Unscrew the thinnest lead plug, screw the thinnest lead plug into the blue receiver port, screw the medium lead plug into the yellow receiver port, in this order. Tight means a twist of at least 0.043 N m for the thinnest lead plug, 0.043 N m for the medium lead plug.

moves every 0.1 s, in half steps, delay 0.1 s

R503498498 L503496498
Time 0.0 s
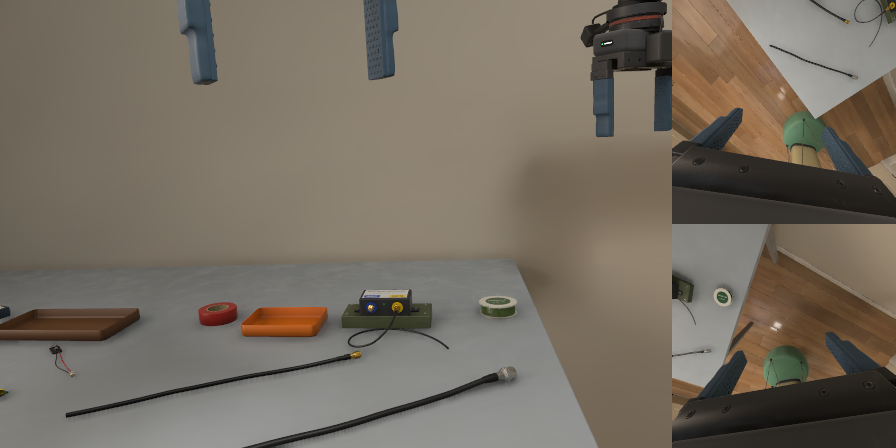C510 R599509440500600500589500546110e723471422 L493493340500600500589500546110e462458219

L509506518500504500500
L517522551500510500500
L524536577500514500500
R504498502 L528542587500518500500e506474597
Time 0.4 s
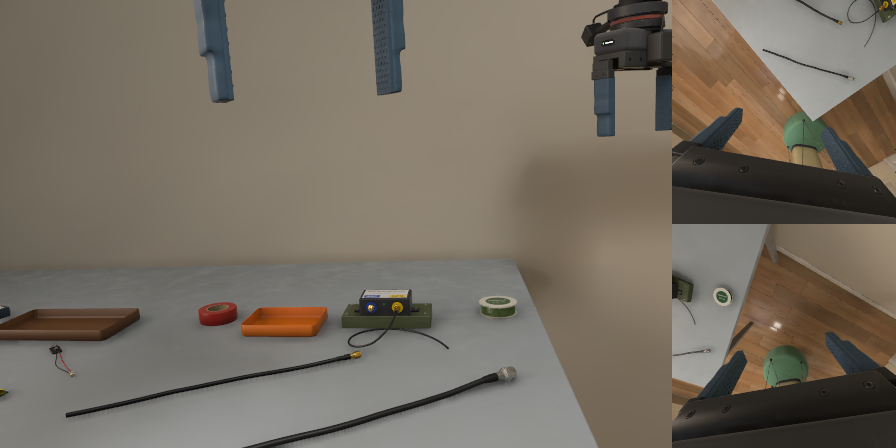C510 R599509440500600500589500546110e723471422 L495497348500600500591500541110e462457224

L528542587501518502500
L530540586501518502500
R502496496 L529544589503518501500
L528544587503518501500e516496604
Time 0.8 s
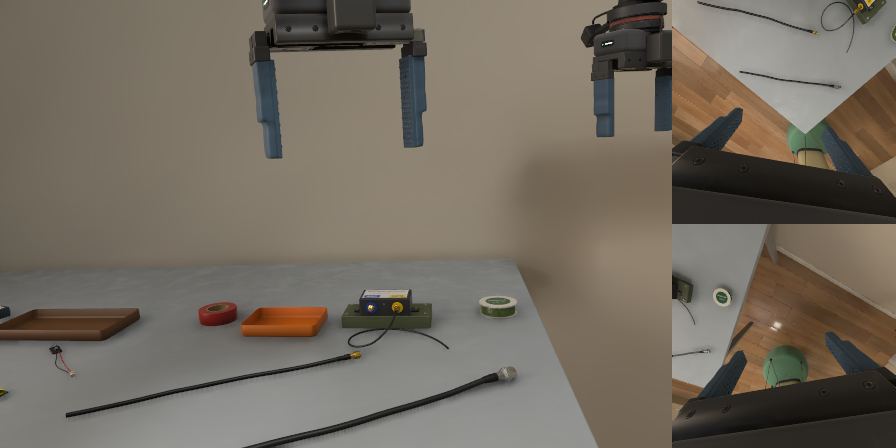C510 R599509441500600500589500546110e723471422 L500507367500600499596500528110e463452244

L528544587500518500500e519496607
R503496498 L530544590500518500500e522504610
L529546589503518501500e523512605
L527548590503520501500e525518605
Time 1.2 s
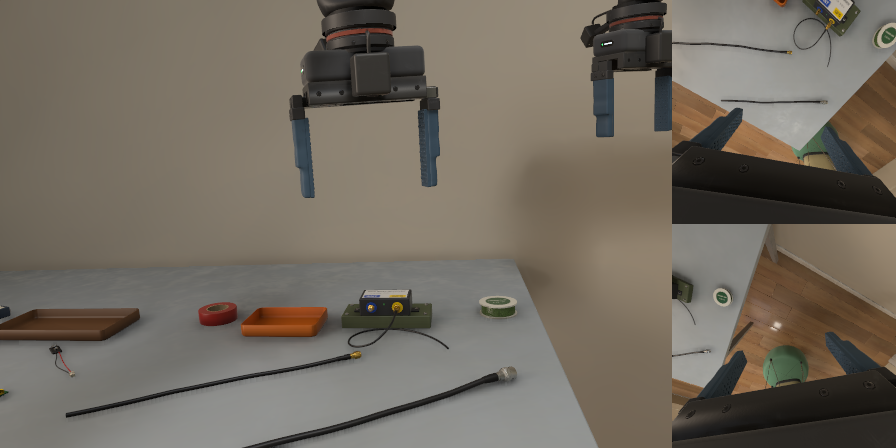C510 R599509440500600500589500546110e723471422 L506518388500600499599500514110e467451264

L527546585503518501500e527524604
L527548585503518501500e532524604
L527552585500518500500
L526552583500518500500
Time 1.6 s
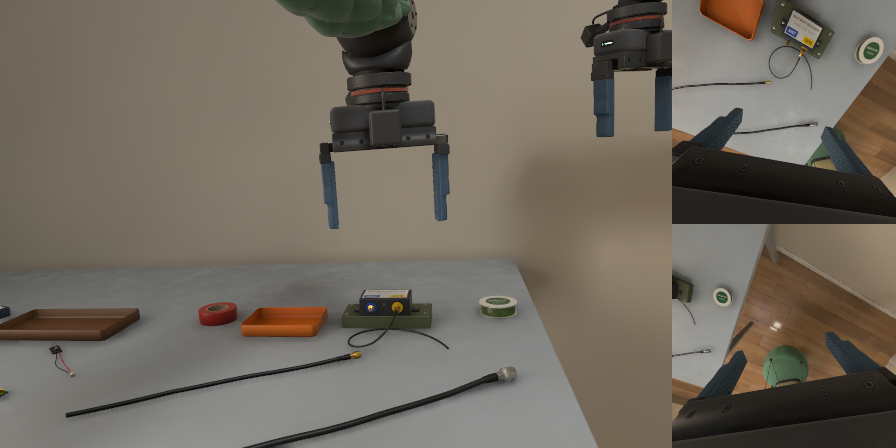C510 R599509440500600500589500546110e723471422 L511529407500600499600500500110e472454285

L524556580503518501500
L524560577503518501500e540542591
L520560563503516501500
L513552542503514501500
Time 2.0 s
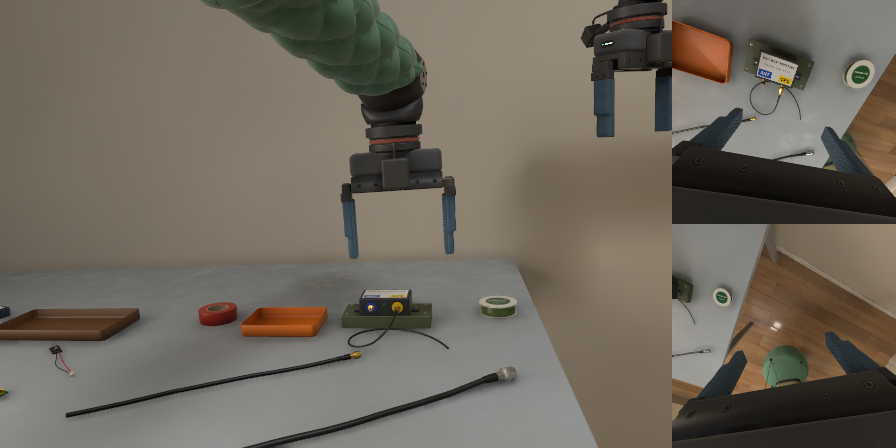C510 R599509441500600500589500546110e723471421 L516543425500600499599500486110e479461304

L508538523503510501500
hold
L499498498
L498496497500500500500
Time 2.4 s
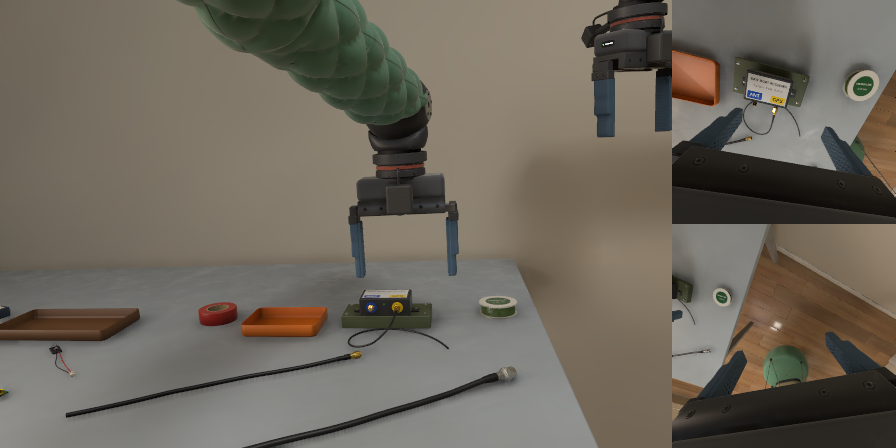C510 R599509441500600500589500546110e723471421 L517550430500600500598500481110e482466310

L501498497
hold
hold
hold
R501496497 L499494496
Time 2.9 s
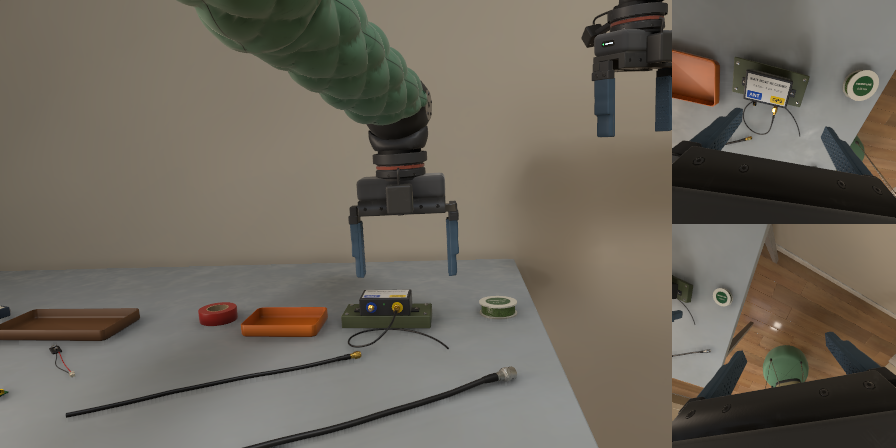C510 R599509441500600500589500546110e723471421 L517550430500600500598500481110e482467310

hold
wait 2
L499496498
hold
hold
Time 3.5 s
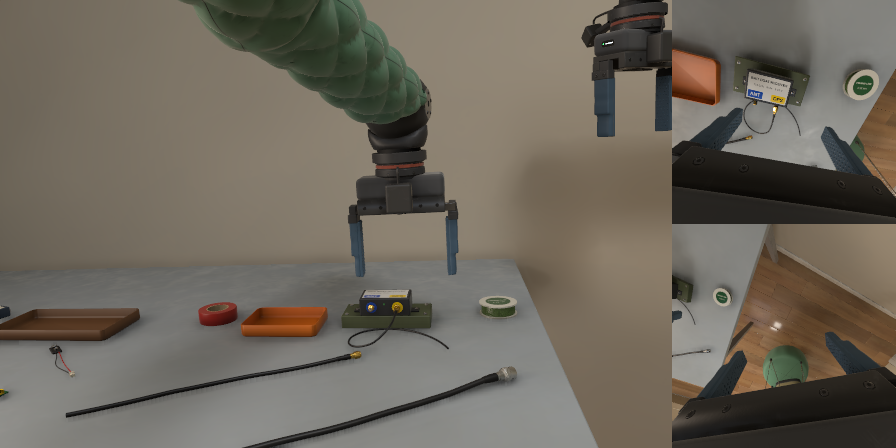C510 R599509441500600500589500546110e723471421 L517549430500600500598500481110e482466310

hold
L495506496500500500460
L491516494500500500460
L486526493500500500460e503522512
L485530495500502500460e504524514
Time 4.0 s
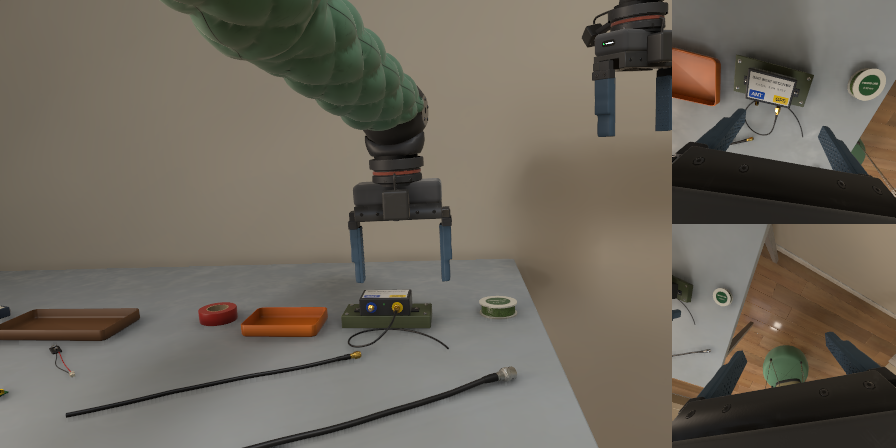C510 R599509441500600500589500546110e723471421 L516552429500600500598500481091e481468310

L488532496500502500460e504530517
L492530495500500500460e504530517
L495524496500500500460e505524516
L498518497501500502460
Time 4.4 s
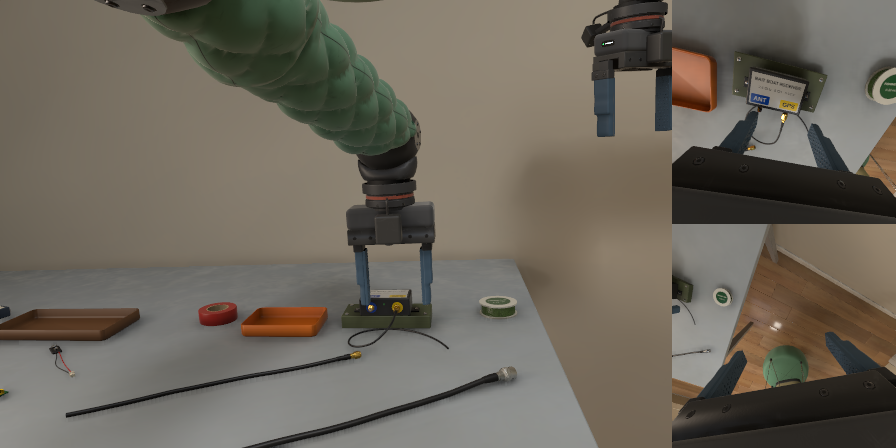C510 R599509441500600500589500546110e723471421 L513560428500600499598500480070e481471310

L501512497
L502512496500502500460
L505512497499502498477
R500498500
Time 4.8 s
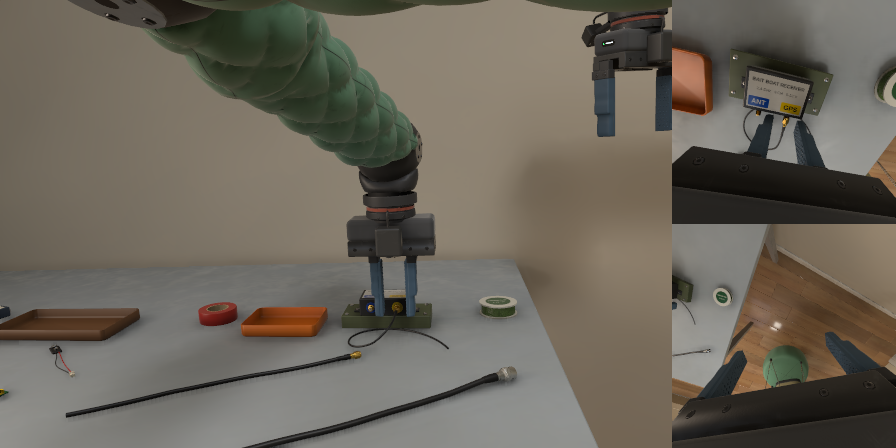C510 R599509440500600500589500546110e723471421 L513563428499600500598501479030e481472310

hold
R499496496 L501494497
hold
hold
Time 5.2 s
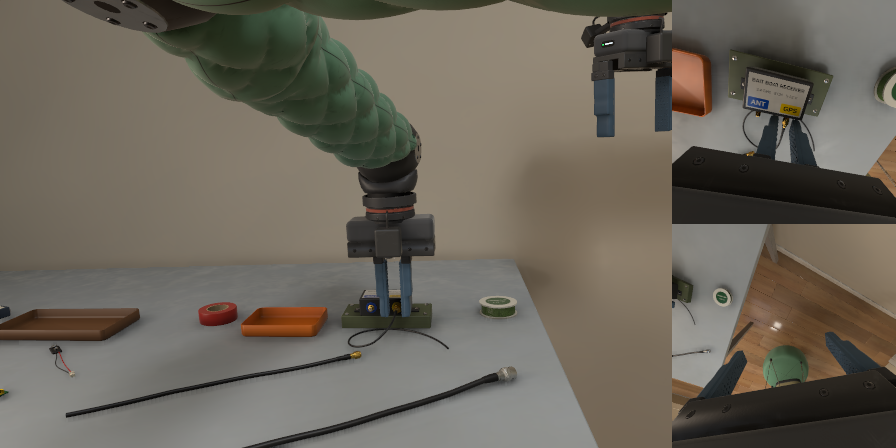C510 R599509441500600500589500546110e723471421 L513563428500600500598500479017e480472310

hold
L501498497500500500483
hold
hold
L499496498
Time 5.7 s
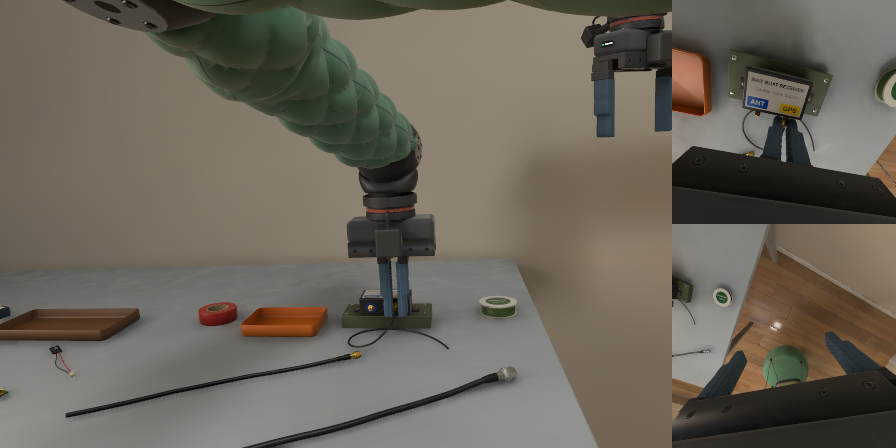C510 R599509441500600500589500546110e723471422 L513563428500600500598500479007e480472310

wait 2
L500496500498500487500
L502496499496500472500
L502496499494500466500
L502496499494500468500
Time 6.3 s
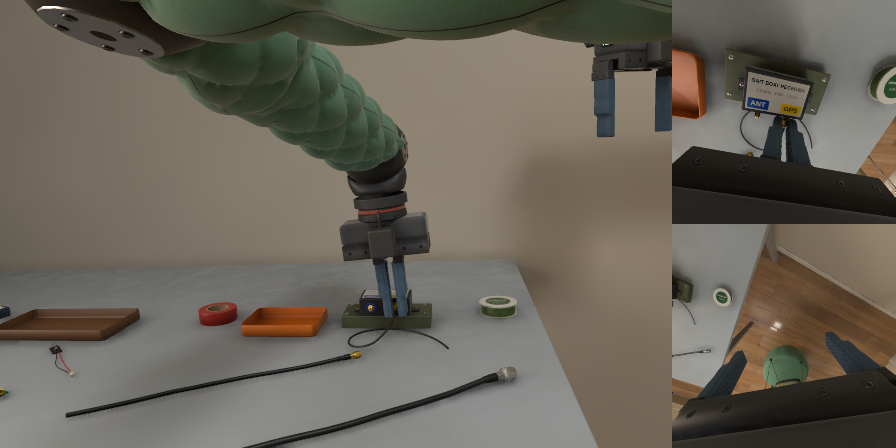C510 R599509441500600500589500546110e723471422 L513563428511599498597489479007e479477309

L502496499494500468500
L502496499494498468500e505548516
L502496499494498468500
L502496499495500470500
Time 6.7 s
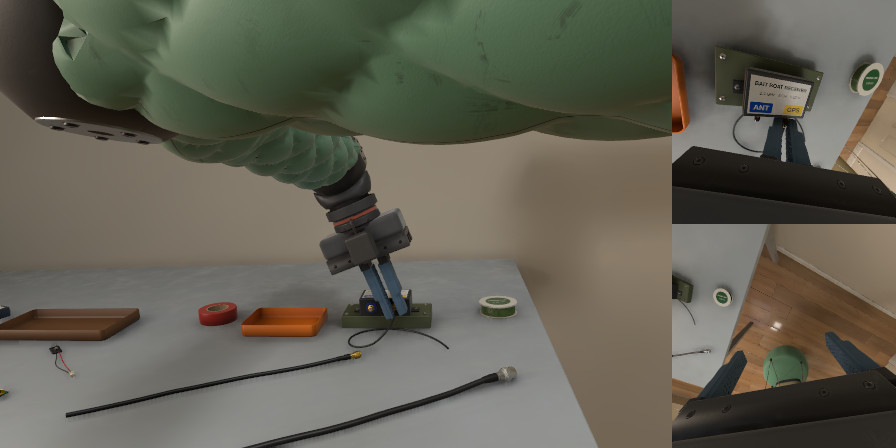C510 R599509441500600500589500546110e723471421 L514563428536593492591464481007e477485308

L502496499497500481500
hold
hold
hold
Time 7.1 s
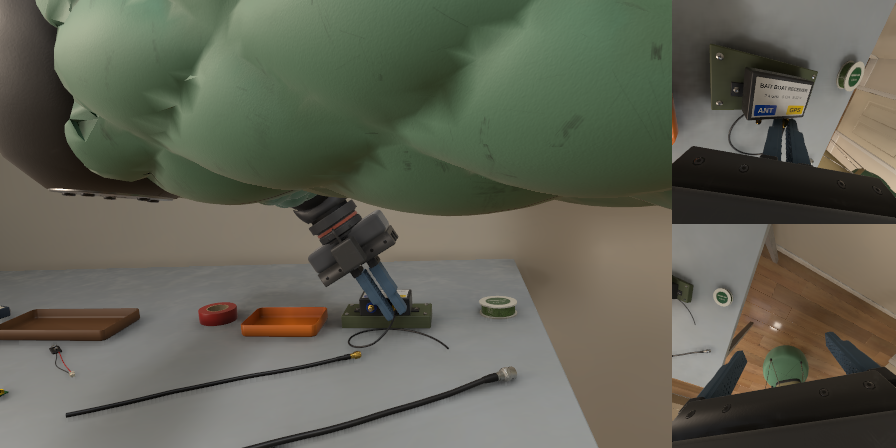C510 R599509441500600500589500546110e723471421 L514563428550586490584449482007e477491308

hold
hold
hold
L503496501
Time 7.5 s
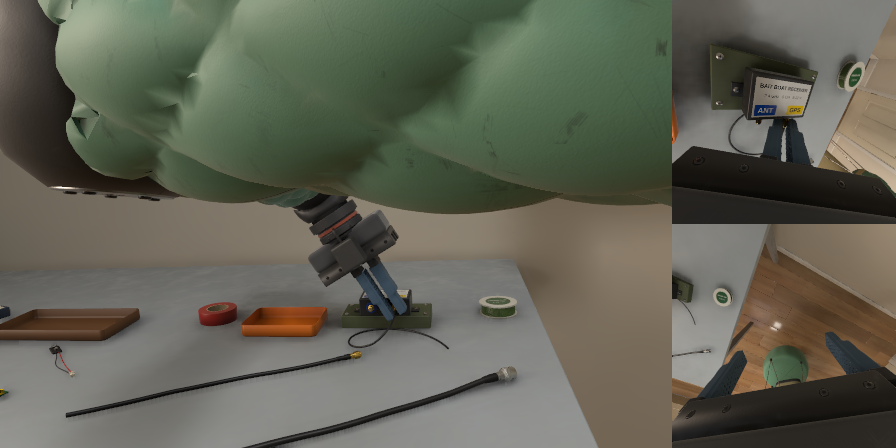C510 R599509441500600500589500546110e723471422 L514563428549586490585450482007e477491308

hold
hold
L503496501500500500510
L503496501500500500507
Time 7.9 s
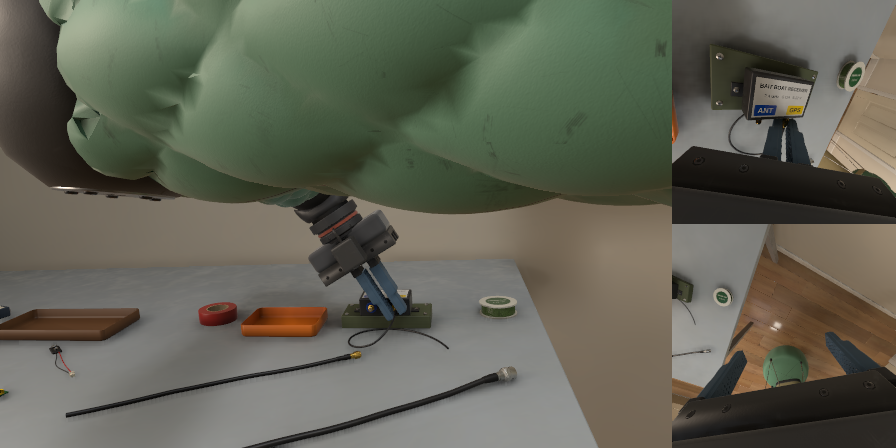C510 R599509440500600500589500546110e723471422 L514563428549586490585450482007e477491308

hold
hold
L501498497503500508500
L498496497505500523500
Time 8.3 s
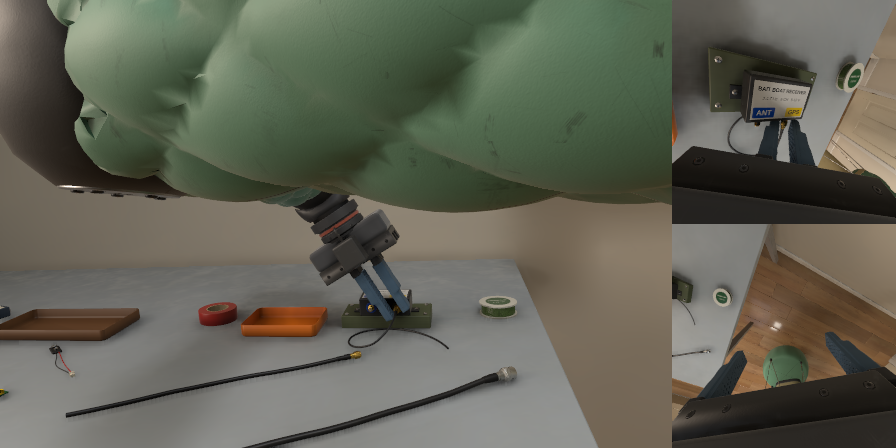C510 R599509441500600500589500546110e723471421 L514563429549587490585450482014e477491309

L499494498506500532500e513466513
L502494499507500533500
L499496498507500533500
L499498498507500533500
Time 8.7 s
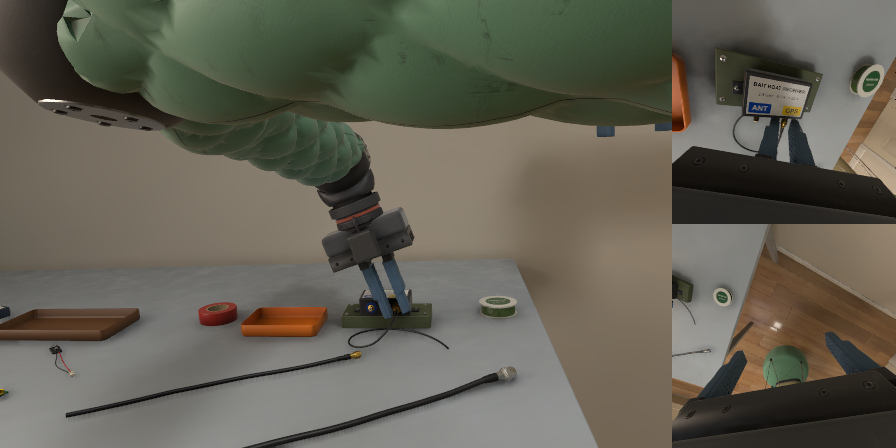C510 R599509440500600500589500546110e723471421 L514563429527596494594472480014e478483309

L499496498507500533500e520470523
L499496498507500533500
L501496497506500524500
L502496499503500512500
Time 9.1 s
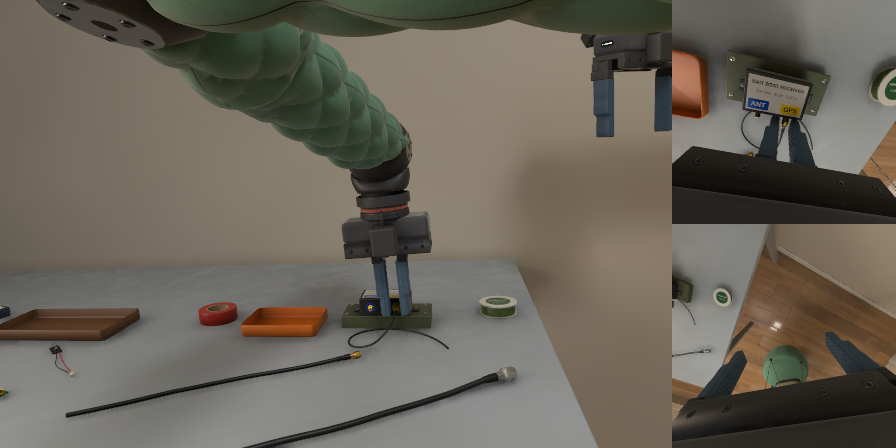C510 R599509441500600500589500546110e723471422 L513562429503600499598497479014e480474310

hold
hold
hold
hold
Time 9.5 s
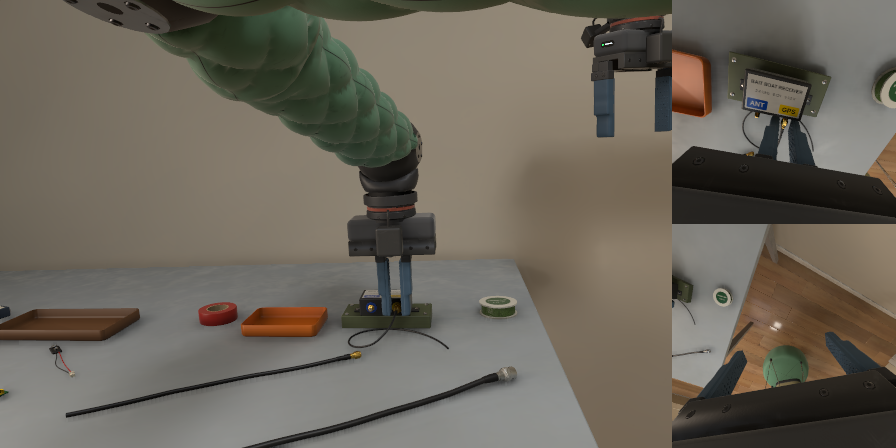C510 R599509441500600500589500546110e723471422 L513563429500600500598500479014e481473310

hold
L499498496
hold
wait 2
L505494497
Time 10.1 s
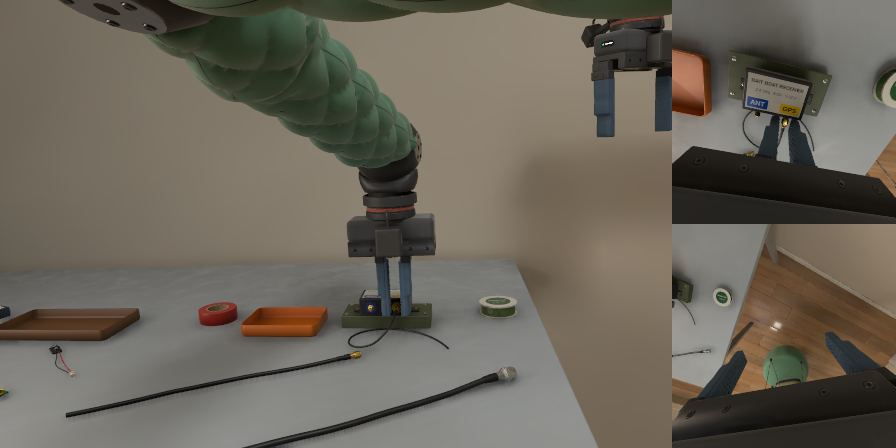C510 R599509441500600500589500546110e723471421 L513563429500600500598500479014e480473310

L509494496
L507506496
L505518497e510516520
L503526498
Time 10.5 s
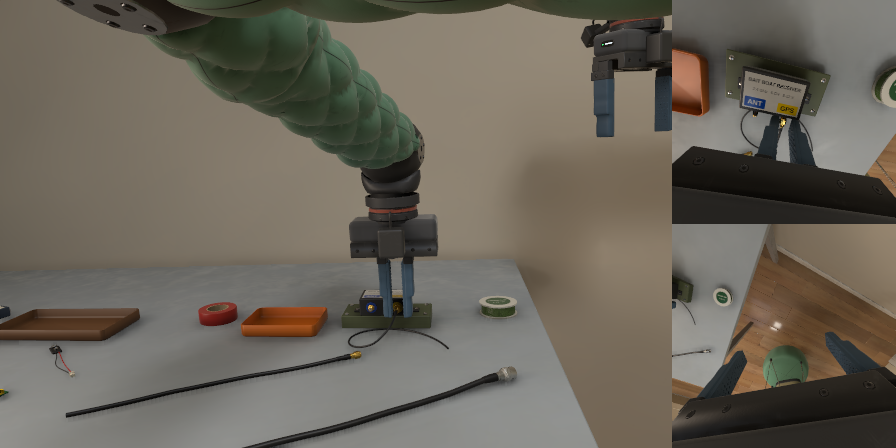C510 R599509441500600500589500546110e723471422 L514564428500600500598500480015e480473310

L502522499
L494514499
L488502500
L488488500
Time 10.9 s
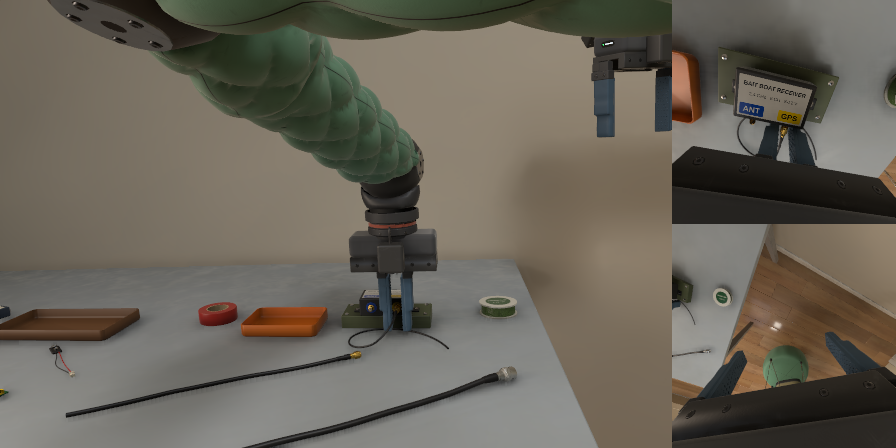C510 R599509441500600500589500546110e723471422 L513568428500600500598500479014e481474311

L494476499
L499468498
R501496497 L499470498
L507480496
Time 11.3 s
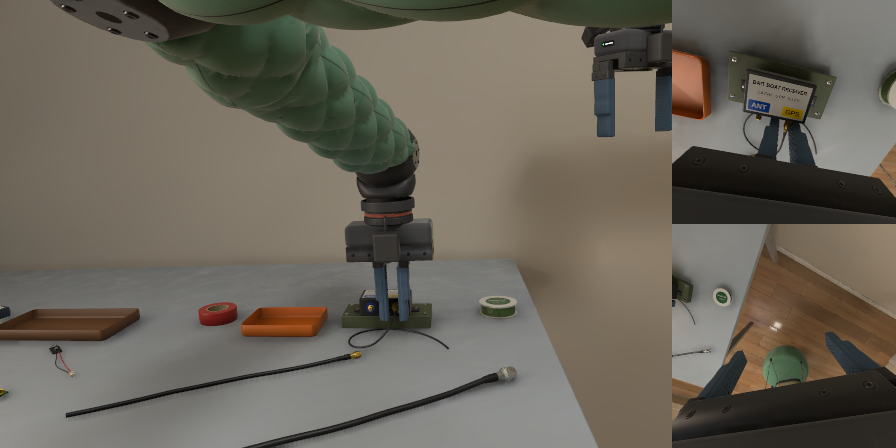C510 R599509441500600500589500546110e723471421 L513564429500600500598500479014e480473310

L513492494
L512506497e511508517
L506518498
L503524498
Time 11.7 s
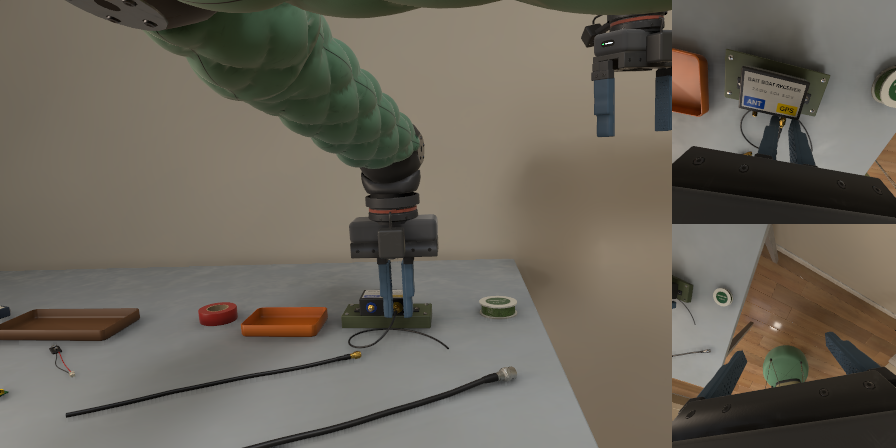C510 R599509441500600500589500546110e723471422 L514564428500600500598500480015e481472310

L502526496
R501496497 L494516499
L488504500
L488486500
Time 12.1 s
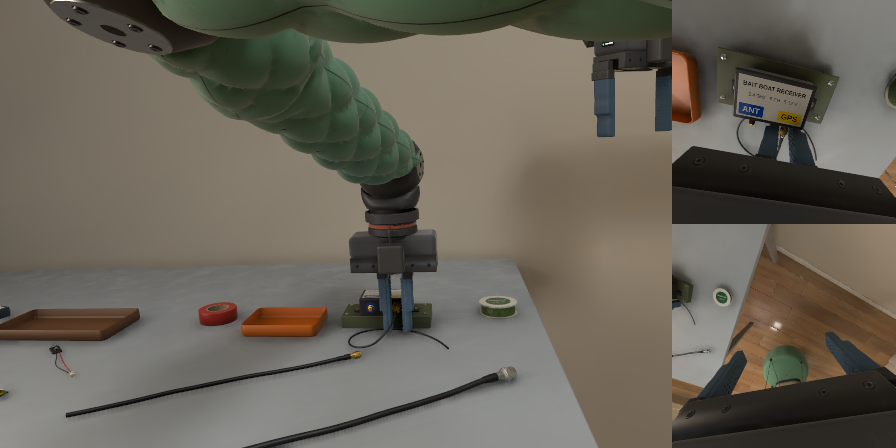C510 R599509441500600500589500546110e723471421 L513568429500600500598500479014e481475311

L494474499
L499468498
L501470497e509494511
L507480496
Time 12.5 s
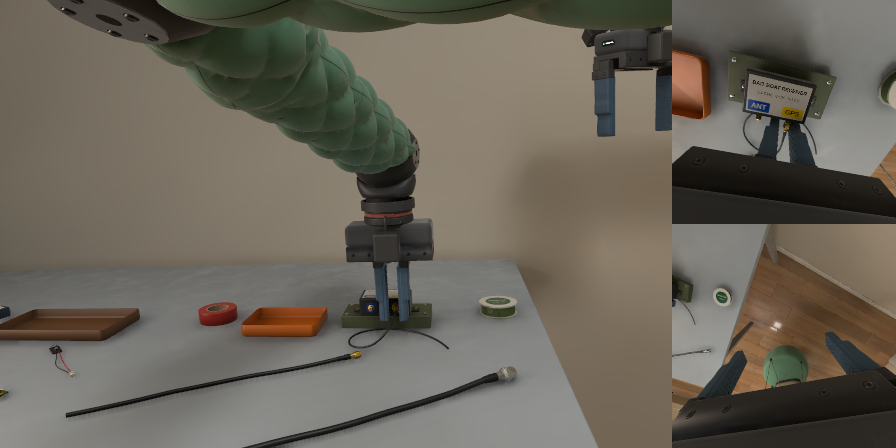C510 R599509441500600500589500546110e723471421 L513564429500600500598500479014e480474310

R501498497 L514492496
L511508495
L505518497
L503524498
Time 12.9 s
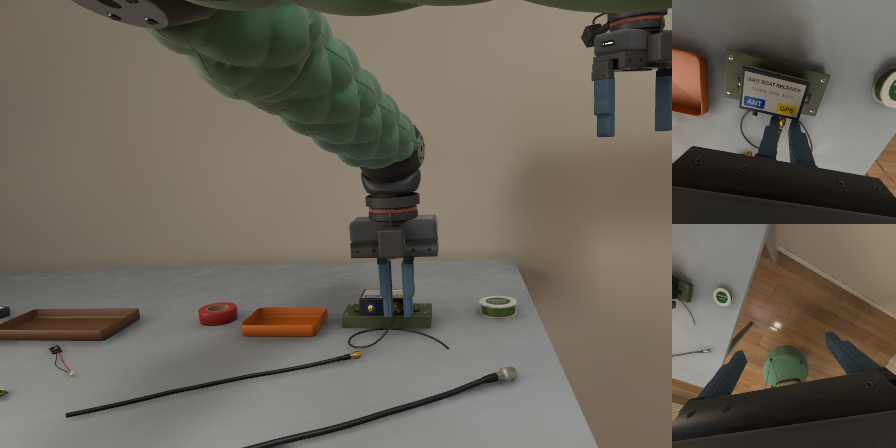C510 R599509441500600500589500546110e723471422 L514564428500600500598500480015e481472310

L503524498
L494514499
L488502500
L488486500
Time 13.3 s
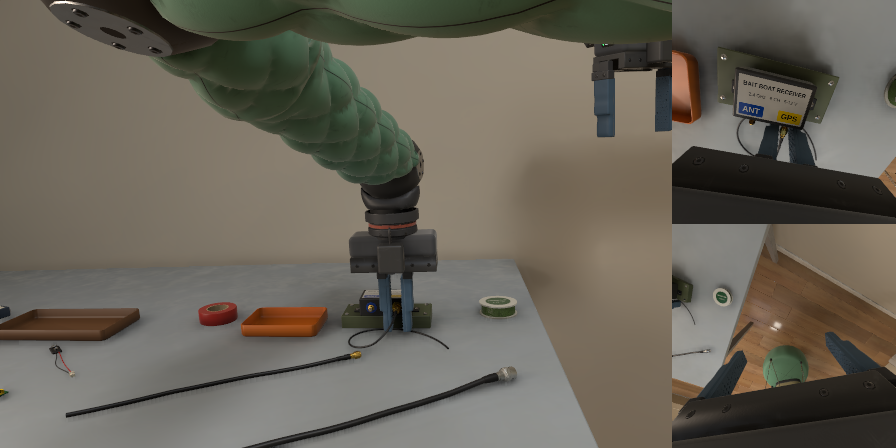C510 R599509441500600500589500546110e723471422 L513568429500600500598500479014e481475311

L496476498e509500513
L498470497e509492511
L499468498e509500513
L508478497e509504513
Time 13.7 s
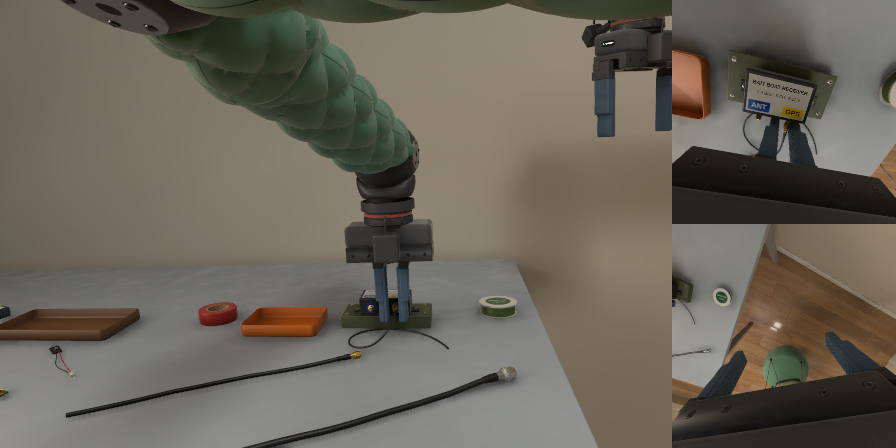C510 R599509441500600500589500546110e723471421 L513564429500600500598500479015e481473310

L514492496
L511508495
L505518497
L503524498
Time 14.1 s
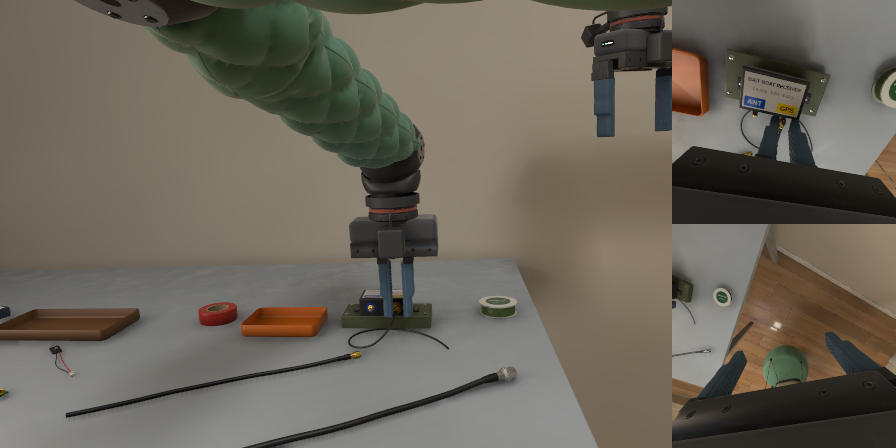C510 R599509440500600500589500546110e723471422 L514564428500600500598500480015e481472310

L503526498
L494516499
L488502500
L488486500
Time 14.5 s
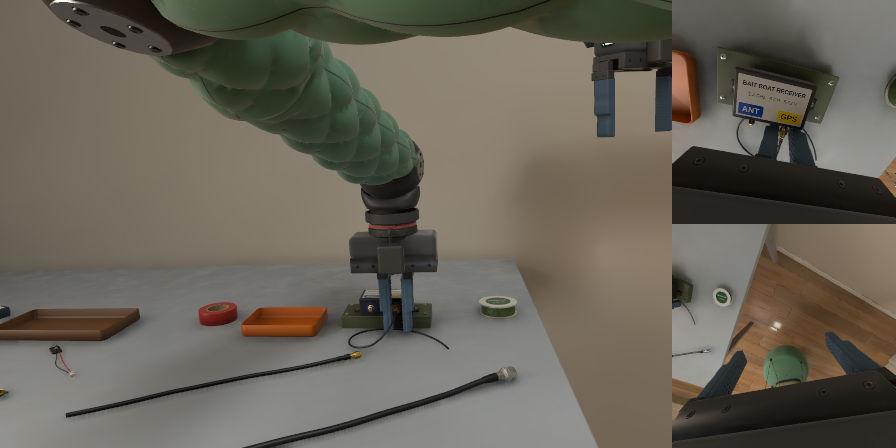C510 R599509441500600500589500546110e723471422 L513568428500600500598500479014e481475311

L496474498
L499470498e509494511
L499470498
L503480498
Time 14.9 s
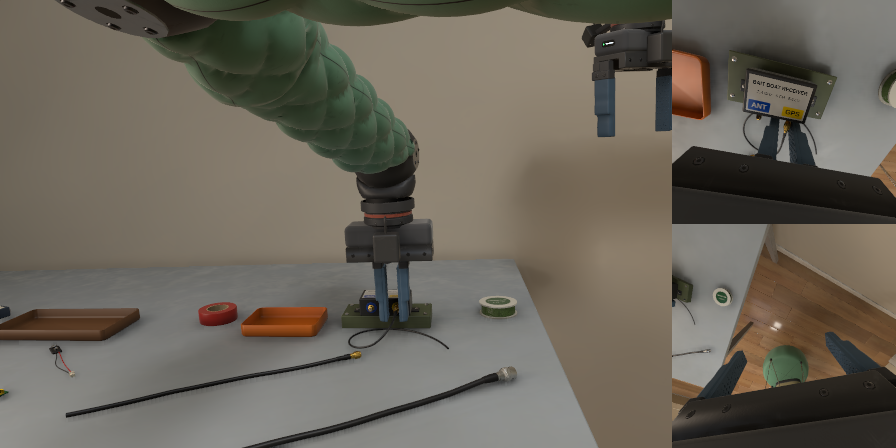C510 R599509440500600500589500546110e723471421 L513564429500600500598500479014e480473310

L505492497
L505498497
hold
hold
L504496495
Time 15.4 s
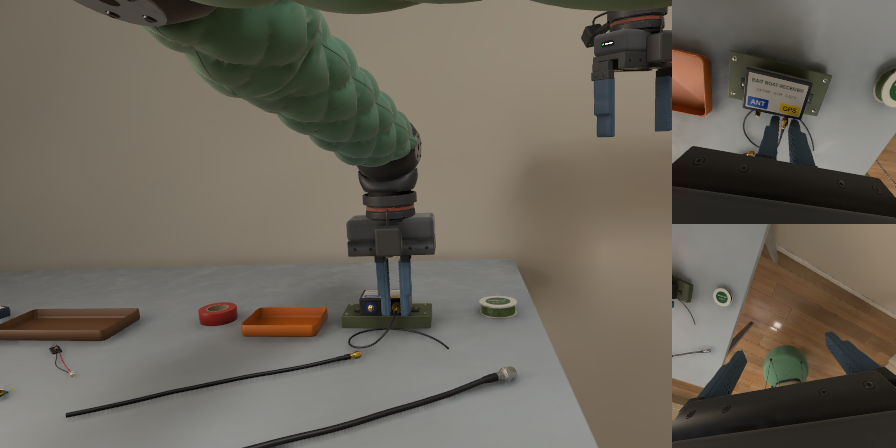C510 R599509441500600500589500546110e723471422 L513562428500600500598500479014e481472310

L507498493
L506506494
L502518496
L503524498
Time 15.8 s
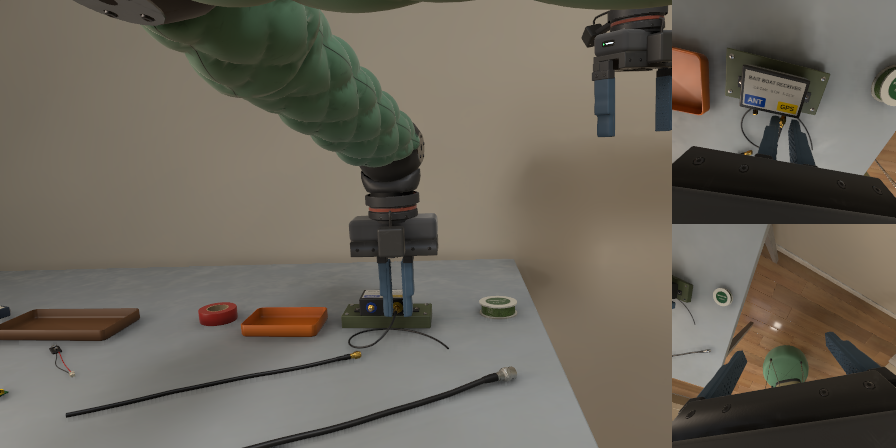C510 R599509440500600500589500546110e723471422 L514563428500600500598500479014e480472310

L503524498
L494516499
L488504500
L488486500
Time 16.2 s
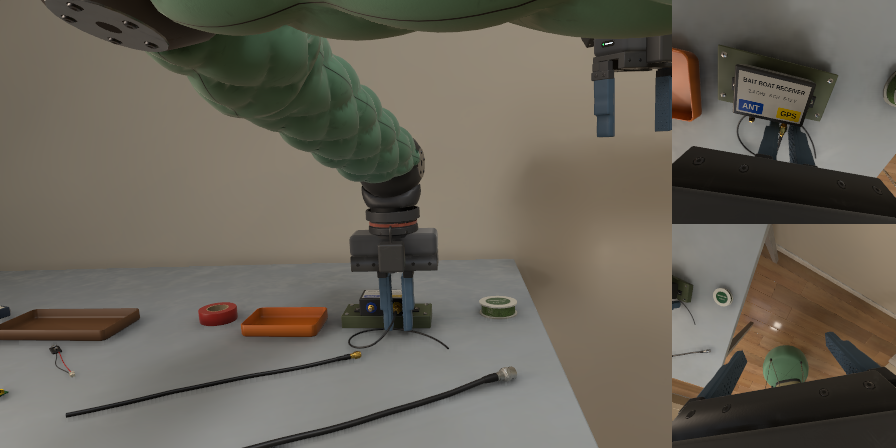C510 R599509441500600500589500546110e723471422 L513568428500600500598500479014e480475310

L496474498e508500512
L499470498e509494511
L499470498
L503480498
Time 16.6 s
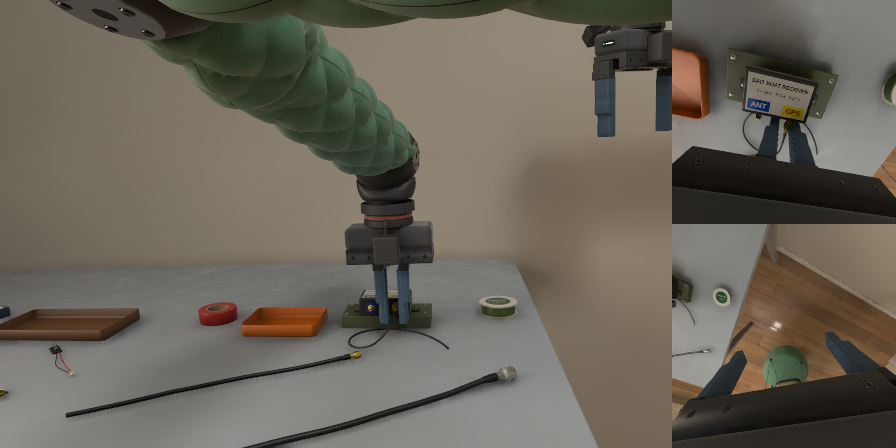C510 R599509441500600500589500546110e723471421 L512564428500600500598500479014e480473310

L506492498
L505498497
hold
L501496497
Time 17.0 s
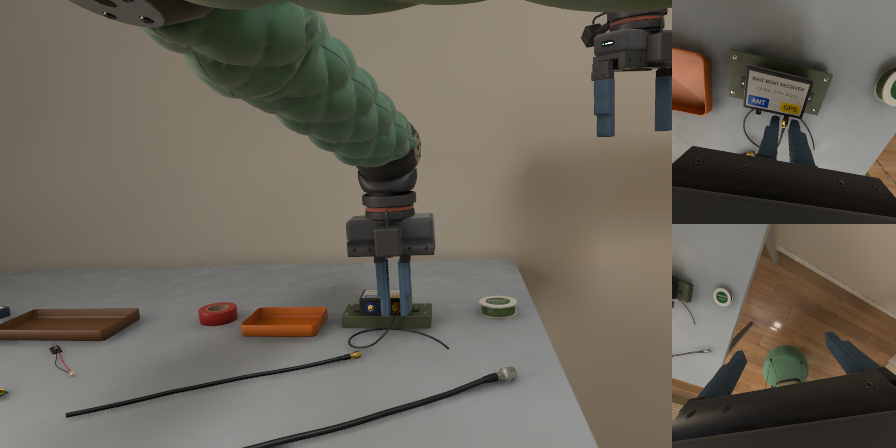C510 R599509441500600500589500546110e723471422 L513563428500600500598500479014e480472310

hold
hold
L505496497
L509496496
L507504496
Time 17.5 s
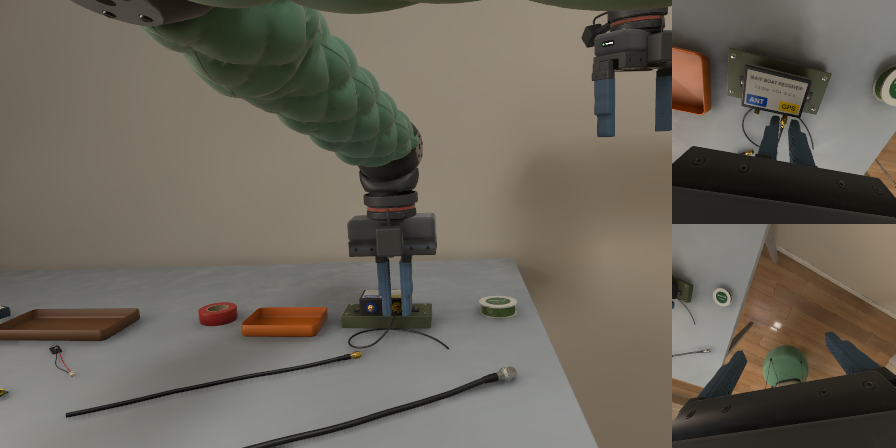C510 R599509441500600500589500546110e723472422 L514562428500600500598500479014e480472310

L503512498
L503518498
L503518498
L494512499
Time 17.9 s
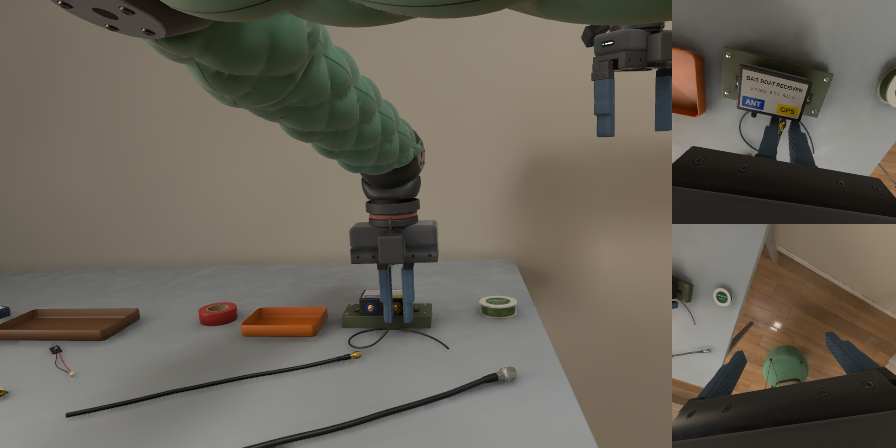C510 R599509440500600500589500546110e723472422 L514565428500600500598500479015e480473310

L488502500
L488488500
L496480498e509500513
L498476497
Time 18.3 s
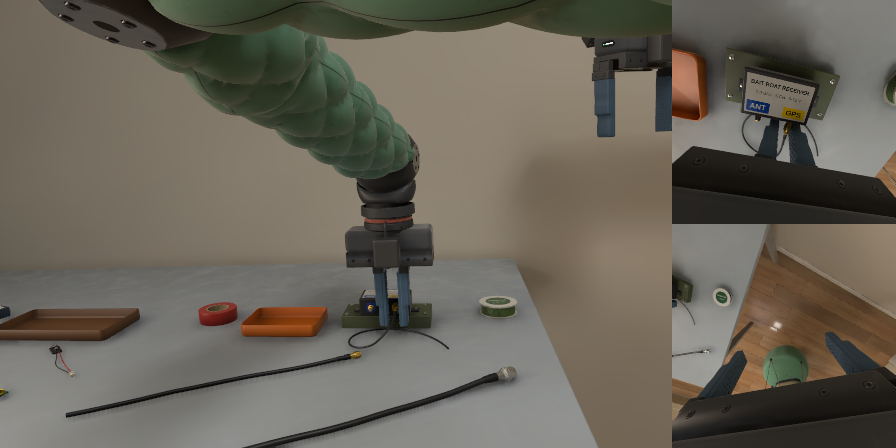C510 R599509441500600500589500546110e723472421 L513566428500600500598500479015e480474310

L499476498
L503484498
L506492498
L505498497
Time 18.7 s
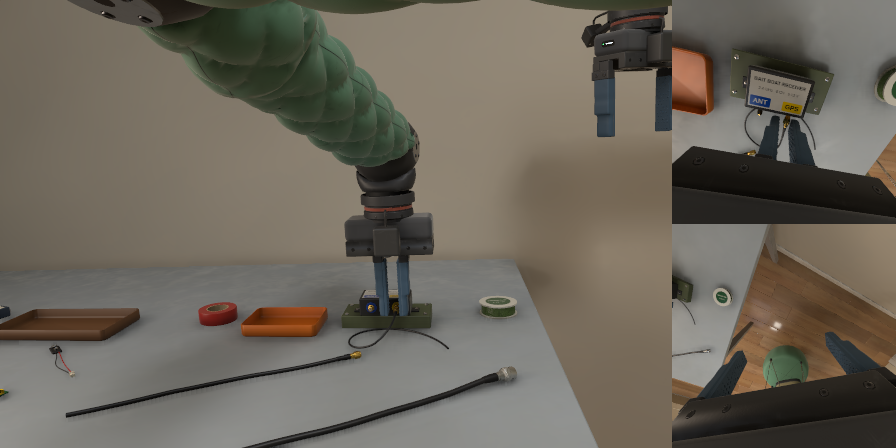C510 R599509440500600500589500546110e723471422 L513562428500600500598500479014e480472309

hold
hold
hold
L499496498504500514500
L499498498506500527500
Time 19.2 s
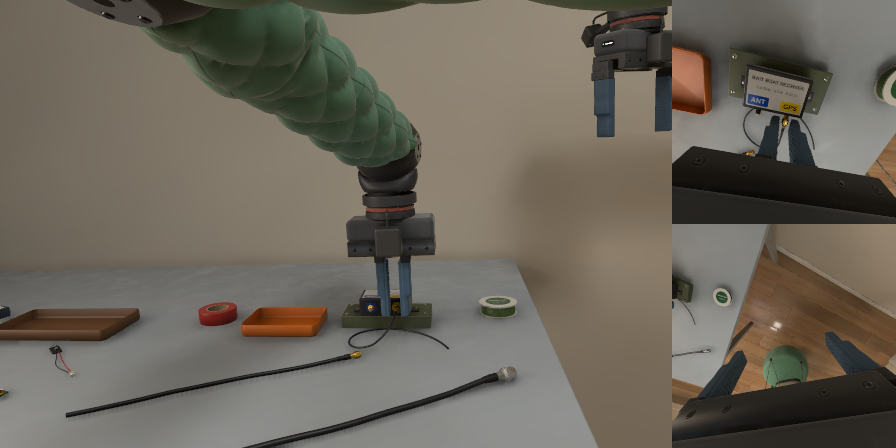C510 R599509441500600500589500546110e723471422 L513562428500600500598500479014e480472309

L502496499506500532500
L502496499507500533500e532476534
L500496500507500533500
L499496498507500533500
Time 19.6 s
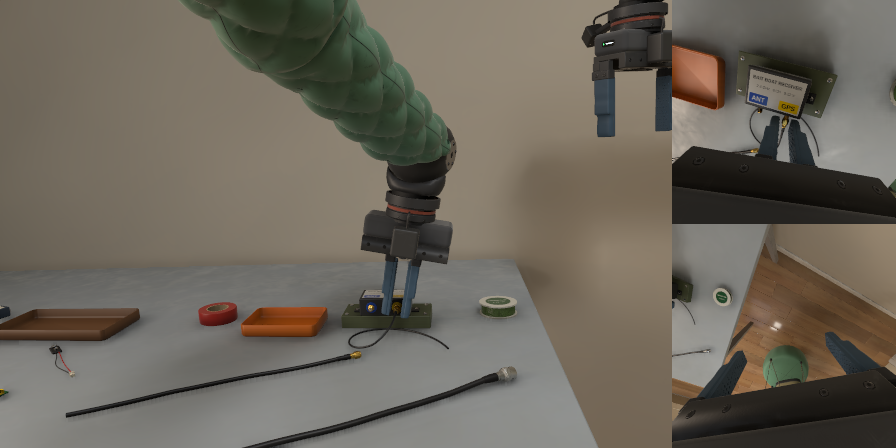C510 R599509440500600500589500546110e723471422 L513563428477597505595523480014e484465313

L499496498507500533500
L498496497507500533500e527502535
L501496497507500533500e521518532
L501498497508500531500
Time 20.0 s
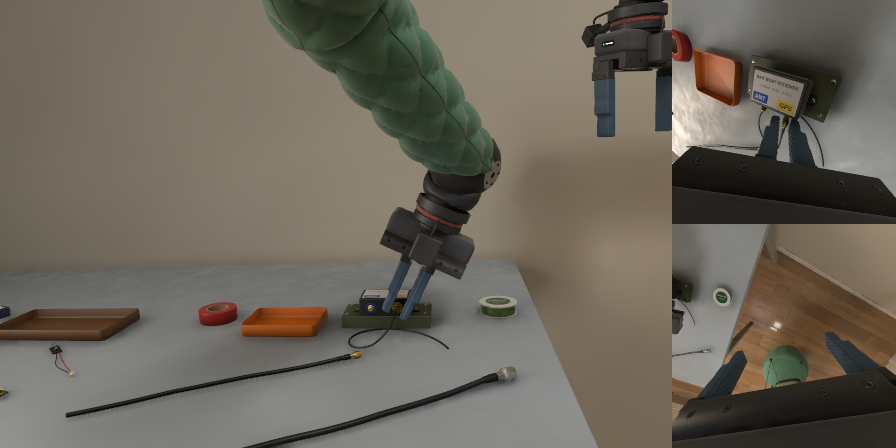C510 R599509441500600500589500546110e723471422 L513562428454588510586548482014e490460317

L499496498505500518500
L499494498
hold
R498496497
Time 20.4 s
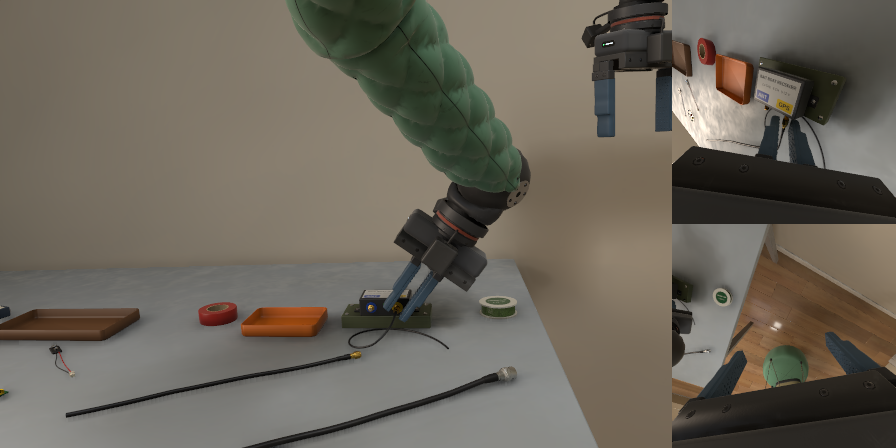C510 R599509441500600500589500546110e723471422 L513562428441580513578560484014e492460320

hold
hold
L498498497
L498500497
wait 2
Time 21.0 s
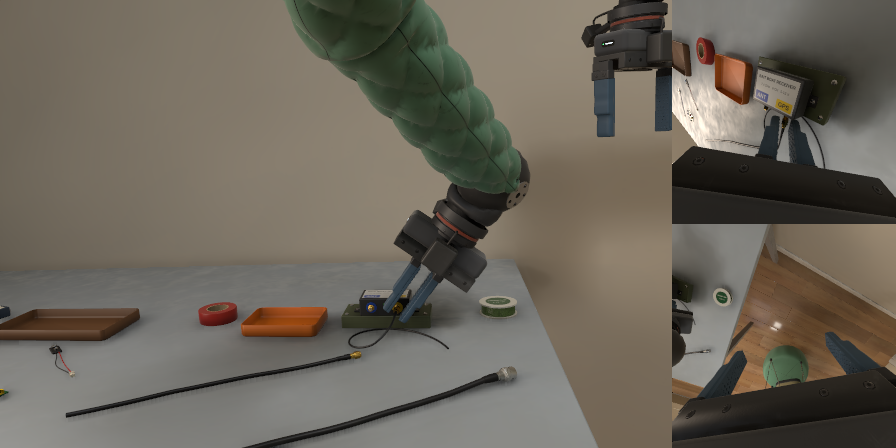C510 R599509441500600500589500546110e723471422 L513563428441580513578560484014e492460321

hold
L501496497500500500486
hold
hold
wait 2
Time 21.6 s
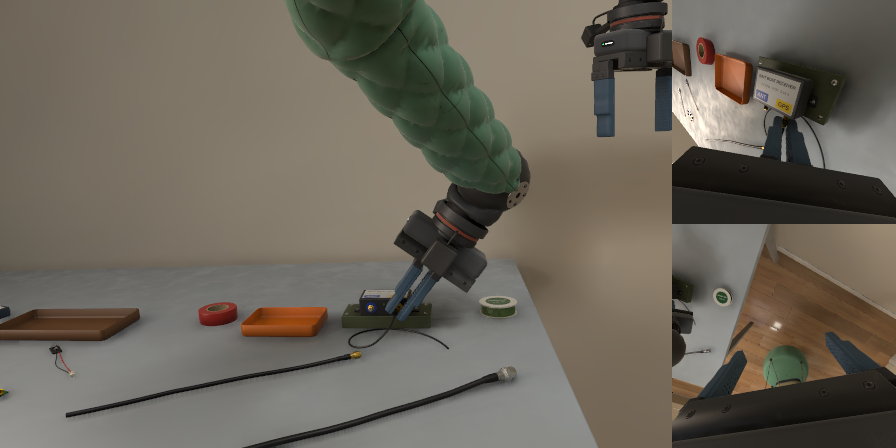C510 R599509441500600500589500546110e723471422 L513562428441580512578560484007e492460321

L498498497
hold
hold
L501498497497500485500
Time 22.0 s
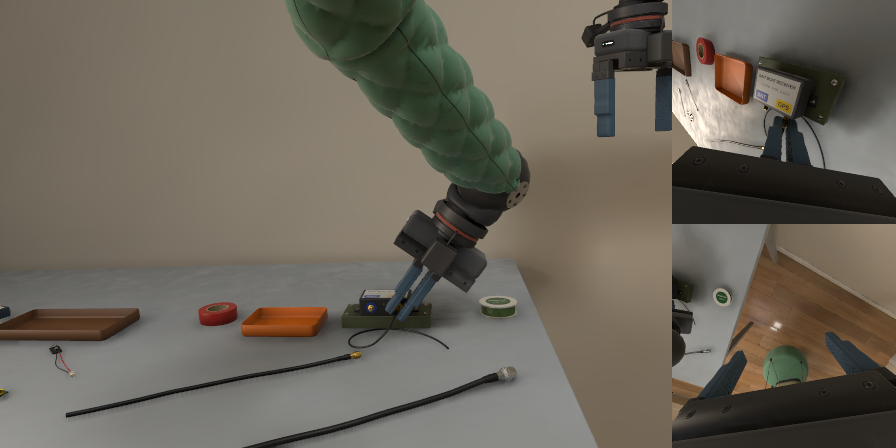C510 R599509441500600500589500546110e723471422 L513562428441580513578560483007e492460320

L499498496493500471500
L499498496493500467500
L499498496493498467500
L499498496493498467500
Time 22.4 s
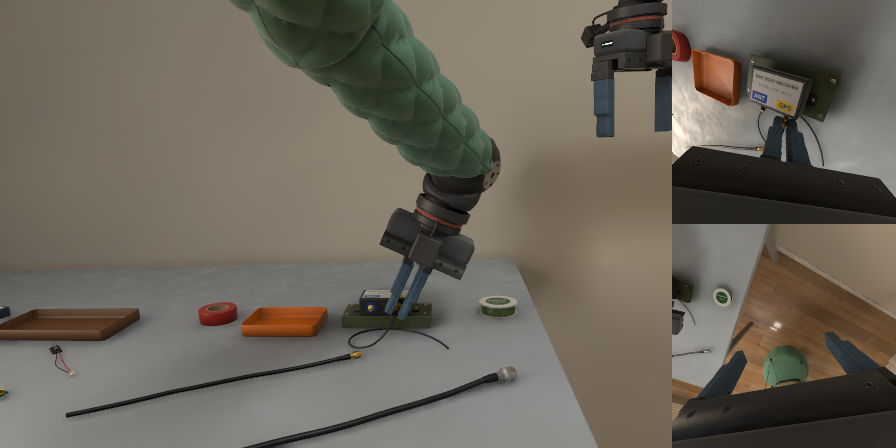C510 R599509441500600500589500546110e723471422 L513563428460591509589541481007e487463316

L501498497493500467500
R501496497 L501498497493500467500e487538494
L501498497493500467500
L501496497493500467500
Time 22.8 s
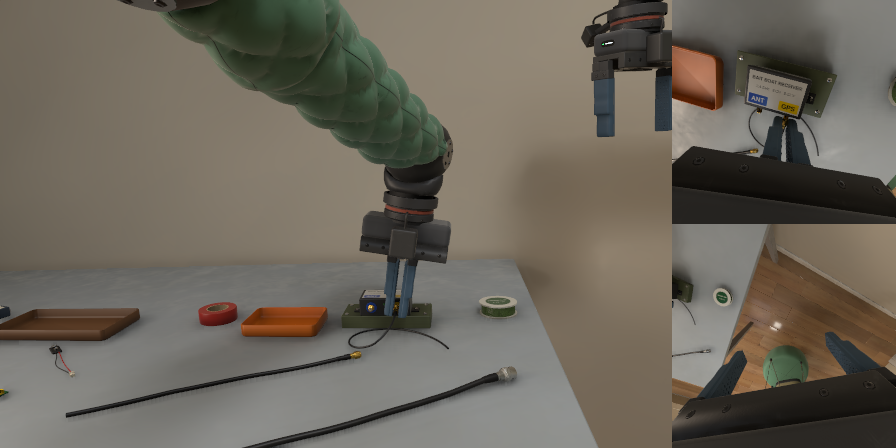C510 R599509441500600500589500546110e723472422 L513563428486599503597514479007e482470311

L501496497493498467500
L501496497493500467500
L501496497493500467500
L501496497493500467500
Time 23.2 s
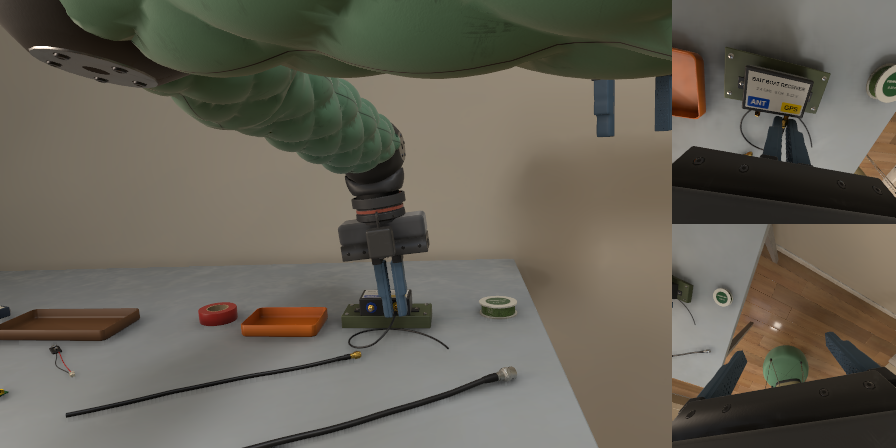C510 R599509441500600500589500546110e723472421 L513563428513599497597487479007e478478308

L501496497494500468500e503544512
L501496497493498467500
L499496496492498469500
L499496496495500482500
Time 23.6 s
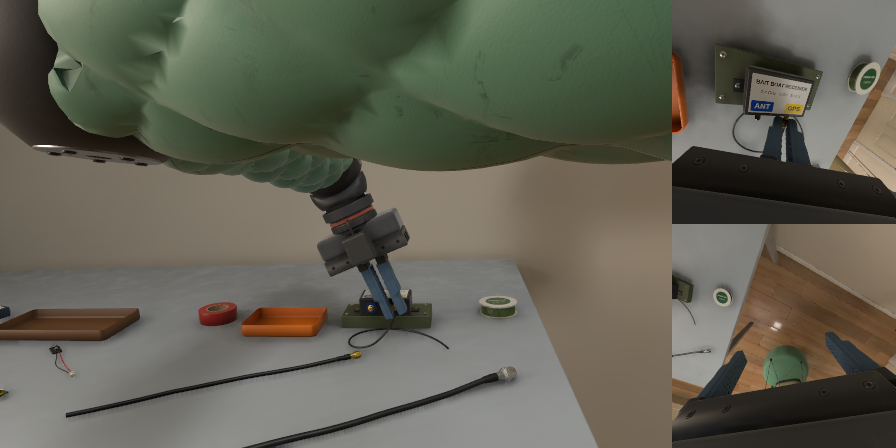C510 R599509441500600500589500546110e723471421 L514563428539592492590461481007e476487307

L500498493
hold
hold
L500498493498502501510
L500498493498502501507
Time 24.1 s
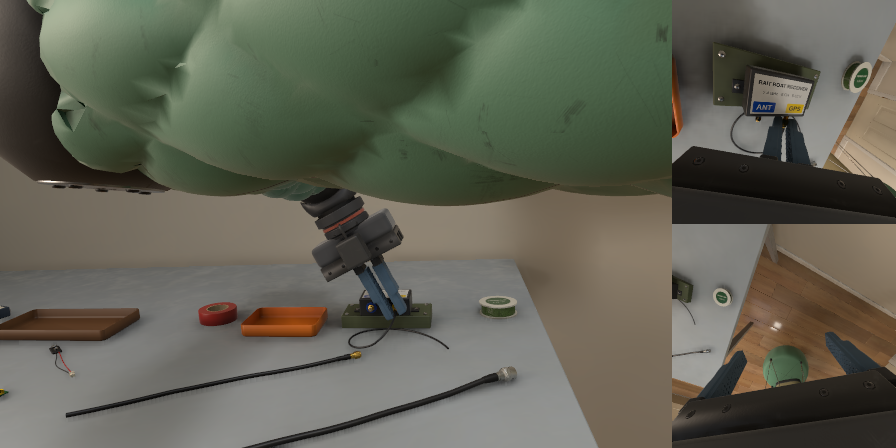C510 R599509441500600500589500546110e723471422 L514563428543590492588456482007e476490307

hold
L499496496500500500500
L500496500503500508500
R502498499 L501498502504500521500
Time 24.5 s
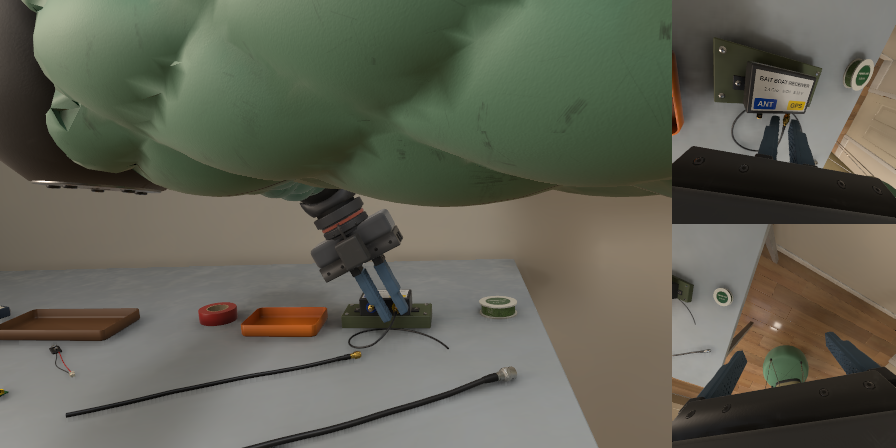C510 R599509440500600500589500546110e723471422 L513562427543590491588456482014e476490307

L504498502506500532500
L503496501507500536500e518464520
L499496498507500536500
L499496498508500535500
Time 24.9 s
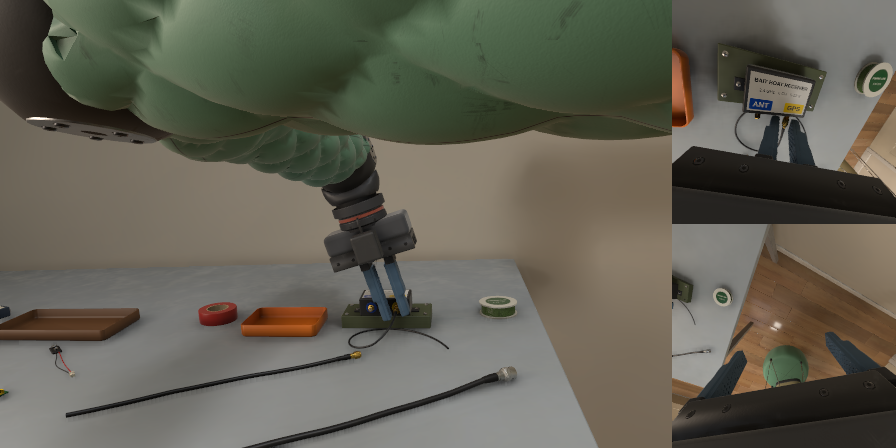C510 R599509441500600500589500546110e723471422 L513563428523597495595476480014e477483307

L499496498508500535500
L499496498508500535500
L499498498507500536500e527470530
L500496500507500536500
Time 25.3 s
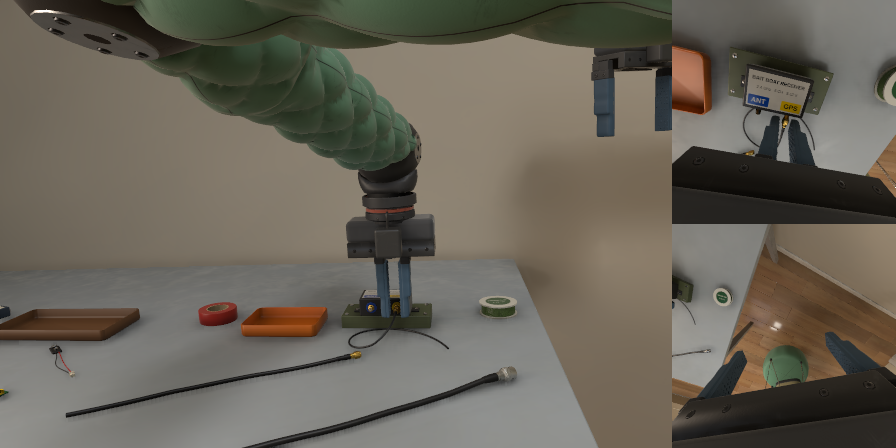C510 R599509441500600500589500546110e723472422 L513563428497600501598504480014e479475309

L500494500508500535500
L499496498508500535500
L501496497507500533500e534480538
L499498496506500534500
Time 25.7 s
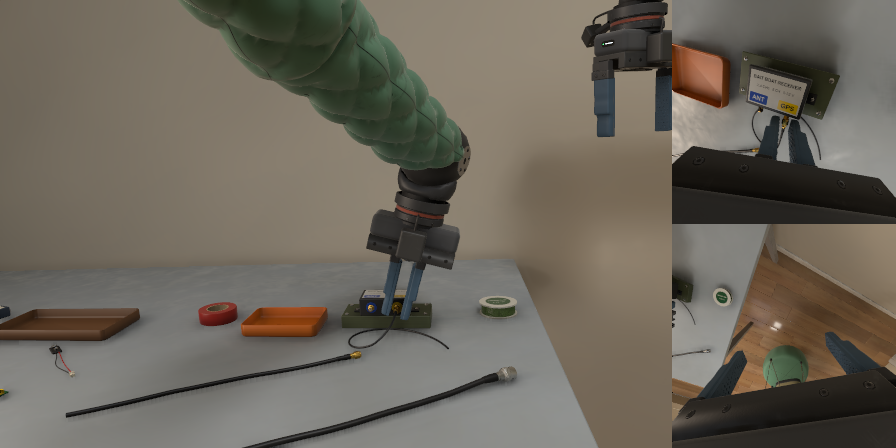C510 R599509441500600500589500546110e723471422 L513563428470595507593531481014e484466313

L499496498507500536500
L499496498508500535500
L499496498506500527500e522512531
L501496497503500512500
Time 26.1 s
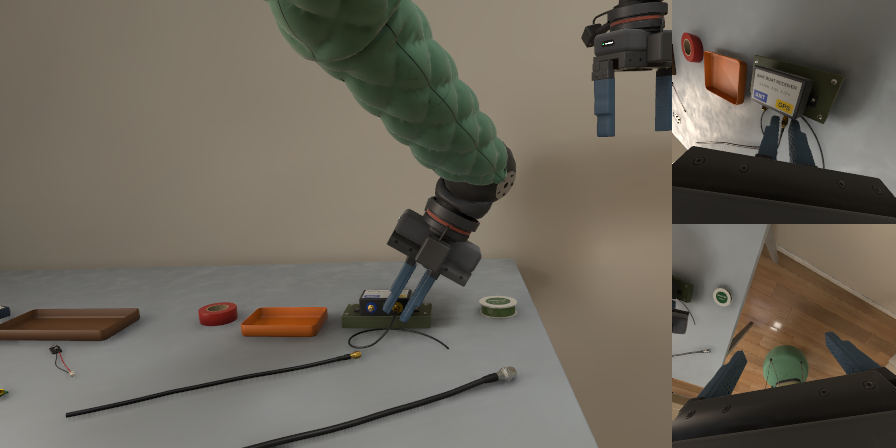C510 R599509441500600500589500546110e723471422 L512563428446583511582555483014e491461319

L499498498502500503500
L498496497
hold
L501496497500500500486
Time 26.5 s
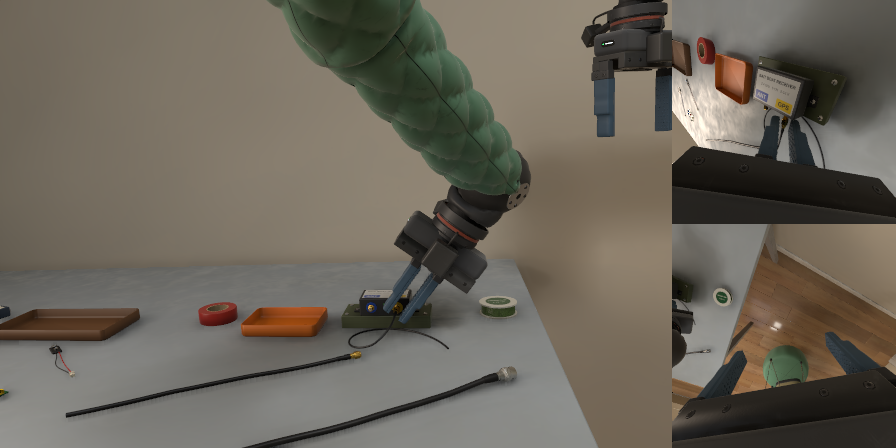C510 R599509441500600500589500546110e723471422 L513563428441580513578560484014e491461320

hold
hold
hold
hold
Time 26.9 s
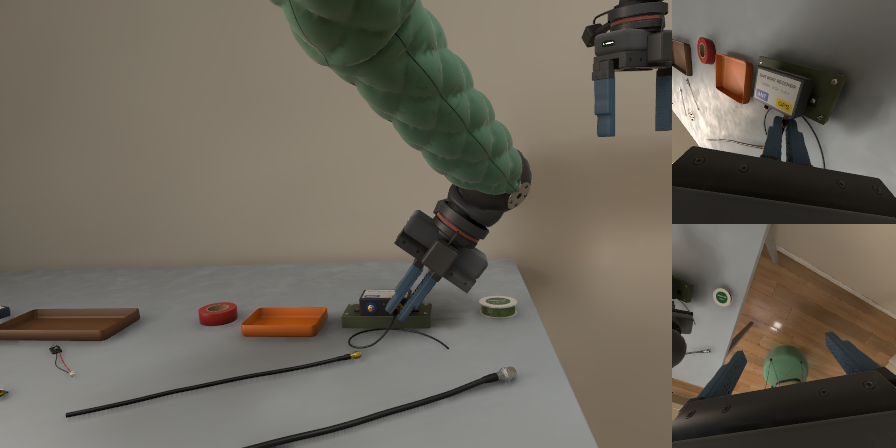C510 R599509441500600500589500546110e723471422 L513562428441580513578560484007e491461320

hold
L501498497497500485500
L501498494492500469500
L499498496492500465500
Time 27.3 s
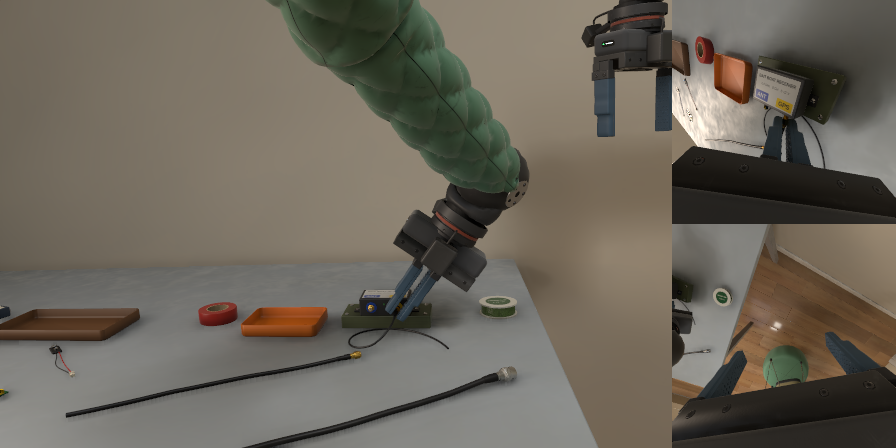C510 R599509441500600500589500546110e723471422 L513562428445582512581557483007e490462319

L499498496494500466500
L501498494494500466500
L501498494493500467500e485534491
L502498496492500465500
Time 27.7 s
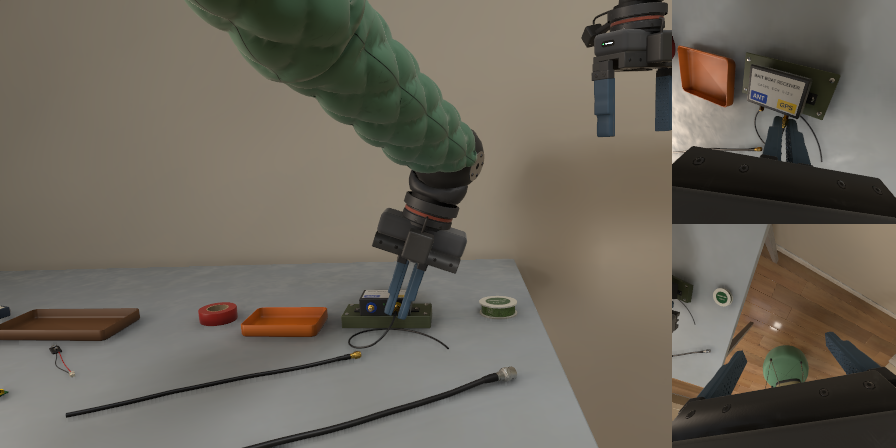C510 R599509441500600500589500546110e723471422 L513563428469595507593532480007e483468313

L502498496493498467500
L502498496493498467500
L501498494493500467500
L502498496493500467500
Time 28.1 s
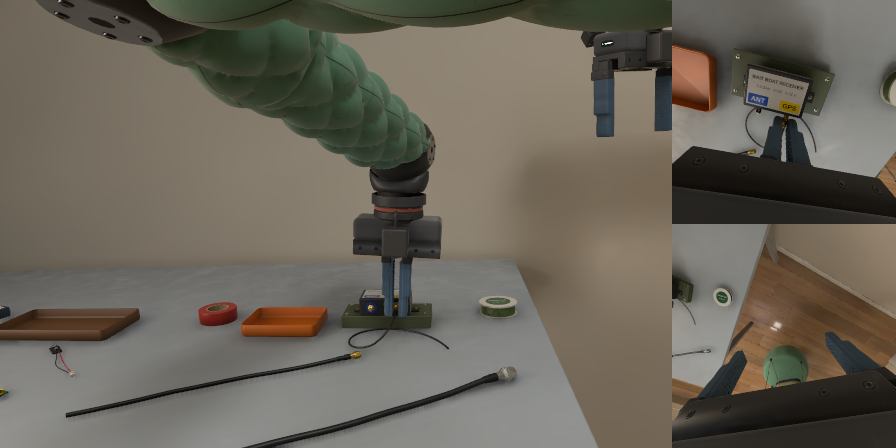C510 R599509441500600500589500546110e723471422 L513563428496600501598505480007e479475309

L502496496492500465500
L502496496493500467500
L502496496493500467500e504546514
L502496496492500465500
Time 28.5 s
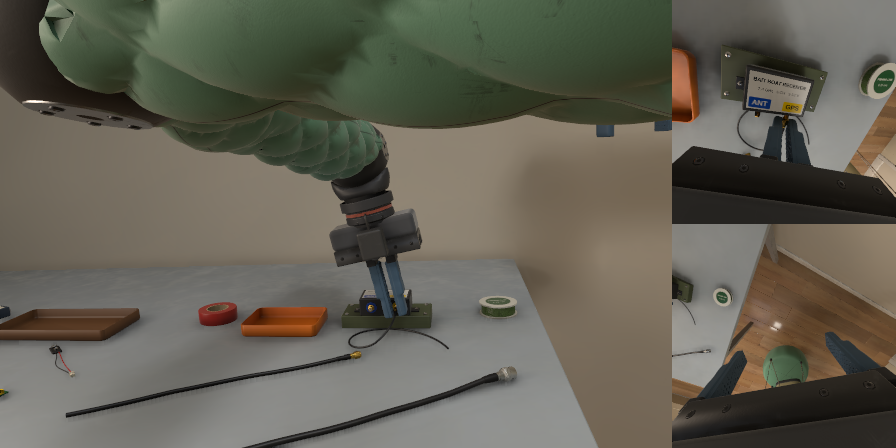C510 R599509441500600500589500546110e723471422 L513563428522597496595477480007e476484307

L499496496492500469500
L501496494495500482500
L500498493
hold
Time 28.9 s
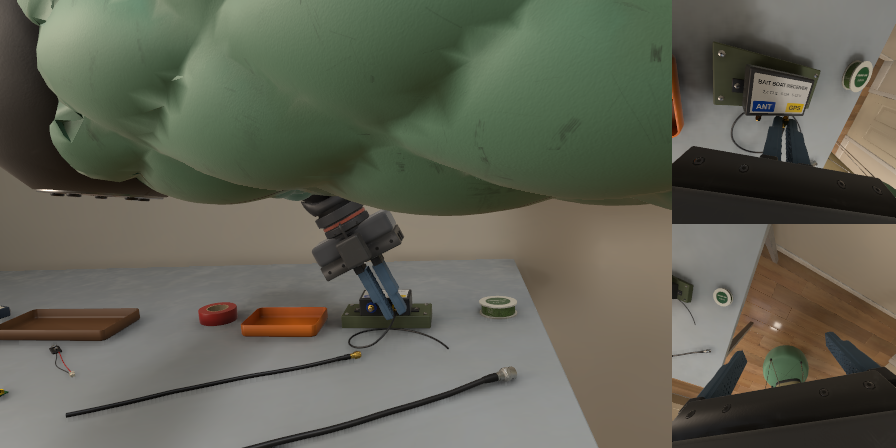C510 R599509441500600500589500546110e723471421 L514562428543590492588456481007e476491307

hold
L500498493497500499510
L500498493497500499507
L500498493498502501500
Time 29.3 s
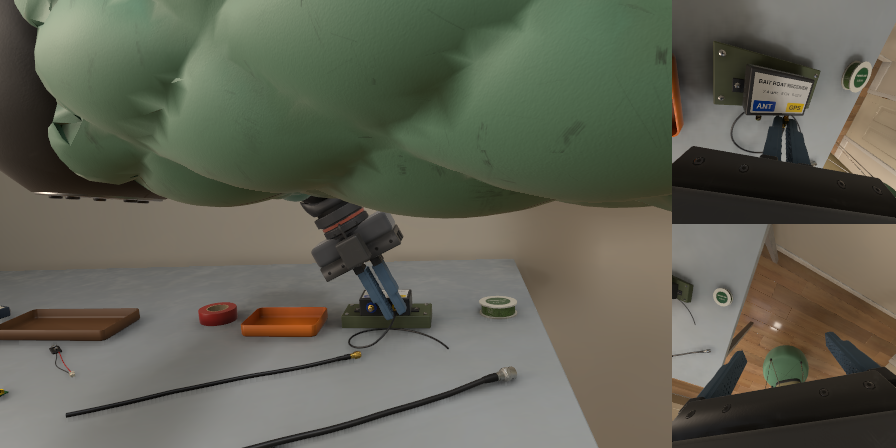C510 R599509441500600500589500546110e723471422 L514562428543590492588456482007e476491307

hold
hold
L499498498
L500498500501500509500
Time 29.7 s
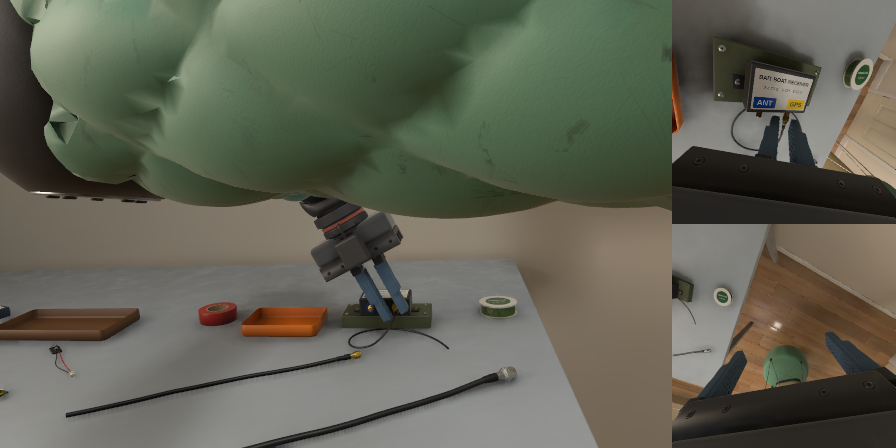C510 R599509440500600500589500546110e723472422 L513562427543590491588456482014e476491306

L502498503505500523500
L504496502508500531500e515468519
L502494499508500535500
L499496498507500536500
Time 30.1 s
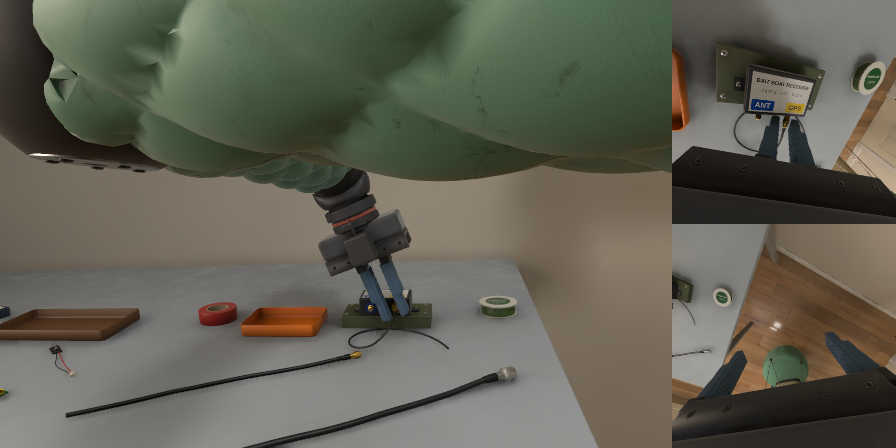C510 R599509441500600500589500546110e723472422 L513563428530595494593469480014e476486307

L500498500508500535500
L500498500508500535500
L499498498508500535500
L499496498507500536500e526470529
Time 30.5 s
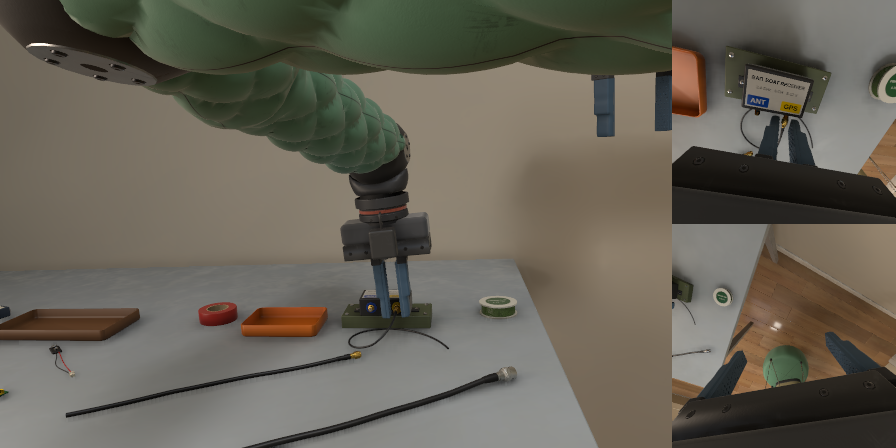C510 R599509441500600500589500546110e723472422 L513563428503600499598497480014e478477308

L499494498507500536500
L500494500508500535500
L499496498508500535500
L501498497506500534500e534480538
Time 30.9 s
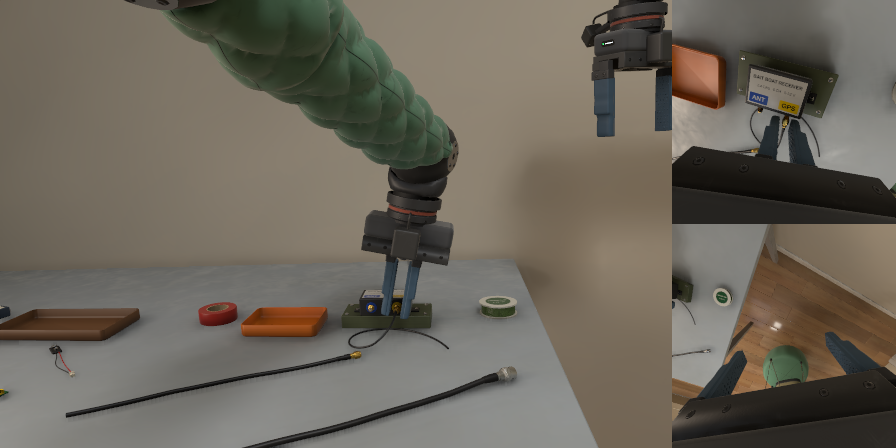C510 R599509441500600500589500546110e723471422 L513563428476597505595525480014e482469312

L499496498507500533500
L499496498508500535500
L499496496507500536500
L501496497506500527500
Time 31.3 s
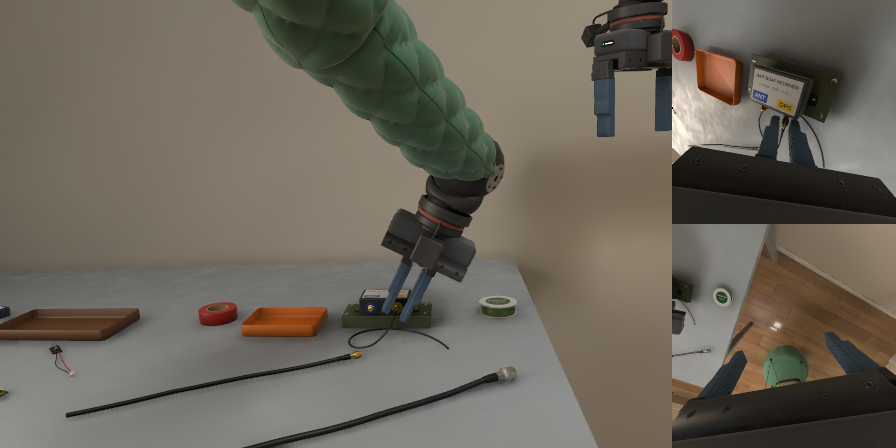C510 R599509441500600500589500546110e723471422 L512563428451587510585550482014e488463317

hold
hold
hold
hold
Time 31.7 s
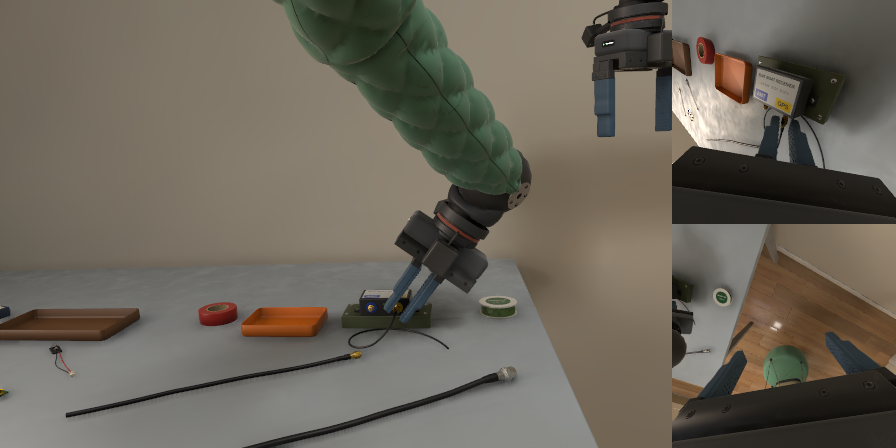C510 R599509441500600500589500546110e723471422 L513563428441580512578560484014e492461320

L499496498500500500486
Le510510515
hold
hold
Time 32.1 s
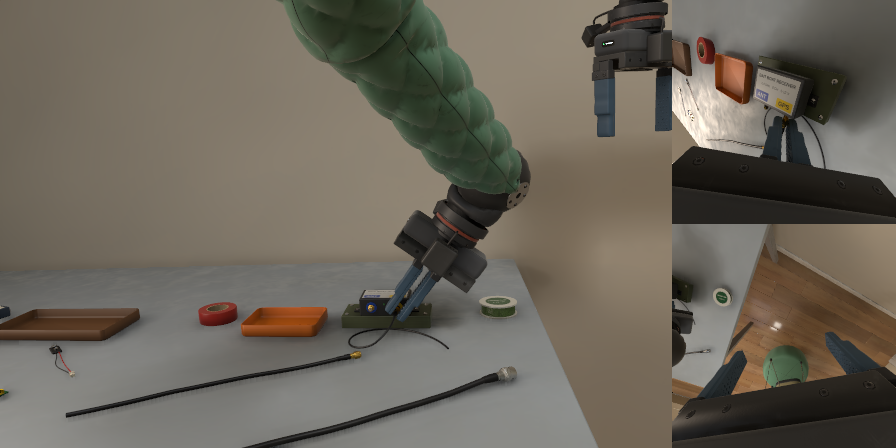C510 R599509441500600500589500546110e723472422 L512562428441580512578560483007e492460320

hold
hold
L501498497497500485500
L499498496495500470500
L499498496494500466500
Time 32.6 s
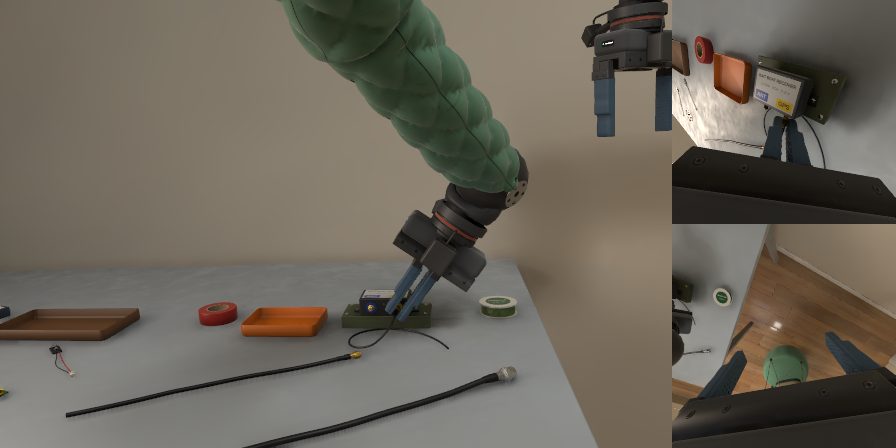C510 R599509441500600500589500546110e723472422 L513563428445583511581556483007e491461319

L499498496493500467500
L502498496492500465500e482536490
L502498496493498467500
R501498497 L502498496493498467500
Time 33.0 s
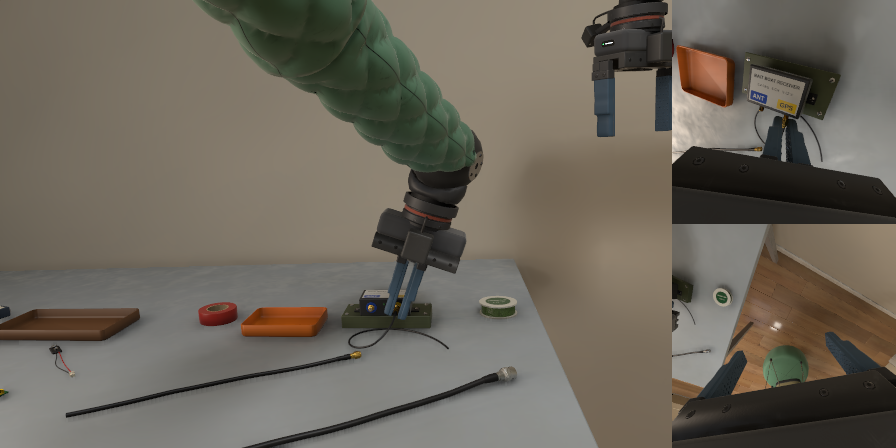C510 R599509441500600500589500546110e723471422 L513563428469595506593531480007e484467313

L501498497493500467500
L501498497493500467500
L501498497493500467500
L501498497493500467500e496546505
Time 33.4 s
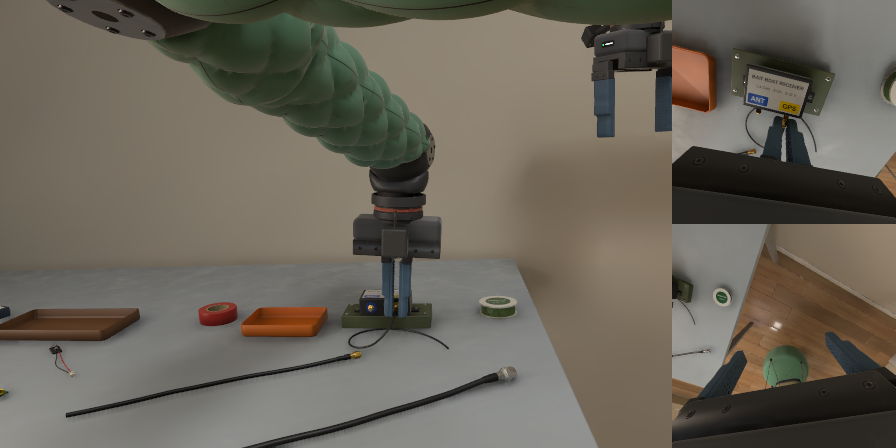C510 R599509441500600500589500546110e723472422 L513563428496600501598504480007e480474309

L501498497493500467500
L502498496493500464500
L501498497493500464500
L501498497493500464500
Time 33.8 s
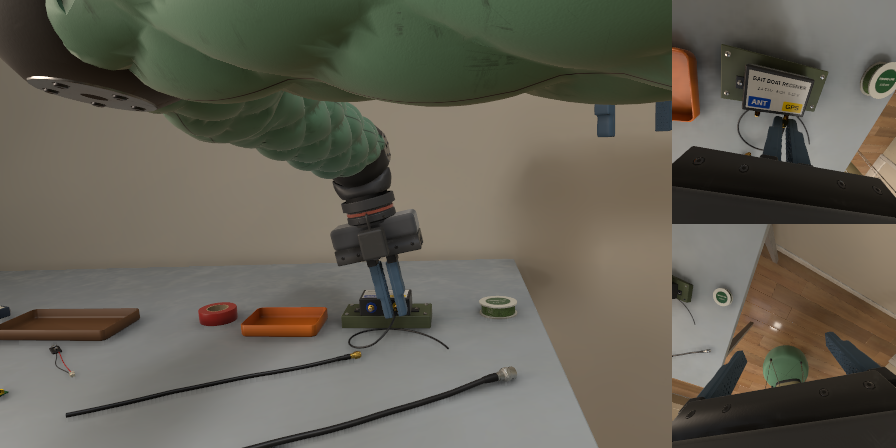C510 R599509441500600500589500546110e723472422 L513563428521598495595478480007e477483307

L502496496494500468500
L501496497495500482500
L499496496
hold
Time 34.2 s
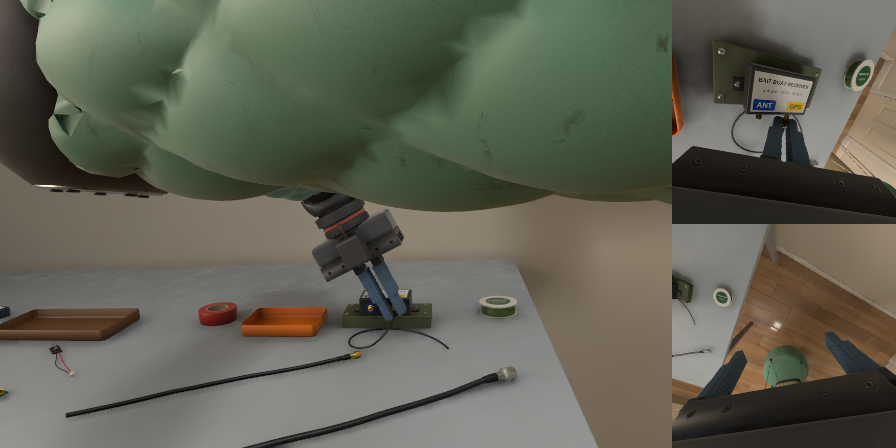C510 R599509441500600500589500546110e723472422 L513563427543590491588456481007e476491307

hold
hold
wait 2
L503496498
R501496497 L504496499e513502520
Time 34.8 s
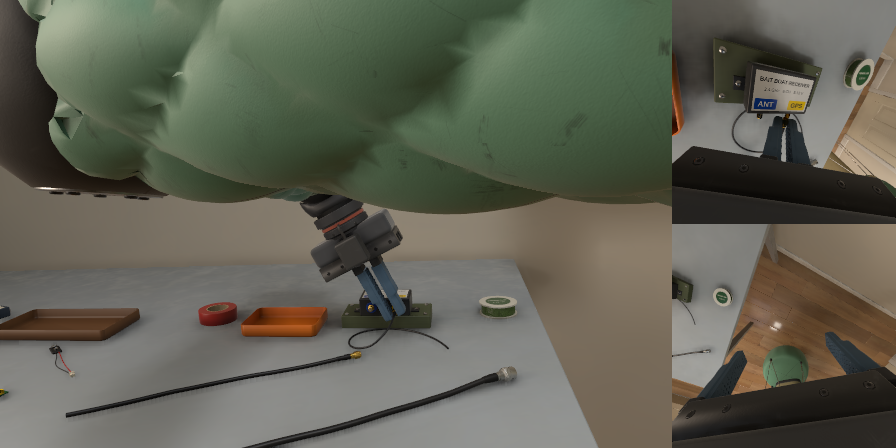C510 R599509441500600500589500546110e723472422 L513563427543590491588456481007e476491307

Le513502520
hold
hold
L501496494
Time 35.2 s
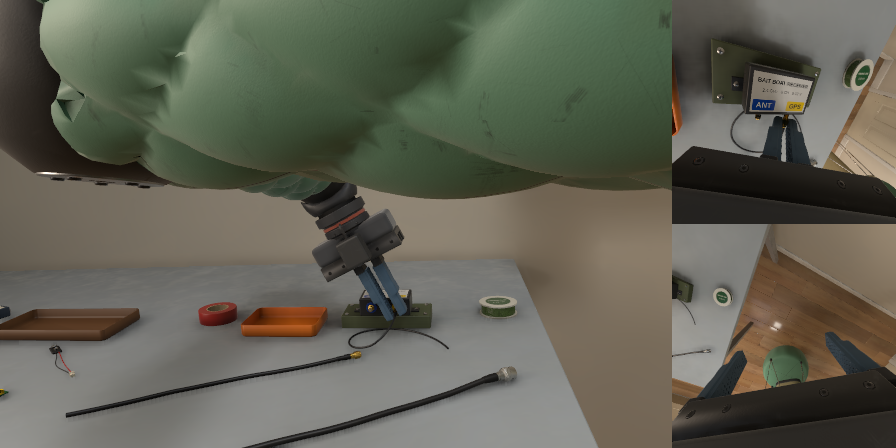C510 R599509440500600500589500546110e723472422 L514563427543590491588456481007e476490307

L499496491
L489496490
L480496491
L473498496
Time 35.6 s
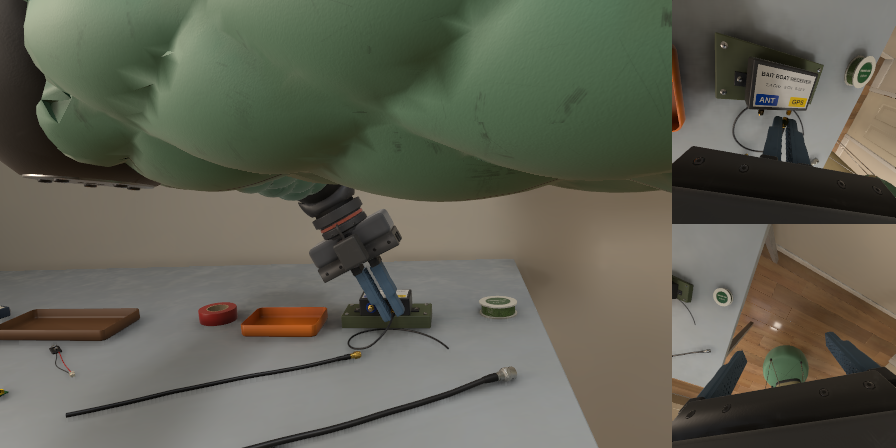C510 R599509440500600500589500546110e723472422 L512562426542590491588457481007e475490306

L473498503
L476496506
L479496509
L487498509
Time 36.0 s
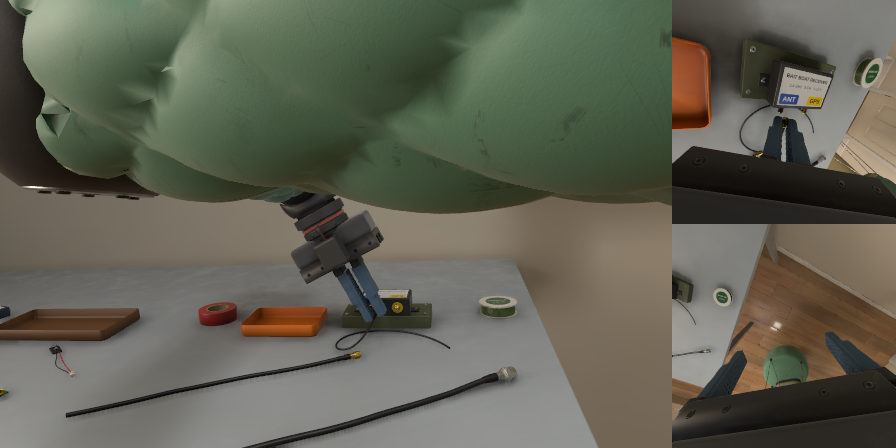C510 R599509441500600500589500546110e723472422 L506562427543590491588456481007e475491306

L495498508
hold
L500496500
hold
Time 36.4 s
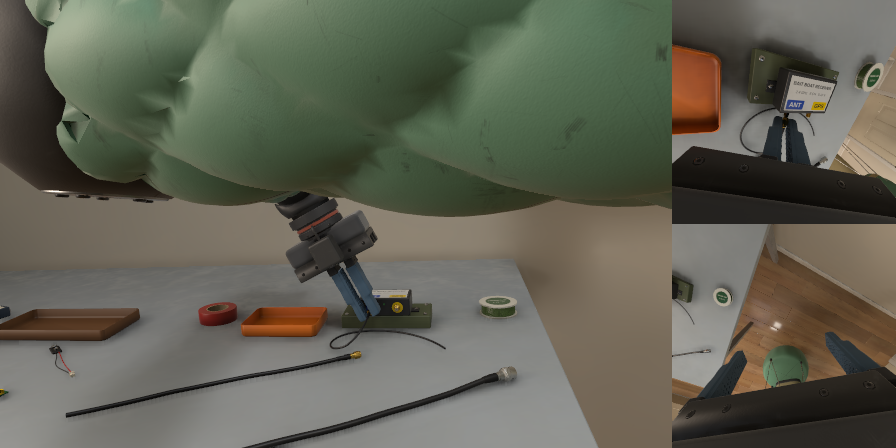C510 R599509440500600500589500546110e723472422 L505563428543590491588456481007e476491307

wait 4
L502496499
hold
L501496502
L502496503
L503498501
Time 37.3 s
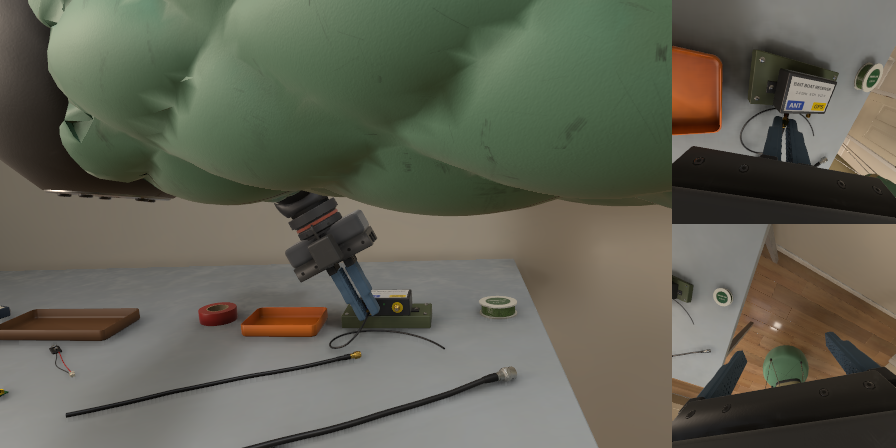C510 R599509440500600500589500546110e723472422 L505562429543590491588456481007e477491308

hold
L503500498
hold
L504498499
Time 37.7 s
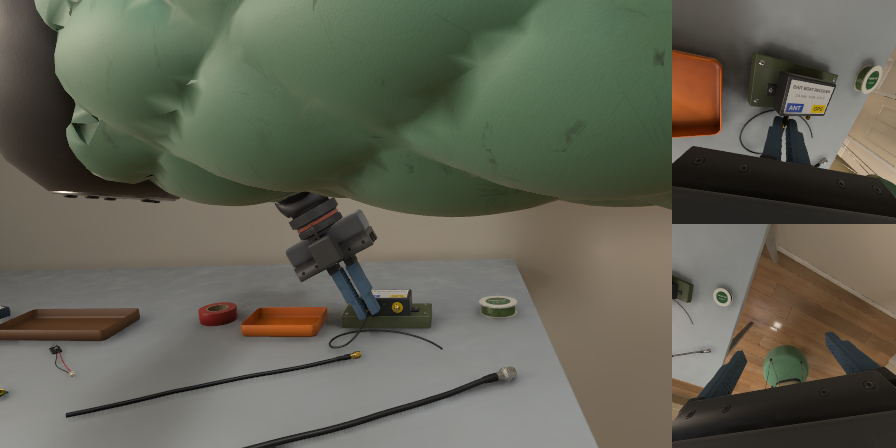C510 R599509440500600500589500546110e723472422 L505562430543590491588457481007e477491308

L503498501
hold
L503498501502498499500
hold
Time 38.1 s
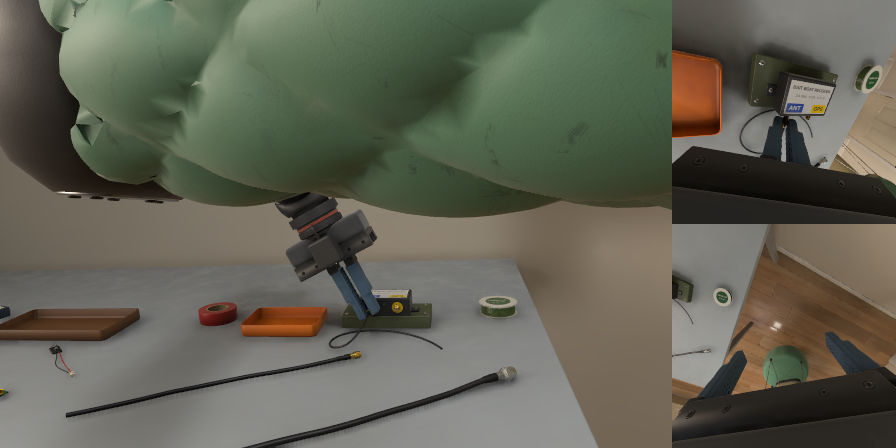C510 R599509440500600500589500546110e723472422 L505562430543590491588456481007e477492309

L503498501500500500500
hold
hold
L503498501503500512500e511492514
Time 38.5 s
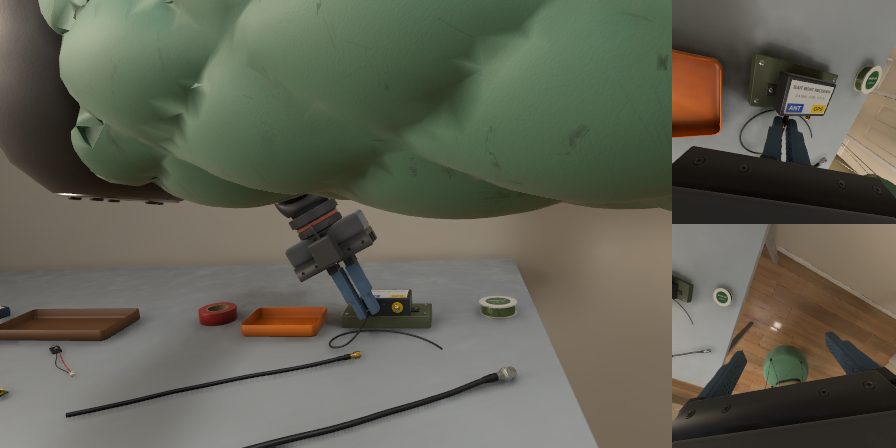C510 R599509440500600500589500546110e723472422 L505562430543590491588456482007e477492309

L500498500506500524500
L500498500507500529500
L500496500509500528500
L501496502509500528500
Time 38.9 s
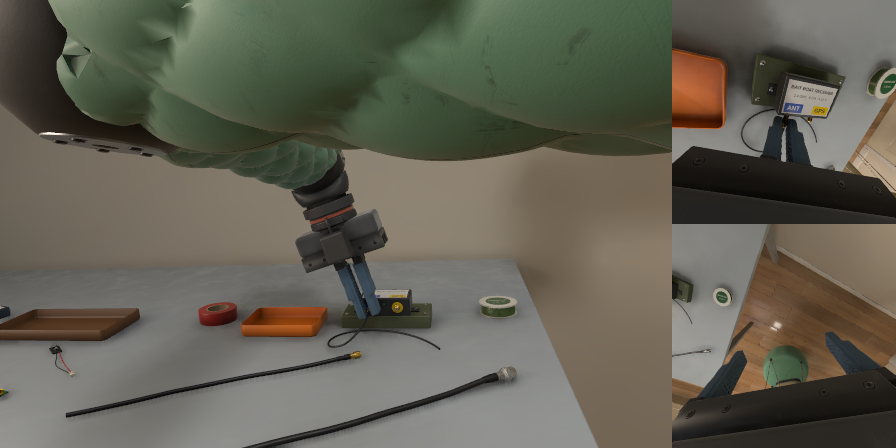C510 R599509440500600500589500546110e723472422 L505563430526596494594473480007e477486308

L501496502506500527500e515474516
L501496502507500529500
L500496500507500526500
L501496497505500516500
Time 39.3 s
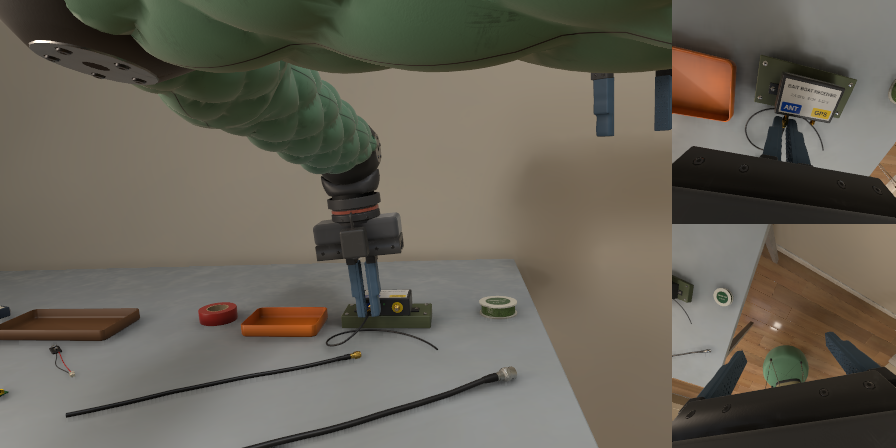C510 R599509440500600500589500546110e723472422 L504563430504600499598496480007e478478308

L501496494
hold
hold
L501496497500500500510
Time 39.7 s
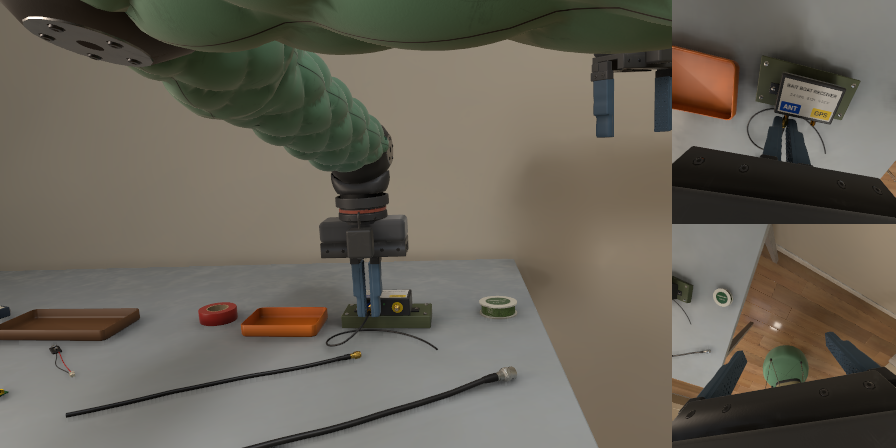C510 R599509441500600500589500546110e723472422 L504563430500600500598500480007e478476308

L502496499500500500507
hold
R502498499
hold
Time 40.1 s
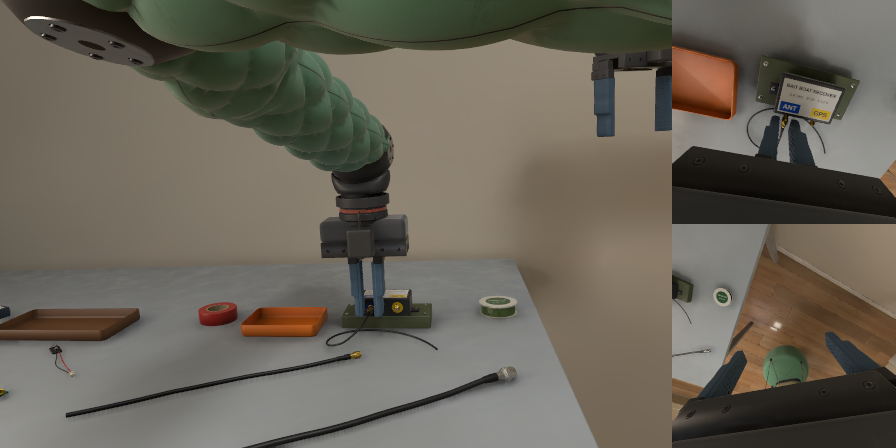C510 R599509440500600500589500546110e723472422 L504563430500600500598500480014e478476308

hold
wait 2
L497496499
L494498502
L494508502
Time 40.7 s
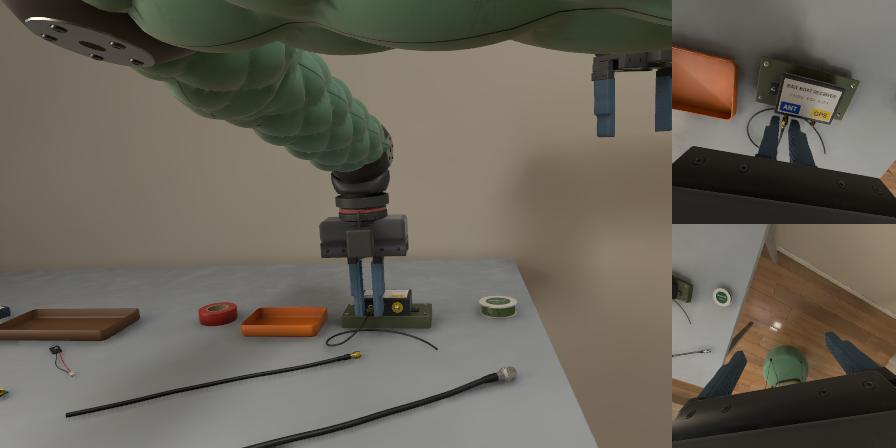C510 R599509441500600500589500546110e723472422 L504562430500600500598500480014e479476308

L497518499
L499524498
L499524498
L507516496e511516521
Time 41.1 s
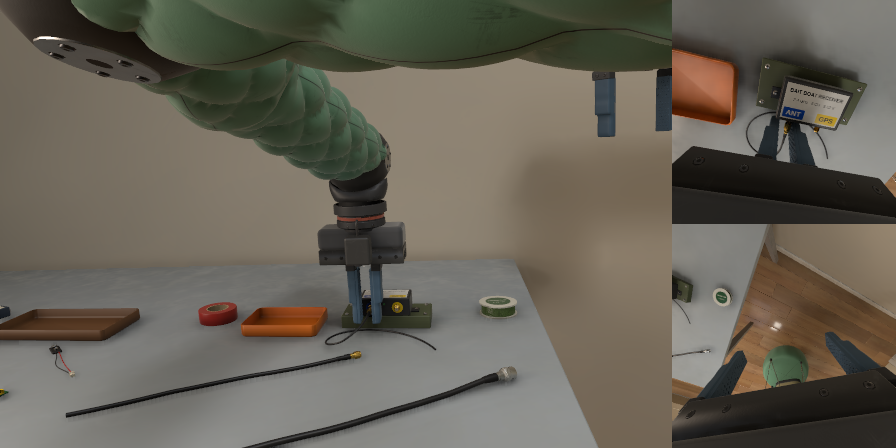C510 R599509441500600500589500546110e723472422 L504566430500600500598500480015e479479309

L514502493500500500500e511506517
L513484494
L505474497
L505468497
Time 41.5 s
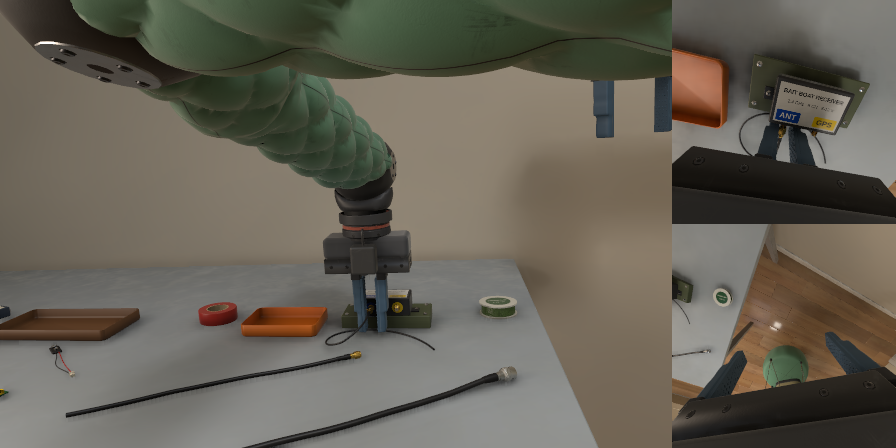C510 R599509441500600500589500546110e723472422 L505568430500600500598500480015e479478309

R501496497 L503470498
L496478501
L487492502
L488508500
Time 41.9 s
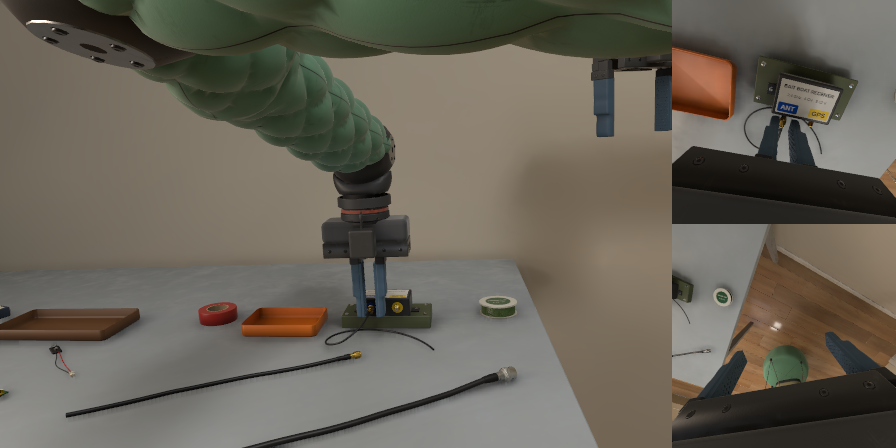C510 R599509440500600500589500546110e723472422 L505562430500600500598500480014e479476308

L497520499
L499526498e510520520
R501498497 L499524498
L507512496
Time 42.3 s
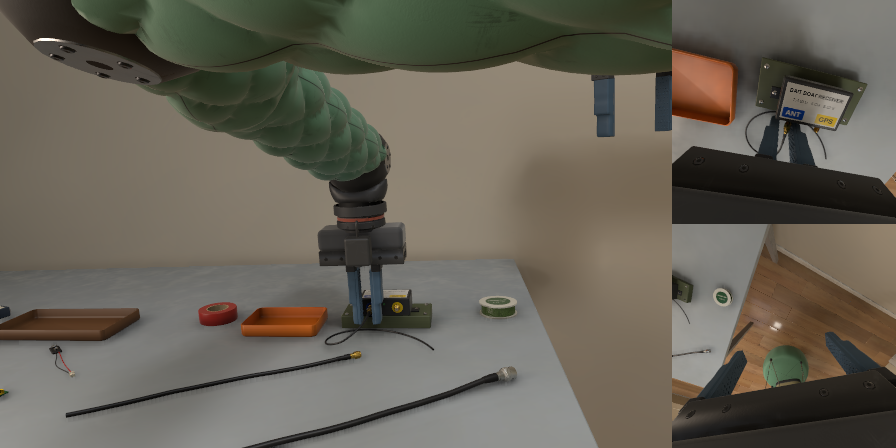C510 R599509441500600500589500546110e723472422 L504566430500600500598500480015e479478309

L514502493
L513486494
L505474497
L503470498
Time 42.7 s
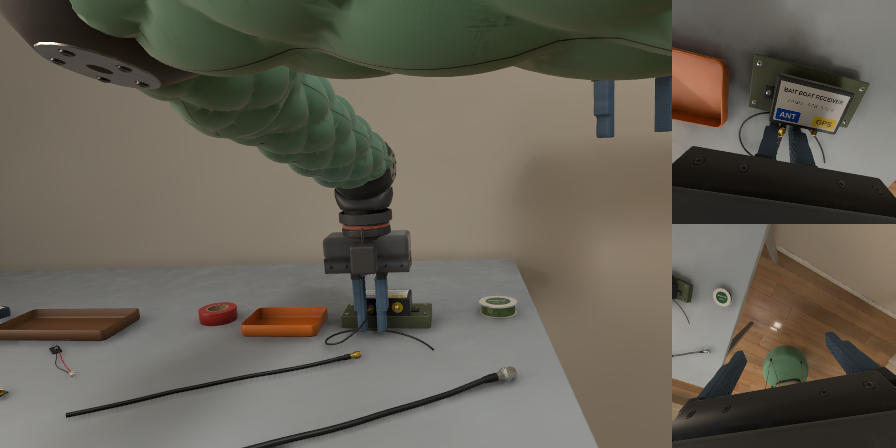C510 R599509441500600500589500546110e723472422 L505567430500600500598500480015e479478309

R501496497 L503468498
L496478501
L488492503
L488508500
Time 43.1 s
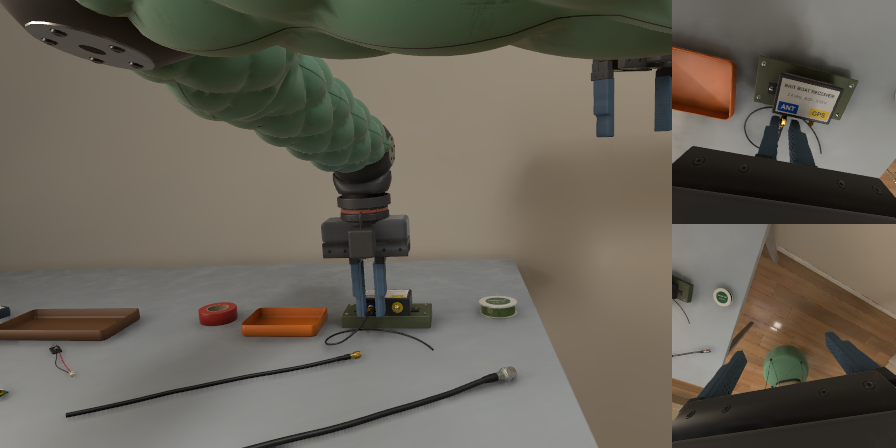C510 R599509440500600500589500546110e723472422 L505562430500600500598500480014e479477308

L494520499e510516520
R502498499 L499526498e510520520
R502496499 L499524498
L507516496
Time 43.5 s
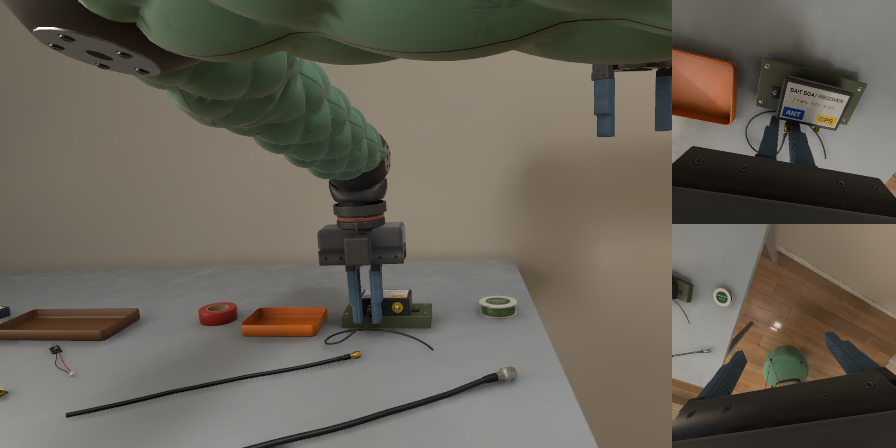C510 R599509441500600500589500546110e723472422 L504566430500600500598500479015e479478309

L516502495
L513484494
R502496496 L505472497
L505466497
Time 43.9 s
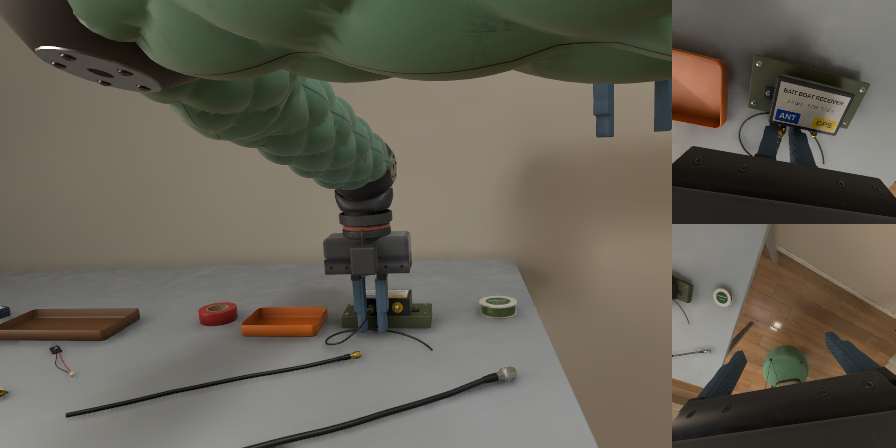C510 R599509441500600500589500546110e723472422 L505568430500600500598500480015e479479309

R501496497 L503470498
L496480501
L487492502
L488508500e510514520
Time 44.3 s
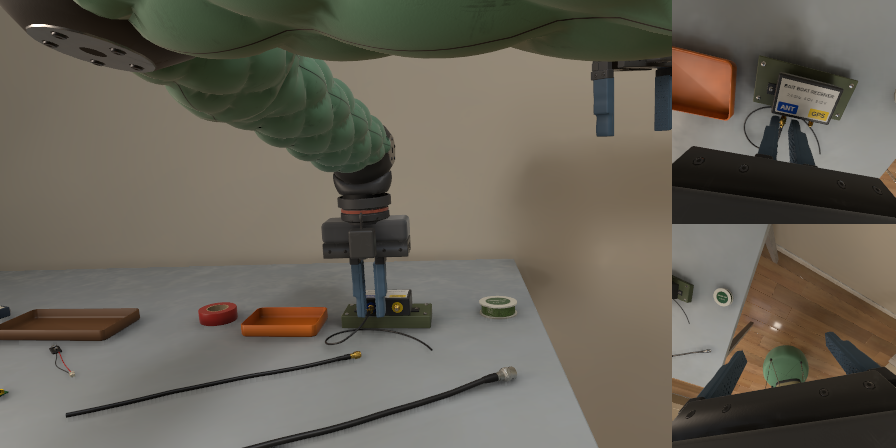C510 R599509440500600500589500546110e723472422 L505562430500600500598500480014e479477308

L497520499
R501498497 L499524498
L499524498
L507514496
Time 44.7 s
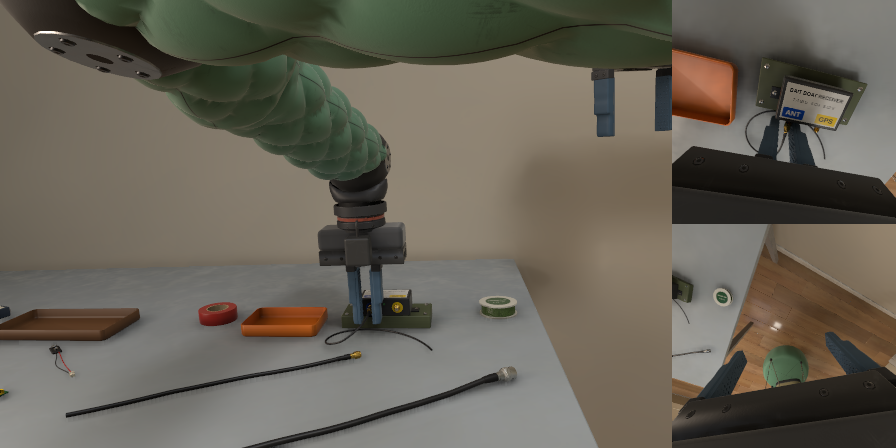C510 R599509441500600500589500546110e723472422 L504566430500600500598500480015e479478309

L513502494
L514484496
L506472498
L503468498
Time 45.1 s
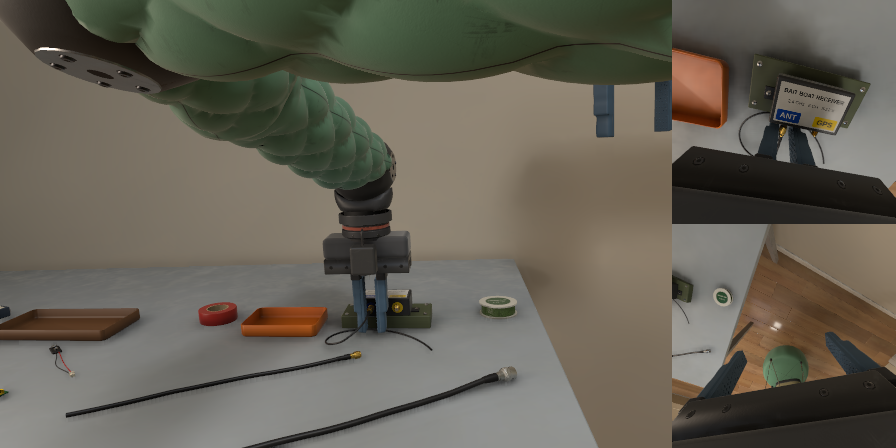C510 R599509441500600500589500546110e723472422 L505568430500600500598500480015e479479309

L503468498e511496517
L499480498
L496492501
hold
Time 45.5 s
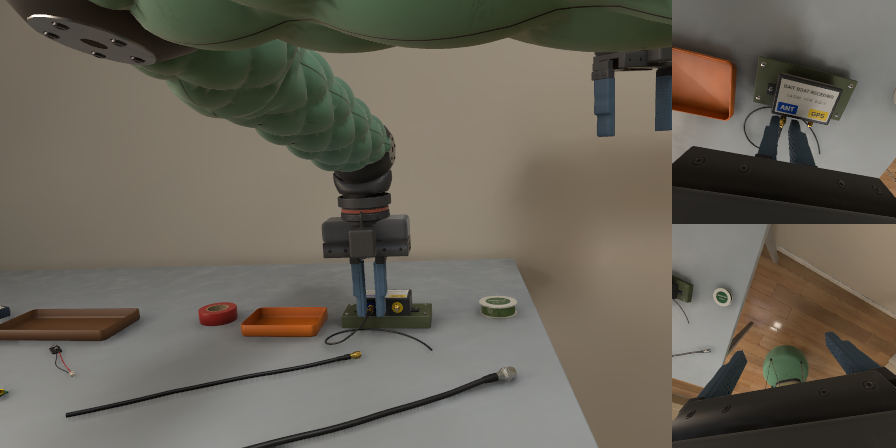C510 R599509440500600500589500546110e723472422 L505562430500600500598500480014e479476309

hold
hold
hold
hold
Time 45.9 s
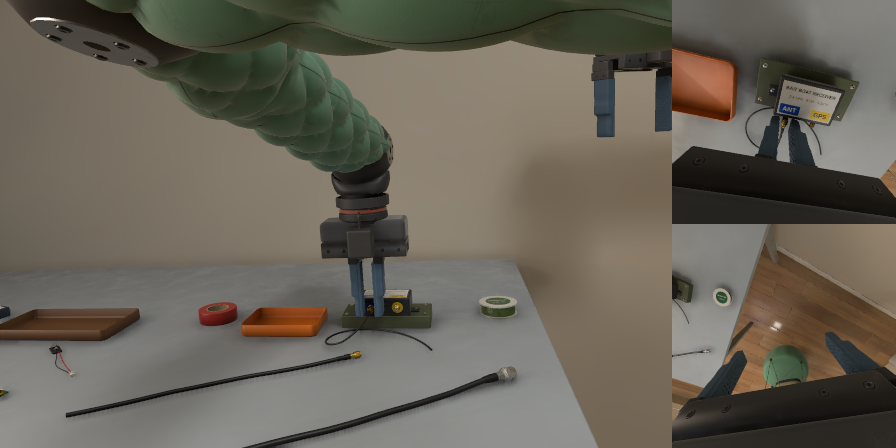C510 R599509441500600500589500546110e723472422 L505563430500600500598500480014e479476309

hold
L498496497
hold
hold
L501496497
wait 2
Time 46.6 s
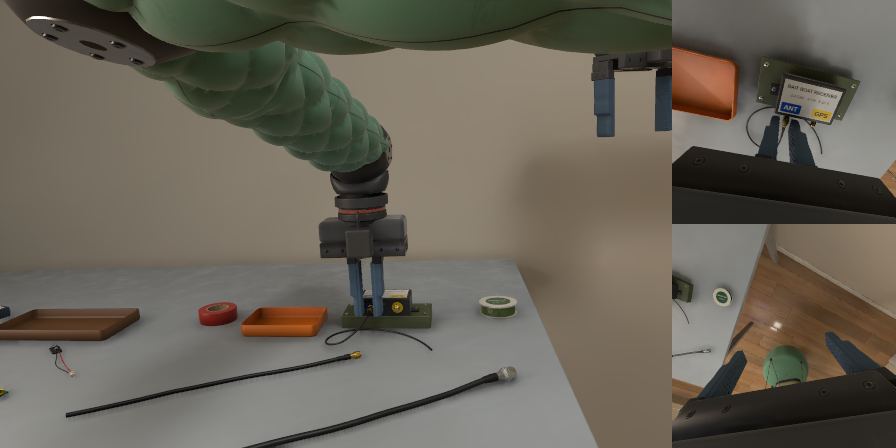C510 R599509441500600500589500546110e723472422 L504563430500600500598500480014e479476308

L498496501
L495496503
L494506502
L497518499
L497526499
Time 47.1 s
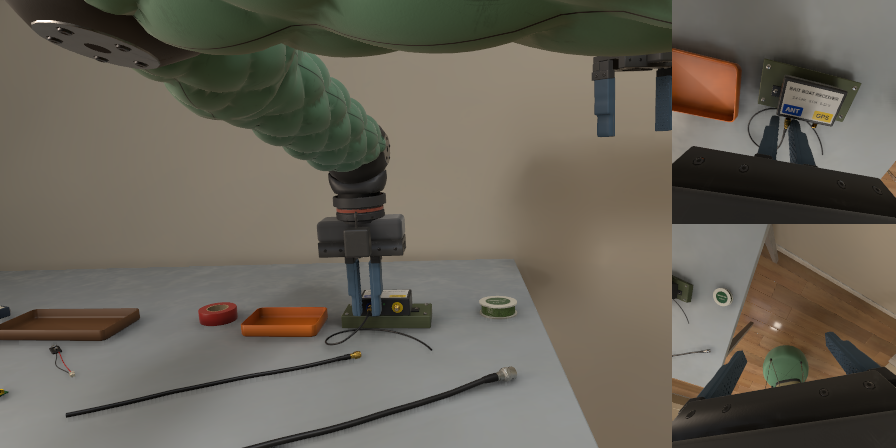C510 R599509440500600500589500546110e723472422 L504563431500600500598500479015e479477309

L499526498
R499498498 L507516496
L513502494
L513484494e510502515
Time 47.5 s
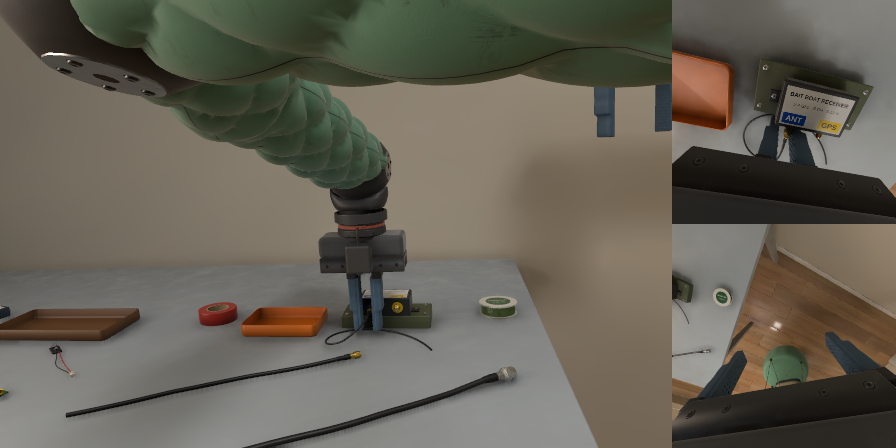C510 R599509441500600500589500546110e723472422 L504568431500600500598500480014e479480310

L507472496e510492512
L503468498
R501496497 L502472499
L493480500
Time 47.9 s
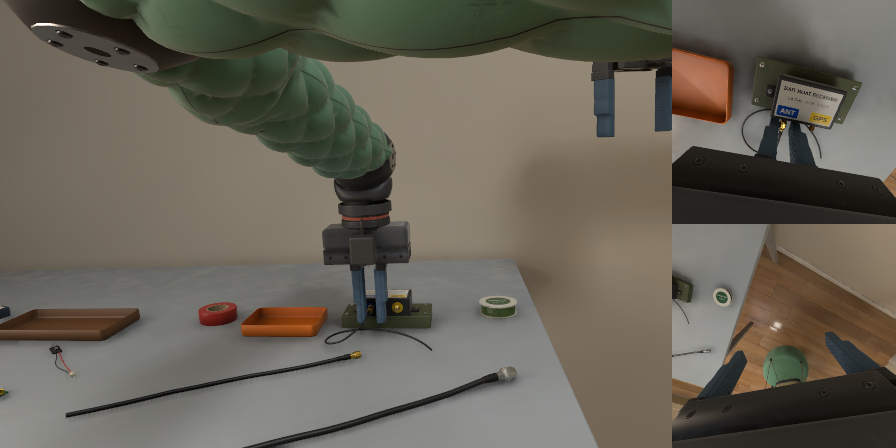C510 R599509441500600500589500546110e723472422 L505564430500600500598500480015e479476309

L487492502
L490508499
L497520499
L497526499
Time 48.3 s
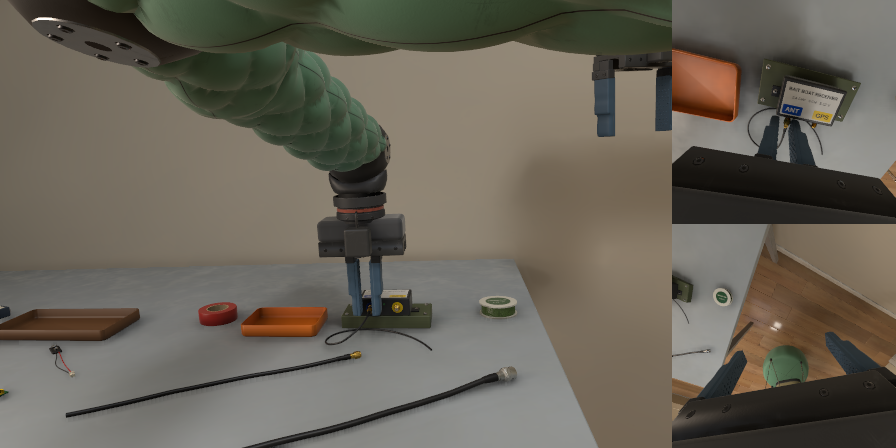C510 R599509440500600500589500546110e723472422 L504563430500600500598500479015e479477309

L499524498
L507516496
L514502493
L511486495
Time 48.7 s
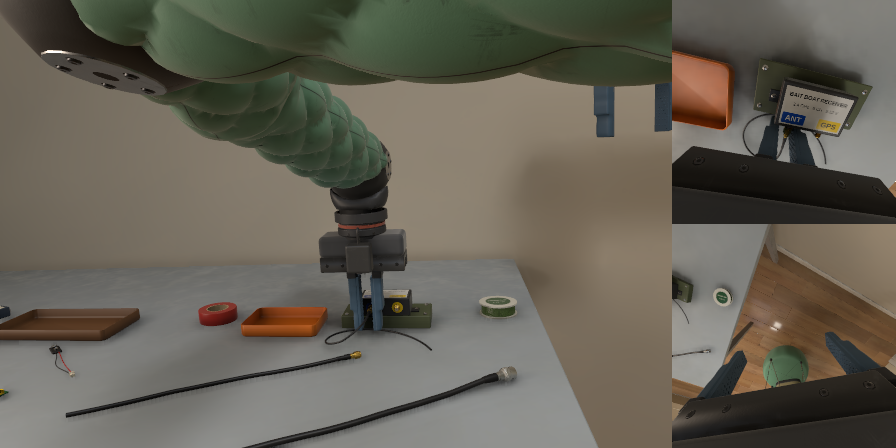C510 R599509441500600500589500546110e723472422 L504568430500600500598500480014e479479310

L505474497e511496517
L503468498
L502470499
L494480499
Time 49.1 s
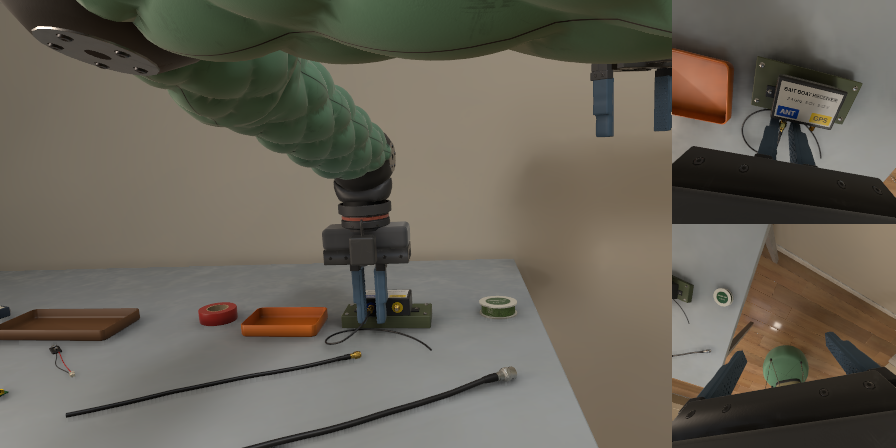C510 R599509441500600500589500546110e723472422 L505564430500600500598500480015e479477309

L487492502
L488508500
L494520499
L497526499
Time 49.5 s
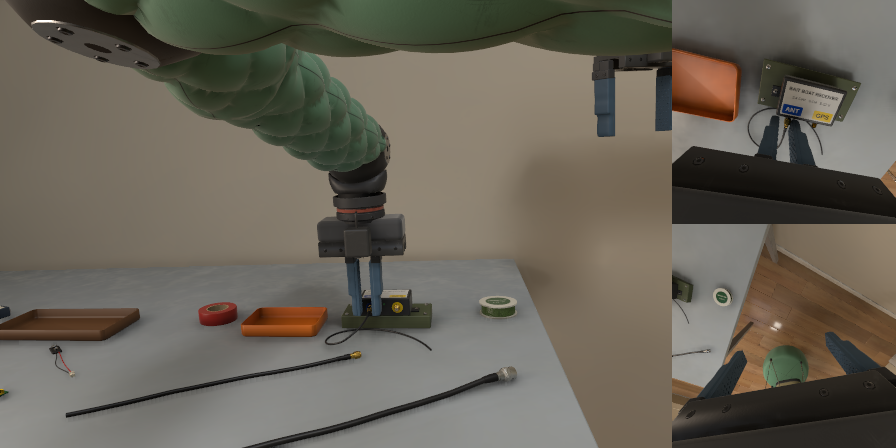C510 R599509440500600500589500546110e723472422 L504563430500600500598500479015e479477309

L499528498
L507518496
R501496497 L513504494
L511486495e511500517
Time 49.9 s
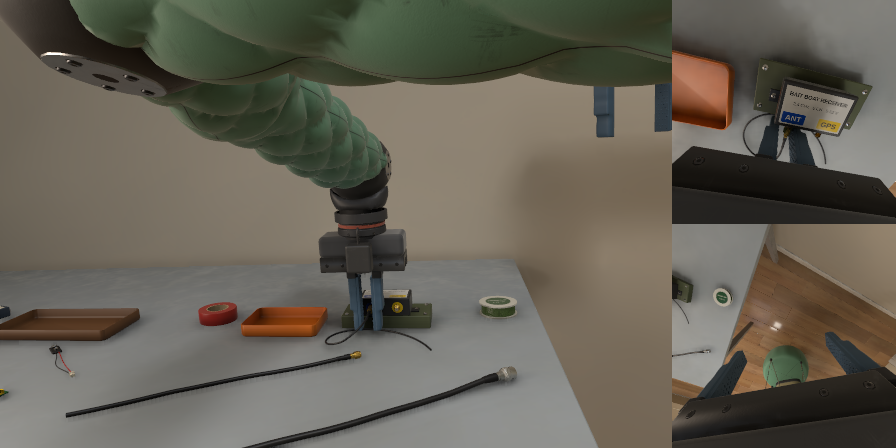C510 R599509441500600500589500546110e723472422 L504568430500600500598500480014e479480309

L505472497e510492512
L503466498
L503470498
L499480498
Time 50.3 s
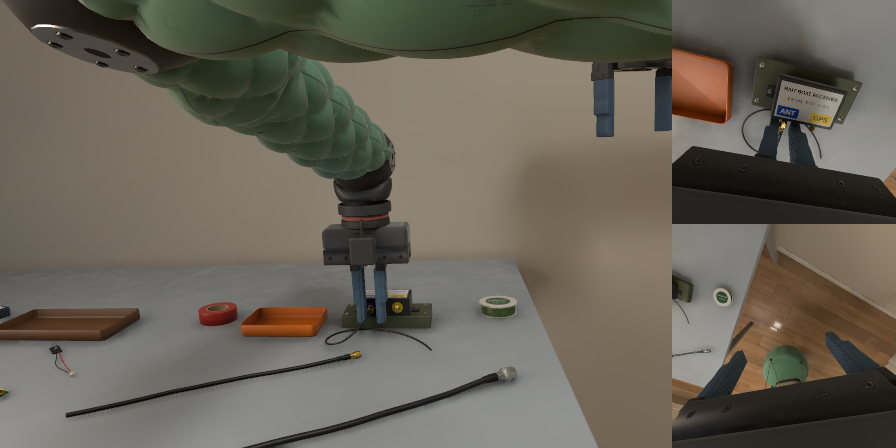C510 R599509440500600500589500546110e723472422 L505565430500600500598500480015e479477309

L494492499499500498500
L496498501497500485500
L500498500494500473500
L501500497493500467500
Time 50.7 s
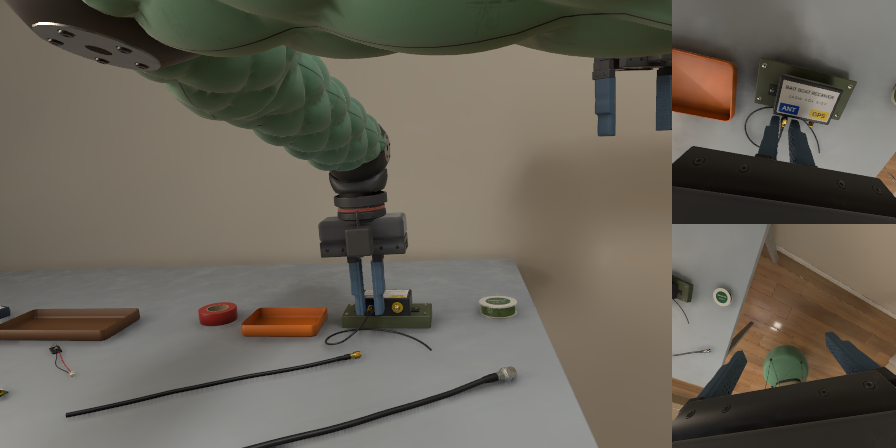C510 R599509440500600500589500546110e723472422 L505562430505600499598495480014e478478309

L501498497493500467500
L501498497493500467500
L502496496494500466500e509550521
L502498496493500467500
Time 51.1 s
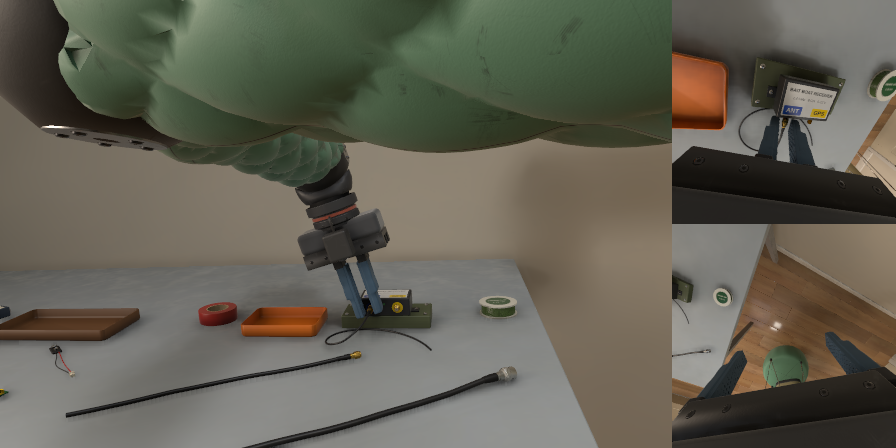C510 R599509441500600500589500546110e723472422 L505562430530595493593470480014e477487309

L502496499495500470500
L502496499497500481500
L501498497
hold
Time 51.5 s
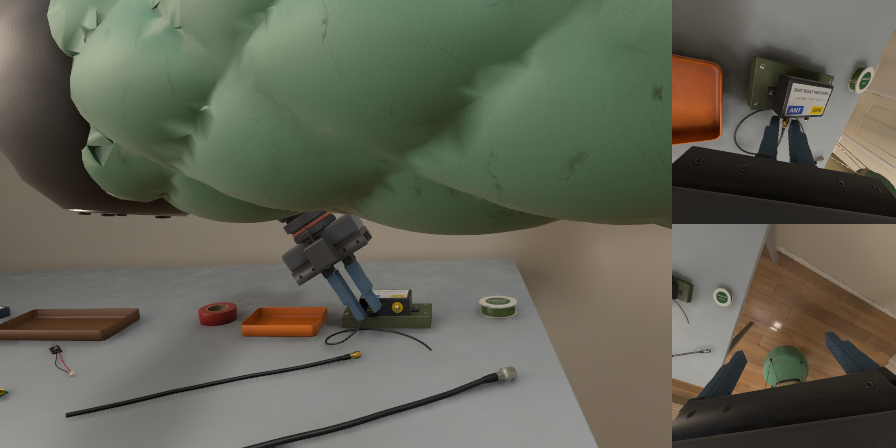C510 R599509441500600500589500546110e723472422 L505562430549587490585450482014e477494309

hold
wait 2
L502498499
hold
hold
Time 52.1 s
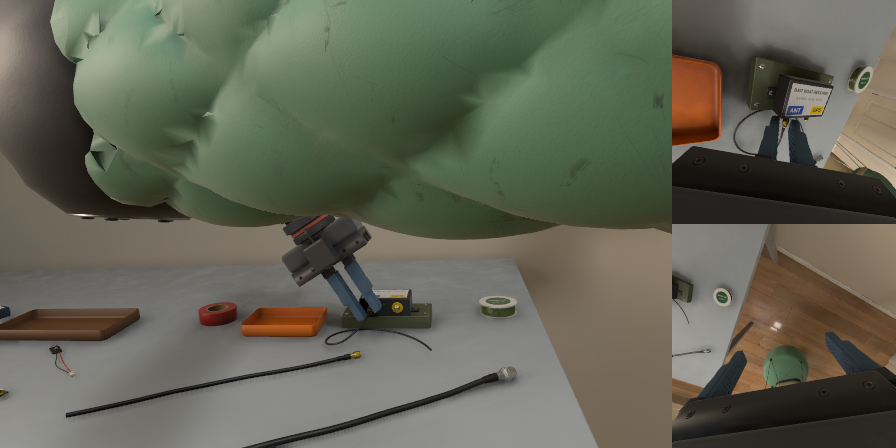C510 R599509441500600500589500546110e723472422 L505563430549586490584450482014e478494309

L503496498500500500486
hold
hold
hold
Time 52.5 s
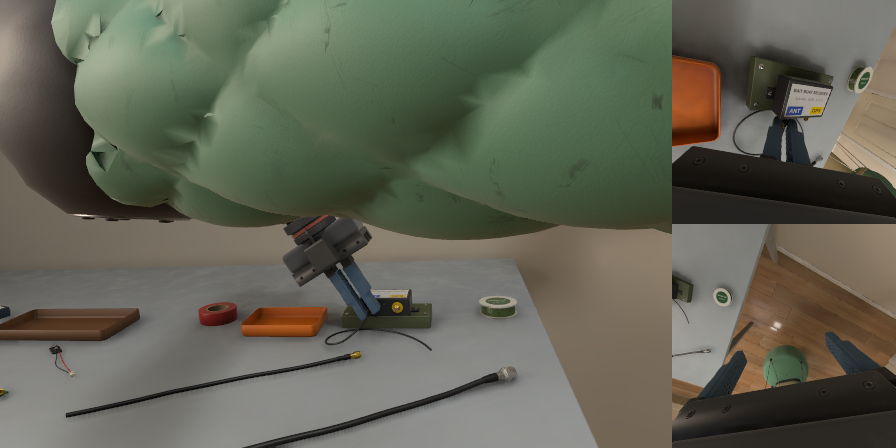C510 R599509440500600500589500546110e723472422 L505563430549586490585450482007e478494310

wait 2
L502498499503500515500
L502498499506500532500e510472512
L500498500508500535500
L500498500507500533500
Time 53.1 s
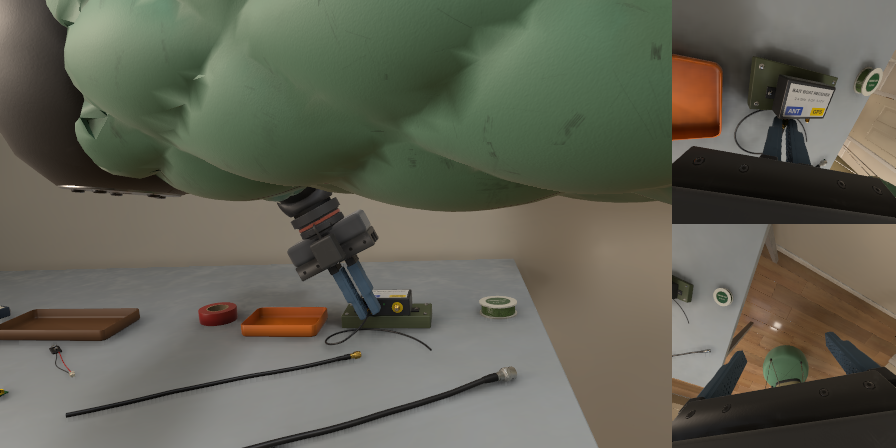C510 R599509440500600500589500546110e723472422 L505563430538592492590461481007e477489309

L499496498508500535500e513470516
L500496500510500537500
L499496498508500535500
L502496499506500532500e521474525
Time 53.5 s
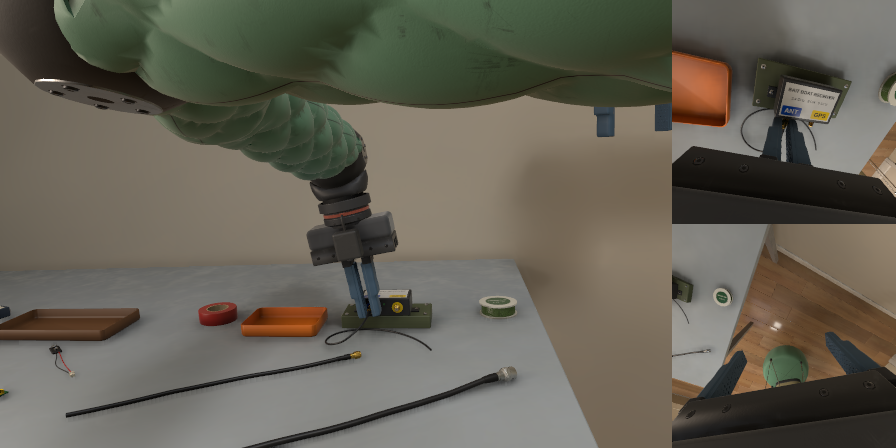C510 R599509441500600500589500546110e723472422 L505563430512599498597488480008e478480309

L502494499503500519500
L502494499502500506500
hold
L501494497
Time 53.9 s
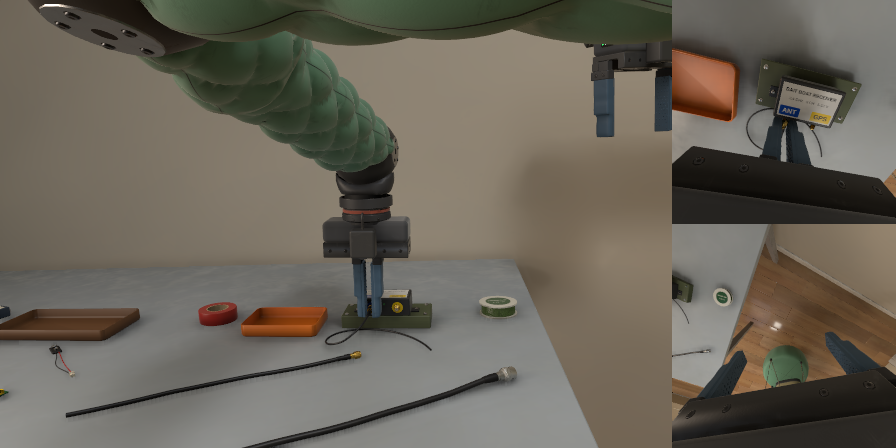C510 R599509441500600500589500546110e723472422 L504563431497600500598503480008e480475309

L501494497501500502510
L502494499501500502507
hold
hold
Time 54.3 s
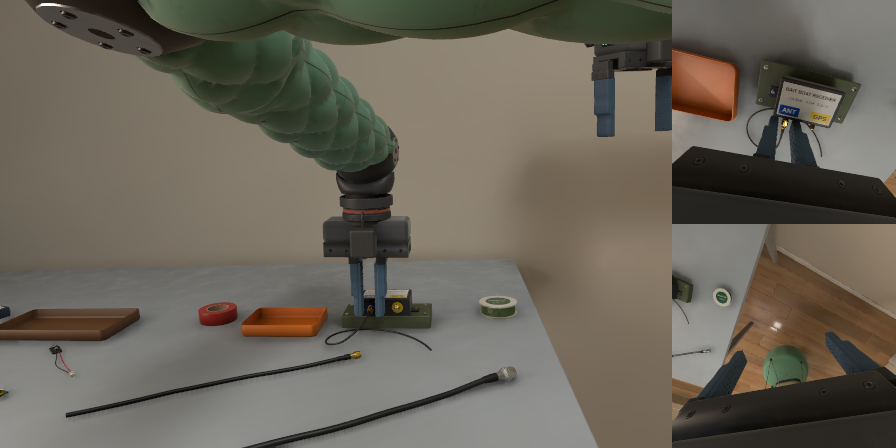C510 R599509441500600500589500546110e723472422 L505563431497600501598503480018e480475309

hold
L501490497
L501480497500502500500
L500474493500514500500
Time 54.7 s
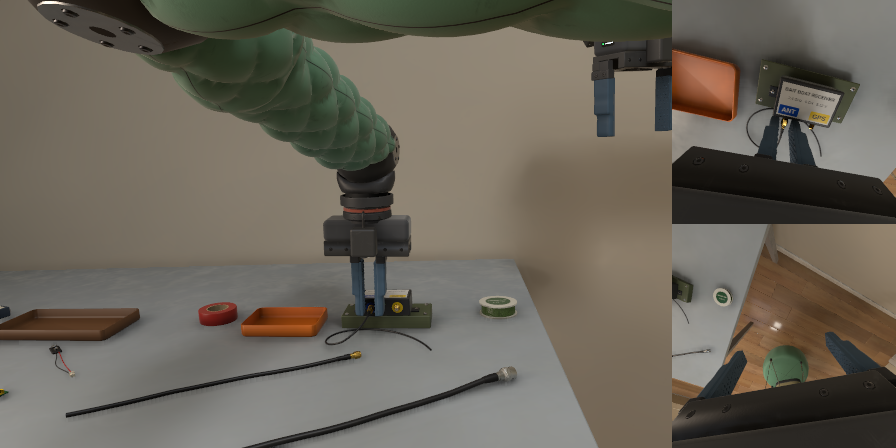C510 R599509441500600500589500546110e723472422 L505562431497600501598504480015e480475309

L500476486499528498500
L497478481499532498500e498502497
L494482476500532500500
L493484474500534500500
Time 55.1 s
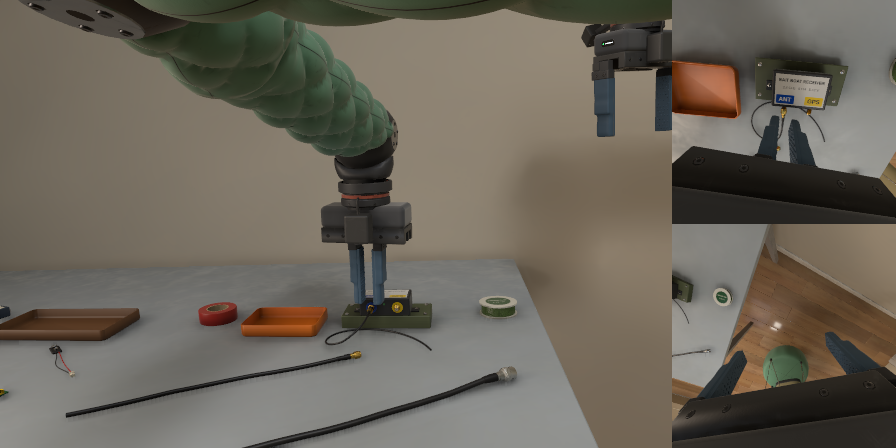C510 R599509440500600500589500546110e723472422 L504557428497600501593503463015e478473306

L494488473499534498500
L494490473499532498500
L494492473499532498500e494510494
L493494471499534498500e493506490
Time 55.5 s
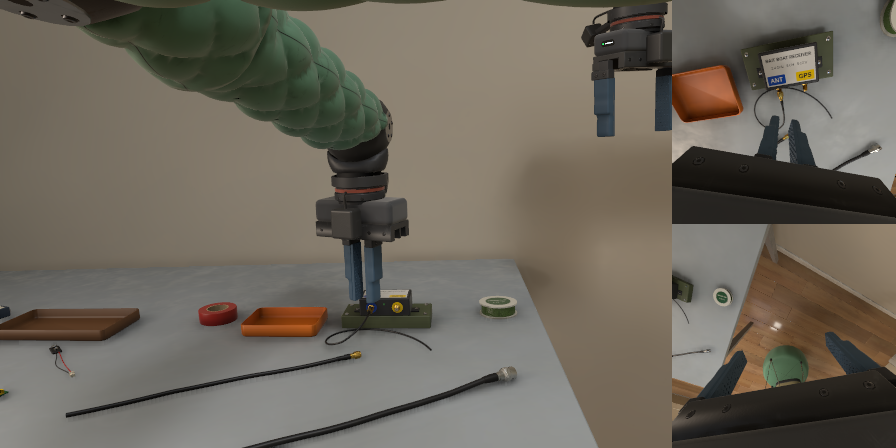C510 R599509441500600500589500546110e723472422 L503555423498600501580502441015e475473301

L493494471500534500500
L495498470498532501500
L495500470497532499500
L494504473499534498500
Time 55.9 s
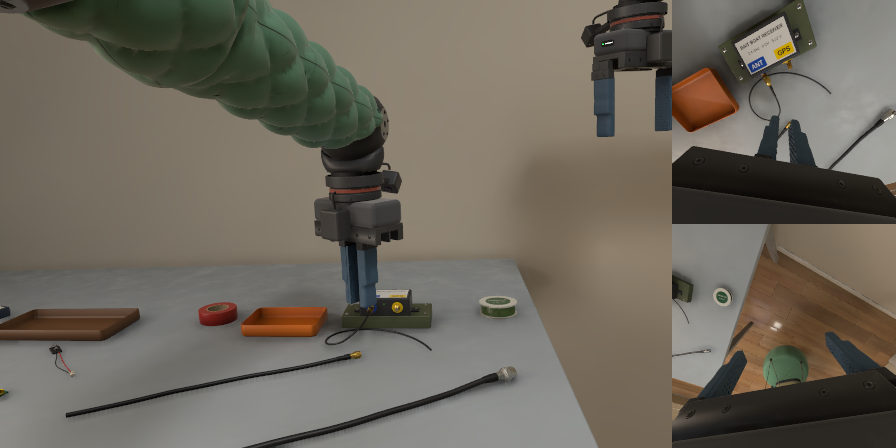C510 R599509440500600500589500546110e723472422 L501555417499600501562501422015e472473295

L493506474499534498500
L495512477500532500500e496516498
L498516482500532500500e499512503
L501510490500520500500e502514511
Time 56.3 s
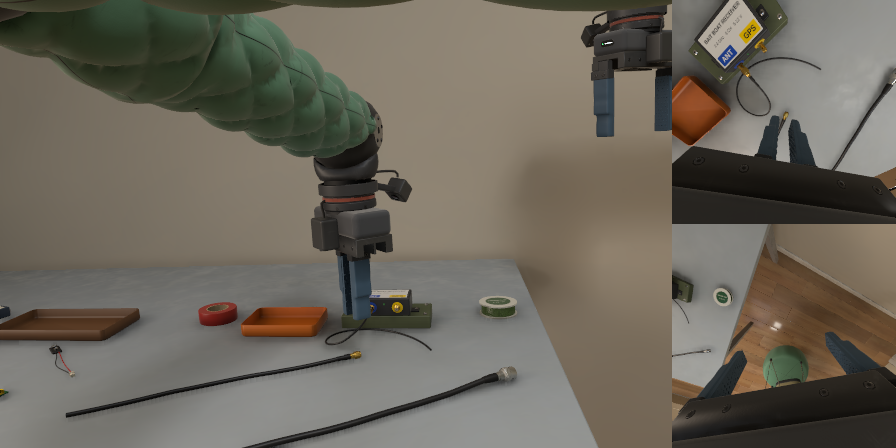C510 R599509440500600500589500546110e723472422 L500557411500600500541500409015e469475290

hold
hold
hold
hold
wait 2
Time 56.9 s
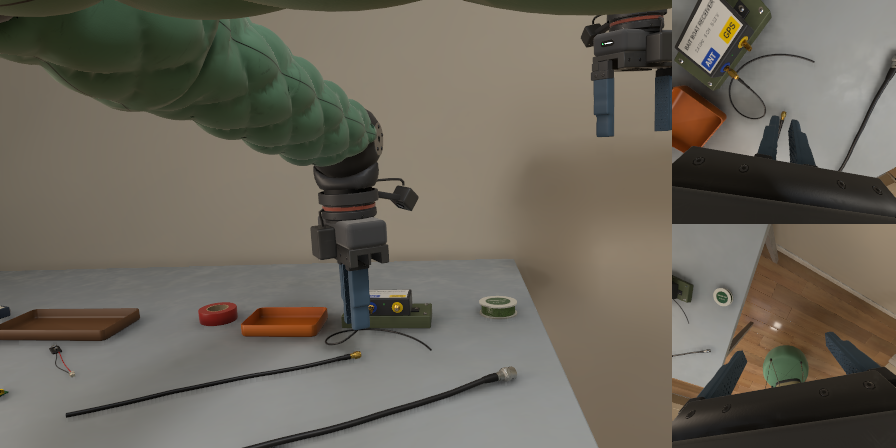C510 R599509440500600500589500546110e723472422 L500559410500600500533500405015e468476289

L495516496
L488534493
L490540492
L495530496500500500500
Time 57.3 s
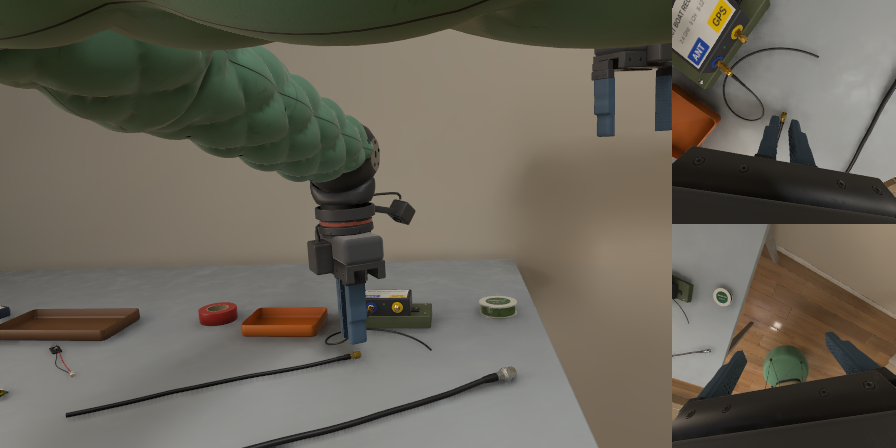C510 R599509440500600500589500546110e723472422 L498564409500600500533500406015e468478289

L499522498
L502514499
L502504499
hold
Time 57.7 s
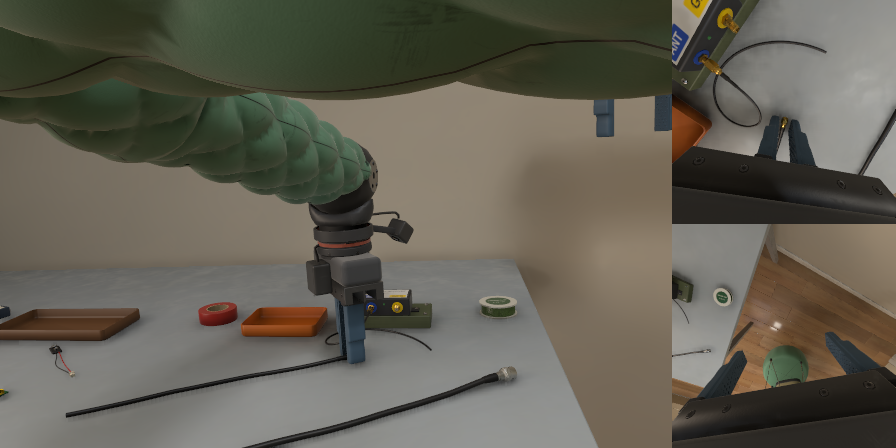C510 R599509440500600500589500546110e723472422 L498569409500600500533500406015e468481289

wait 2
R502498499 L501496497500500500485
hold
L502496499
hold
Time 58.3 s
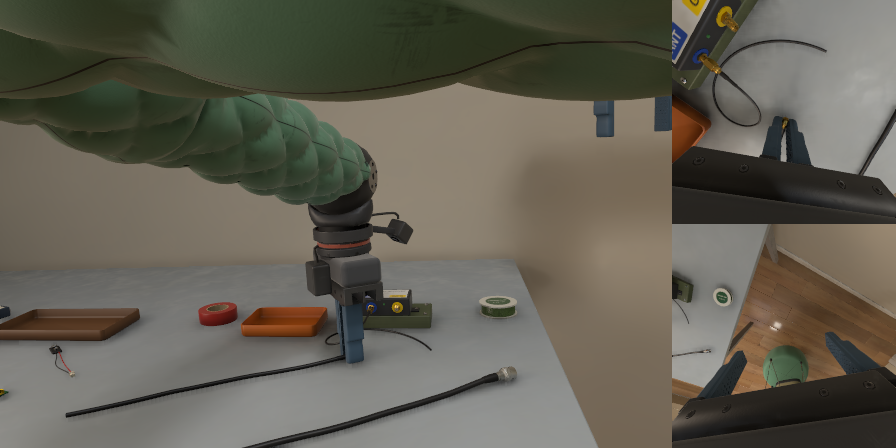C510 R599509441500600500589500546110e723472422 L498569409500600500533500406008e468481289

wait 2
L502484499498494497500e508498516
L504470499495488496500
L507464500493480493500
L510468501491474489500
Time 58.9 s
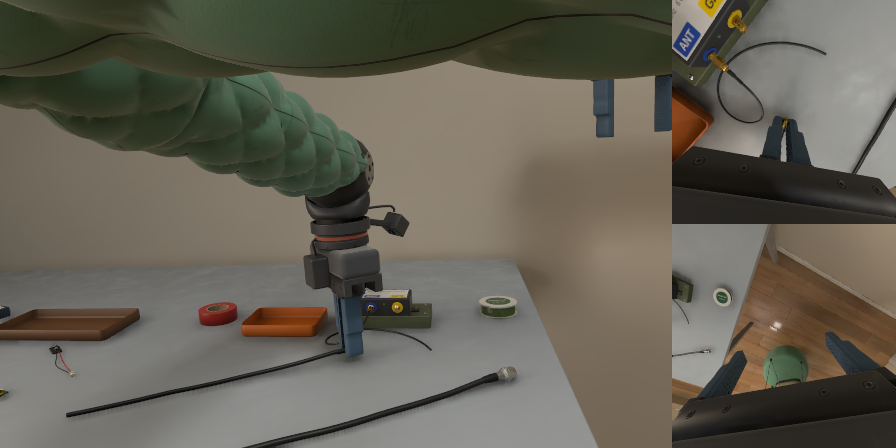C510 R599509441500600500589500546110e723472422 L498566409502600498537498407008e468479290

L510470505490470488500
L514472507490470488500
L517474511487470487500e518506538
L518476512488470489500e519504540
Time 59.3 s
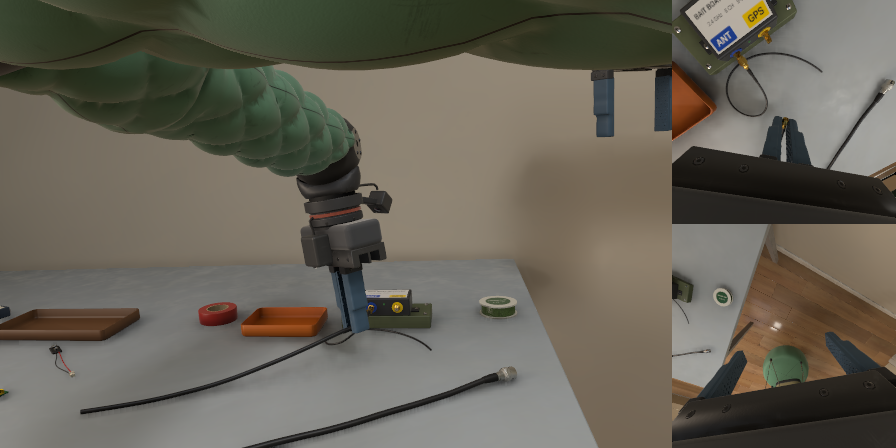C510 R599509441500600500589500546110e723472422 L500560411512599492556487418008e469479292

L520478516490470488500e518510538
L521482517490470488500e518516538
L522488519490470488500e519518540
L522494519490470488500e519520540
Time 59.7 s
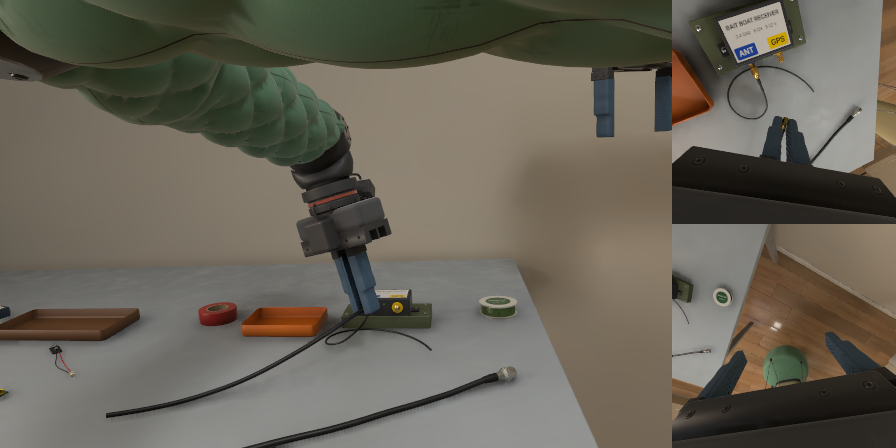C510 R599509441500600500589500546110e723472422 L504556414524596487571474435008e472479297

L522498519490470488500e518524538
L521500522491470489500e519524540
L520504520491470489500e517524534
L519510519490470488500e516530532
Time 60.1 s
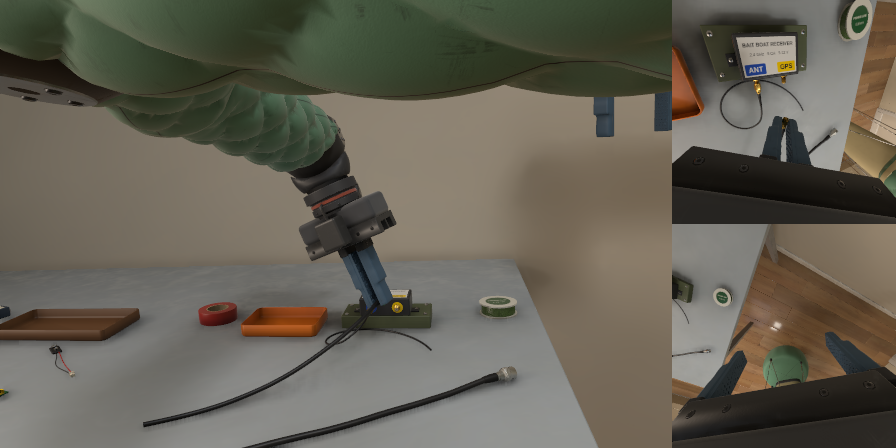C510 R599509441500600500589500546110e723472422 L508556419536593487581462455008e474481302

L516512518490472488500e516532532
L515516516490472488500e515534531
L513516516495480492500
L510516512498490497500
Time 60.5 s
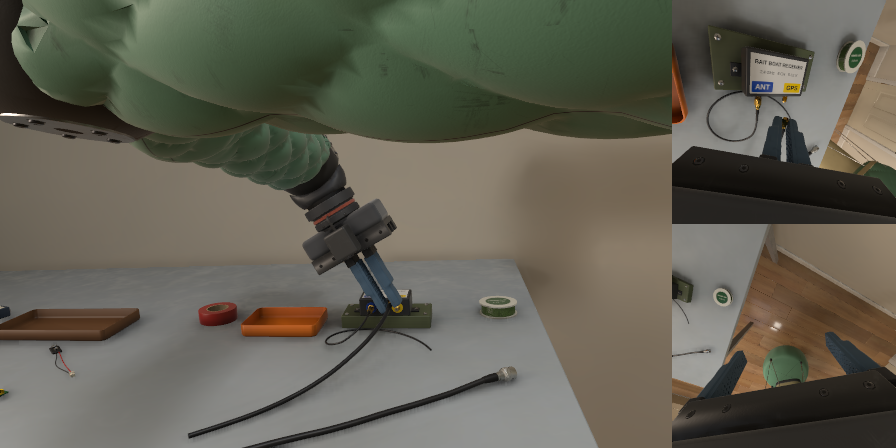C510 R599509441500600500589500546110e723472422 L512559424547588488585452478008e475485305

L507508510499494498500
L503504508
L502500503
hold
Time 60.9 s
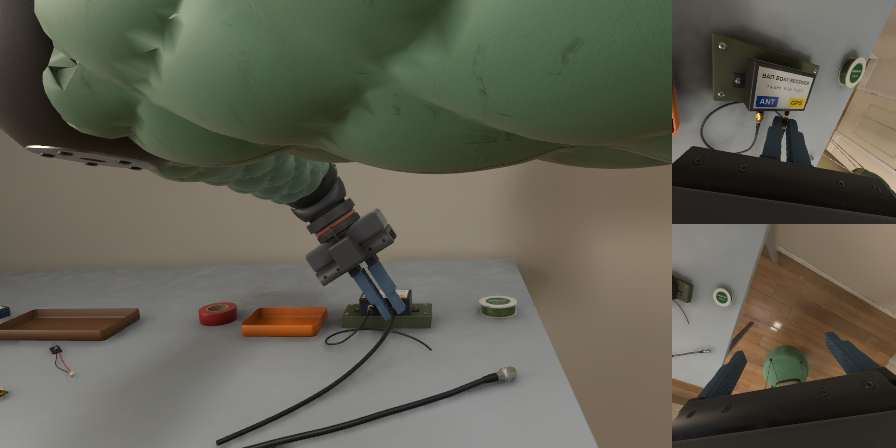C510 R599509441500600500589500546110e723472422 L513562427549586490585450483008e476488307

hold
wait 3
L502498499
L503496501
L503496501
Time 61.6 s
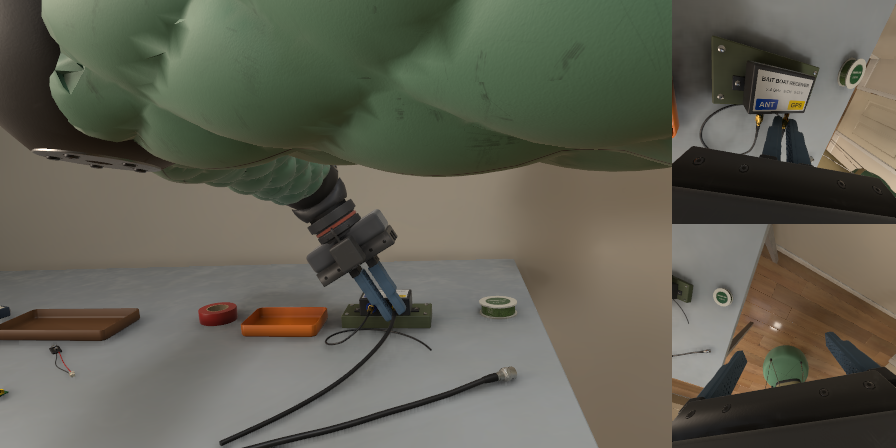C510 R599509441500600500589500546110e723472422 L513562427549586490585450483008e477488308

L501498502
L501498502
L503498501501500502500
L504500502
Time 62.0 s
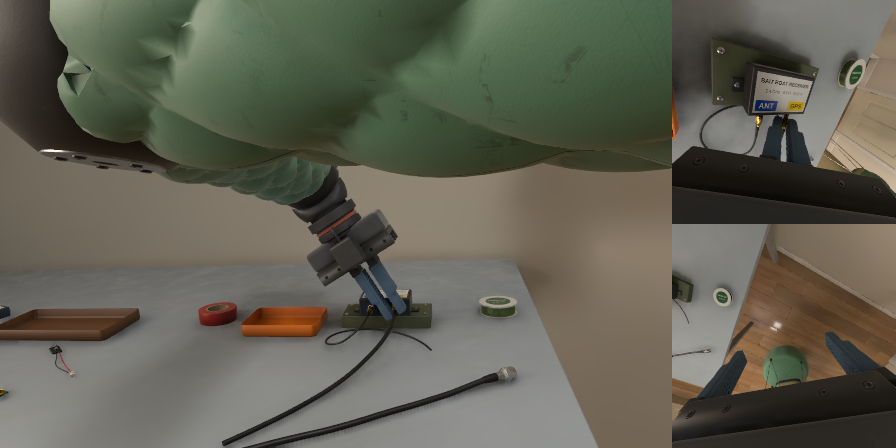C510 R599509440500600500589500546110e723472422 L514562427549586489585450483008e477488308

hold
L502498503
hold
hold
L500496500
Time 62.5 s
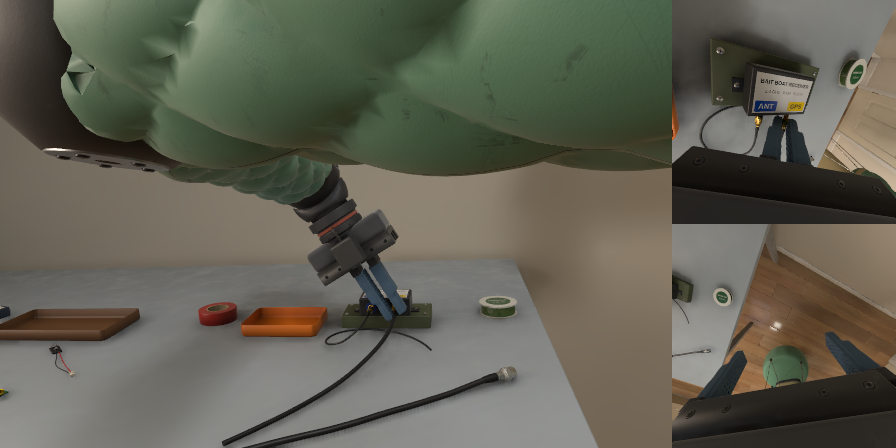C510 R599509440500600500589500546110e723472422 L514562427549587489585450482008e477488309

L499496496
hold
L499494496
hold
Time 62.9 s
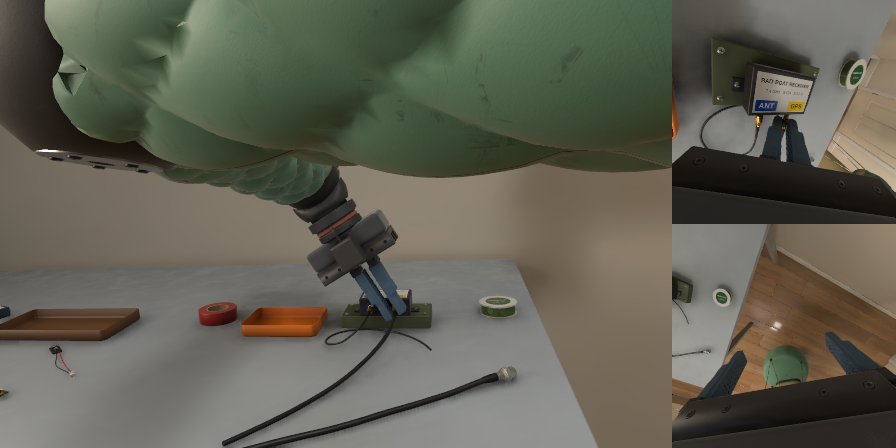C510 R599509441500600500589500546110e723472422 L514562427549587490585450482008e477488308

R501496497 L499494498
L501496502
L502498503
hold
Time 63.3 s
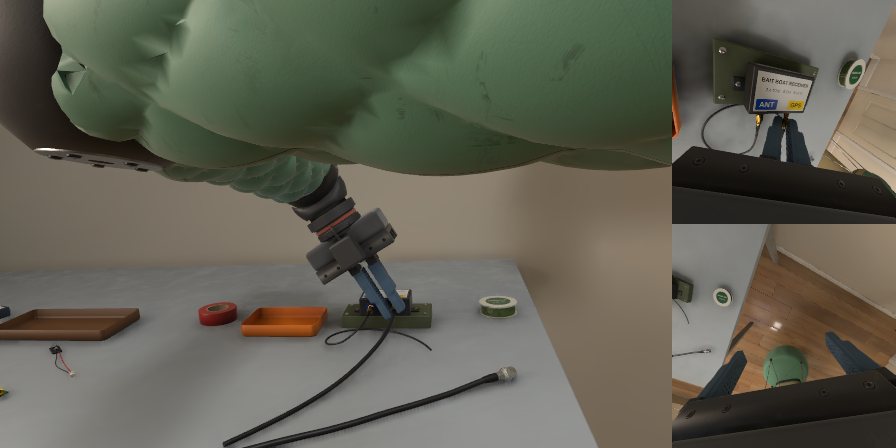C510 R599509441500600500589500546110e723472422 L513562427549587490585450482008e477488308

L503498501
L503500501
R501498497
L502498503
hold
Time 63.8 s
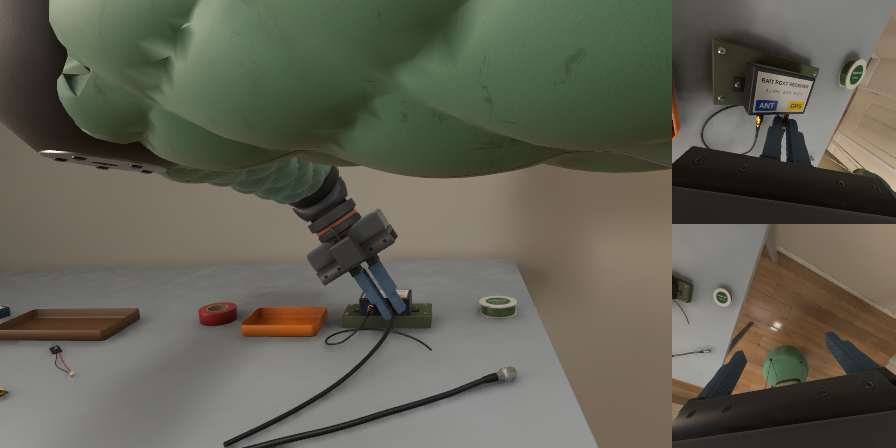C510 R599509441500600500589500546110e723472422 L513562427549587489585450482008e477488308

L502496503
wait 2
L500496500
L499496496
L501498494
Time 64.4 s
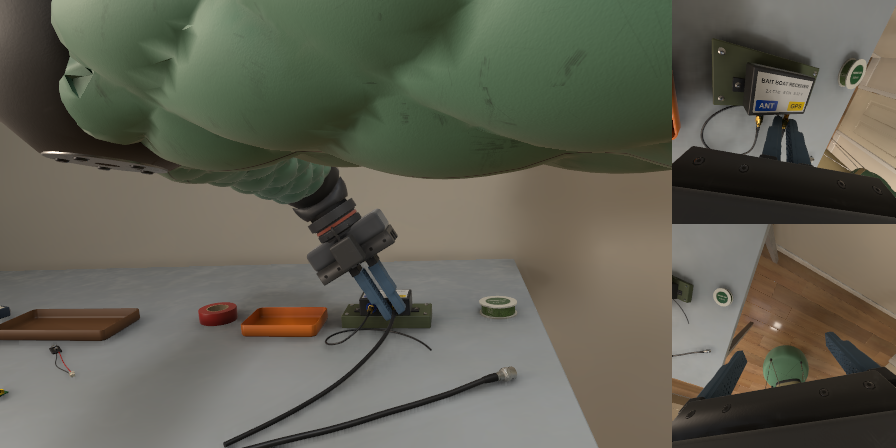C510 R599509441500600500589500546110e723472422 L513562427549587489585450482008e477488308

L504500495
R502496496
L502496499
R502496499 L501496502
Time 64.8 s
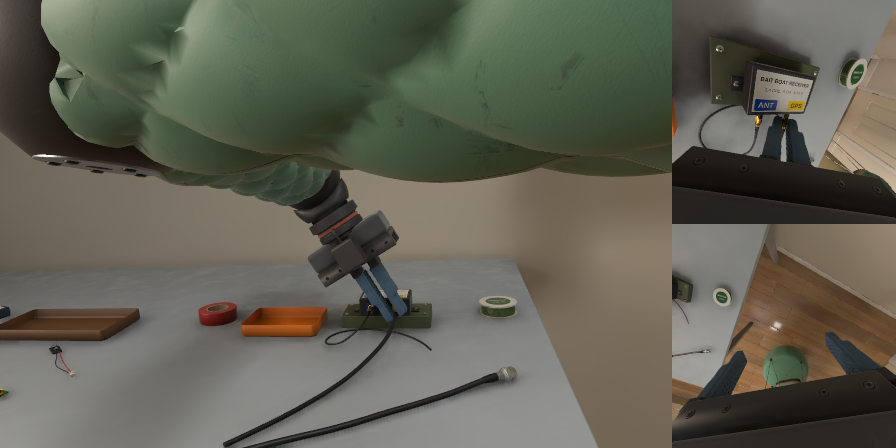C510 R599509440500600500589500546110e723472422 L514563427549587490585450482008e476488308

L501498502
L503498501
L503498501e514506522
L502500499
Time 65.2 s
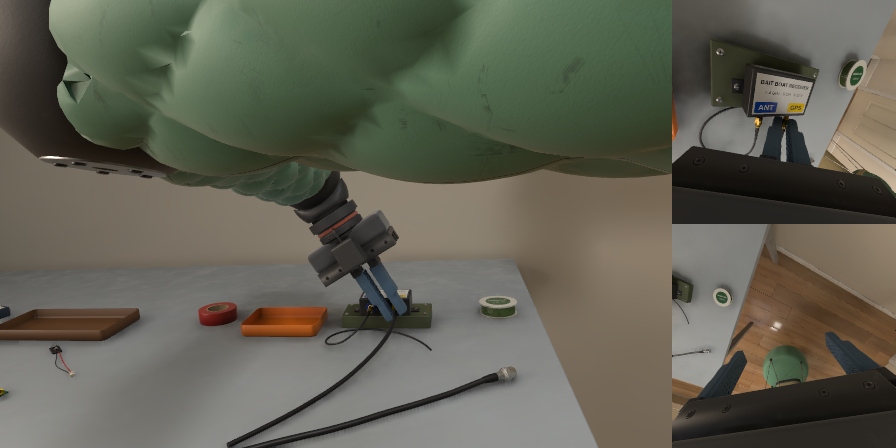C510 R599509441500600500589500546110e723472422 L514563428549587490585450482008e477489308

L503500498
L502500499
L502498499
hold
hold
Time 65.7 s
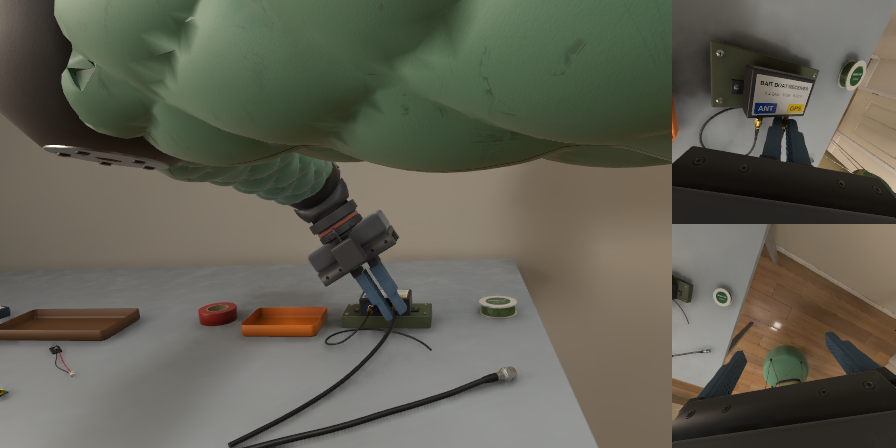C510 R599509441500600500589500546110e723472422 L514563428549587490585450482008e477488309

R501496497 L500498500504500514500
L500498500507500529500
L500498500507500533500
L500496500508500531500
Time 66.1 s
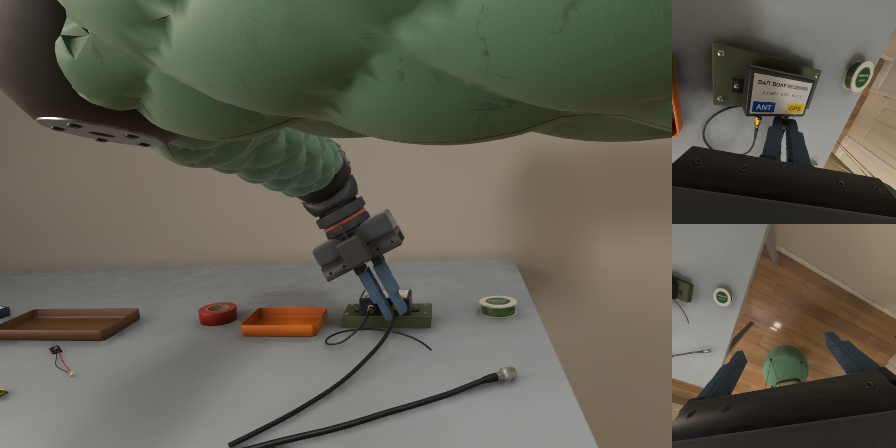C510 R599509440500600500589500546110e723472422 L514563428539592492590460481008e478484309

L500496500509500532500e519464521
L500496500507500533500
L502496499507500533500
L502496499508500531500
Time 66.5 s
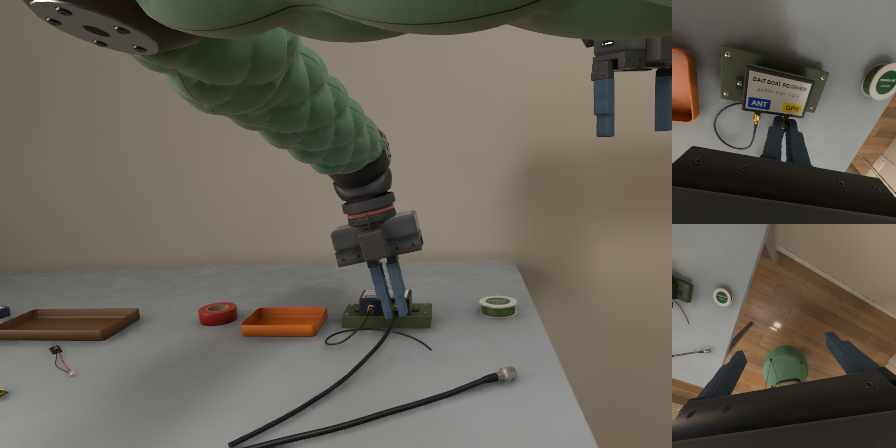C510 R599509441500600500589500546110e723472422 L513563428514599496597485480007e480474309

L501496497504502517500
R501498497 L501496494
L501496494500500500500
hold
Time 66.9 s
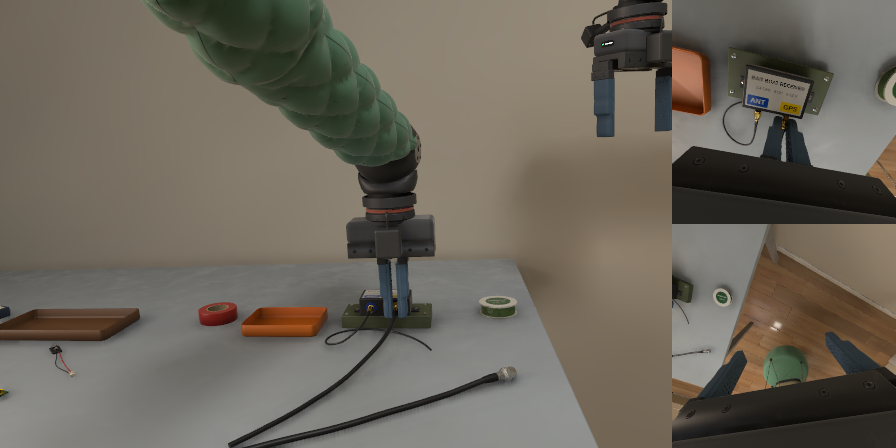C510 R599509441500600500589500546110e723472422 L513563428500600500598500479007e481469310

hold
L502494496500500500510
L502494499500500500507
hold
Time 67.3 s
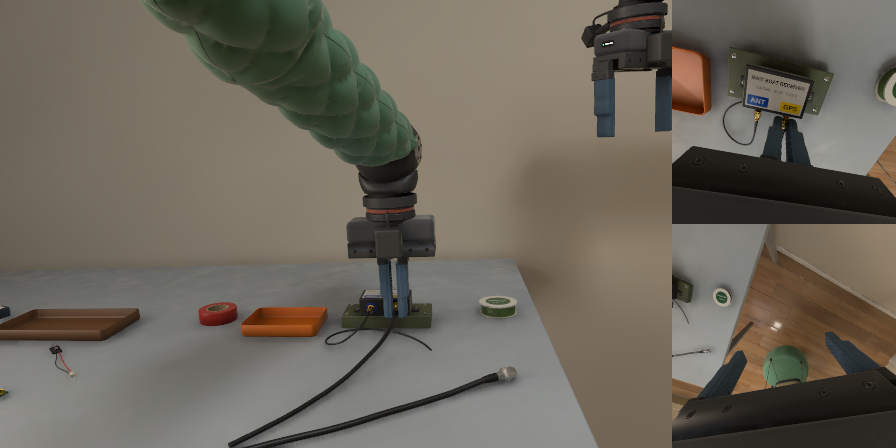C510 R599509441500600500589500546110e723472422 L513563428500600500598500480007e481469310

hold
hold
hold
hold
hold
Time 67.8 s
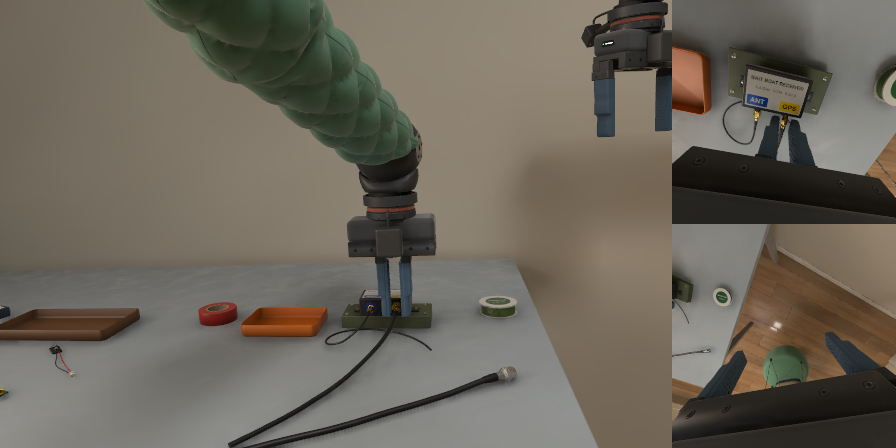C510 R599509441500600500589500546110e723472422 L513563428500600500598500480014e482469310

L496496501
L491496501
L496506501
L499518498e509518518
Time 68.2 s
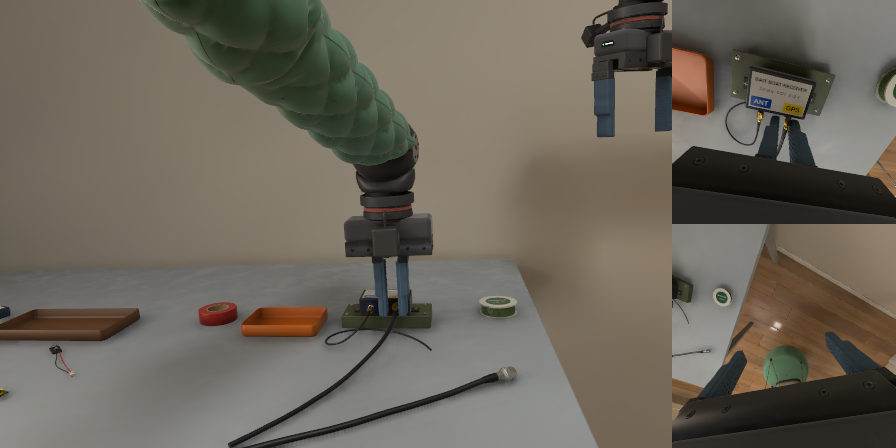C510 R599509441500600500589500546110e723472422 L512563428500600500598500479015e482469310

L499526498
L499524498
L507514496
L513502494
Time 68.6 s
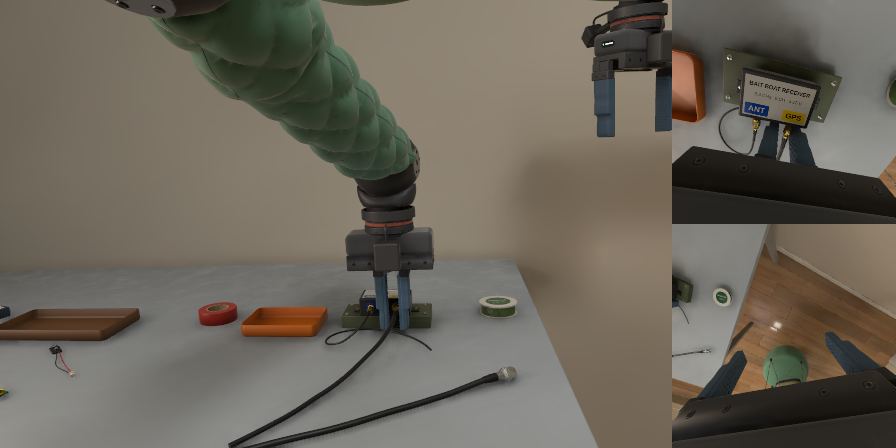C510 R599509441500600500589500546110e723472422 L513568428500600500598500480014e482471311

L513486494
L507474496
L503470498
L503470498
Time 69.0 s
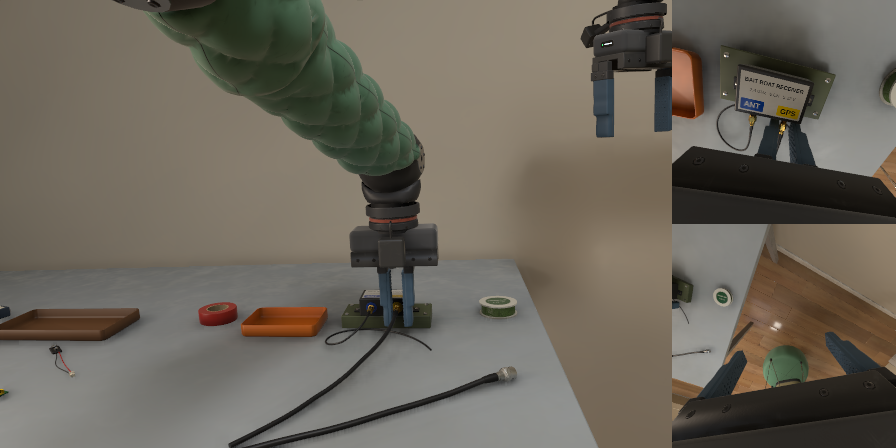C510 R599509441500600500589500546110e723472422 L514565428500600500598500480015e482470311

L494480499
L488490500e509506513
Re485500503 L488506500
L496518501
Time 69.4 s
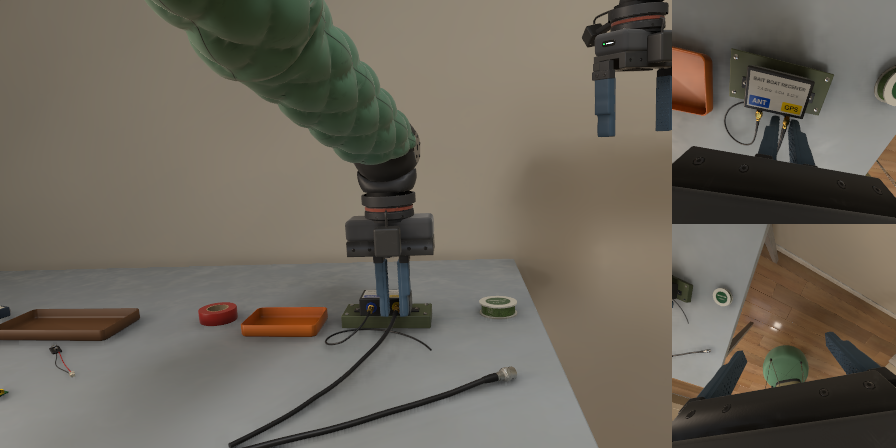C510 R599509440500600500589500546110e723472422 L513563428500600500598500479014e482468310

L499526498
L499524498
L507514496
L516502495
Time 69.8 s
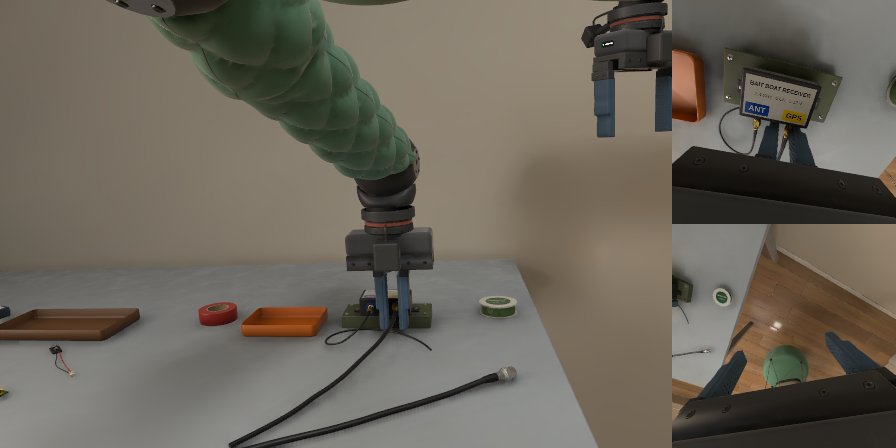C510 R599509441500600500589500546110e723471421 L513568428500600500598500480014e482471311

L513486494
L505474497
L503468498
L503470498
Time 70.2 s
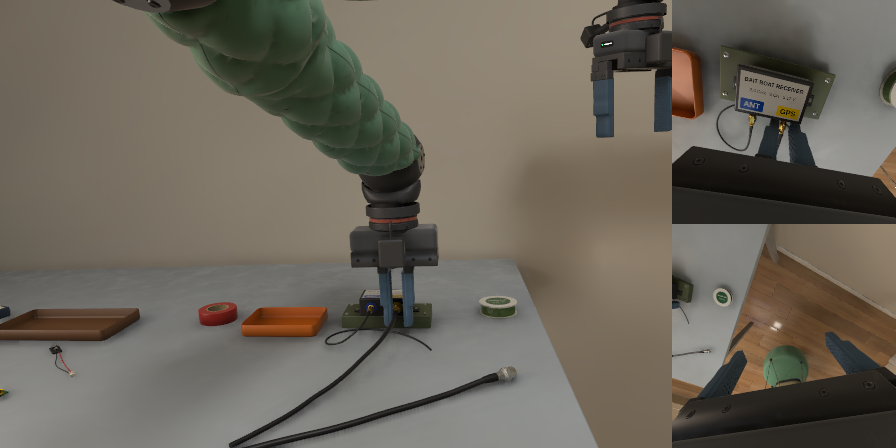C510 R599509441500600500589500546110e723471421 L514565428500600500598500480015e482470311

L494480499
L488490500e508510516
L489506502e508516516
L496518501e508524519
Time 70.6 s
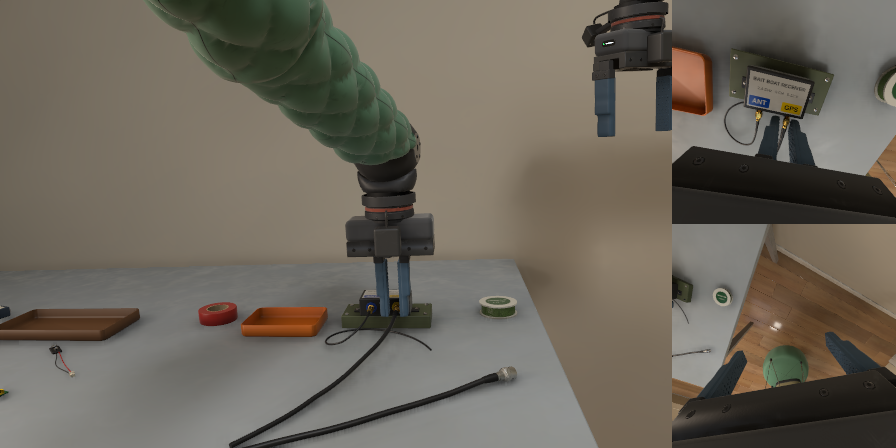C510 R599509441500600500589500546110e723471421 L513563428500600500598500479014e482469310

L498526497e506526517
L499522498
L507514496
L513502494
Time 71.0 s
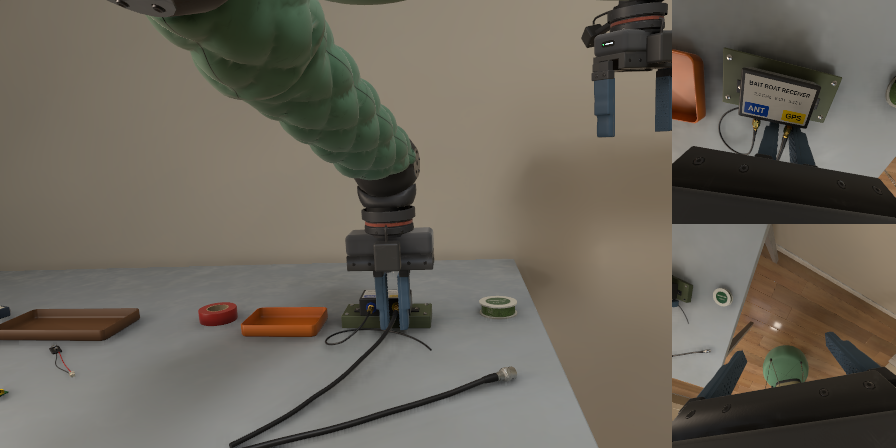C510 R599509441500600500589500546110e723471421 L513568428500600500598500480014e482471312

L513486494
L508474497
L503468498
L503470498
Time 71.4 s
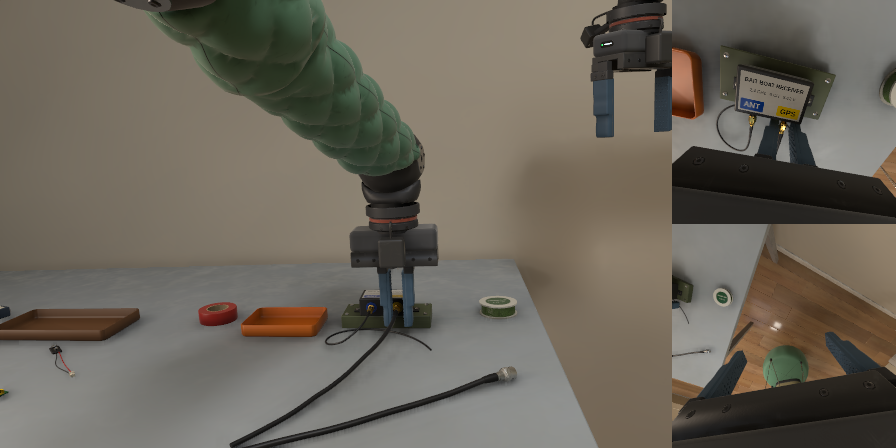C510 R599509441500600500589500546110e723471422 L514565428500600500598500480015e482470311

L494480499
L487490502
L488506500e508514516
L496520501
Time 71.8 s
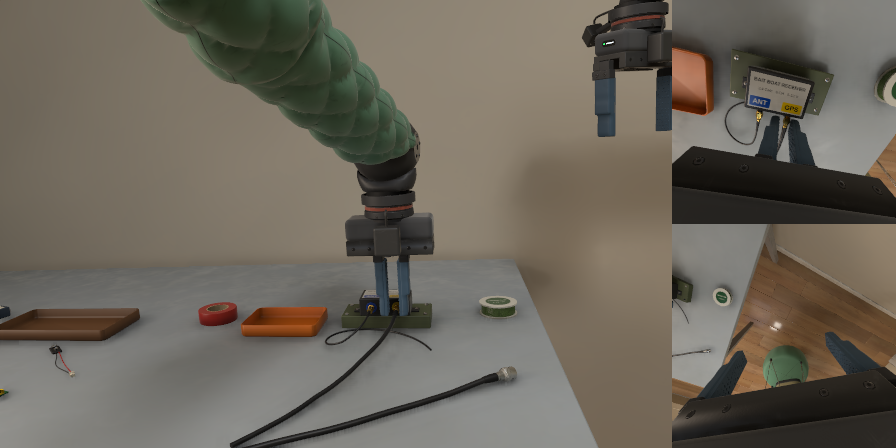C510 R599509441500600500589500546110e723471421 L513563428500600500598500479015e482469310

L497524499
L501524497
L507514496
R501496497 L513504494
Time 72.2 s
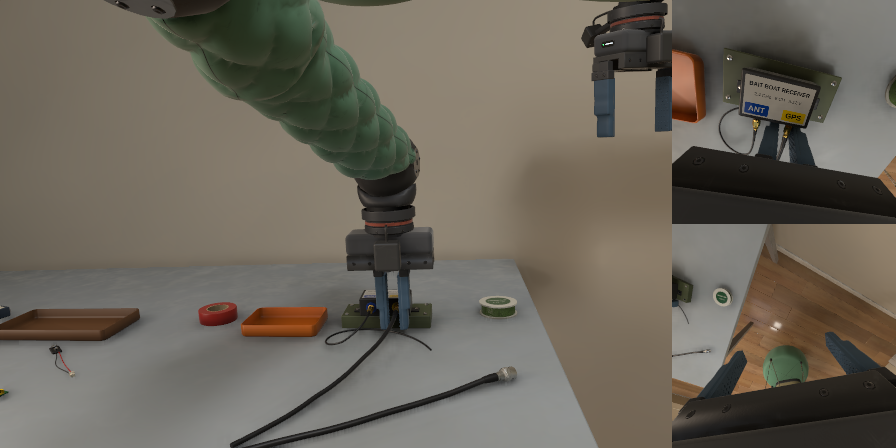C510 R599509441500600500589500546110e723471421 L513568428500600500598500480014e482471311

L513486494
L507474496
L503468498
R501496497 L503470498e509496511
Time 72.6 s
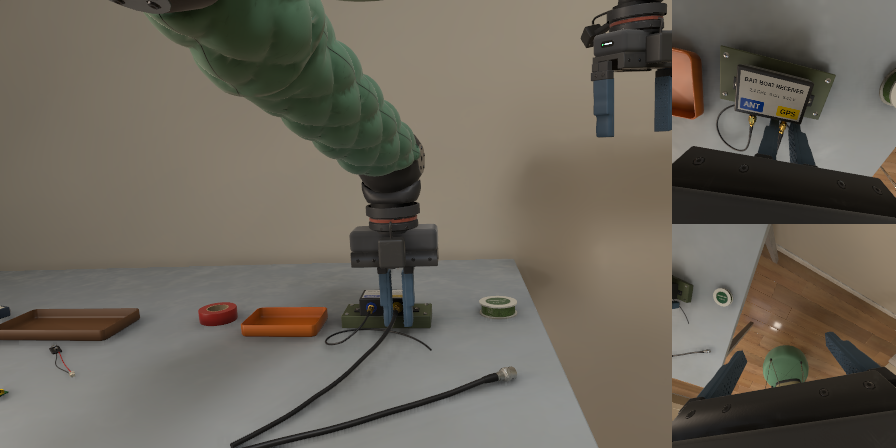C510 R599509441500600500589500546110e723471421 L514565428500600500598500480015e482470311

L499480498
L496490501
hold
hold
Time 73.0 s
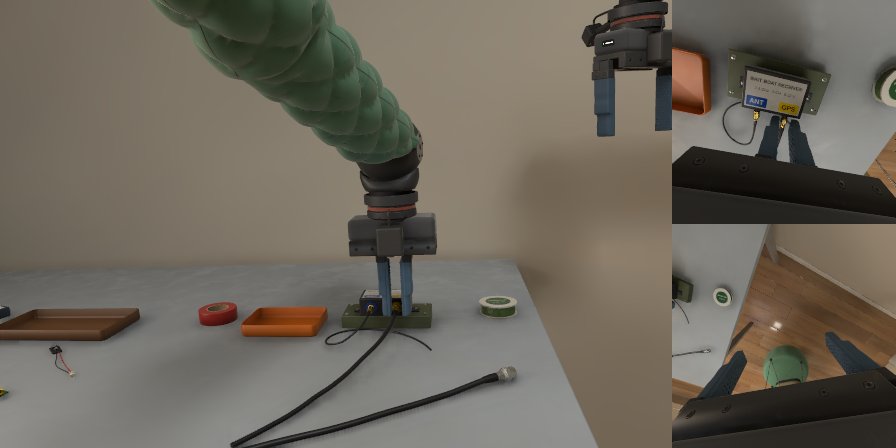C510 R599509441500600500589500546110e723471421 L514562428500600500598500479014e482468311

R501498497
hold
hold
hold
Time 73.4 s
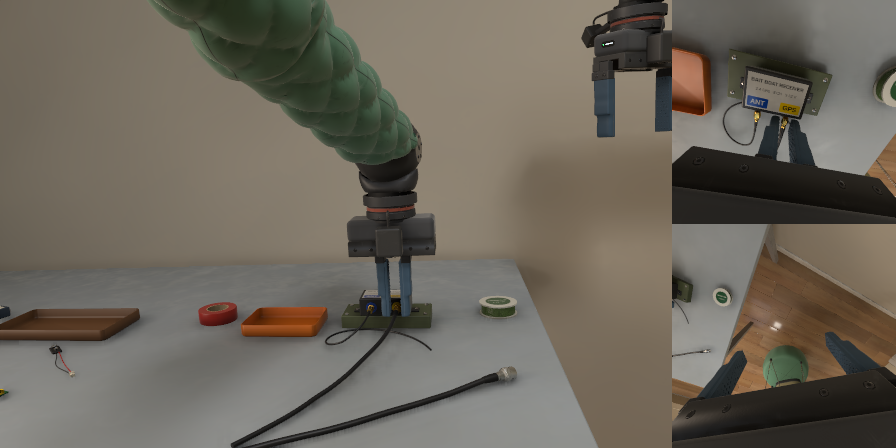C510 R599509441500600500589500546110e723471421 L513563428500600500598500480014e482468311

hold
L498496497
hold
L501496497
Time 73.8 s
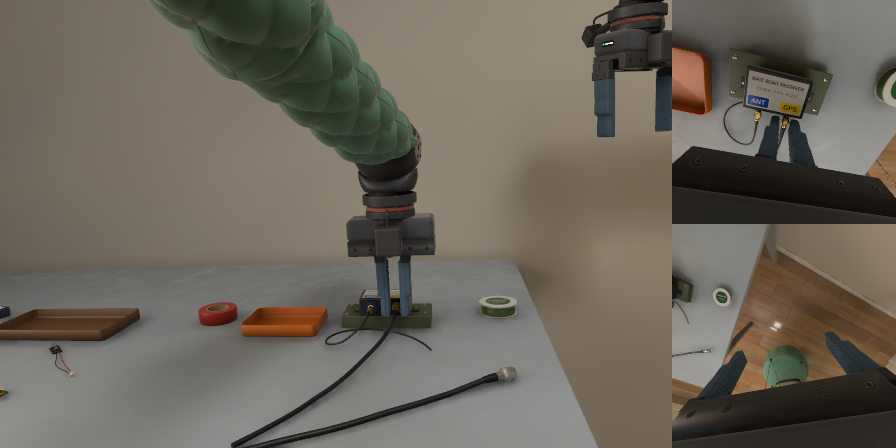C510 R599509441500600500589500546110e723471421 L513562428500600500598500480014e482468311

hold
hold
hold
L496496501
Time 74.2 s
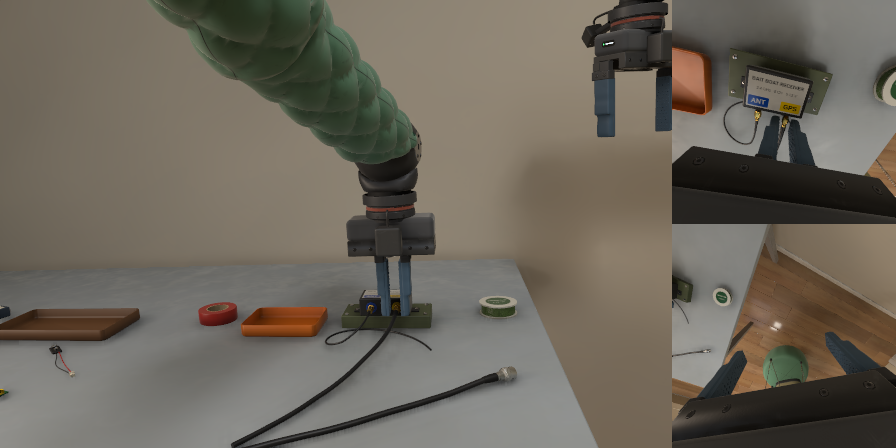C510 R599509441500600500589500546110e723471421 L513562428500600500598500480014e482468310

L492498503
L496508501
L497518499
L497524499
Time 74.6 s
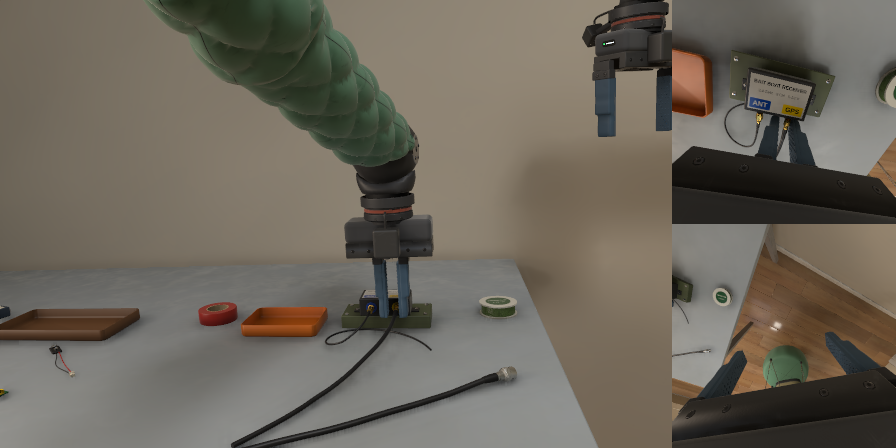C510 R599509440500600500589500546110e723471421 L513564429500600500598500479014e482469311

L499524498
L507516496
L513504494
L511486495
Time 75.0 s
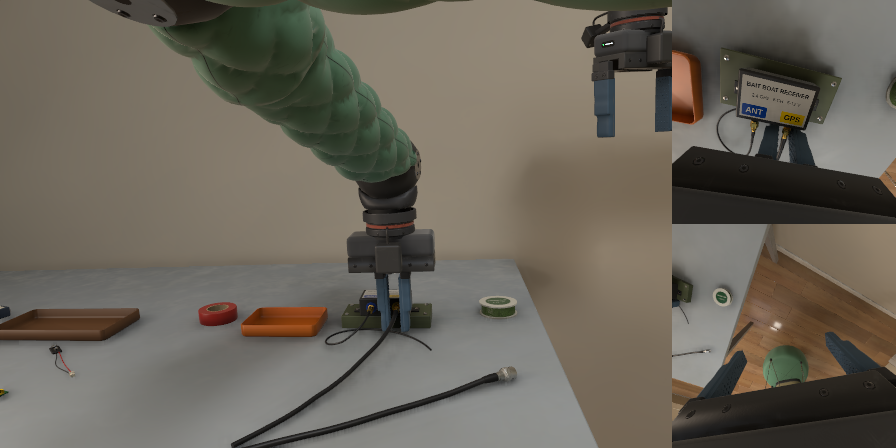C510 R599509441500600500589500546110e723471421 L513568428500600500598500479014e482472312

L505474497e509496511
R501496497 L503468498e509494511
L502470499e509502513
L494478499e507506510
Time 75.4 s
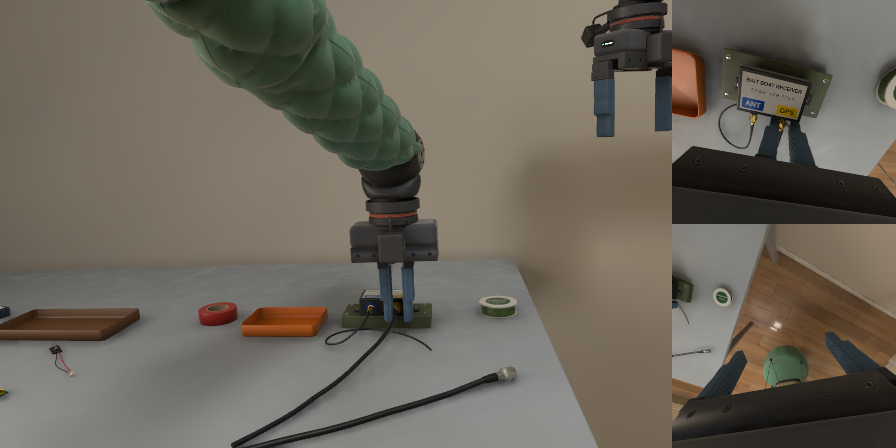C510 R599509441500600500589500546110e723471421 L514564428500600500598500480015e482469311

L488492500
L488508500
L494520499
L499526498
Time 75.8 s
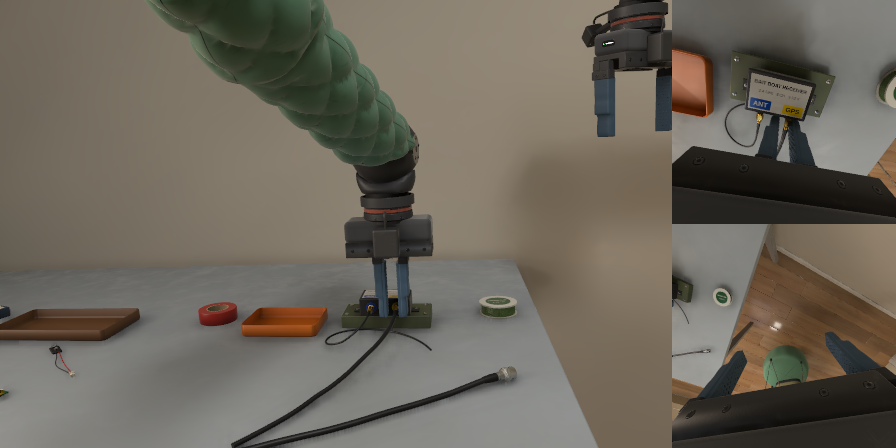C510 R599509441500600500589500546110e723471421 L513564429500600500598500479015e482469311

L499526498
R501496497 L507516496
L513502494
L513484494
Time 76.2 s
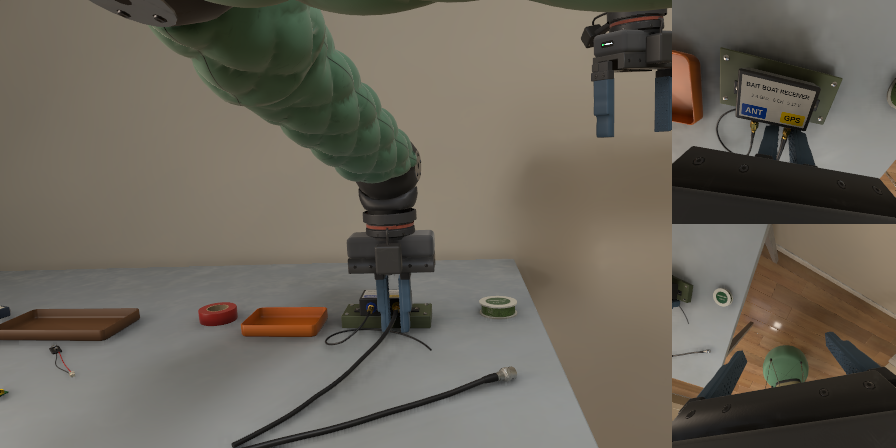C510 R599509441500600500589500546110e723471421 L513568428500600500598500479014e482472312

L505472497e508496509
L503468498e509496511
L502470499e509502513
R501498497 L493478500e506510513
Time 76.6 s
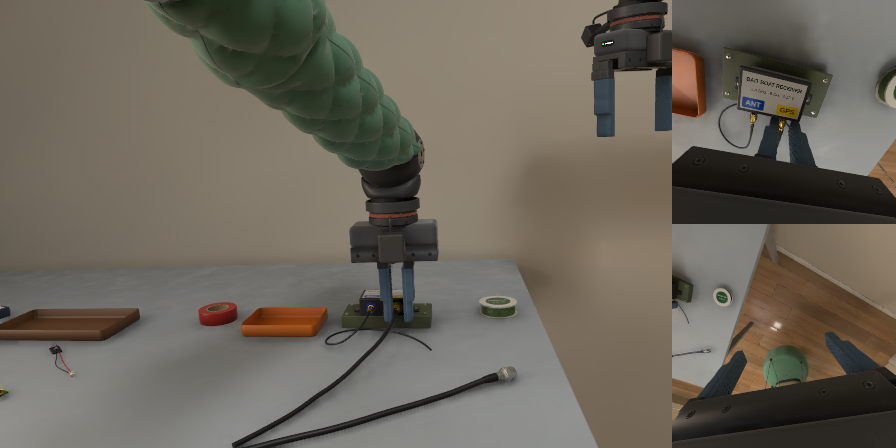C510 R599509441500600500589500546110e723471421 L514564428500600500598500480015e482469311

R499498498 L487492502e506514513
R499498498 L488510500e505524516
L496520501e506526517
L499526498e508526519
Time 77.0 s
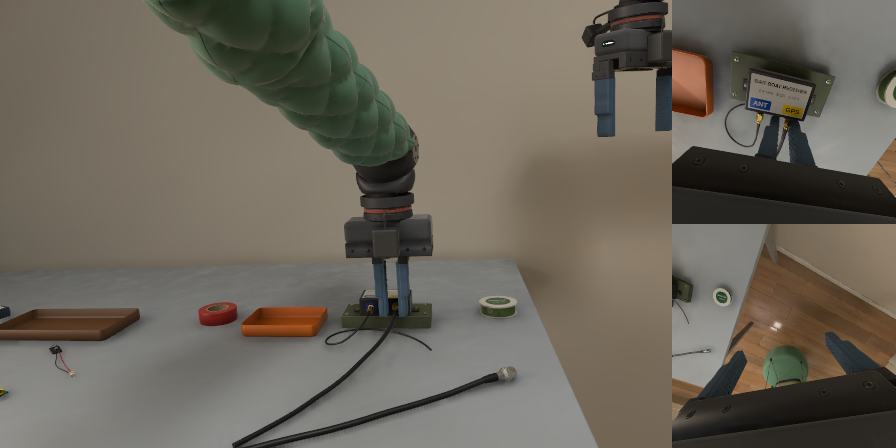C510 R599509441500600500589500546110e723471421 L512563429500600500598500479015e482469311

L501526497e508528519
L507516496e508520516
R501496497 L513502494e509514518
L513484494e508504512
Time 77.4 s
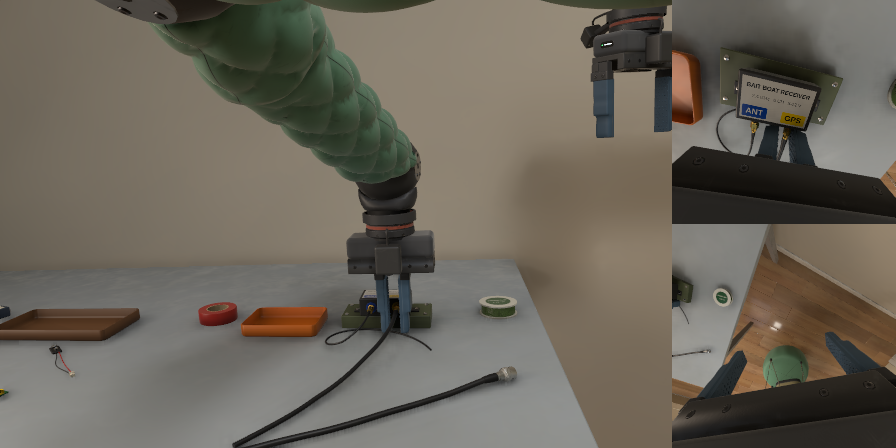C510 R599509441500600500589500546110e723471422 L513568428500600500598500480014e482471312

L507472496e507502510
L503468498e508502512
L502468499e508498509
L497480499
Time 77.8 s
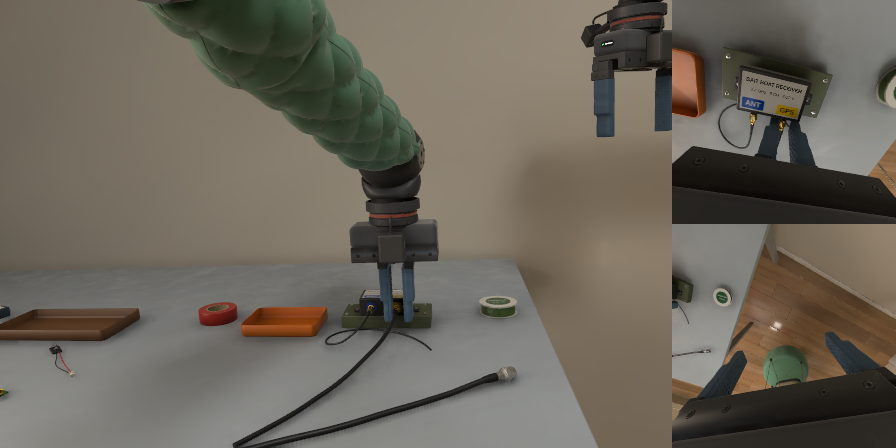C510 R599509441500600500589500546110e723471421 L514564428500600500598500480015e482469311

L496490501
L494498499
hold
hold
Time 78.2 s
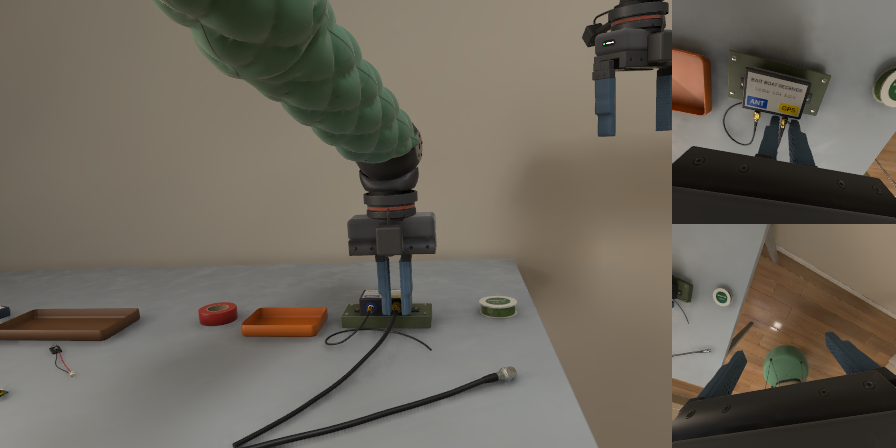C510 R599509441500600500589500546110e723471421 L513562428500600500598500479014e482468311

L501498497
L501496497500500500486
hold
hold
hold
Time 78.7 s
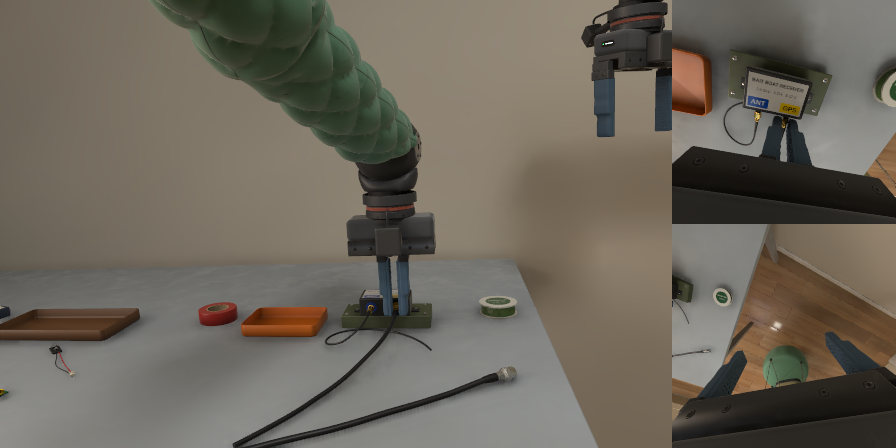C510 R599509441500600500589500546110e723471421 L513562428500600500598500479007e482468311

hold
hold
L499498498504500514500
L499496498508500531500
L499496498508500535500
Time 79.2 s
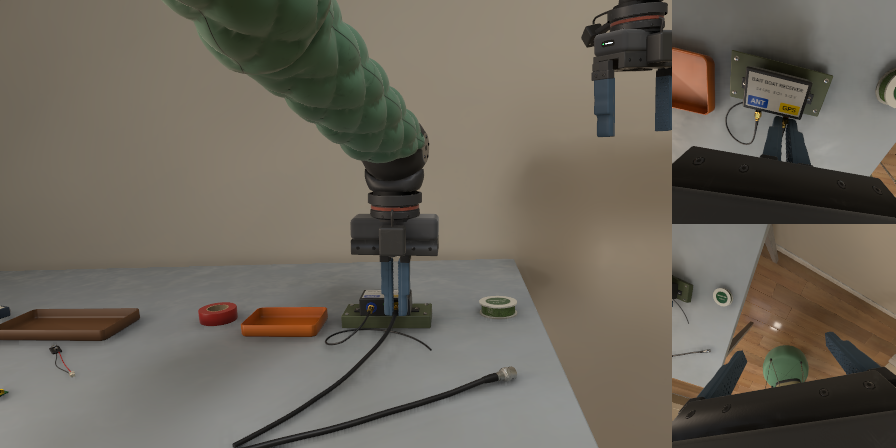C510 R599509440500600500589500546110e723471421 L513562428492600502598508480007e483467311

L499496498507500533500
L499496498508500535500e528492532
L499496498507500533500e521506529
L499496498504500521500
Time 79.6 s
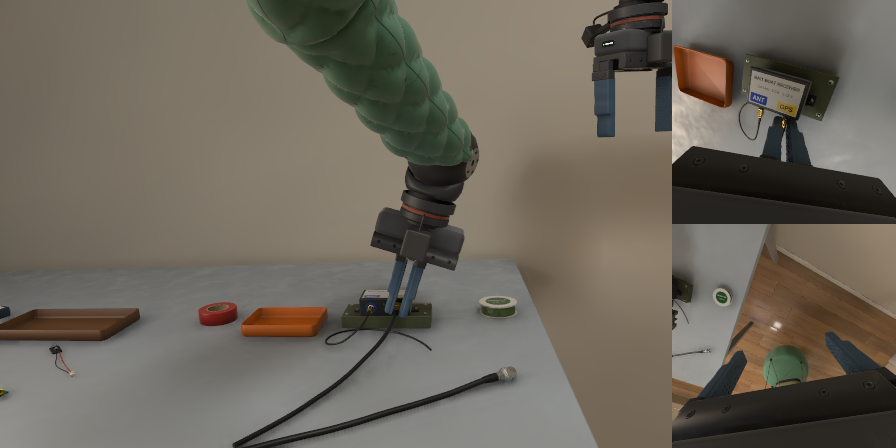C510 R599509441500600500589500546110e723471421 L513562428465593507592535481008e488460315

hold
hold
L498496497502500499524
hold
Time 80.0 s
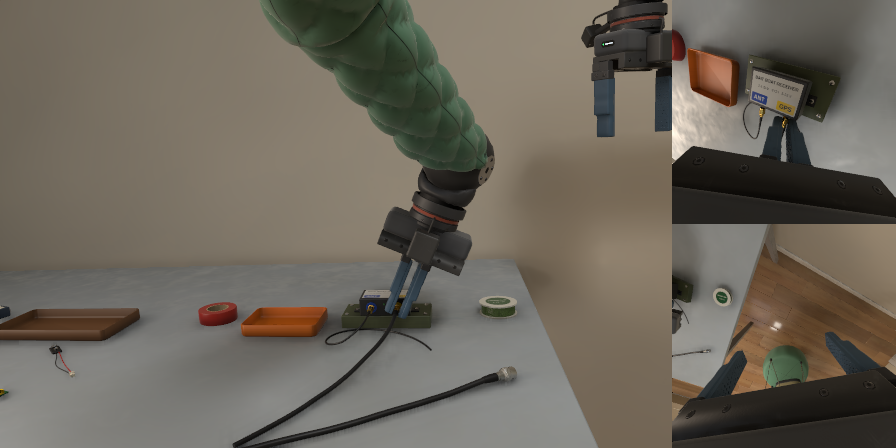C510 R599509441500600500589500546110e723471422 L513562428460591508589541481008e489459317

hold
L501496497
hold
hold
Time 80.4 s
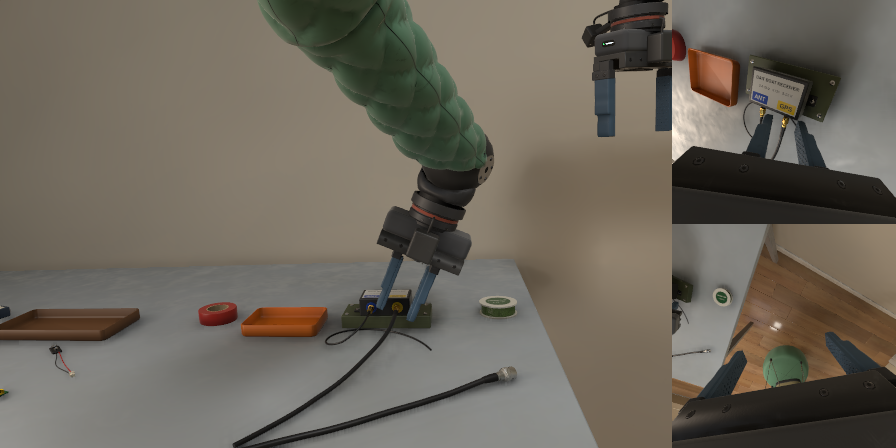C510 R599509441500600500589500546110e723471421 L513562428460591509590541482032e489459316

L501496497
L505482497499500498500
L511464495497500492500
L516448492495500482500
L515438490493500471500
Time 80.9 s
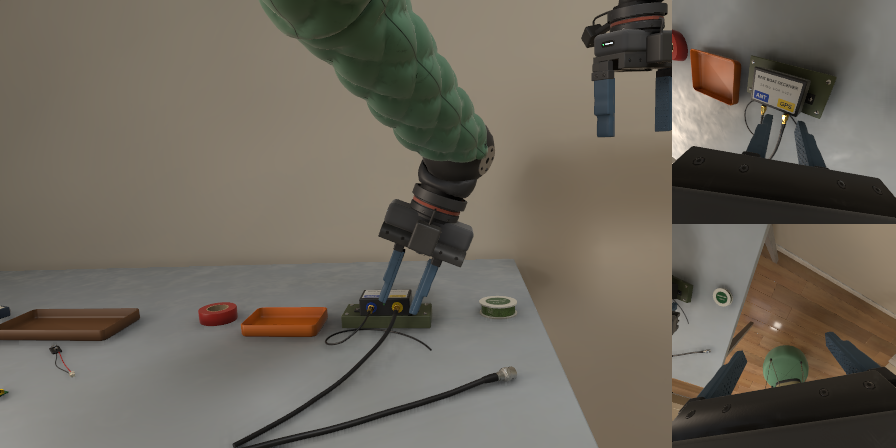C510 R599509441500600500589500546110e723471421 L514559428463592508591538481032e489458315

L513430491494500466500
L509428492494500466500e482514483
L506432491493500467500e488512489
L507436493492500469500
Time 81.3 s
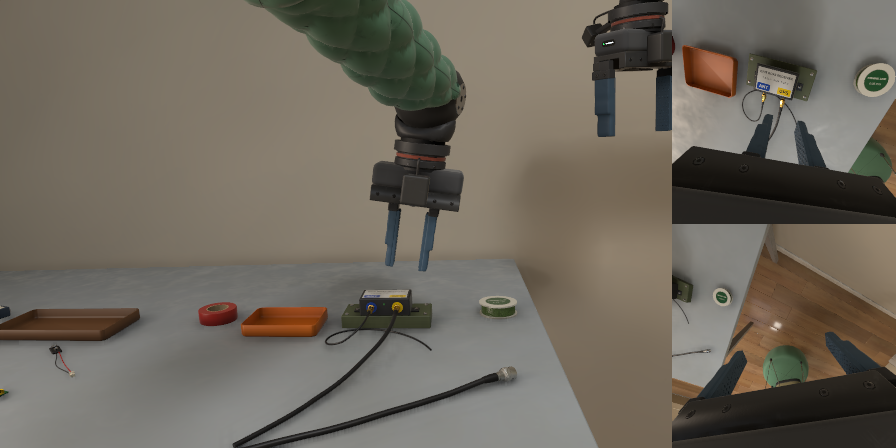C510 R599509441500600500589500546110e723471421 L517544427485599503597515480032e483458308

L504458495495500482500
L501484497498500494500
hold
hold
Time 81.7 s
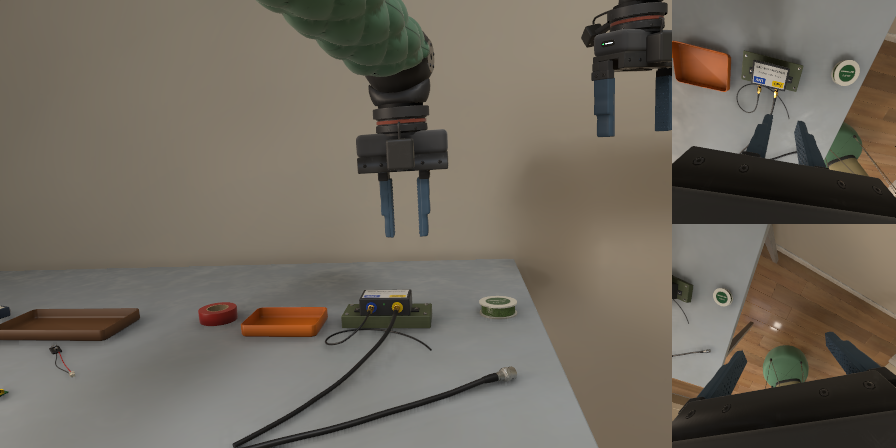C510 R599509441500600500589500546110e723471421 L518536426500600500598500480032e481459306

hold
hold
hold
hold
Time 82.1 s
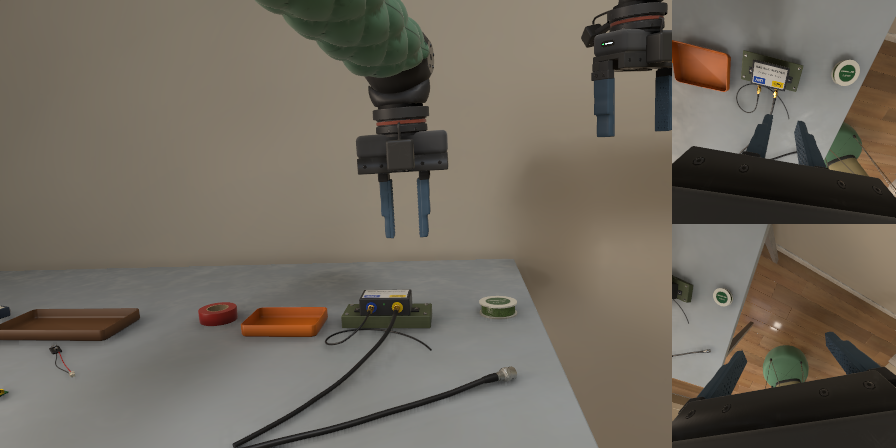C510 R599509441500600500589500546110e723471422 L518536426500600500598500480032e481459306

hold
hold
hold
hold
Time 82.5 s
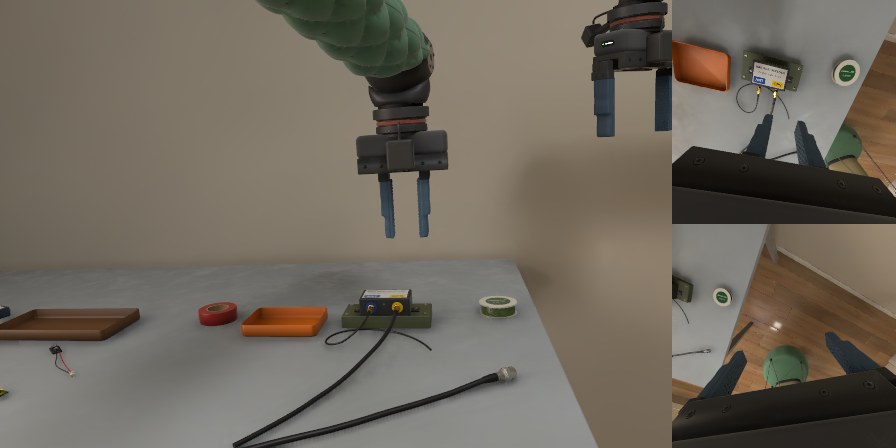C510 R599509441500600500589500546110e723471422 L518536426500600500598500480032e481459306

done
